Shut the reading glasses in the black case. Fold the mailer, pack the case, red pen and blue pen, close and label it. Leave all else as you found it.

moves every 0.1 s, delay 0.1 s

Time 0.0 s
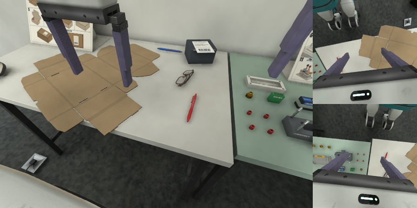C546 R565536295500600500407500536128e608502244 L466551321500600500407500536128e399517311 E520546

hold
R500499500 L500499500
R500495500e500495500 L500495500e500495500
R500489500e500489500 L500489500e500488500
R500484500e500483500 L500484500e500483500
R500480500e500480500 L500480500e500480500
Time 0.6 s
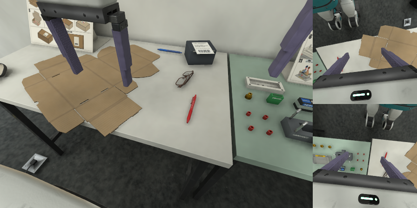C546 R565536295500600500407500536128e608502244 L466551321500600500407500536128e400517311 E520546

R500475500e499478500 L500475500e501478500
R500474500e498478500 L500474500e502478501
R500478500e499479500 L500478500e501480500
R500482500e500481500 L500482500e500481500
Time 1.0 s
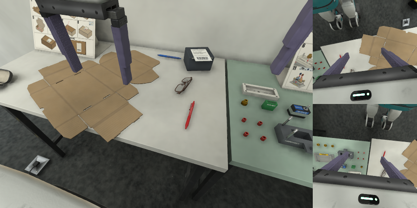C546 R565534295500600500407500536128e607500244 L466549321500600500407500536128e400515311 E520546

R500482500e500481500 L500482500e500481500
R500481500e500481500 L500482500e500481500
R500482500e500481500 L500482500e500481500
R500482500e501482500 L500482500e499482500
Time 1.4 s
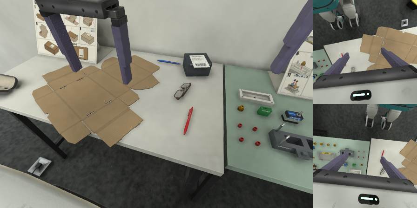C546 R565534295500600500407500536128e607500244 L466549321500600500407500536128e400515311 E520546

R500481500e500481500 L500480500e500481500
R500481500e500481500 L500481500e500481500
R500481500e500481500 L500482500e500481500
R500480500e500481500 L500481500e500481500
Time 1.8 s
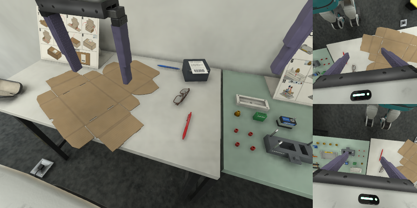C546 R565534295500600500407500536128e607500244 L466549321500600500407500536128e400515311 E520546

R500481500e500481500 L500481500e500481500
R500481500e500481500 L500481500e500481500
R500482500e500481500 L500481500e500481500
R500482500e500481500 L500482500e500481500
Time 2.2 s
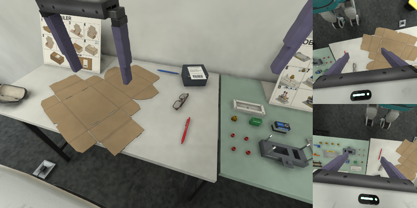C546 R565534295500600500407500536128e607500244 L466549321500600500407500536128e400515311 E520546

R500482500e500481500 L500481500e500481500
R500481500e500481500 L500481500e500481500
R500481500e500481500 L500481500e500481500
R500482500e501482500 L500483500e499482500
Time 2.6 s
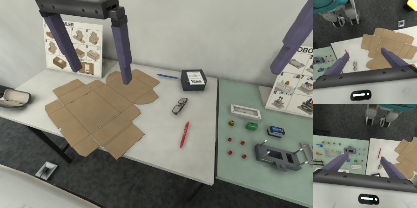C546 R565534295500600500407500536128e607500244 L466549321500600500407500536128e400515311 E520546

R500486500e502483500 L500486500e498483500
R500491500e502488500 L500491500e498488500
L500496500
hold
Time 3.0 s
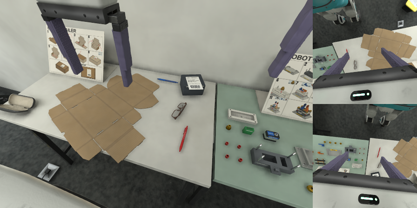C546 R565536295500600500407500536128e608503244 L466551321500600500407500536128e399518311 E520546

hold
hold
hold
R472507514498509520500e502499496 L510512507501501499493e503497501
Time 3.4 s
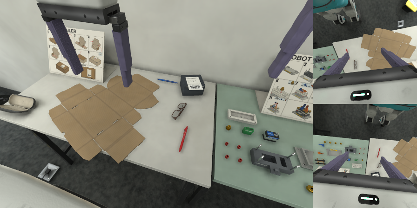C546 R565536295500600500407500536128e608503244 L466551321500600500407500536128e400517311 E520546

R445512529496520540500e508511498 L520524515502502499486e506495502
R444505538494526546500e512526503 L524528519502503499500e511499506
R453495542492528546500e513534505 L524527519502503499480
R464486546491530544500 L524528518503503498500
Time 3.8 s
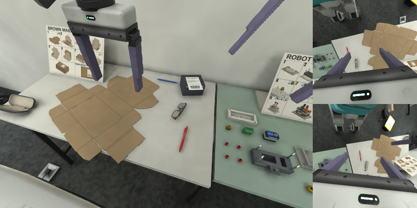C547 R543538310442581503440455566128e612511244 L475562328501600502408500540108e404517314 E520546

R476480550489531543500 L524528518503503498493
R491477555487532542500 L523527518503502498500
R505478559485532541500 L524528518503502499493
R525483562483533540500 L524528517503503499500
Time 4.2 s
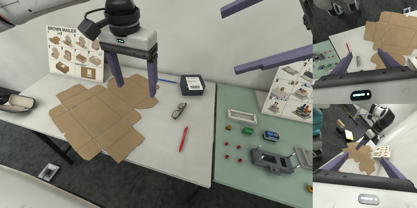C546 R538529333412537528509453588128e616527244 L486575335503600506410500543094e411522318 E520546

R543491563482533539500e509532490 L524527517503503498493
R556499560482533537500e508527490 L523527518503503498500
R562507555482532534500 L523528518503503498494
R567517548483530532500 L523528518503502498500
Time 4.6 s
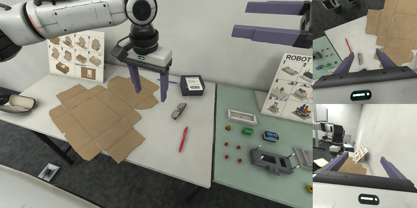C546 R560529358424503564564497576128e619539241 L496587343505599509412500548081e419527322 E520546

R570522542484528530500 L524527518503502498493e521509506
R570521537483527531500 L524527518503503499500e520510505
R568515533482527534500 L524527518503503498493e522512505
R565509528483526539500 L523528517502503498500e522513504
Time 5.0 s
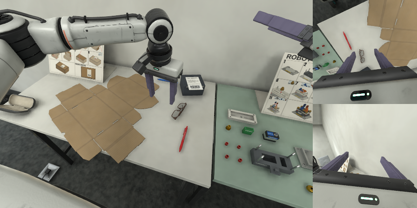C546 R590537374457493590578548541128e620545238 L507599351508599512414500551067e429532324 E520546

R563503522485525543500 L523528517502502498493
R564501515489525546500 L524528518503502498500
R565500508493525547500 L524527518503503498495
R564501501498525548500 L522529517503503499500
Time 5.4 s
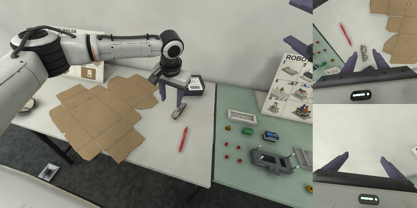C546 R617538380497493600536593507128e620548238 L517612358510598515416501554055e439539325 E520546

R561502495503525547500 L519531515503502499500
R549513489504524548500 L513535511
R531523485504521549500 L508535507
R506537481501519550500e480537506 L503522503
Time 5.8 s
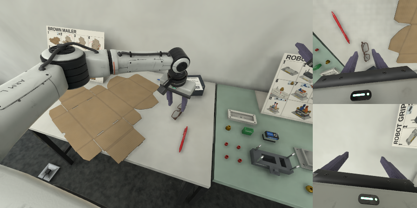C547 R637543376533500594468594511128e613565240 L524627363511598516417500556055e448548323 E520546

R485550477498517550500 L501506501501500499500e499501500
R470558472494515548500 Le498495501
R465559470491514543500 L500499500
R476539480493509526500
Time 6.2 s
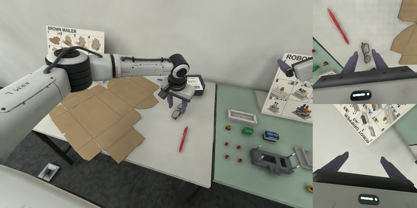C546 R627566365542534584418553520128e605577242 L524628363512598517417500556055e448547323 E520546

R491514493497503509500
hold
hold
L500519502
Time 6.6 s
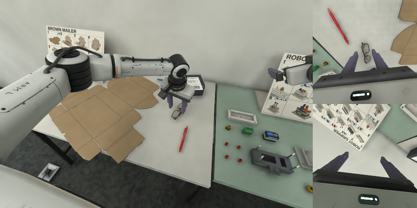C546 R624570363542540582414547521128e604578242 L524628363512598517417500556055e448547323 E520546

L500535504500499500500
R500501500 L500532503
L501518502500499500477
L500508501
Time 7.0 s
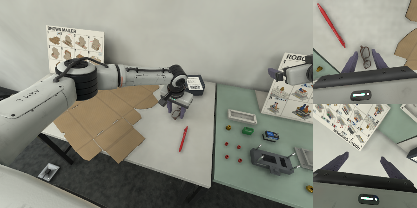C547 R624570363542540582414547521128e604578242 L524640364511598517416500555055e451554321 E520546

hold
hold
hold
hold
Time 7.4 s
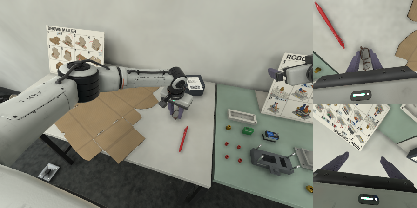C546 R624570363542540582414547521128e604579242 L524641364511598517416500555036e451554321 E520546

L500496500
L500476500
L500457500e492475506
L500467500e495480504
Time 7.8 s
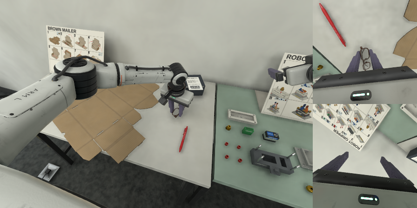C547 R624570363541540582414547521128e604578242 L524631364512598518416500555036e449549323 E520546

L500489500
hold
hold
R485513482494504508494 L491481495500498500500
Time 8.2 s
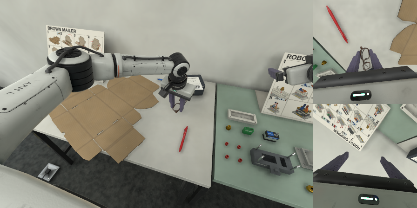C547 R624570363542540582414547521128e604578242 L524628365511598517416500555036e449547323 E520546

R470528463487507515489 L480463490500496500500
R463533455485508517500 L467462486500490500500
R464533455484508517491 L459473482499484500500
R464534455484508518500 L456479481499482501500
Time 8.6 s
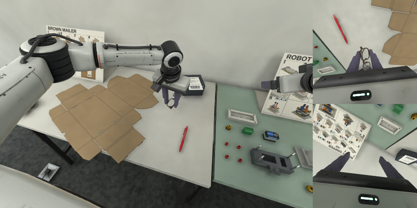C546 R608584343536567565407527524111e600583241 L509613358509598520408500539036e434540324 E520546

R463533454483509518495 L454480480499481501500e459486495
R462532454483509518500e491505504 L454480480499480500500e460486492
R461532454483508518494e486512501 L457482481499481500500
R461532454484508518500e494509496 L472490488499488501500
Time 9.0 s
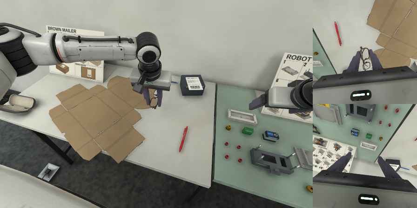C546 R594596326524585546405511530100e595588241 L492605351504598521401501515036e416534321 E520546

R463530457485507517500e514495490
R479519472489505510500e518490492
R494507488495502504500e508494498 L501500500
Re502498500
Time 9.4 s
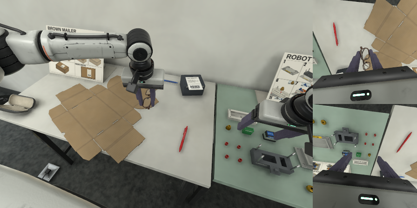C546 R583604314513594532407501536100e599586238 L489605350502598520401500511036e415534321 E520546

R499500500
E498501
E482505
E456512
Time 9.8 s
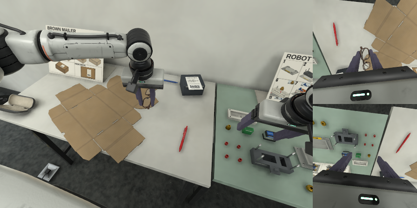C547 R582604316512594532406500535100e599586240 L487604350502598520400500509036e413534319 E519547

E432519
E425521
E441517
hold
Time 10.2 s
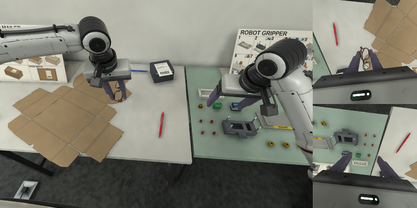C551 R554602337502594534400500507100e592584270 L454603343496598520402500481036e391532293 E503551

hold
hold
hold
hold
hold
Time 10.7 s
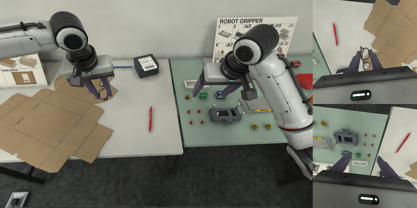C552 R549602340501594534400500502100e590584275 L448603341495598520403500476036e388532288 E500552

hold
B500500502
B498500508
B496500516
B495500525
L499499499 B493500533
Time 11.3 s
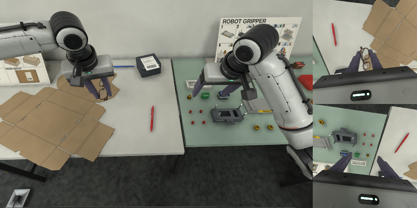C552 R549602340501594534400500502100e589584275 L448603341495598520403500476036e387532286 E500552

R499500500 B491500540
L499500499 B490499547
B489499553
B487499559
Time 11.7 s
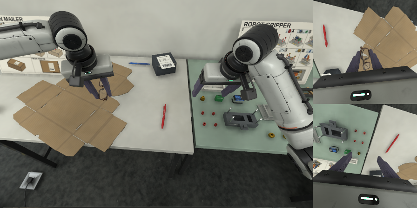C552 R548602340501594534400500502100e589584276 L448602341495598520403500476036e386532285 E500552

B486499565
R499499500 B485499570
L499500500 B485499574
B484499577
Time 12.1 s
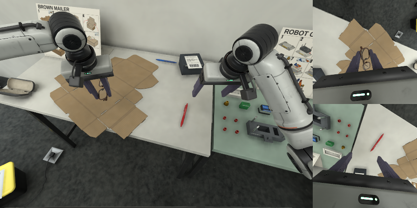C552 R548602341501594534400500502100e588584277 L448603341495598520403500476036e386532284 E500552

R500500500 B483499579
B482499581
L500499499 B482499582
B483499583
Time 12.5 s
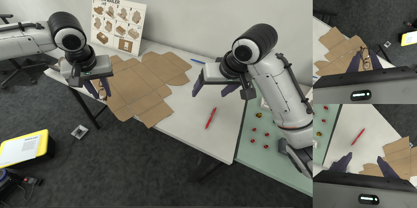C552 R548602341501594534400500502100e588584277 L448603341495598520403500476036e385532283 E500552

R500500500 B483498582
B483498580
L501500500500499501500 B483499577
B484499574
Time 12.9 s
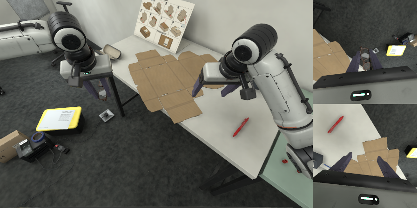C552 R548602341501594534400500502100e588584277 L448602341495598520403500476036e386532284 E500552

L500500500500500500500 B485499571
B487499566
B488499560
B488500554
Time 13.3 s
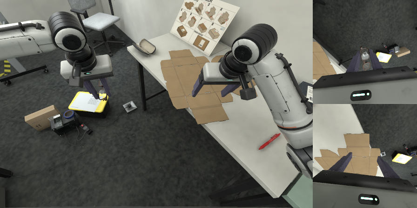C552 R548602341501594534400500502100e589584276 L448602341495598520403500476036e386532285 E500552

R501500500 B489500548
L500500500 B491500542
L501500501 B493499534
R501501500 B495500526
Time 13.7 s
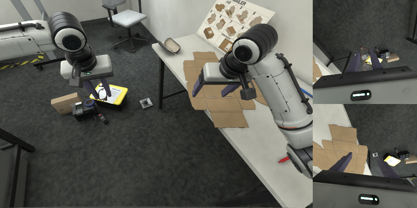C552 R548602341501594534400500502100e590584276 L448603341495598520403500476036e387532286 E500552

B496500518
R501500500 L501500500 B498500510
B501500504
L501500501 B507500503
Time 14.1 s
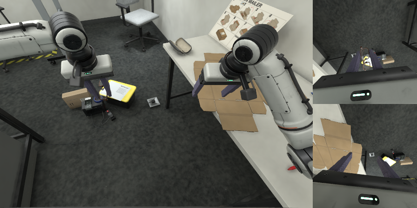C552 R549602341501594534400500502100e590584275 L448602341495598520403500476036e388532288 E500552

B516500507
B525500512
R500501501 B534501516
B541501519
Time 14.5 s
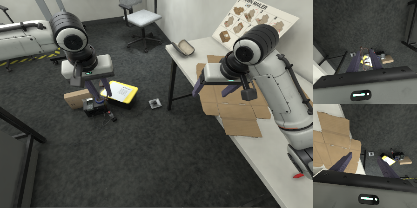C552 R549602341501594534400500502100e590584278 L448602341495598520403500476036e388532290 E500552

B548501522
R499501501 B554501525
B559501528
L499501500 B563502530
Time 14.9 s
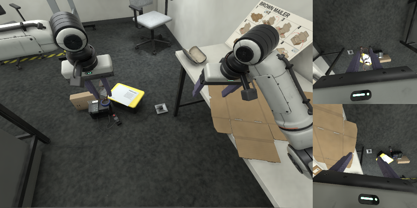C552 R549602340501594534400500502100e589584279 L448602341495598520403500476036e387532290 E500552

B566502531
B568502532
B569502532
B569502532
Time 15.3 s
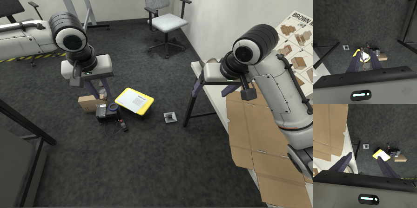C552 R548602340501594534400500502100e589584280 L448603341495598520403500476036e387532290 E500552

B568502532
B565502531
B561502529
B556501526
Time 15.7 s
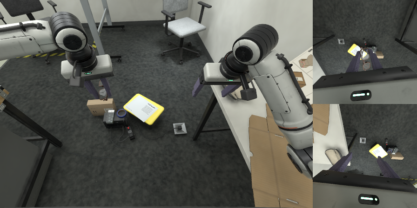C552 R549602340501594534400500502100e589584279 L448603341495598520403500476036e387532290 E500552

B550501524
B544501521
R500499499 B537501517
L501499500 B529500513
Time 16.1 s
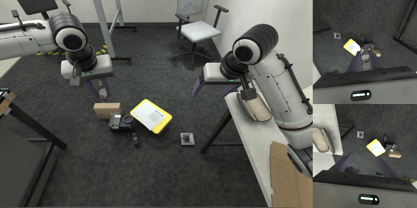C552 R549602340501594534400500502100e590584277 L448603341495598520403500476036e388532289 E500552

R501499499 B520500509
B511500506
B503500501
B500500495
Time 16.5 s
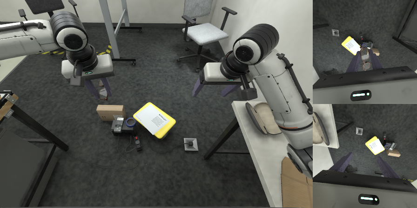C552 R549602340501594534400500502100e590584274 L448603341495598520403500476036e388532288 E500552

B500500489
L500500500 B500500482
B500500475
R501500499 B501500469
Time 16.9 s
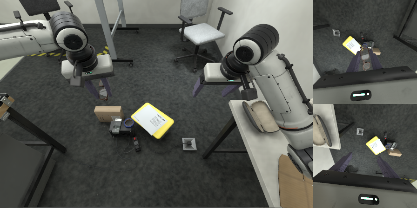C552 R549602340501594534400500502100e591584273 L448603341495598520403500476036e389532289 E500552

L501500500 B501500463
L501500501 B500500457
L501500501500501500500 B500500451
B500500446
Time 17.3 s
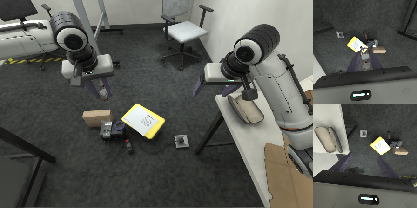C552 R549602340501594534400500502100e592584272 L449603341495598520403500476036e390532290 E500552

R501500500 B500500441
B500500436
B500500432
B500500428
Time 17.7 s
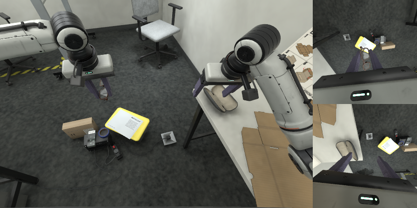C552 R549602340501594534400500502100e592584272 L449603341495598520403500477036e391532291 E500552

B500500425
R500500500500501500500 L501500500 B500500422
B500500420
B500500418
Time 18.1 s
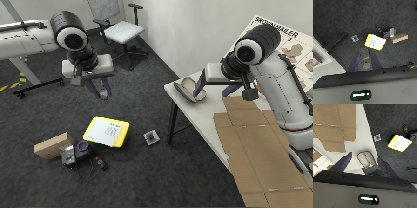C552 R549602340501594534400500502100e592584271 L449603341495598520403500477036e391532292 E500552

B500500417
B500500416
B500500416
B500500416
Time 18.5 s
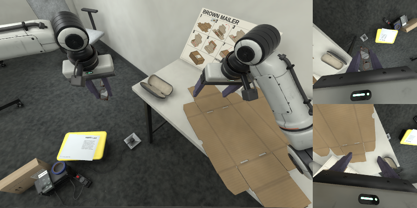C552 R549602340501594534400500502100e593584271 L449603341495598520403500477036e391532292 E500552

B500500417
B500500418
B500500420
B500500423
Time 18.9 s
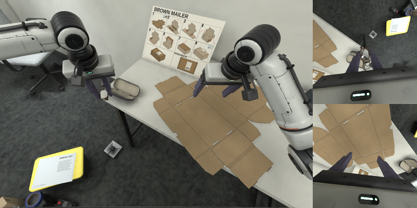C552 R549602340501594534400500502100e592584271 L449603341495598520403500477036e391532292 E500552

B500500426
B500500429
B500500433
B500500437
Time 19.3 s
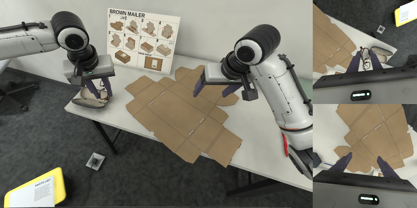C552 R549602340501594534400500502100e592584272 L449603341495598520403500477036e391532291 E500552

B500500442
B500500447
L499500499 B500500453
B500500458
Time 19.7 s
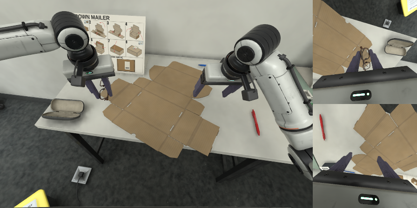C552 R549602340501594534400500502100e592584273 L449603341495598520403500477036e390532290 E500552

R499500500 B500500464
B500500470
B500500477
L499499500 B500500483
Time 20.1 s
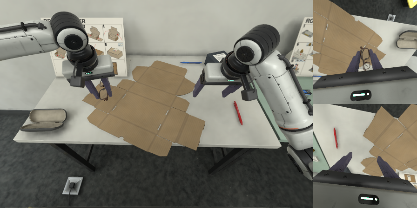C552 R549602340501594534400500502100e591584274 L449603341495598520403500477036e389532289 E500552

R499500500500499500500 B500500490
L499500500
hold
hold
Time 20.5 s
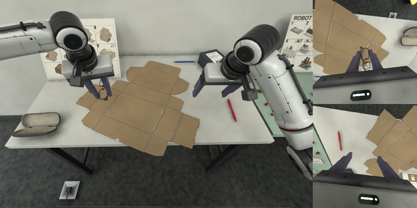C552 R549602340500594534400500502100e590584274 L448603341495598520403500477036e388532288 E500552

hold
L496501499501497500500
L474507496503485498500
L451514492506471495500
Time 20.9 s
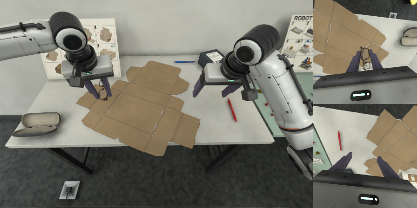C552 R549602340500594534400500502100e590584274 L446603341494598521404500472036e385533285 E500552

L440518490507464494500
L439517489507463495500
L440517490507464495500e473503460
L439517490507464495500
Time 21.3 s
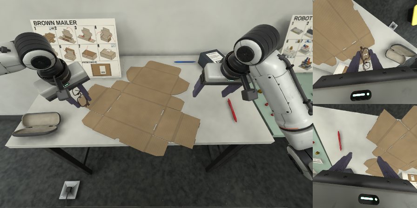C552 R549602340500594534400500502100e591584274 L421611337490596527432513428036e370537268 E500552

L438517489507463495500
L438518488507463495500
L439517489507464495500
L443515489507466496500
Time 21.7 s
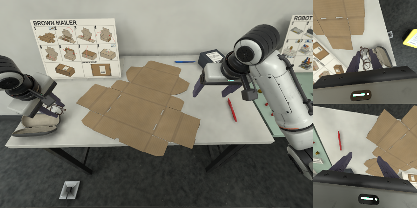C552 R549602340500594534400500502100e591584274 L394618333482594529481526405036e363538252 E500552

L465509493504479498500
L488503498
hold
L501500500500500500500
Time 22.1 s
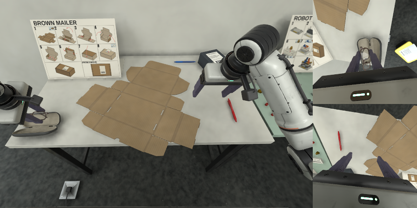C552 R549602340500594534400500502100e590584274 L381622331478593528507531405036e362539248 E500552

hold
L500503501
L499520504
L497537506501500500500
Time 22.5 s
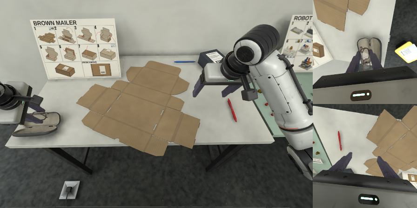C552 R549602340500594534400500502100e590584274 L381623331478593529507531405036e362540249 E500552

L496533505
L498519503501500500510
L500508501
hold
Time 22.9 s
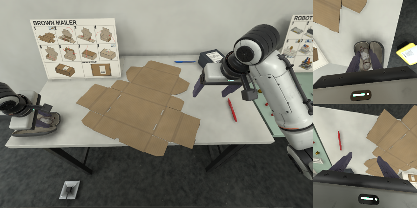C552 R549602340500594534400500502100e590584274 L380635333478593529507531405036e363542252 E500552

hold
hold
hold
L500498499
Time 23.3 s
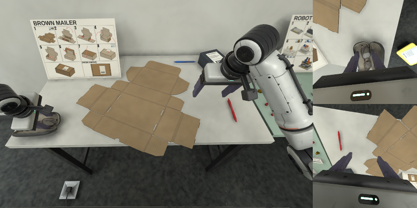C552 R549602340500594534400500502100e590584274 L380635333478593529507532405046e363542252 E500552

L502490497
L505481494
L506476493
L505477493499500500527
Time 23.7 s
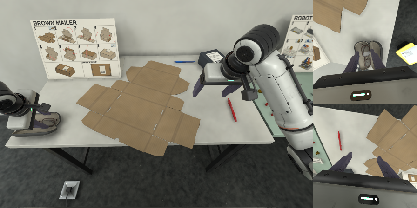C552 R549602340500594534400500502100e590584274 L382628331478593530507532405046e362540249 E500552

L502482498
L498489501498500500540e500494503
L491495500492501500540
L485498498486501500540
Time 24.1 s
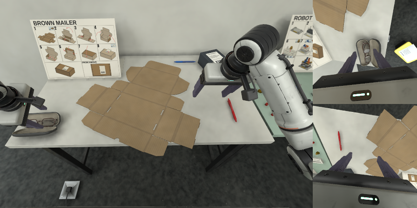C552 R549602340500594534400500502100e590584274 L380622330478594525506527404086e362538249 E500552

L479502495481501499540
L478503494479501499540
L486501495486501499540
L496500498495500500540
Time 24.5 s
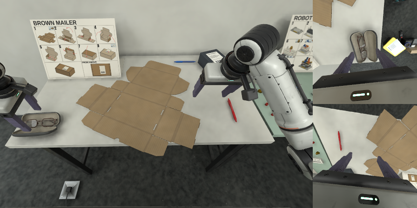C552 R549602340501594534400500502100e590584274 L373623328480598500505501400107e365539258 E500552

L499500499500500501521
hold
hold
hold
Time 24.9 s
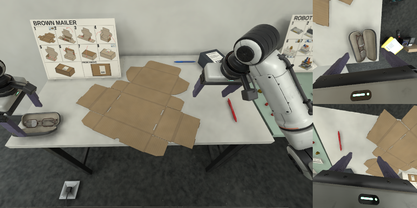C552 R549602340500594534400500502100e590584274 L372623328479598499505501400128e366539259 E500552

L500524501500499499500
L499545502
L499542501
L500525500500500500486
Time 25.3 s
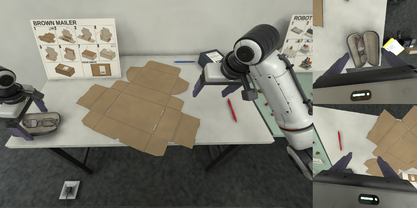C552 R549602340500594534400500502100e591584274 L372637328480598499506500400128e368543262 E500552

L501511500
hold
L500501500
hold
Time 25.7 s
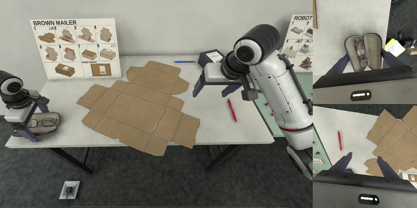C552 R549602340500594534400500502100e590584274 L372640328480598499506500400114e368544262 E500552

hold
L500499500500500500490
hold
hold
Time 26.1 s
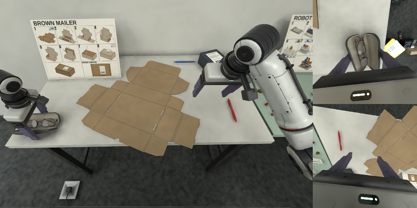C552 R549602340500594534400500502100e590584274 L372639328480598499506500400105e368544262 E500552

hold
L500502500500500500490
hold
hold
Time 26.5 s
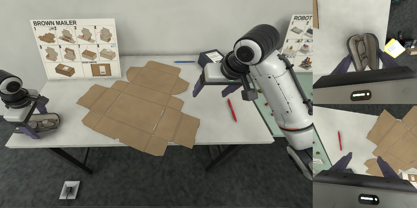C552 R549602340500594534400500502100e590584274 L372639328480598499506500400096e368544262 E500552

L499502499500500500497
hold
hold
L499501499499500500490
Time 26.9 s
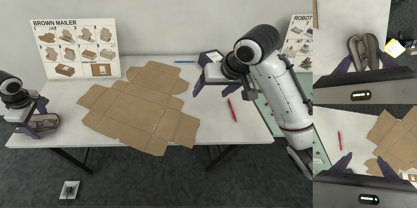C552 R549602340500594534400500502100e590584274 L372640328480598499506501400094e368544262 E500552

L499498500
L500495501500500500488
L500491501
L500491500500500500488
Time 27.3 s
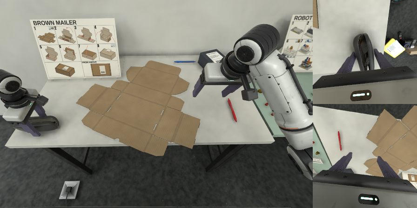C552 R549602340500594534400500502100e590584274 L372638328480598499506500400072e367543262 E500552

L500492500
L500493500
hold
L500498500
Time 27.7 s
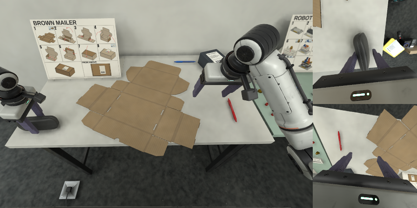C552 R549602340500594534400500502100e590584274 L372635328480598499506500400060e367543261 E500552

hold
L500500500
L500499500
Re504496501 L500499500499500501511
L499501503495500500500
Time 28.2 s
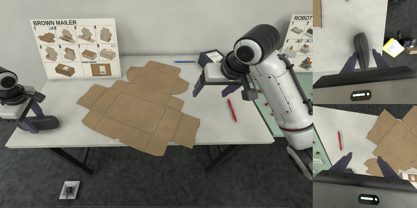C552 R549602340501594534400500502100e591584274 L372634328479598498506499400060e367543262 E500552

R500500500 L499504507490500499521
L500505511490500499500
L500504513494500500510
L499503513497500500500
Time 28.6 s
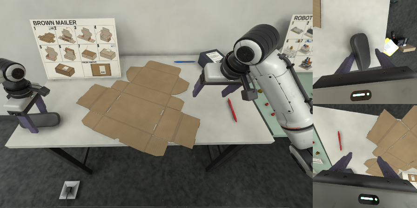C552 R549602340501594534400500502100e591583274 L372636332480597486506487401091e374545272 E500552

L499504514500500500509
L499505515504501501500
L499503515507501501500
L499482509509500501500
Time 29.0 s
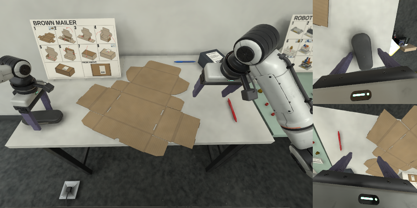C552 R549602340500594534400500502100e591583274 L372638339480597490505491401100e377547275 E500552

L501460505510501501500
L516465514510513502500
L533485527509527504500e500491502
L543496535509533505500e506497510
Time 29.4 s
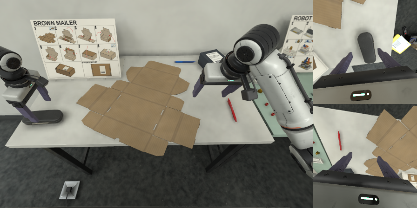C552 R549602340500594534400500502100e592583275 L379626346477597509485506401100e372541270 E500552

L544497536509534506500e508501512
L544497535509535506500e508502511
L545497535509535505500e508501511
L546496536509534505500
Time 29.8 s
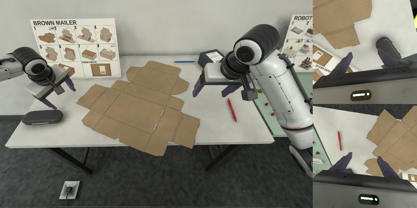C552 R549602340501594534400500502100e591583275 L398624361480592534437514424100e376541275 E500552

R498501502500501500500 L546496535510534505500
R486509511501506500500e497494507 L547496534510534505500
R473520522503512501500e491490514 L547496534509534505500
R467525528504516501500e478495516 L547496534509535505500
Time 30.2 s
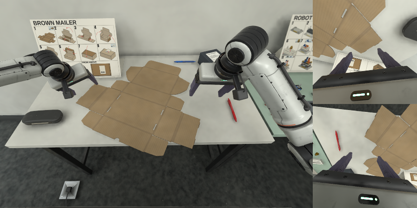C552 R543606345504593536401500511100e589581278 L419622376496585553407516468100e381543281 E500552

R466526529504516501500 L547496532510535505500
R465527529504516502500 L548497531510534505500
R467529527505515502500 L547500530509533505500
R474535521504512501500 L540512526508528504500
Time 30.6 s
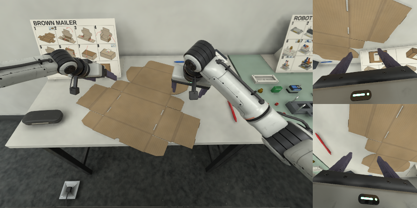C552 R529618358512591539406497534100e573582284 L441621389520578560403509521100e390545288 E500552

R483540514503508501500 L530525520507522503500
R491528507 L516522511504512502500
hold
R499501500
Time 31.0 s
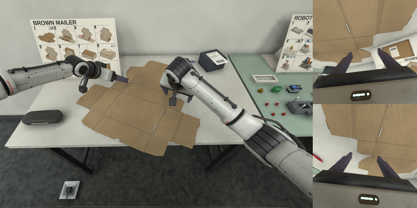C552 R524629361514591540409496541100e567585283 L449628394530575560409504541100e397551292 E500552

hold
hold
hold
L500501500
hold
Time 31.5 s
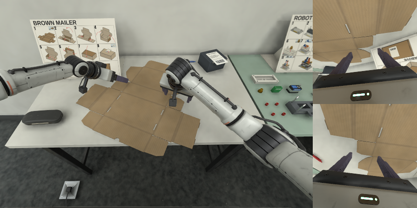C552 R524630362514591540409495541100e567585283 L449629394530575560409504541100e397551292 E500552

L500501500500501500500
hold
hold
hold
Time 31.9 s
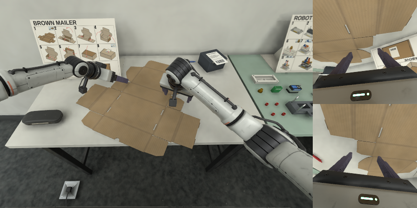C552 R524630362514591540409495541100e567585283 L449629394530575559409504541100e397552292 E500552

R500515500 L500515499e505505502
R500529500 L501528499e510512503
R499527500 L501527499500499499500
R499516500 L501516500
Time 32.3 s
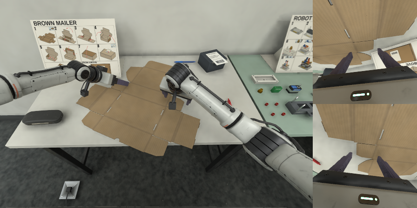C552 R524638361514591540409496541100e566588281 L449637394530575559409504541100e400556292 E500552

R499507500500501500500 L500506500500500500500
R500503500
hold
hold
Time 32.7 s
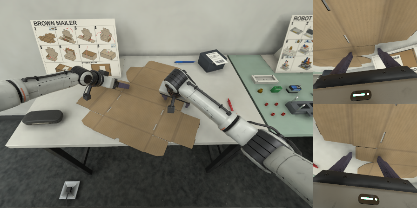C552 R524640362515590540409496542100e566588281 L449639394530574560409504541100e400557292 E500552

R495501502 L506501498
R490500504 L510500496
R489500504 L510500496
R494499502 L506499498
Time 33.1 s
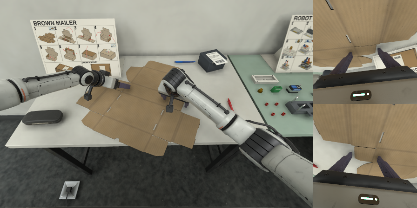C552 R522640363515591540409496542101e563587282 L451639393530575560409504540100e400556293 E500552

R497496501 L503496499
R498492501 L503492499
R497487501 L504488498
R496484502 L505484498
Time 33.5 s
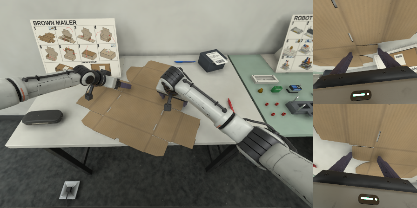C552 R521638363515591539409497542101e563586282 L452637393530575560409504540101e399554292 E500552

R493483503 L507482498
R492482503 L509483497
R491484503e497491508 L510485496
R492487503e498492507 L508488497
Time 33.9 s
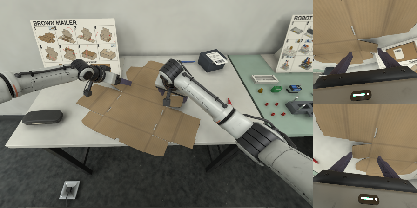C552 R519631364515591540409497542101e561583285 L454630392529575560409504540101e397551292 E500552

R501494499 L499495501e499495501
R511504495 L489504505
R516518494502500503500 L485517506498500496500
R513527495503500506500 L487528504497500493500
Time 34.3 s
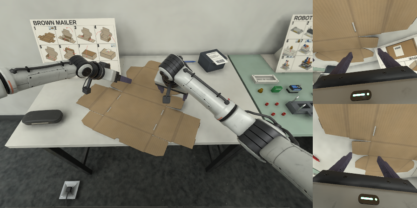C552 R521630363514591540409495542100e566585283 L452629393531575559409505541100e397552292 E500552

R505522498502500506500 L494522502498500494500
R498510501502500505500 L502510499499500496500
R494501502502500505500 L506500498499500496500
R494497503502500505500 L506498497498500495500
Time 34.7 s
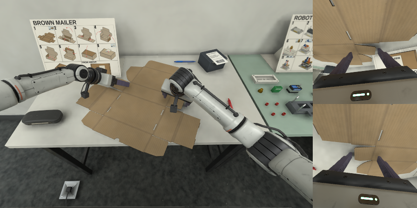C552 R523638362506590544410486541100e570589279 L450636393537574556410514540100e399558291 E500552

R496491502504500509500 L503492499495500491500
R498486501507500515490 L500486500493500486490
R500480500509500519500 L500479500492500481500
R500477500509499521460 L501477500491500478460
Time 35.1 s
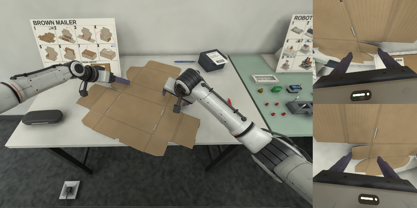C552 R521633363491586551414467540100e577593272 L451632393549571550414533538100e399561290 E500552

R497479501508499519500 L504479499493500481500
R491482504506500514460 L511484496495500486468
R480485508503500508475 L519486492497500492500
R471488512501500502483 L527489489499500498490e488493496
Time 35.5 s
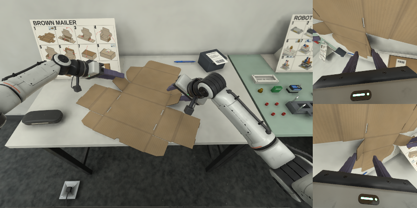C552 R519624364471575559425444534050e581595267 L454623392566561544425557533050e400563290 E500552

R467498514499500497500 L533498486501500502500
R467509515498500494495 L534508485502500505495
R470520513497500491500 L531520487503500509500
R475527511495500489500 L525526490505500511500
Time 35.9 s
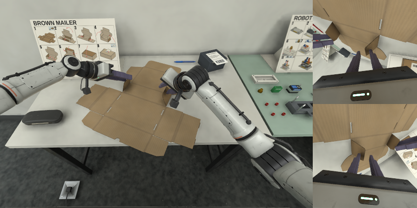C552 R505625370475578558422448535036e566592277 L468624386562564545422552534035e398560289 E500552

R484527507495500489500 L518526492505501511500
R491522504496500490500 L510521495504501510500
R496514501497500493500 L505513498503500507500e507490508
R500505500 L501505499501500503500e503492505
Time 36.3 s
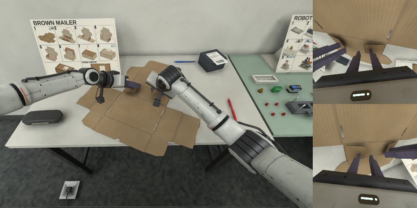C552 R499635373488585552415464538036e555587282 L474634383552569550415537538035e401557292 E500552

R506490497e509498502 L494489502e495493500
R514476493500500501500e519499501 L486476505499500499500e489491496
R522472490500500500500 L478472510500500500500
R528481487498500498483 L472480511500500503483
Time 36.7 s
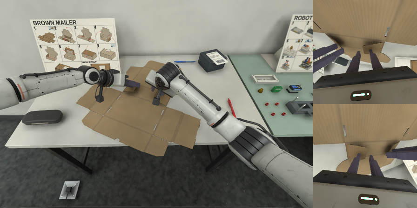C552 R503629371489585552415465539036e561587282 L470628384551570550415536538035e397554291 E500552

R531499482492499492500 L466500510500501511500
R530514478487498487465 L465516507501502518465
R518513485490499490500 L478514504501502514500
R507508493 L491505502
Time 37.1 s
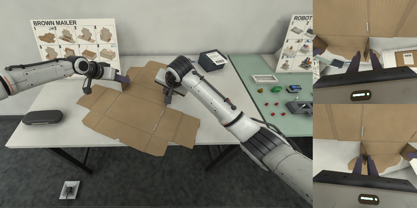C552 R515629364499591541411480540003e565586283 L457629388539577550411519540027e397551292 E500552

hold
hold
hold
hold
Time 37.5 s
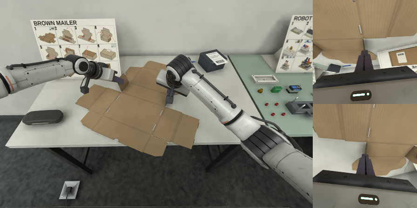C552 R515628363500591541410482540002e565586283 L454629389536578551410516540002e397550293 E500552

hold
R502505498498499500500 L508500495499499498500
R505503496498498500500 L510499490499498498500
R510503493499496501500 L513498483499496498500e492487497
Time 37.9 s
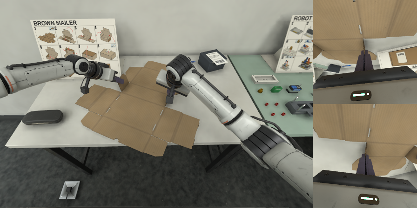C552 R516628363501592540410483539002e566586282 L455629388536578551409516539002e397549292 E500552

R514503491499493501500 L515498476499494498500
R518503488499491501500 L518499468498492498500
R520503486499490501500 L520499463498491498500
R522503485499489501500 L522499459498490498500
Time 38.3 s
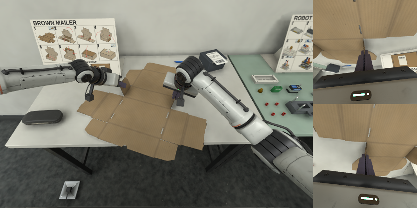C552 R523628358496592540406483529002e577588278 L460629377530578555406516529002e392545290 E500552

R522503484499489501500 L523499457498489498500
R521503484499489501500e531499485 L523499457498490498500
R518502484499489501500 L521499459498491498500
R509502485499490501500 L513499461498491498500e500507498
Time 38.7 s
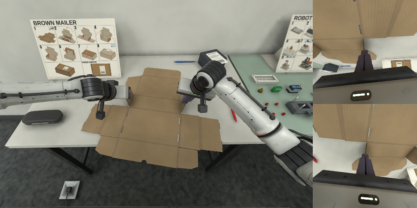C552 R533628352490592538402484513002e590587271 L467628359520578559402516512002e391551288 E500552

R499503486499491502500 L504499464499492498500e497505496
R495504488499493502500 L499501471499494498500
R494505491499496501533 L500503480498496498533
R496505495499498501500 L501502490
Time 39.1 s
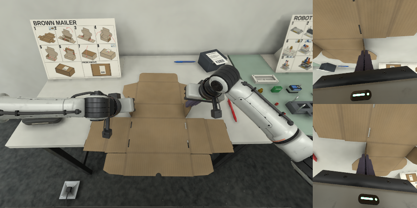C552 R534628347485592537401483501002e593588269 L468628346513578562401516501002e390553287 E500552

hold
hold
hold
hold
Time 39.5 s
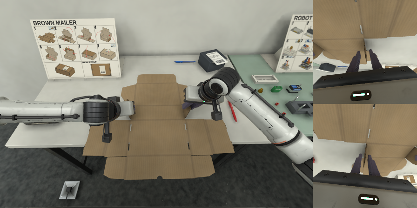C552 R533630346484592536402482500035e593588268 L468629344514579560402517500035e389553286 E500552

R500498497500500500505 L500499496500500500505
R505491479498500502500 L495492479498501498500
R511485459496499504504 L490486460494502496503
R515489448492496508500 L486489449487505492500e465481469
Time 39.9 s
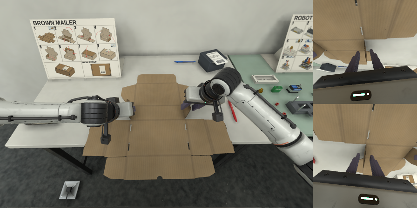C552 R535627339482592534402480501044e598588263 L467627338516580558402519500043e384551281 E500552

R517498445487495512500 L485498445480509487503e461476459
R517502446485494514500 L485503446477510485500e463476455
R516502448485494515505 L485502447477510484503
R516502448486494515500 L485500448477510484500
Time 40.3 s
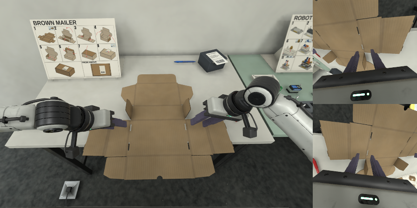C552 R542625316463592516407463498049e613584246 L460625315537588531407537504049e368542263 E500552

R516502448486494514500 L486500449477509485500
R514509451488495512500 L489508451481508487500
R510521455491497509500 L492520454486506490500
R506521468494498505500 L495520467492503494500
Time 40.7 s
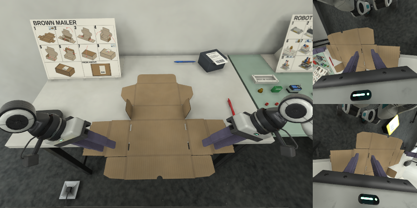C552 R547629294445584497416445500049e622577229 L454628294556583499417556501049e363541250 E500552

R503510486 L498510485
R501502497
hold
hold
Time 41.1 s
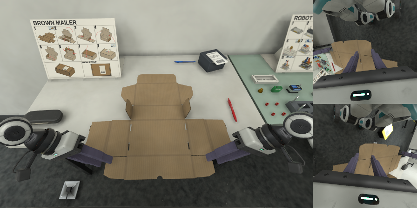C552 R548633288443582494418443501049e623576226 L453632287559581495419559500049e362542249 E500552

hold
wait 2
L501499501
hold
L500500500
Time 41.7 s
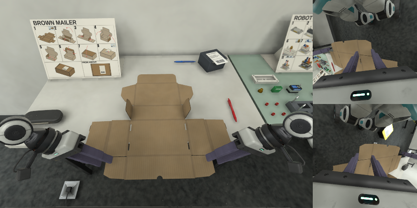C552 R548633288443582494418443501049e623576226 L453631288559581494419559500049e362542249 E500552

hold
R499504500 L500504500
R497517501501500500500 L503520500500501501500
R494527502 L506532500
R489520502501500500500 L511523501500500501500
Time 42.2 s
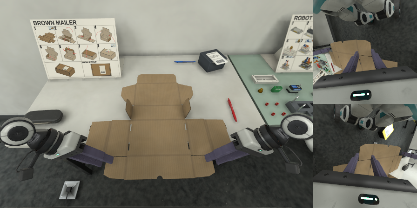C552 R548638289443582494418443500049e620579226 L454637288558581494419558500049e364545254 E500552

R487505501 L513505501
R489488499 L511487500
R490474499500500500511 L509474500500500500511
R481463499 L519463500
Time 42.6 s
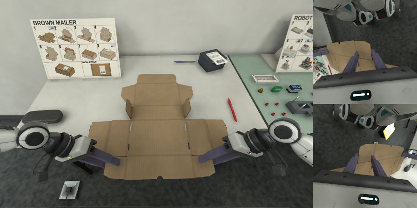C552 R543637289444582495418443500050e619580228 L458637288557582494418557500050e365545256 E500552

R473462500 L528462501
R467471499500500501490 L533470501
R465484499500500501480 L535483501500500500480
R463498499500500498500 L537498501500500502500
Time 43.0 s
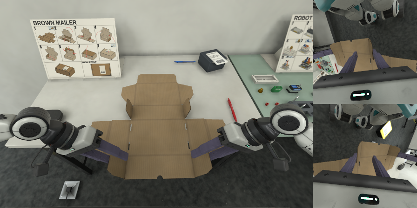C552 R531624289443582495418443500060e615584237 L470624288557582494418557500060e368544264 E500552

R463510499500500494475 L537510500500500505475
R468520500500500491500 L532521500500500509500
R475527500500500488500 L525527500500500512500
R483530500501500488500 L517530500500500512500
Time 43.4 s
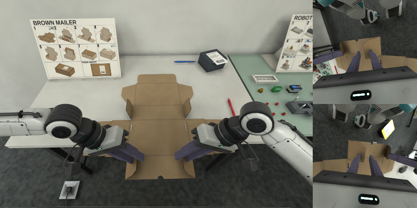C552 R517630289453588494412453500035e602594248 L485629288547588494412547500035e384550282 E500552

R490528500501500490500 L510528500500500511500
R496518500500500493500 L505518500500500507500
R500504500500500497500 L500504500500500503500
R508482500 L491483500500499500500
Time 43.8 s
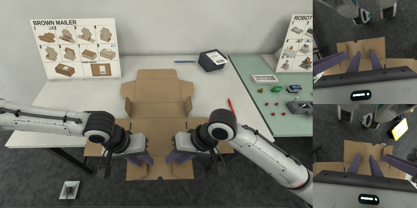C552 R513639289466594495406466500035e596596251 L488639288534594494406534500035e393554289 E500552

R517467500500500501500 L483467500501500498500e479476489
R525469500 L475468500501500500500e474476484
R531474501500500500503 L469474500500500501503e472480478
R535469503501500500503e524482494 L465470502500500499500e467478469
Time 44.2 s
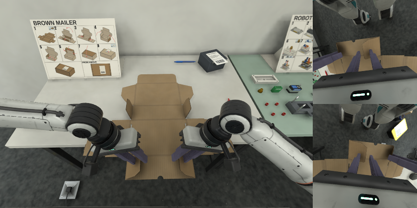C552 R521628289465593495406465500035e604591251 L480627288535594495406535500035e382544282 E500552

R539465507502501503512e530478487 L461465506502499496512
R544475514505503509500e540473466 L456474513506497491500
R547487522508505515522e542469447 L452487520509495486510
R549496525509505517500e534470441 L450496523510494484500
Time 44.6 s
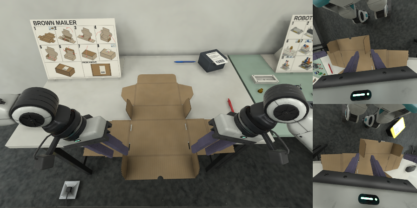C552 R539616293456590502410456501056e619579237 L462615292544590502410544500056e364538255 E500552

R550502525509505516503e519480446 L449503523509495484503
R550513520507504514500e504495457 L449514517507496486500
R549524513505503512500 L450524510505497489500
R547532506502502510500 L453531504503499491500
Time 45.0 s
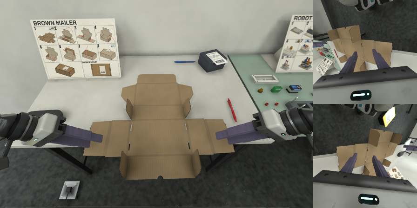C552 R561619302437576516423436500060e622576218 L440619301563576516423564499060e359537233 E500552

R540533502500501507500 L460531501501500492500
R523521500 L477519500
R507507500500500500500
R500501499
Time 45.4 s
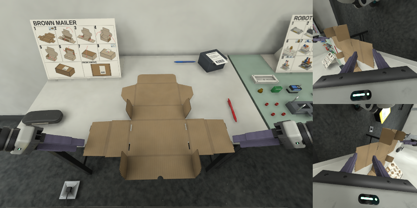C552 R575629303430569517430429500060e620578216 L426629302570569517430571500060e359538233 E500552

R499501499 L501500500
hold
hold
hold
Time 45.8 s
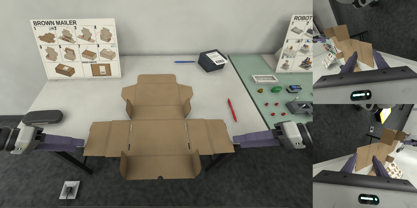C552 R575629303430570518429429500060e620578216 L427629302570570517429571500060e359538233 E500552

L501500499
hold
hold
R500503500500500501500 L501503500500500499500
R500520501499500505500 L502519500500500495500
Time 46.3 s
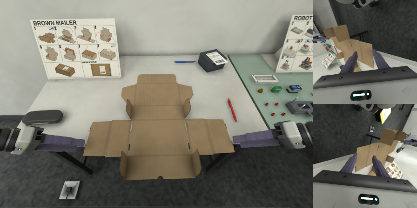C552 R575629303430570518429429500060e620579216 L427629302570570517429571500060e359538234 E500552

R498536501499499509500 L504535500501499491500
R492533500500499507500 L510533501
R485520500500500502490 L515521500501500498490
R482510499 L518509500
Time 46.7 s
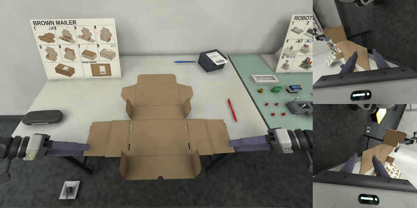C552 R572641303424563516436423499060e615586218 L430641301576563518436577500060e361544243 E500552

R482502499500501500470 L518502500500500500470
R489491500 L512491501
R496482500500500500460 L504481501500500501466
R500478499500499500479 L500478500
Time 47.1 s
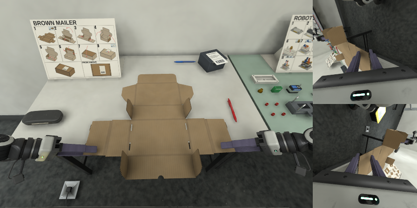C552 R566640303424563517436423500023e615586217 L436640302576563518436577500022e361543242 E500552

R501480499500500499492 L498481499500500501492
R501480501500500499493 L498480500500499500493
R502478502500500499495 L497480501500499501500
R500476501 L500478502
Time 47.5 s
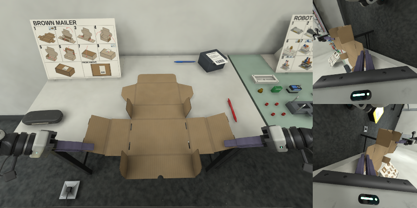C552 R564631303423562516438422499003e617583217 L438630301577562517438578500006e360540238 E500552

R496476502500501496500 L504477501500499503500
R491478504501501490500 L509478502500500510500
R488481506501500484500 L512481505500500517495
R486482507501500481500 L515482508500500519500
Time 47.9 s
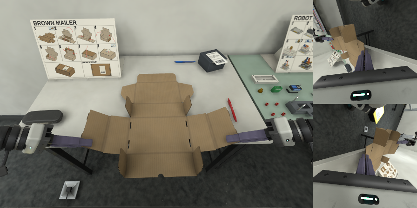C552 R562621304430569516430429500003e621577220 L441621302570569517430571500003e359537235 E500552

R483483509501500480500 L517483511500500519500
R480484513500500480500e497500546 L519484515499501520500
R479485515500500481500e485511555 L521484518499501521500
R478485517501499481500 L522484518500500521500
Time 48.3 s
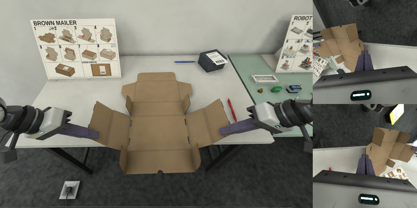C552 R554614309455588516411454500003e621576239 L448614307546587517412547499002e363538252 E500552

R477486517501499481500 L522486518500500520500
R474488518501500481500e465499566 L524489520500500519500
R473490520500500481500e464487565 L526492521500500519500
R473491520500499482500e462479561 L527492521500500519500
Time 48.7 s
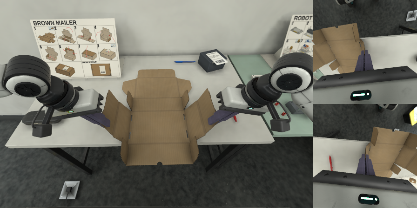C552 R544609316483597517401483500003e607575268 L458608315517597517401517499002e380533281 E500552

R472493520501499486500e465476550 L528493521500500514500
R469495520e473476536 L530496521501500506500
R471498517e483480522 L528499518501500500500
R476503511500500504500e493486511 L524502512501500496500
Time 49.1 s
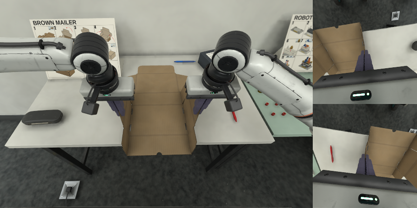C552 R532606325501599517400501500003e594565286 L470606324499599517400499499002e400530295 E500552

R489502505500500505527e504488503 L511502506501500496528
R506498502501499502500e514486498 L493498502
R522496501501500503540e527487488 L477496500501500497540
R533496501500500508540e540493474 L467497499501500492540
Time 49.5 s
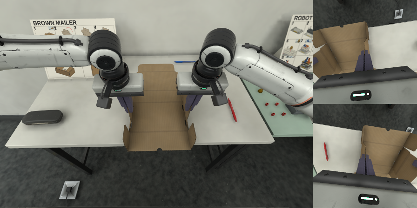C552 R530606328498598517400498499011e599559285 L471606327502598517400502499002e396531293 E500552

R543492501499500512529e548494462 L458493499500500489540
R550483500499500513500 L450483498500500487500
R537486511500500510500 L462486510501500490500
R508504531500500505500 L490503531
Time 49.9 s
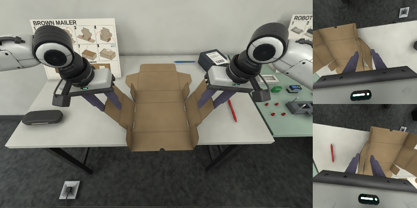C552 R549601328482597517402481500043e617556269 L453601327519597518402519499050e375533275 E500552

R487520546 L511518548
R481524551499500499500 L517523553
R480522549 L517521551e537507534
R480521548 L518520551502500502500
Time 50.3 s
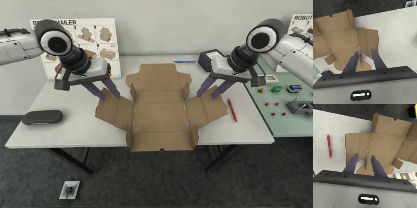C552 R545608347479597515402479499051e604560281 L457608346520596517402521500050e388536288 E500552

R481523549500500499500 L518521552
R481523550 L518522552
R484518538 L513517539501499501500
R491508518 L507508518
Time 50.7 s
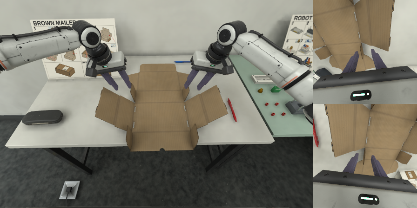C552 R537618368479597514402479499051e585560293 L464616368519597518402519500050e407542298 E500552

hold
hold
hold
R500501500500500499500
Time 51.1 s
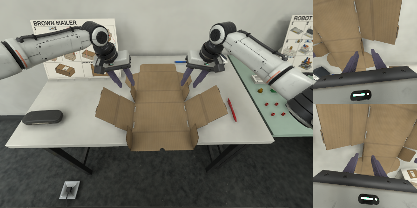C552 R536619370480597515402479499051e584560293 L465617371518597519402518500050e408542299 E500552

R500502500500500499487 L501502501501500500488
R501510503 L505510503
R502520505500500499477 L509519505500500500477
R501524505 L510524507
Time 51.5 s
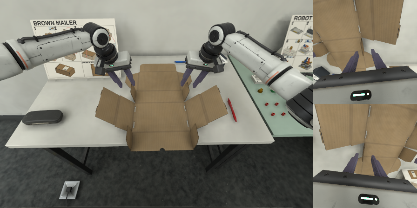C552 R537622371481597515402480499051e582561294 L466620372518596520402518500050e410544300 E500552

R499524505501500500468 L509525506500500501471e518510505
R498524504 L507524505e516509504
R497522504 L506522505501500500482
R498514503 L503515503
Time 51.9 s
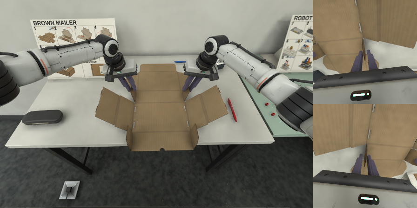C552 R536632373481597516402481499019e578564294 L470630374517597519402518500008e417548301 E500552

R499505501
hold
R500500501500500499500 L500509500501499501500
R500498499499499498500 L500507499507499502500
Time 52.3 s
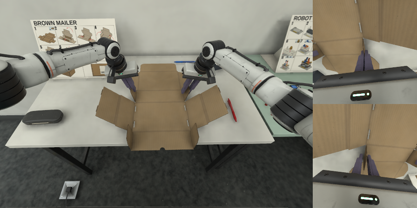C552 R536634374481597516402481499019e578565294 L471631375518596520402518500002e418549302 E500552

R499495497498497498500e499492503 L500504497514499503500
R499493495497496497500 L500501494522499503500
R500493493497496495500 L500499491527499504500
R499494491497497495500 L500500489527500504500
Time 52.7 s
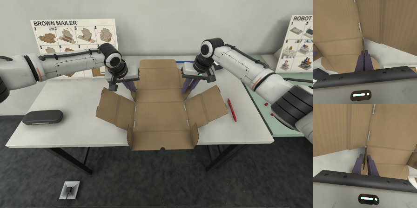C552 R536632372484598512401485495019e577562295 L471629373513590542401514502002e406546298 E500552

R500495491496498495500 L501501488525500503500
R500496493497499496500 L501503490520500502500
R499497494498499497500 L501504492514500502500
L501506495507501501500
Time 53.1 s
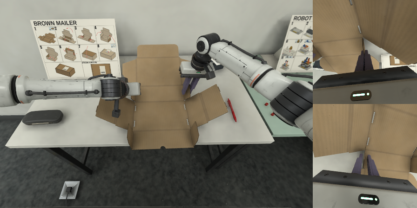C552 R535630368491599508401491493019e576561296 L471626369509570571400509505002e400552294 E500552

R500501500499500499500
hold
hold
hold
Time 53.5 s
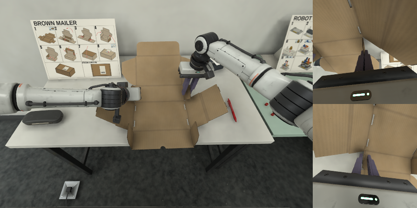C552 R535630367492599507401493493019e575560296 L471625368509567573400508505002e400552294 E500552

hold
hold
R500501501
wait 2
R500501507498500500491
R500501511496499500482
R500501507496499500500
R500501502
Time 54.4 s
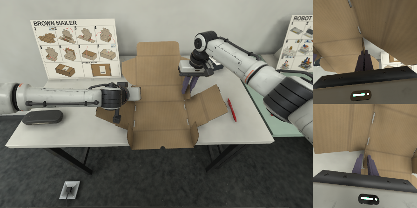C552 R535630370492600503401492492019e568557299 L471625368509567573400508505002e400552294 E500552

hold
hold
hold
L500507499500500500528
hold
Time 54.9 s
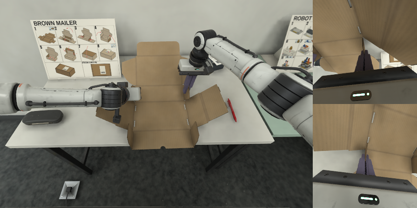C552 R535630370492600502401492492002e568557299 L471625368509567573400508505002e400552294 E500552

hold
hold
R500500501501500500500 L501502501
hold
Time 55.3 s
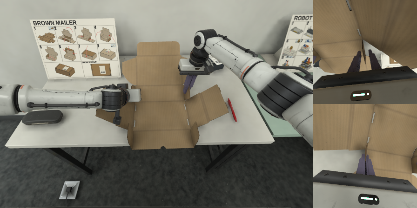C552 R536630369492600501401492493002e568557298 L471627368509568573400508505030e400553293 E500552

R500501501 L500496497500500500510
L498484482
R500501501502500500500 L497472467500502501504e482484493
R500500499508500500500 L501481464501510506500
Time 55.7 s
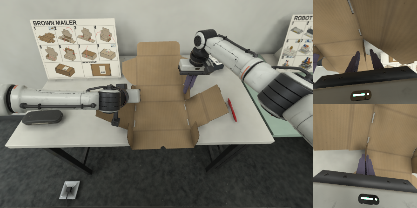C552 R536630369492600502401492493002e568557298 L471621360510568573401508507044e396550291 E500552

R500499497514500500500 L507497469501518511500
R501500494516500501500 L512505470501523514504
R501500492520499501500 L514507466502526516500e496491499
R501500490523499501500 L514509462502529517504e496487500
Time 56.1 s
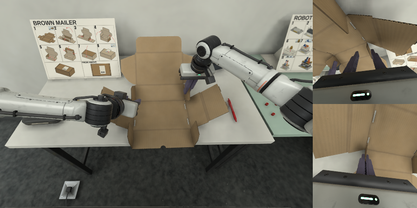C552 R536629367492596526401494491002e587564290 L475621346520568570408488538048e392546290 E500552

R501501489524499501500 L515510459501531518500e500486502
R500502489522499501500 L515510457502533519504e505483505
R499502492514499501500 L515510456502533520500e509484508
L515510456502533520503e509491507
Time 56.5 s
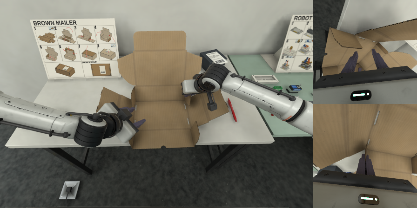C552 R536629363490584554401496489002e600570279 L481625327532574560444464574056e394539292 E500552

R499501500501500500500 L514512455502533520500e508502505
L513514456503531520500e513507508
L509526463511522516500e523530509
L505536473521513510500e528557503
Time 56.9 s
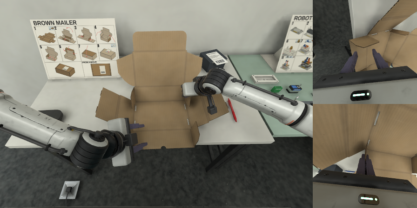C552 R535629363491584554401496489002e600570279 L486633309534578552492447584059e400544295 E500552

L504529482519506504500e522553498
L502512492509502501500e511524498
hold
L500500500
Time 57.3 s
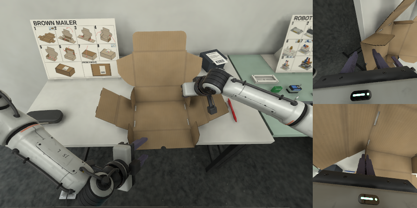C552 R536629363491584554401496489002e600570279 L487640304535569563499433574059e406558295 E500552

L500500500
L500503505502499500500e499507497
L501507512505499500486e494514493
L500506517505500500500e491514490
L500502519504500500466e488508491
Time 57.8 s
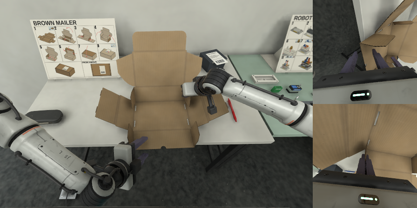C552 R536629363491584554401496489002e600570279 L487642307534566567499430571059e404562292 E500552

L499497513e489505492
L500493502501500500460e491503494
R500501500 L500488499501500500470e494500496
L500487503500500500490
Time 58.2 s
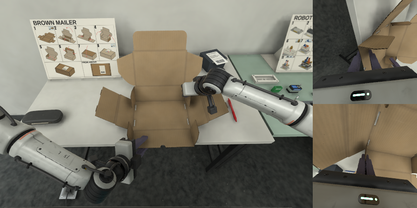C552 R536629363491584554401496489002e600570279 L487640310534565568499428569023e401564290 E500552

L500488505500499499490
L499491503499499500493
L500490504499500500492
L500490505498500500495
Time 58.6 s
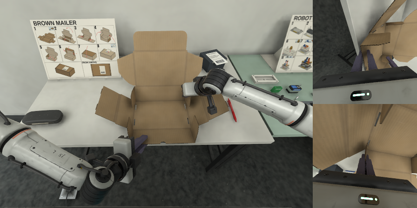C552 R536629363491584554401496489002e600570279 L487634311534564569499427568010e399562290 E500552

L500491508491500499495e491483501
L499492509480500499500e484471500
L499493509473500499500
L499494510472500499500
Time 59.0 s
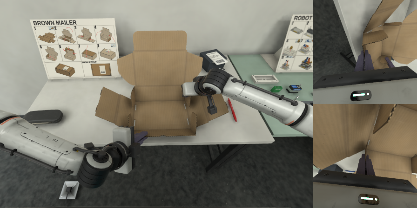C552 R536629363491584554401496489002e600570279 L487630315534575556499441580004e394550291 E500552

L499496510474499499500
L499497511475499499490
R500502498504501499500 L499498512475499499500e506483505
R499504495512504498500e504509490 L499500511475498499500e505506503
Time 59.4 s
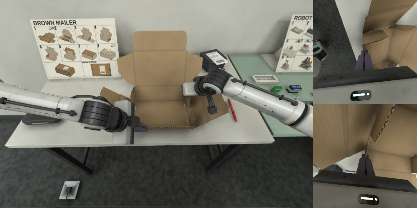C552 R536629363491583555401496489002e600571278 L487627320535591524499475597003e395535293 E500552

R499505493519506498500 L499501509478498499500e508516504
R500506493521504499500 L500501504488499500500
R501506493520502499500 L500502500497499500500
R501507494516501500500
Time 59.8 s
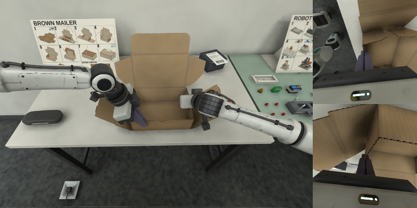C552 R535630360497564577400500496002e602580269 L487627323536593501498499600003e397540294 E500552

R501507496510500500500 L499502498498500500532
R501506498504499499500 L499502499
hold
hold
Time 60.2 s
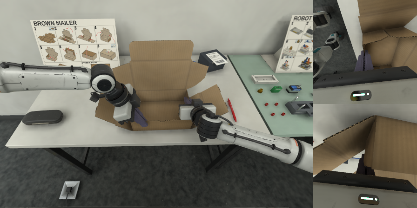C552 R535631359496553584400501495002e602582266 L487627323536593501498499600008e397540294 E500552

hold
hold
L498494502501500500500
L490474508502500500500
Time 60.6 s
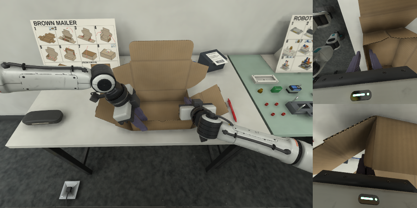C552 R535631359496553585400501495002e602582266 L487627323536593500498501600035e397540294 E500552

L481460514501495499500
L475469518498482494497
L471483520495471489500e468496475
L469490522493466486500
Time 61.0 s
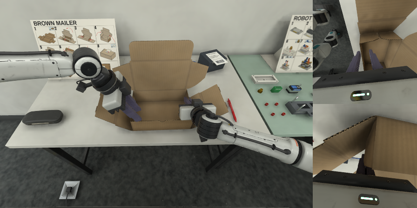C552 R535631359496553585400501495002e602582266 L478614329541591507480502598035e386535286 E500552

L469489523493465486494
L468489523493465487500
L468489522493466487497
L468489523494466487500
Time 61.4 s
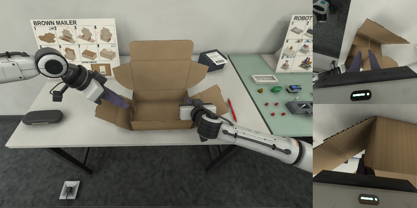C552 R535631359496553585400501495002e602582266 L464609339551583522435520574025e374536274 E500552

L467490523494465487500e483497475
L466490523493465486500e487496479
L464490523493466486491
L460494521493468485500
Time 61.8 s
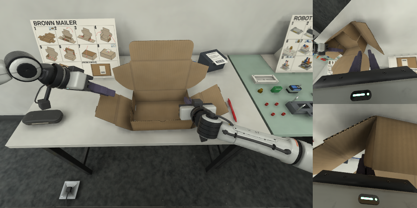C552 R535630359496553585400501495002e602582266 L450604349551576541414542530016e368535264 E500552

L457501517493474484484
L455513509494487484500e492516479
L457519503496497485500e494522481
L471514500499500491500
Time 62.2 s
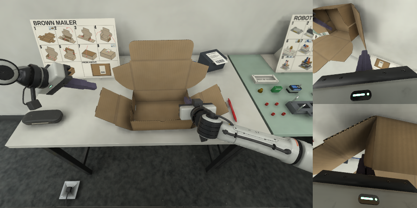C552 R535630359496553585400501495002e602582266 L431607355554569549422562499000e364541255 E500552

hold
L501500501
L502500501500500500500
hold
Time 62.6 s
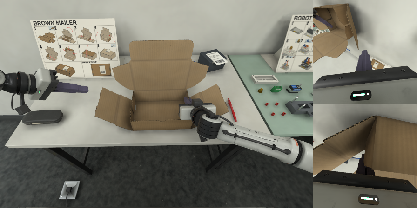C552 R535630359497553585400501495002e602582266 L426609355558566549425567499000e364542254 E500552

hold
L506511502500501490500
L513522504500501482500
L522529505501500487500
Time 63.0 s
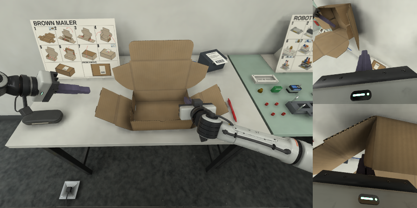C552 R535630359496553585400501495002e603582266 L429613356567557548435576499000e365548256 E500552

L532525503
L534503502501498503500
L529481501501497508520
L522477501501498511500
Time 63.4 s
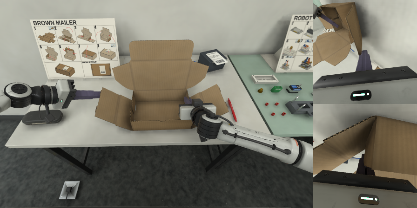C552 R535630359497553585400501496002e602582266 L443615356565557550434575499000e368548261 E500552

L518484500501498512500e504464517
L516488500501498513500e507463520
L515489500501498513530e510469519
L518491501502498513500e510486517
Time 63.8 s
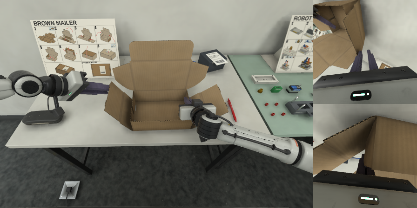C552 R535631359497553585400501495002e602582266 L450609356551567553421561499041e370533268 E500552

L523491502503498513500e511499518
L525492502503497514500e516502523
L526492502504497514516e522499528
L531498502505497517500
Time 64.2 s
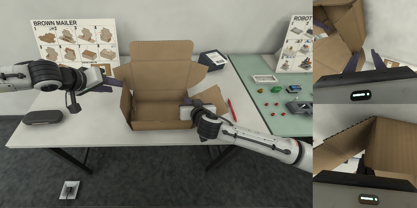C552 R535630359497553585400501495002e602582266 L460605356535573559410543499066e377532278 E500552

L537503503506497520500
L533511501507497521500
L524517500508498519500
L517523500507499517500e545512526
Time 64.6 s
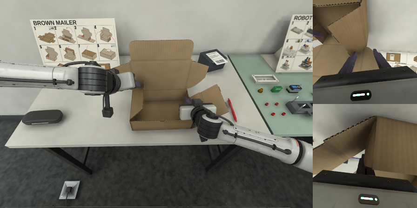C552 R535630359496553585400501495002e602582266 L474608357510572568401515498066e398534295 E500552

L512527499507500515494e542515520
L506527499506500510500e527517511
L500525498505500505479e514519504
L497523499503500502500e506514501
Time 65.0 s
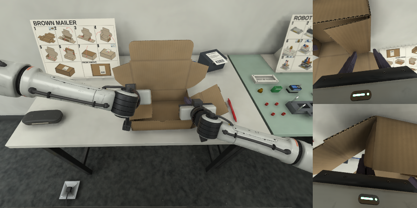C552 R535631359496553585400501495002e602582266 L477618357498565576400500497045e411541300 E500552

L498524499501501501495
L496530498
L496537498
R500506501501500500500 L496549498
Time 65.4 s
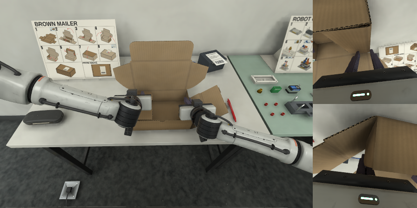C552 R535631360497553585400501496002e602583268 L477618358497558581400498498041e412545302 E500552

L497562498
R500504505499500500500 L500505505499500500500
hold
hold
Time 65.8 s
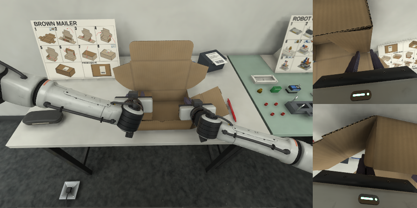C552 R535630359497554584400500496002e602582266 L477618358495555583400496497041e414545301 E500552

hold
hold
R500504501 L500505499494501497517
R499504502 L499505498490502497534
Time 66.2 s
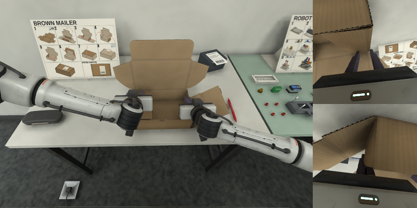C552 R535630359497553584400500496002e602582266 L477618359496557582400498497040e412545301 E500552

L499504497489503497500e488488497
R500504502 L498504497490502497500e489489497
L499502500494501498500e493493498
hold
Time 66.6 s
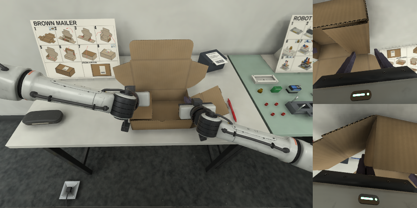C552 R535631359497554584400500496002e602582267 L477619357501567574400501500074e409541300 E500552

L499508501500500500500
L499515500502500500489
L499517500
L499515500
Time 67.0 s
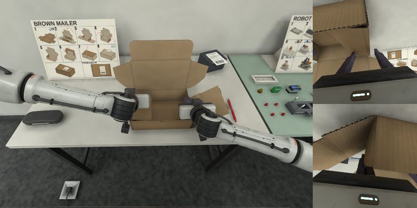C552 R535631359497554584400500496002e602582267 L476623357501566575400502500075e409545299 E500552

L499509500
hold
hold
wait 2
L498507501501499502476
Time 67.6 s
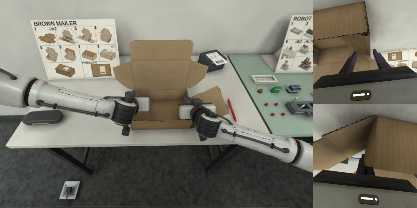C552 R535631359497554584400500496002e602582267 L476625357502566575400502500064e409546299 E500552

L497513502502498503500e511507503
L498522502
L500528501
L499529500
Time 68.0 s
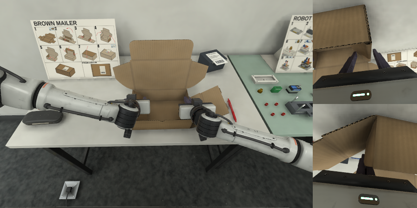C552 R535631360497554584400500496002e602582267 L476631358499564577400500499064e413551299 E500552

L500523500
L500513500500500500500
L499507501502499500475
L498501501e502500501
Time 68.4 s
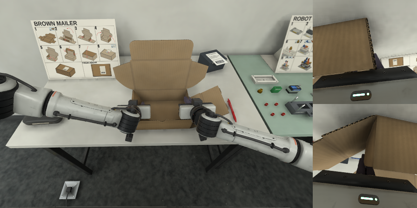C552 R535631360497554584400500496002e602583267 L476638358498566575400499498035e413554299 E500552

L499496501502500500490
L497495501503501501490
L495495502504500502490
L494497503503500502490
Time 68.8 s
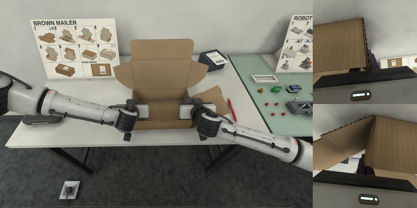C552 R535630360497554584400500496002e602582267 L474636357499566575400501499024e411552299 E500552

L493498503503500501490
L495499502503500501490
hold
L498499502503500501490
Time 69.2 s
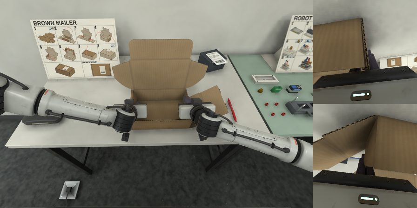C552 R534630360496554584400500495002e602582267 L473636357499566575400500498018e410552298 E500552

L499499502503500501491
hold
hold
L501503500
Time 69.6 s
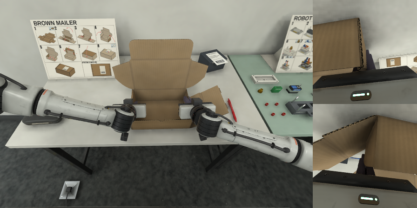C552 R535631360496554584400500495002e602582267 L472636357499566575400500499010e410552298 E500552

L501506500502500501497
L501509500
R502504500500500499523 L501512500502500501503
hold
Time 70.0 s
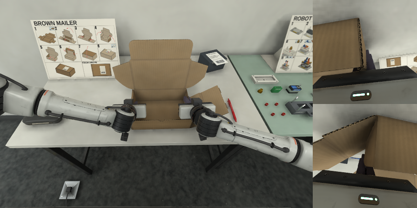C552 R535631360496554584400500496002e602582267 L472637358499566575400500499010e410552298 E500552

hold
hold
R503504501500501500500
hold
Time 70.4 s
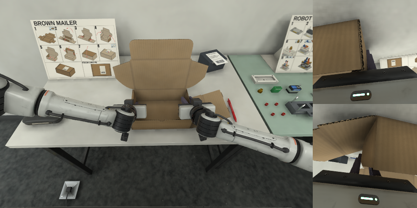C552 R535631360496554584400501495025e602582267 L473637358500567575400500500013e410552298 E500552

R502500501
R501486497
R501471493 L499508501
R502461491e511486503
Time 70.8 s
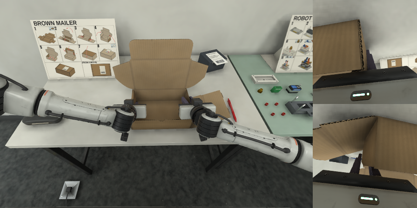C552 R535627358497554584400501496025e604581266 L473637358500567574400500500013e410552298 E500552

R505459493499500501497e514481503
R520470500492498508500
R535481507484497516500
R540485509481496519500
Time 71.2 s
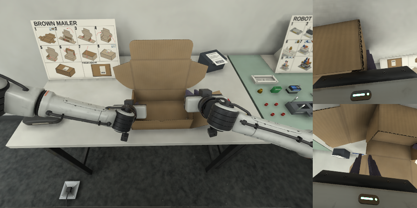C552 R541613356491560580400492495022e615569264 L473638358500567575400500500013e410553298 E500552

R537485509483496519500
R535485509484497518493
R536488508484497518500e513482488
R539491508484497518500e505499491
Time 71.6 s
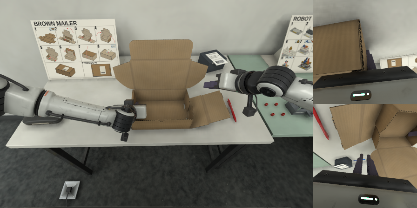C552 R558606359469572562407464496015e625556257 L473638358500567575400500500013e410553298 E500552

R541496506485497519485e500508495
R543508504489496520500
R544518502494496518500
R528515501498498511500
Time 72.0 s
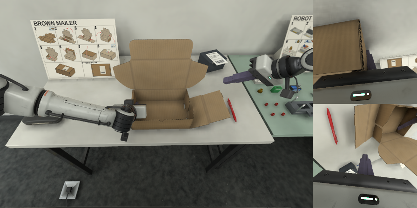C552 R577607361445570547421438500000e624560255 L473638358500567574400500500013e410552298 E500552

R509506501
hold
hold
hold
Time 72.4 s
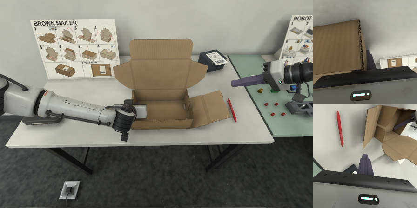C552 R581609361440566546426433499000e624561255 L473638358500567575400500500013e410552298 E500552

hold
R499520503500500496500 L499506501
R499540504500501492500 L499505501
R498548505500501491500
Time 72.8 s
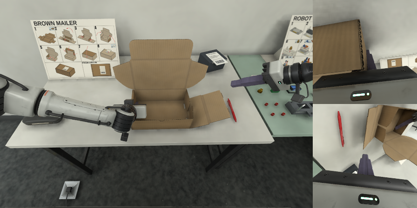C552 R581614362443569546423436500000e622563256 L472637358500567575400500500013e410552298 E500552

R496542505501501492500
R487526502500500495500
R479508501500500499500
R479494500500500507500
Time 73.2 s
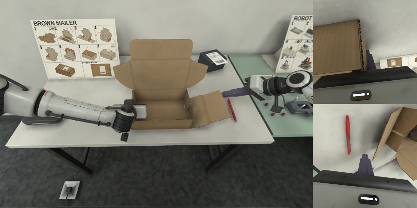C552 R577628363450573546417444500000e619567258 L472637358500566575400500500013e410552298 E500552

R484488500500500514500
R488486500499500518500
R487484500500500517500
R485478495501501509500e507495492
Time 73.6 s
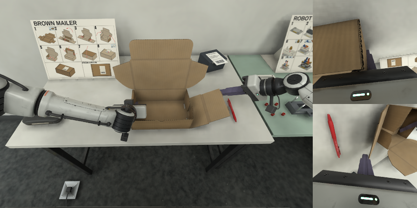C552 R570623363436562546431428500000e618571257 L472637358500566575400500500013e410552298 E500552

R482473490501502499520
R475472491502503487500
R468474496504503479540
R462478499506503477540
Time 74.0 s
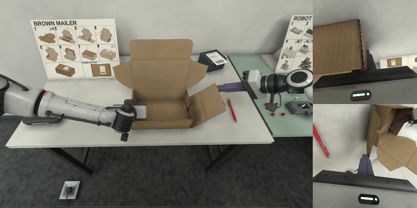C552 R560612360443565550425434500000e623561256 L472637358500566575400500500013e410553298 E500552

R458484500506503477540
R457492500507504477540
R459500501509504478536
R468507501509503480500
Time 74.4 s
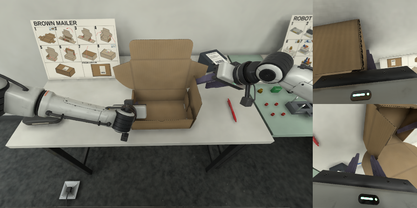C552 R542606359471575559407464500062e614563269 L472637358500566575400500500013e410553298 E500552

R479511501508502482500
R486515500506501485500e477509517
R489518500505500487500
R491519500505500490500
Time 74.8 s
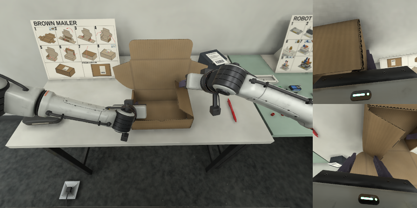C552 R533610359492572569401489500070e603568278 L472637358500566575400500500013e410553298 E500552

R494520499505500494496
R498520499504500496500
R502520500504499497476
R503520500504499498500
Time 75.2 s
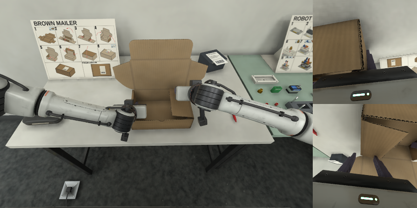C552 R531618359499567574400499500068e600573277 L472637358500566575400500500013e410553298 E500552

R503520500502500499482
R502519500
R502520500
R501523501e498505498
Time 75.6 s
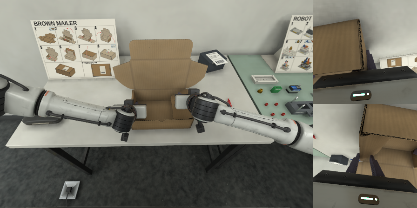C552 R531625359500564577400500500040e599577275 L473637358500566575400500500013e410553298 E500552

R501530501e496507497
R500531500e495509496
R501527500
R501518501
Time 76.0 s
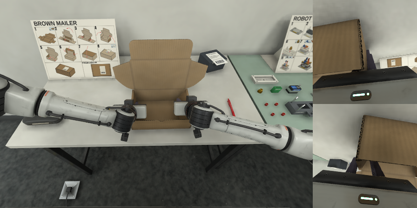C552 R531636359500565576400500500040e597580273 L472637358500566575400500500013e410553298 E500552

R501510501500500500480
R502505501
R504498501501500500468
R506495502
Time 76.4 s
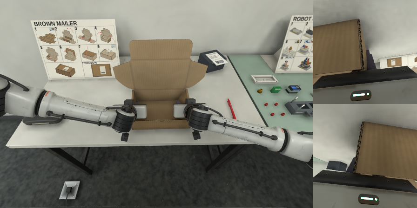C552 R531637359500566576400500499038e598580273 L473637358500566575400500500013e410553298 E500552

R507495502
R506498502
R503499502
R502499502
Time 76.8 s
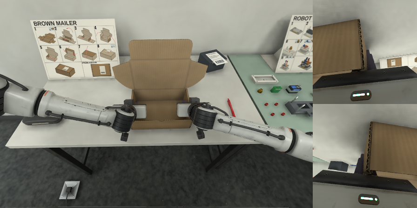C552 R534636358499566575400500499009e600579272 L472637358499566575400500500013e410553298 E500552

hold
R502499502501501500497
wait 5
R502503502
R502506502
R502510502
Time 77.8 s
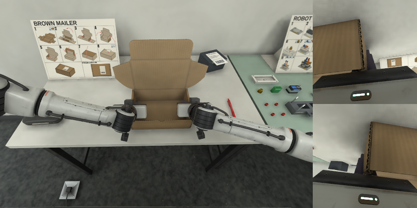C552 R535637359499566575400500499009e600579272 L473637358499566575400500499013e410553298 E500552

R502512502502500500504
hold
hold
hold
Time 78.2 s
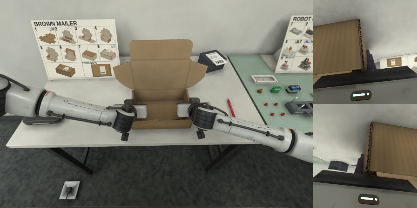C552 R535637359499566576400500499011e600580273 L472637358499566575400500499013e410553299 E500552

R502509502
hold
hold
R502502503 L499502501
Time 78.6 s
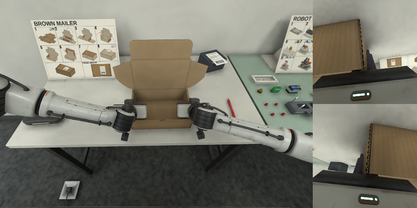C552 R535638359499566575400500499013e600579272 L472637358499566575400500499013e410553299 E500552

R501497504502500500495e501498501 L498498501503499501496e501499501
R501496504503500500500e501498501 L498497502
L499499501502500500500
hold
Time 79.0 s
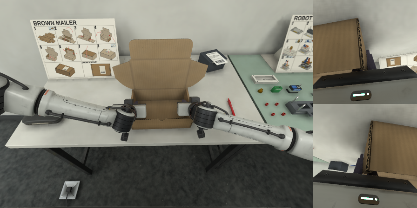C552 R535636359499565576400500499010e600578272 L472636358498565576400499499013e410552298 E500552

hold
hold
R501500500 L499500500
R501492500 L499492500500500501497
R501485501 L500485501
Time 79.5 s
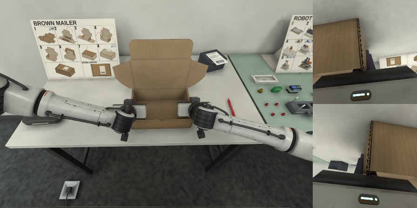C552 R535636359499565576400500499010e600578272 L472636358499565576400500499010e410551298 E500552

R501487501 L500488501
L499496500
L499500500500499500500
hold
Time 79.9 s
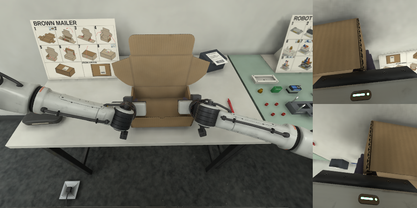C552 R535632359499565576400500499010e601577273 L472632358499564577400499499009e409550298 E500552

hold
B501500501
B509500509
B523501523
R499501502 L498502501 B538501539
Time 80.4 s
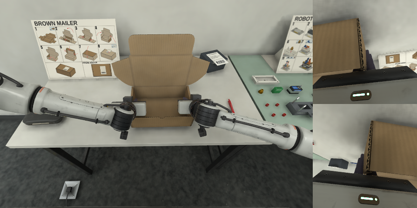C552 R535632360499564576400500499010e600577277 L472632358499564577400500499009e408550300 E500552

L497503502 B549502550
R499501502 B554503555
B553503554
B547502548
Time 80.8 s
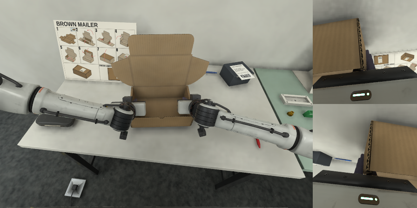C552 R534632359499565576400500499010e599577278 L472632358499564577400500499009e407550299 E500552

R501499499 B536501536
B520500521
R502498498
L501498498
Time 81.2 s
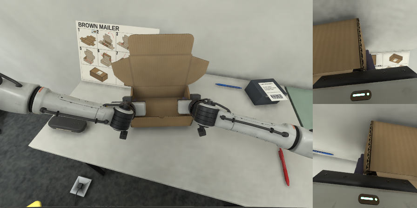C552 R535632359499565576400500499010e601577272 L472632358499565576400500499009e409550297 E500552

hold
hold
hold
hold
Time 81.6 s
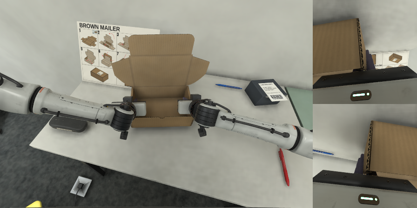C552 R535632359499565576400500499010e601577272 L472632358499564577400500499009e409550298 E500552

hold
R500508500500500500500 L500508500500500500500
R500515500500500500521 L500515500500500500521
R500512500 L500511500
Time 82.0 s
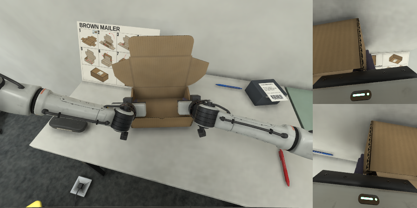C552 R535635359499565576400500499010e600578272 L472635358499564577400500499009e409552298 E500552

L500503500
hold
hold
hold
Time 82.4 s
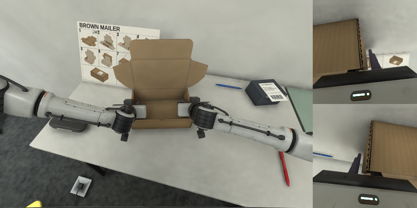C552 R535636359499565576400500499031e600579272 L472636358499564577400500499030e410553298 E500552

R500497499 L501497499
R500483497 L501483498
R500466496 L500466496e491479501
R500454493 L500454493e489470501
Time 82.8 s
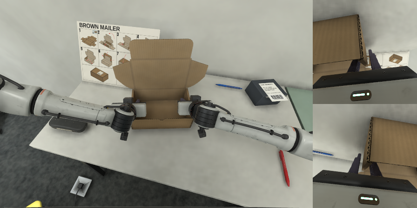C552 R535629358499565576400500499031e602576272 L472629357499564577400500499030e408548298 E500552

R504452490 L496451490e486470498
R526465488 L477465487e473476489
R548482485 L457483485500501501503e457483477
R557493481497501500500 L447493484498504502500e448484466
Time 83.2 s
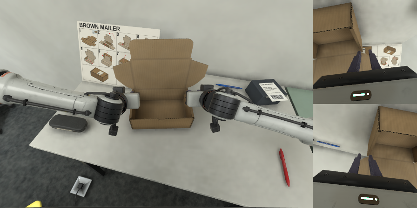C552 R545613353499565576400500499031e613567267 L462613352499564577400499500030e395537293 E500552

R556499474494502501500 L448496484496510505512e448482457
R551505466489504502500 L456502485493518509500e453487453
R548510459485506502497 L466508486489526512509e460493452
R545512457483506502500 L472510488488529513500e470494458
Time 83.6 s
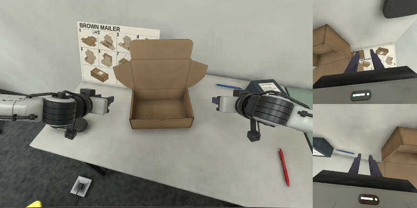C552 R568615338501575566400497505031e628554250 L443614345510573568404489526051e374532273 E500552

R543513456482506502500 L475509490489529513509e482491470
R542514457482506502500 L476509490490528513500e491484482
R540513457483506502500 L475509490490528513508e497480491
R540513457483506502500 L474509489489527513500e500482496
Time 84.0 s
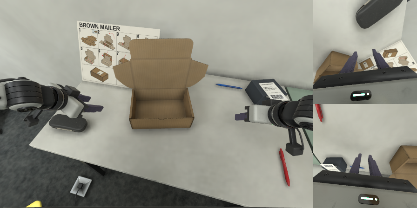C552 R586621319503589545401496514028e634542235 L432618341520585549427479565068e368526264 E500552

R540512457483506502500 L474509489489527513500e501491499
R541512456482506502500 L474509489489528514509e499503499
R542512455482506502500 L473509487489530514500e499511501
R543512453481507502500 L471510486488530514509e501513505
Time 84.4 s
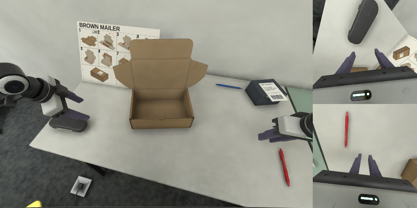C552 R604625299502598520403497524028e635532223 L420622336518595527465481592077e368526263 E500552

R544511452481507502500 L470509487488530514500e503510508
R533508463486505502500 L469508488488530514509e506505512
R515504483493502501500 L468508489489530514500e508501514
R503501496 L475506491491524511500e505504509
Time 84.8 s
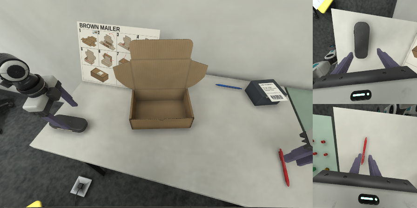C552 R617629284499600500405499531028e634528219 L407625331505600504512495599095e370529268 E500552

L488503496
hold
L500500500
L500500500500500500500
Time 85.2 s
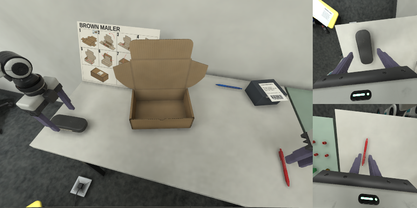C552 R617629284500600500405500531028e634528219 L404626330500600500522500598095e371530269 E500552

L500500500
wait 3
R501500500
R501500499
hold
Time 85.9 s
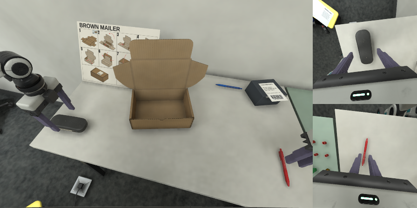C552 R617629284500600500405500531028e634528219 L404626330500600500522500598095e371530269 E500552

hold
hold
R500518501 L498519501
R499535501 L495535501500499501500
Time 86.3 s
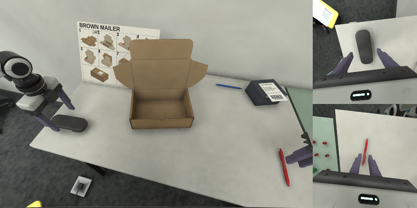C552 R617632284500600500405500531028e634529220 L403629330500600500522500598095e371531270 E500552

R499532501 L496532501500498501500
R500518500500501499480 L498518501501499500462
R500507499 L499508500
R500502500500500500500 L499502500500500500500
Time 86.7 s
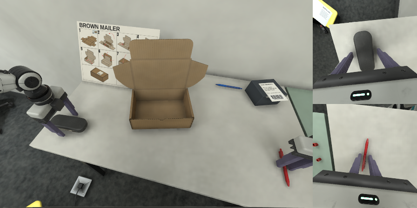C552 R617641284500600500405501532028e635533224 L402639330500600500520500598095e373535272 E500552

R500500500
hold
L500500500
R500496500500500500497 L500496500
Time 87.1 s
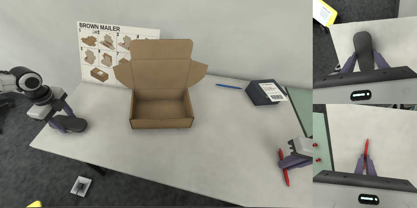C552 R617641284500600500405500532010e635533224 L402639330500600500520500598062e373535272 E500552

R500476501 L500476501
R500457501 L500457501e494483490
R500468499 L501466499e496487493
R500489499 L501488499e499496498
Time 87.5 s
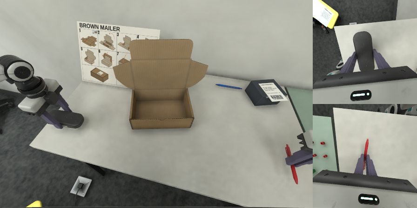C552 R617629284500600500405500532010e634528219 L402627331500600500520500598062e371531269 E500552

Le500500500
hold
hold
hold
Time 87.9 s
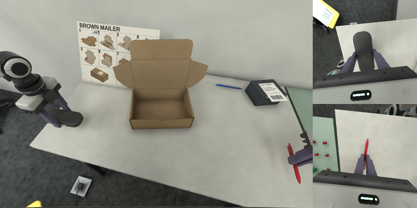C552 R617629284500600500405500532010e634528219 L402627331500600500520500598062e371531269 E500552

hold
L513481504500498500500
L529465508500496500500
L546469512500494500500e516485521
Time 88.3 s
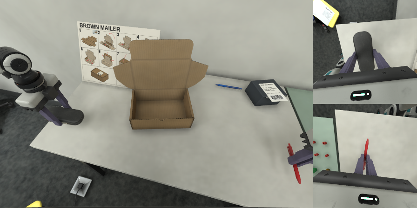C552 R617629284500600500405500532010e634528219 L408619332500600500517500599062e372528270 E500552

L556484514500492500500e526487532
L561492516500492500500
L562493516500492500500
L562493514500493499500
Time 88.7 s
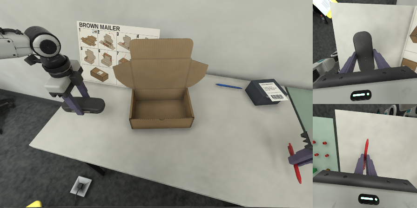C552 R617628284500600500405500532010e634528219 L434613338499600500505500600062e386524285 E500552

L562495511500495499500e540496530
L563497507501497499500e542495527
L564499504e543500524
L564500502e546504522
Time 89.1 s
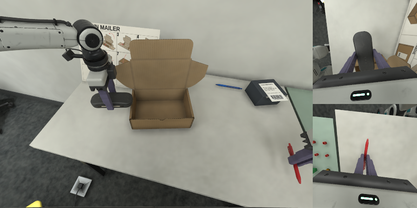C552 R617629284500600500405500532010e634528219 L461612341499600500500500600062e405523297 E500552

R499497501501499500500 L563501501500500500500e550502519
R492482510502491498500 L563500501e551503515
R483468520503482497500 L563502501e551508511
R473474531504473495500 L559511502e553513508
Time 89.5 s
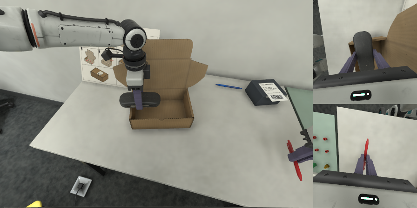C552 R613621288503600503402502518010e634529220 L489613341499600499500501600062e428526304 E500552

R466488539505466493500 L552522502e550518504
R463495544505463492500 L532540501e533526501
R462495544505463492500 L511553501e516531499
R461494544506462493500 L500548501
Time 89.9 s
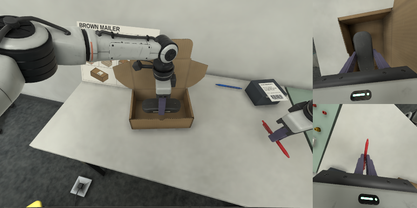C552 R598617307510599513407514466010e633541236 L504629341499600499500501600062e444536304 E500552

R462494543506462493500e488522539 L498534501501500499514
R462494543506463493500e486516539 L499517501
R461494543506463493500 L499501500
R460494543507463492500 L499474501
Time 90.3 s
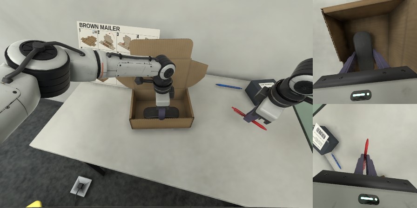C552 R581615326509596527442527423010e627550254 L504637341500600500500500600072e445542304 E500552

R460495542507463493500 L497451501
R457495541506464493500 L487446500e479464501
R452495537505468494500 L472454499
R445497525504479496500 L455472499
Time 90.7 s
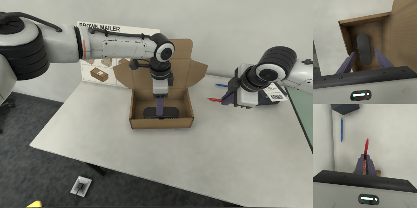C552 R562613344502593537492537407010e617554269 L498617342500600501500499600076e435528305 E500552

R439499514502490498500 L444488499
R437501507501497500500 L438496498e449492490
R436501504 L437498498e451491486
R437501503 L438498498
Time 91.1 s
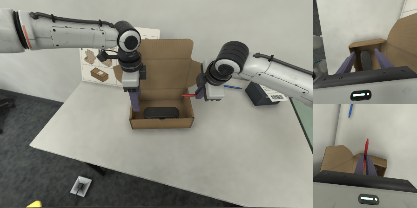C552 R536613349500592539501539408010e600558285 L472613341500600501500499600076e413524300 E500552

R438503504 L440497500499500499493
R444512508 L446491507500498493500
R453525513 L456482517501497485478e456504473
R472541518 L478472528502495475500e465509476
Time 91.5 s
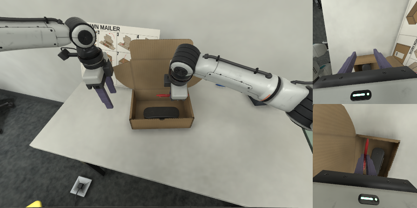C552 R511618353500592539500539408010e579562294 L449609345512599501497499600054e392525290 E500552

R491552522 L499464537503494468486e477515483
R500548520 L508460542504493465500e487518490
R502537515501500500509 L508461540504493466500
R501520508 L503475525503496478500
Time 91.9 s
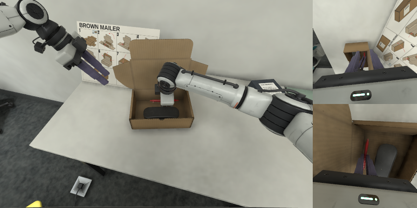C552 R508637361500592539501539408010e571569293 L450592362558581508487499599040e385532286 E500552

hold
R502500501 L502499501
hold
R501501501500500500500
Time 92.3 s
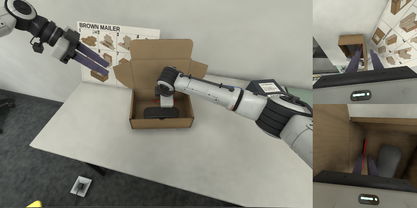C552 R509639362500592539501539408018e570569293 L451590364563577510486499599040e385534286 E500552

hold
hold
R501477490e511490503
R502454480e519481505
R508445477
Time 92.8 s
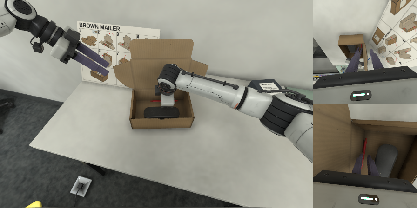C552 R509629357500592540501540408019e575565294 L451590364563577510486499599040e385534286 E500552

R516450478
R534466485499500500500
R551483490
R560493493
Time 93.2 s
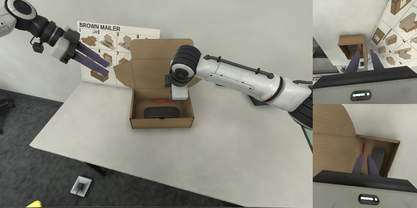C552 R523614350500592540501540408019e590560290 L451590364563577510486499599040e386534286 E500552

R561496495
R561497496
R560498497500501500500
R559501502501506503500
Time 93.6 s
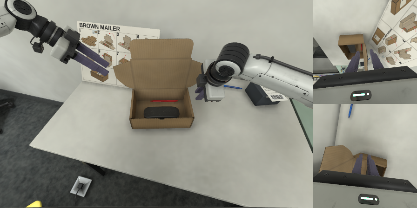C552 R549613348500592539500539408019e610557277 L451590364563577510486499599040e385534286 E500552

R556504508501512506504e530493469
R545508516503522510500e518497479
R534511523504530513508
R527513526505532515500
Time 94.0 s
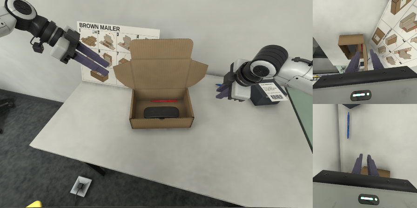C552 R569616354499590543467541415024e618556267 L451590364563577510486499599040e385534286 E500552

R525513528506533515506
R525513527506533515500
R524513527505533516503
R525513527505533516500
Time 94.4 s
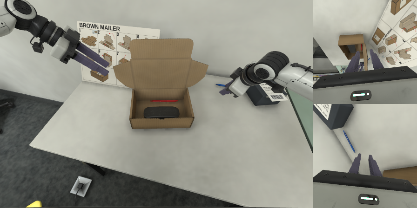C552 R580621366502586550422533447033e617561267 L451590364563577510486499599040e385534286 E500552

R525513527506533515504
R525513526506533515500
R525513526506533515503
R525513526505533515500e484509512
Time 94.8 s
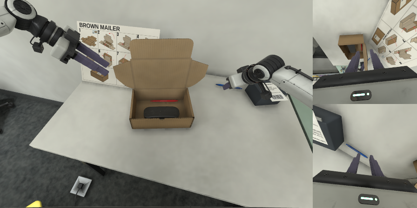C552 R592627377509583555401514495040e612567269 L451590364563577510486499599040e385534286 E500552

R523512524505531514500
R515507516504519509500
hold
hold
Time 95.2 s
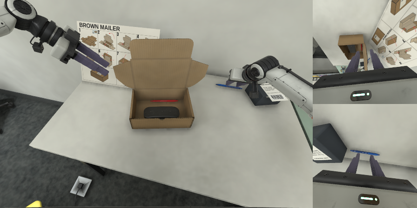C552 R599631384513582556403499524040e607569273 L451590364563577510486499599040e385534286 E500552

R499499500500500499500
hold
hold
R504507518
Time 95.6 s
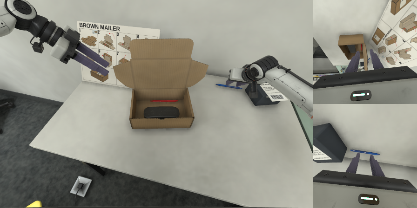C552 R599631384514582556403500524040e607569273 L451590364563577510486499599040e385534286 E500552

R507515534
R504520528
R501519511
R498512490501501500500
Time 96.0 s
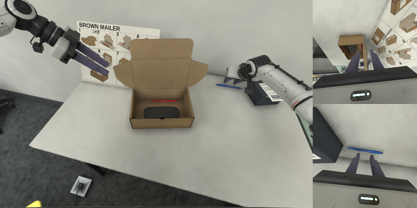C552 R601638394514582555403500524040e596569282 L451590364563577510486499599040e386533285 E500552

R494504475
R493501469
R492502468
R492502469
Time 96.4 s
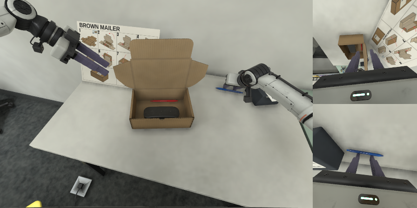C552 R598639382514581556403500525040e605573272 L451590364563577510486499599040e385534286 E500552

R493502471e518498481
R495502476
R496498483498499500500
R497479490498497499500
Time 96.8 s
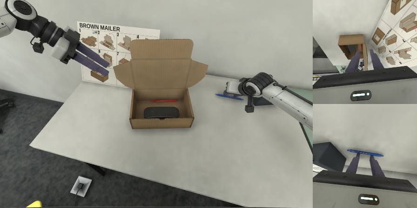C552 R595639372514582556403500525040e612572265 L451590364563577510486499599040e385534286 E500552

R498460497497493498497
R499468499493483496500
R498488499489473494495
R497500498487468493500
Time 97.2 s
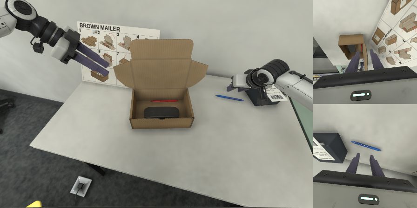C552 R594628370506586550400507500035e615566266 L451590364563577510486499599040e385534286 E500552

R497501498488467493500
R497501497488467493500
R499501497488468492495
R499502497488468492500
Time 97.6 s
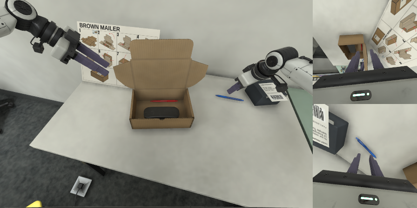C552 R593628369495594533414512451030e611562273 L451590364563577510486499599040e385534286 E500552

R499502496488468492500
R500501496488468492500
R501501496488467492496
R501501496488467492500
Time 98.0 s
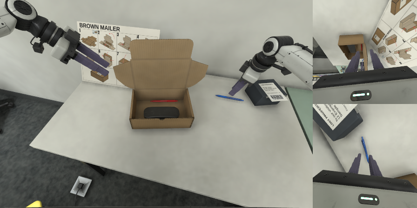C552 R593629368494599512448507415026e601557285 L451590364563577510486499599040e385534286 E500552

R501500496489470492500
R502499498493482495500
hold
R501500500500499499500
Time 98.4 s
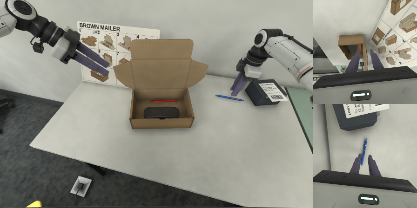C552 R594629366499600500475500403026e591554292 L451590364563577510486499599040e386534286 E500552

R500501500
hold
hold
hold
R500519502500501500500
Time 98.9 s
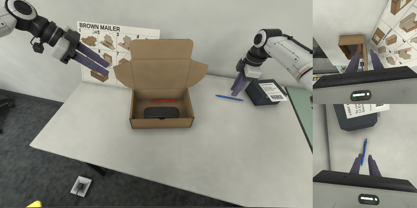C552 R593629366500600500475500403026e592554292 L451590364563577510486499599040e385534286 E500552

R500536504500502500500
R500533504500502500500
R501518502500502500481
R501507501
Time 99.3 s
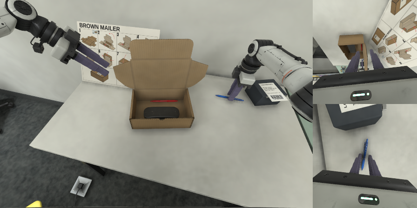C552 R594641367499600499473499404026e579556296 L451590364563577510486499599040e385534285 E500552

Re499500500
hold
hold
R500500500500500500500
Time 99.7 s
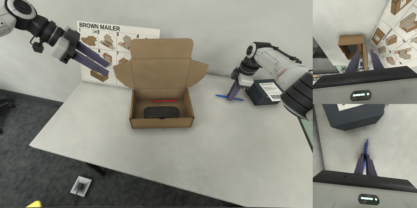C552 R594641368500600500472500404010e579555296 L451590364563577510486499599040e385533286 E500552

R500497500
R500483500500500500497
R500469500
R500465499
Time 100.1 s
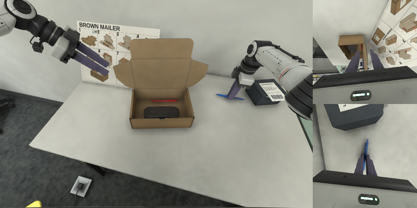C552 R594636368500600500472500404010e587554294 L451590364563577510486499599040e385533286 E500552

R500478499
R500493500
hold
hold
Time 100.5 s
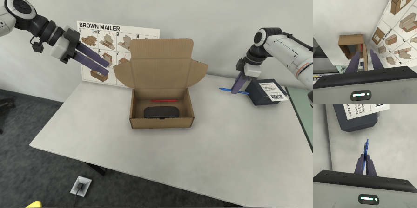C552 R594628368500600500472500404010e589552293 L451590364563577510486499599040e385533286 E500552

R494488496502498500500
R488475492504496500500
R486472488504496499500
R479479484506495499500
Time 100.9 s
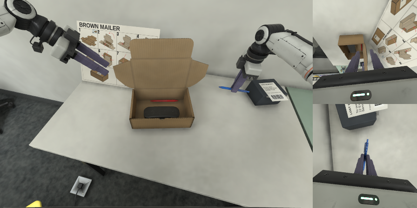C552 R590622366501600504476504403010e600552288 L451590364563577510486499599040e385533286 E500552

R472487479508493499500
R468491475509491500500
R462490471510490500500
R455489469511489499500
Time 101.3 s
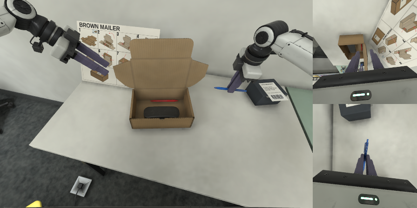C552 R578616356502599517487517402010e612553277 L451590364563577510486499599040e385533286 E500552

R448491473510490499500
R444494481507492500500
R441498492503496500500
R439500500
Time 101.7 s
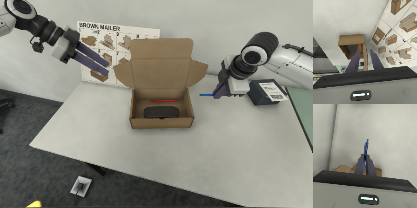C552 R555612347500595531500531405010e609556278 L451590364563577510486499599040e385533286 E500552

R439501503
R439501503500499501500
R439501503
R441504504
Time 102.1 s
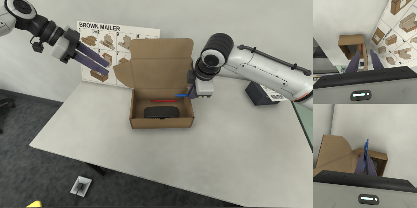C552 R528612348500595530501530405010e589559291 L451590364563577510486499599040e385533286 E500552

R452518508
R465534513
R481548516
R494553517
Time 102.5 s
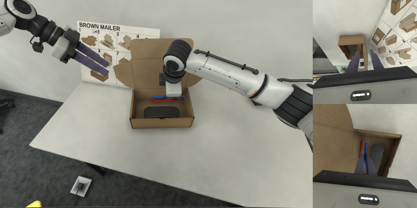C552 R509623353500595530501530405010e573564295 L451590364563577510486499599040e385533286 E500552

R501542514
R502527509501500500508
R501513504
hold
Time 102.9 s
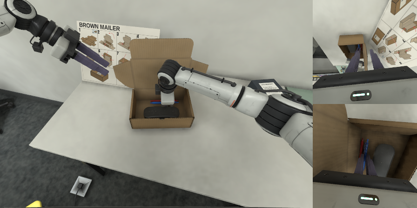C552 R509638358500595530501530405010e569569293 L451590364563577510486499599040e385533286 E500552

hold
R501496499
R501475492
R502453485
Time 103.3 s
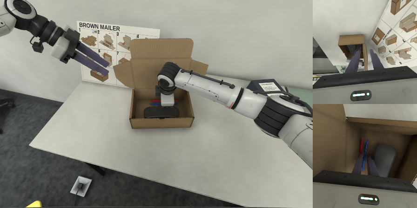C552 R509637357500595531501531405018e571568293 L451590364563577510486499599040e385533286 E500552

R509445482e521479504
R520451483e527479501
R537467488
R553485492
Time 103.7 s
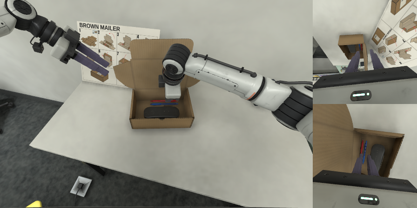C552 R515616350500595532501532405018e583561293 L451590364563577510486499599040e386534286 E500552

R561494495
R562497496
R561498496
R559497498499500502505
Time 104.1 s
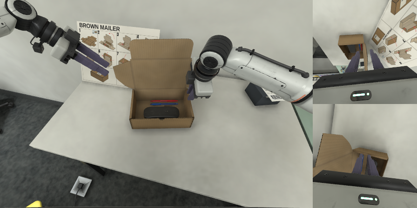C552 R541613348500595531501531405018e604559282 L451590364563577510486499599040e385534286 E500552

R550489506496501509500
R537480515492501518514
R516471525490501527500
R499465531489501532508
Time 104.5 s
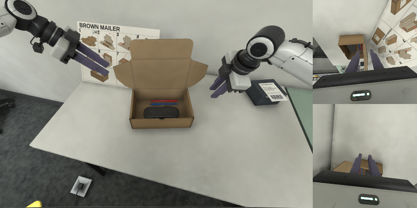C552 R560607351481595524494523403032e613555274 L451590364563577510486499599040e385534286 E500552

R491466531489501531500
R492469527490501527500
R494475522493501522500
R497486512496501512500
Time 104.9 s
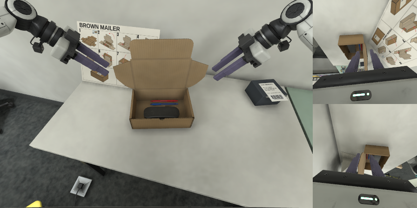C552 R557592364441580510487504401040e603552284 L451590364563577510486499599040e385534286 E500552

hold
hold
hold
hold
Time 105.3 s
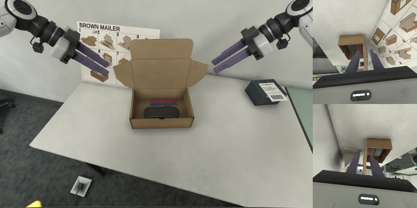C552 R557590366436576509487501401040e602552286 L451590364563577510486499599040e385534286 E500552

R492511502499496500489 L509510503499503499488
R483520504498493500476 L517520505498506499476
R479525505498494500500 L521525506497506499500
R482523503499496499468 L519522504498504500472
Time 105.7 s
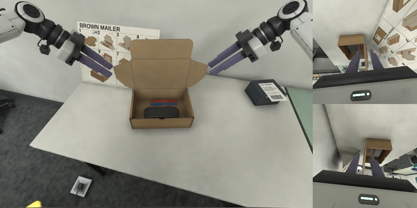C552 R552596367436576503493499400021e595553290 L455596365564576505491501600018e393538291 E500552

R490514500 L512513501
R494507499500501500500 L506507498500499500500
R494507497500509500500e522512484 L507507496500492501500
R494507493500516499500 L507507492499484501500e474492481
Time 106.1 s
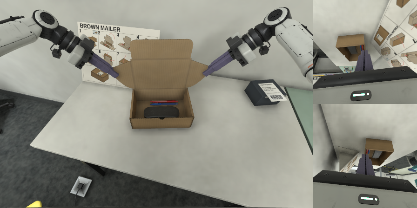C552 R550599368436577504493499400002e597555289 L458599367564576505491501600002e392539291 E500552

R493507488499521499500 L508507487499480501500e473489479
R491507487499524499500 L510507486499477501500
R490507486499526499500 L511507486498475501500e483477482
R489506485498525499500 L512506485497475501500
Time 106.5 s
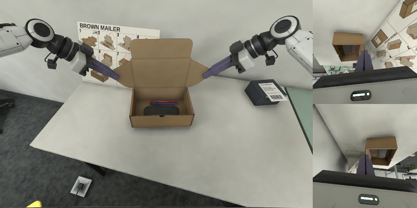C552 R548599363441577526459500409002e612560274 L460599362558576527458500591002e380531281 E500552

R489506487498522500500 L512506486497478501500
R489506490498519500500 L512506489497481500500
R489506491498518500500e501507494 L512506489497482500500e506488506
R489506491497518500500e495515496 L512506489496482500500e505501507
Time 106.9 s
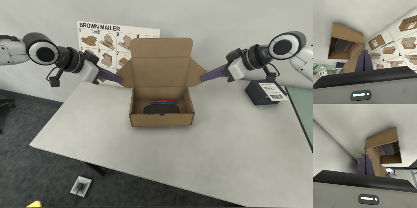C552 R545599359454577545431500428002e617561267 L463598358546576546429500571002e380522280 E500552

R487506491497521500500e487523501 L513507489496479500500e508513511
R485507492498526499500e479529506 L516507490496475501500e514521517
R484507492498529500500e472528513 L517507490497472500500e523521525
R483507494498531500500 L518507492496470500500
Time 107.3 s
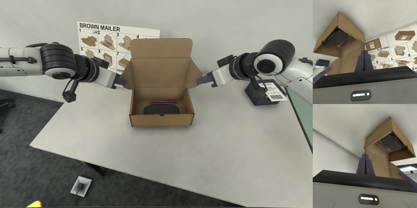C552 R540599355473577559409501458002e610572269 L468599355525576560408500540002e386529287 E500552

R482507496497533500500 L519506494496468500500
R485507496500527500500 L516507494499473499500
R491510495504517501500 L510509493503483499500
R498513492510508501500 L504513489509493500500
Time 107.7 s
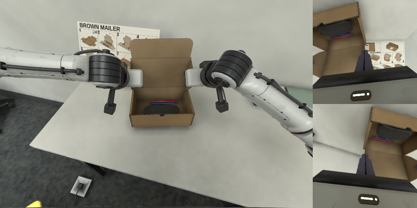C552 R533599352500574567400500500002e595579276 L475599352498574567400500498002e404532298 E500552

R502517488516502500500 L501517485515500500500
R504522485522498500500 L498522484521502501500
R504524484524497499500 L498525484523503502500e514535502
R503523486524497499500 L498524486523503502500e517536501
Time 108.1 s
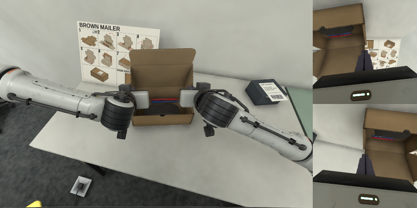C552 R533606347501550587400499501002e603587260 L475605346498550587400500497002e409545299 E500552

R502520490521498499500 L499521488520502501500e514541496
R501515493515499499500 L499516492514501500500e506537492
R501510495509500499500 L500511494508501500516e501527491
R500505497504500499500 L500506496504500500500
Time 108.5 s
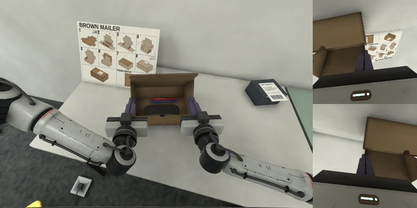C552 R534613343498523597400501498002e604591249 L475612343500523597400499500002e413560296 E500552

hold
hold
hold
L500498489e494507495
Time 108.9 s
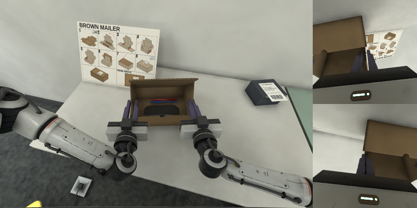C552 R534614343498521598400501498002e604591249 L475614342500521598400499500018e413562296 E500552

L500495475e490517489
L500494471e490521487
L499495477e492519487
L491497486e483514485
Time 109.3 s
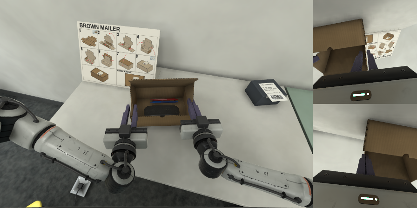C552 R534614343498521598400501498002e604591249 L475612332500522598400499500018e409570291 E500552

L479499495e470508480
L471501503e461503475
L468502510e461496476
L476496516492500498500e463485481
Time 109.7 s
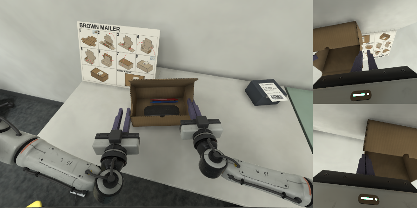C552 R534614343498521598400501498002e604591249 L463612332500521598400499500018e395571281 E500552

L488486521480500496500e468477487
L497478523474501495503e475475491
L500475520473504497500e482474496
L501474517475507500500e489475501
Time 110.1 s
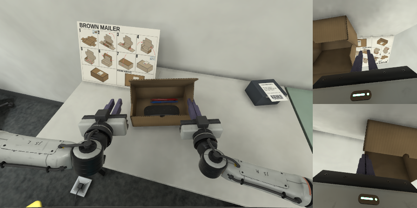C552 R534614343498521598400501498002e604591249 L460605340502549587400504500018e383561278 E500552

L503472514478511505510e496476507
L506472509484520513500
L508473504489528519507
L506474502491531522500
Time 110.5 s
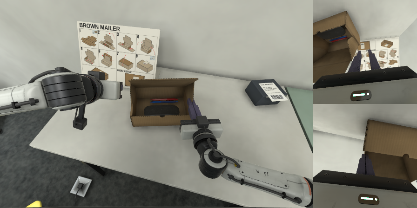C552 R534614343498521598400501498002e604591249 L462592345511572568403492524035e382548281 E500552

L506474502492531522508
L506474502492531522500
L505474502491531522507
L504473502492531522500
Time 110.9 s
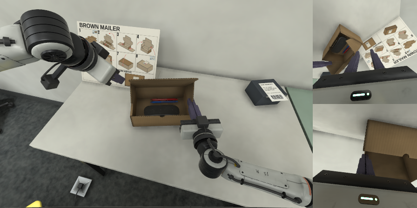C552 R534614343498521598400501498002e604591249 L465580346513584553431469566050e387536287 E500552

L504473502492531522508
L503473503492531522500
L511477503493528520500
L530488503495520515500
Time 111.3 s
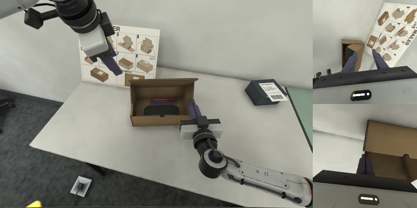C552 R534614343498521598400501498002e604591249 L466568347506592538480464591058e398525294 E500552

L548499503498512509500e550487522
L558507502499505504500e553492519
L551508502500501501503
L528506501501500500500
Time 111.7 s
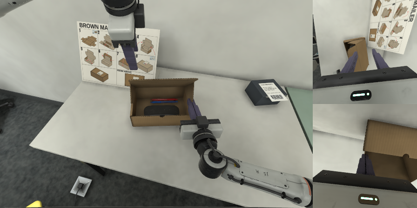C552 R534614343498521598400501498002e604591249 L487568348500594533499467594058e420521302 E500552

hold
hold
hold
hold
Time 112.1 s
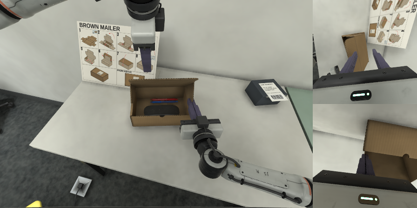C552 R534614343498521598400501498002e604591249 L491569348500594534499466594061e422521302 E500552

hold
L500516490498500500505
L499533480495500500500
L499543482489500500500
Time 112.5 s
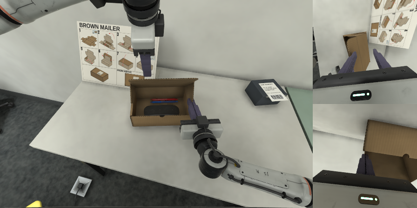C552 R534614343498520598400501498002e604591249 L491576344500595531499469595066e420525303 E500552

L500545489483500500500
L500545499480500500500
L500539507483500499479
L500528510
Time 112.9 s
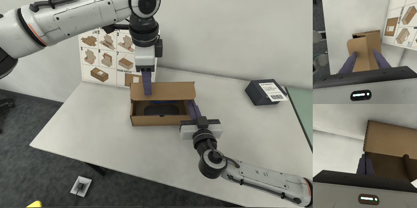C552 R534614343498520598400502498002e604592249 L491593342500600505499495600066e425535304 E500552

L500519510502500500468e501506500
L500513509514500501500e489499498
L499510508522500501500e481501496
L499510506523500500500e481503496
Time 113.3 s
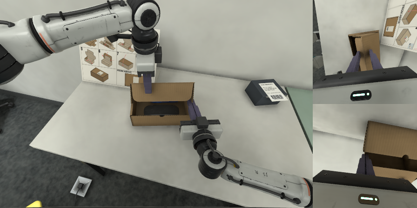C552 R534615343498520598400502498002e604592249 L491598346500598521499479598035e422536304 E500552

R500499501499500501516 L500508507519500500500e488503497
L500507505511500500500
hold
R499499500500500500500
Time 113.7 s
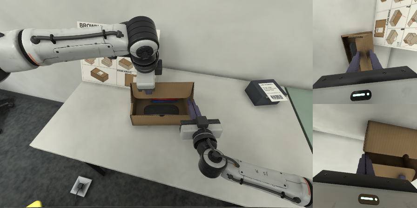C552 R534614343498521598400501498008e604592249 L491599347500592540499460592035e418536303 E500552

hold
hold
R501501498
R501498485
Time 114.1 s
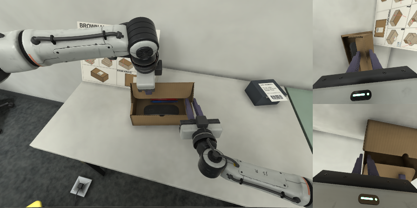C552 R534614343498521598400501498018e604592249 L491599347500592539499461592035e418536303 E500552

R501495472
R501495472e507499489
R503496480
R513498491 L499504500503499501500
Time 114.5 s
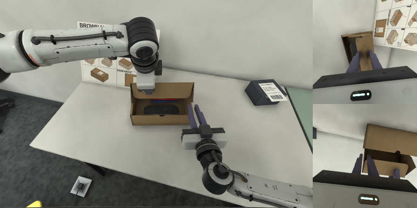C552 R534612332498521598400501498018e607591244 L491599347500592539499461592035e418536303 E500552

R524500499 L499508498507499501500
R531501507 L499514493514500501500
R533503515500499498500 L499520489520500501500
R538502526500497487500 L499526488525499501500
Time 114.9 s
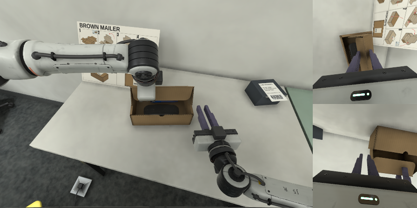C552 R546612334498521598400502497018e616582241 L491604344500582557500443582035e417540302 E500552

R545499535501494476500e524463507 L499528488527499501500
R550499535501492470500 L500524491523500500500
R554500529501492469503 L501518493514500500523
R556502516501492470500 L500512493491500500500
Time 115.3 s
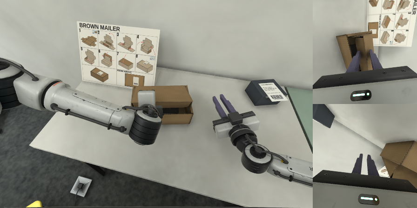C552 R568612347496521598410542488018e626567241 L491613340499560580499420560036e422551302 E500552

R558503504501492472505 L500506491469500500535
R560505496501493473500 L500501491462500499500e485479500
R561507493501493473500 L501502488464500498500e493483501
R561508491501493473503 L501503489472500498500
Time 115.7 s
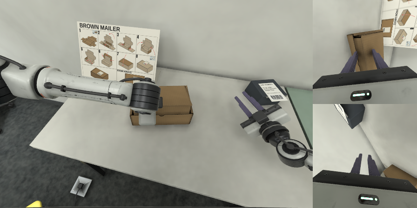C552 R594614347494522597438575479023e632552233 L491615335499590543499457590071e418544302 E500552

R561507491501494473505 L501505489479500499500
R561506491501494473500 L501511491486500499500
R561507491501493473500 L501515494492500499500
R561507491501493473500 L500516496496501500500
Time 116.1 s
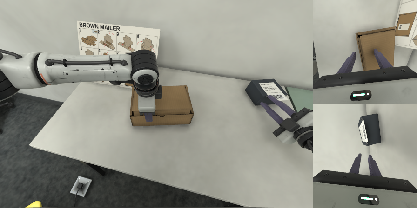C552 R621616342493524597476594475028e634543229 L491618332500598522499478598071e418545302 E500552

R558507491501493474500 L500514498
R537505494500496483500 L500509499
R513502498500499494503
hold
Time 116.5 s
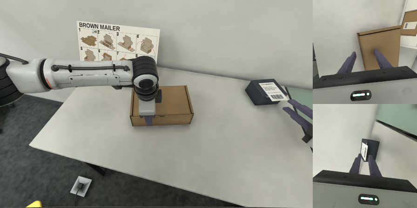C552 R637618339493526596502597475028e634542228 L491622332500598521499479598071e418547302 E500552

hold
hold
hold
hold
hold
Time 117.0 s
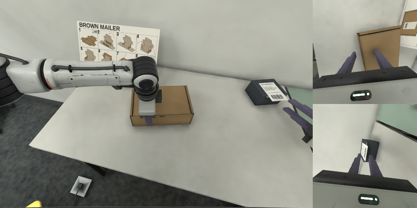C552 R637618339493525596502597475031e634542228 L491622332500598521499479598071e418547302 E500552

R499504518500499499493 L495486509498500500490
R498507534 L489473519495500500473
R497507531 L483474531493499500500
R498504518 L479482537491499500460
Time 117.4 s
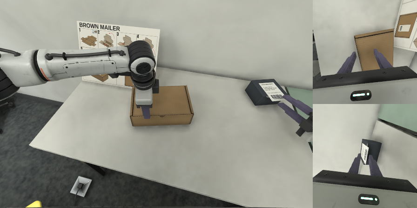C552 R636620350492525596503597475031e633550232 L487614339500599515499485599058e417543302 E500552

R500502507 L477486540491500499469
R501500500499500500476 L479488537492500499500
R501494487 L487492523495500500500
R502487475
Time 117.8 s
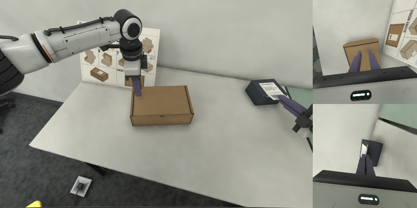C552 R637620350492526596503597474000e633549232 L479609353501600502499498600027e422541303 E500552

R503481467
R502474472
R501474476
R502476479
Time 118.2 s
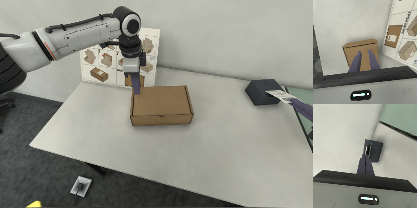C552 R638610337493527596503596474000e635534225 L479609354500600502499498600027e422540303 E500552

R501484487
hold
hold
hold
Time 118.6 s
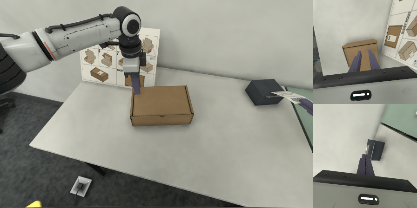C552 R638606334492526596503596474000e634529223 L479609354500600503499497600027e422540303 E500552

R491490482
R479482467e496469482
R462486478
R446495499501500500500
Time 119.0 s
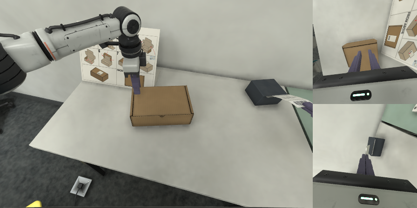C552 R629601326493526596503596474000e633521219 L479609354500600503499497600027e422541303 E500552

R439501509
R438500509500501500500
R437499508
R437499508
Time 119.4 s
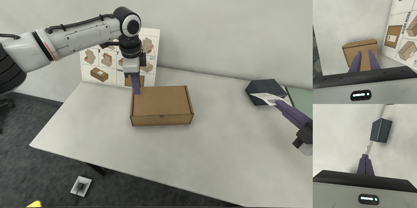C552 R602601330494526596502597474000e634529222 L479609354500600503499497600027e422541303 E500552

R438500509500500500500
R439501508
R439500508500501500500
R439500508
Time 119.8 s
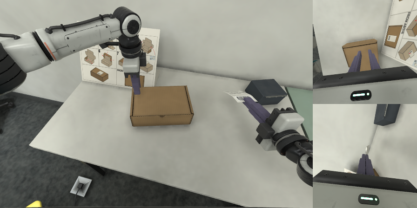C552 R575601334495526596501597474000e633548232 L479609354500600503499497600027e422541303 E500552

R439500508e478554536
R439500508e470552539
R438500508501500500500
R439501508500501500500
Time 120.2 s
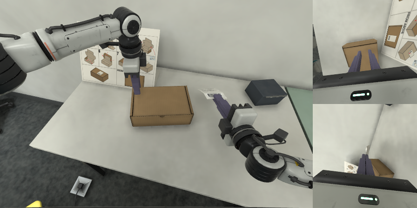C552 R548602338496526597501597474000e621572248 L479609354500600503499497600027e422541303 E500552

R439500509
R438499509e444537534
R438501507500500500500e441530531
R442503506e442523524 L503500500
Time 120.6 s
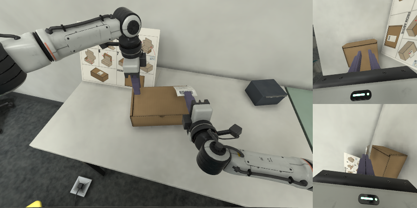C552 R521602342497526597502597474000e597589263 L479609354500600503499497600027e422541303 E500552

R459512503500500500500e460516511 L517501501
R479521500e480510500 L532502502
R494525495500500501500e494507493 L540502502
R499523492e500506491 L541501502500499500500
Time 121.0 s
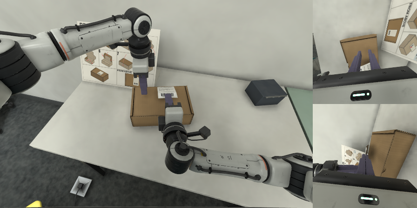C552 R510609342498526597501597474000e585595265 L491610354500600502499498600027e433541304 E500552

R500522492e502505492 L539502502
R501520494 L538504502501499500500
R501514497 L531514502
R501507499 L521523501
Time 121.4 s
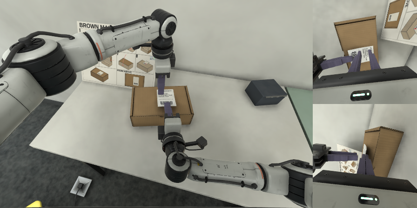C552 R510617340498526597501597474000e585596262 L506613355500600502497498600027e450542303 E500552

R500503500 L510525501
R500501500500500500510 L503521501
R500499500500500500509 L500512501
R500496500
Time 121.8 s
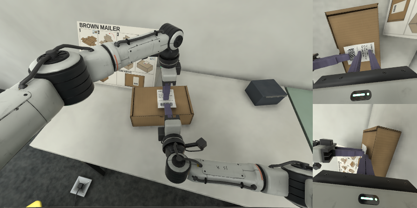C552 R510618340498526596501597474000e585597262 L509620355500600502497498600028e455546302 E500552

R500494500 L500507501
R500493497
R500497486
R504496478500500500504
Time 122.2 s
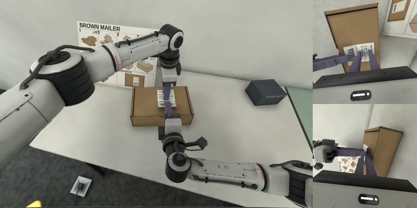C552 R510617338497526597501597474008e586597262 L510620355500600503497497600027e455546302 E500552

R520494483
R537492495499500500521 L498504501
R545489503493500499500e543474497 L498498499
R545486508486500499517e542466503 L499491495
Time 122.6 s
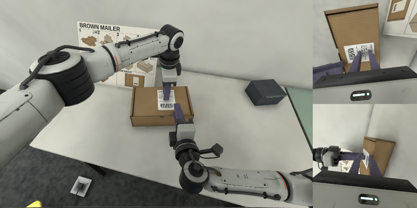C552 R523613333498530595501595470029e599591257 L509620355500600503497497600027e454546302 E500552

R544484509483500499500e540462504 L500489482e480493505
R544483508483500499516e538459502 L501495470e474496504
R544483508483500499500e535455499 L501504476
R544483507483501499517 L500509488
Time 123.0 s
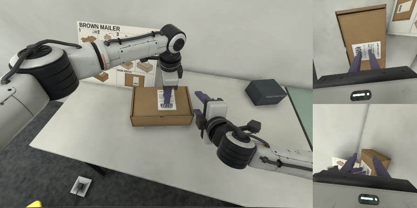C552 R543606337498553584502584447063e616573258 L510618345500600504497496600027e446544304 E500552

R545484507483501499500 L500510496
R541485506484500500500 L500508499
R525490503489500500500 L500505500
L500502500
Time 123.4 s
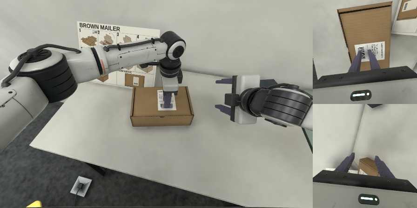C552 R559599339498570571503571430080e625557254 L509621345500600503497497600027e446546304 E500552

R501502500 L500491500
L496478499500500500510
L477475497502500500500
L456481495503500500521
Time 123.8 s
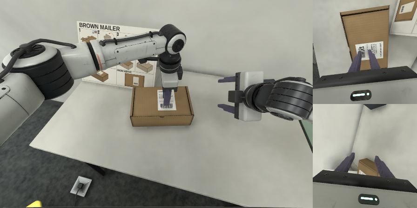C552 R559599339498571571502571429080e625557254 L505614344500600504497496600028e440543304 E500552

L445486494503500500500e441491497
L443486493503500500510e441489492
L444486492503500500500
L444486493503500501511
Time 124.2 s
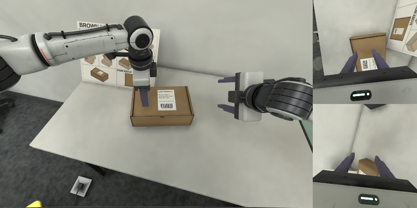C552 R559599339498571571502571429080e625557254 L481607341500599510497490599059e414539301 E500552

L444486493503500501500
L444486493503500501511
L444486493503500501500
L448487494503500500500e460492471
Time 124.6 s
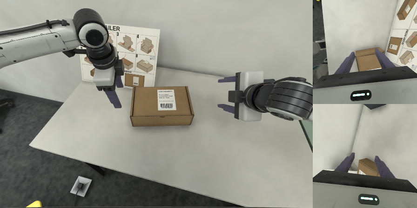C552 R559599339498571571502571429080e625557254 L457601339500599516497484599081e392537291 E500552

L468492496
L489498498
hold
hold
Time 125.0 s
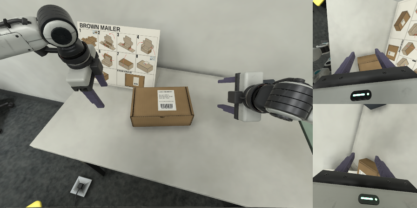C552 R559600339499571571502571429080e625557254 L449599338500598518497482598081e385535286 E500552

hold
hold
hold
hold
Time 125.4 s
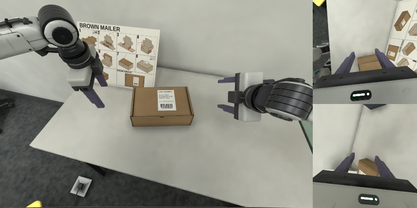C552 R559600339499571571502571429080e625557254 L449599338500598517497483598081e386535286 E500552

hold
hold
hold
hold
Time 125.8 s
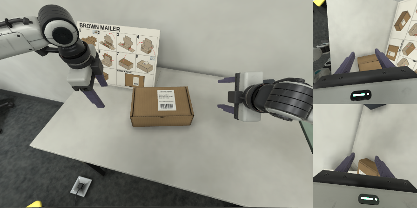C552 R559600339499571571502571429080e625557254 L449599338500598517497483598081e386535286 E500552

hold
hold
hold
hold
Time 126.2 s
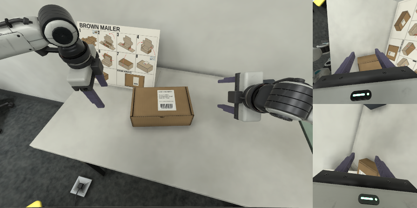C552 R559600339499571571502571429080e625557254 L449599338500598517497483598081e386535286 E500552

done
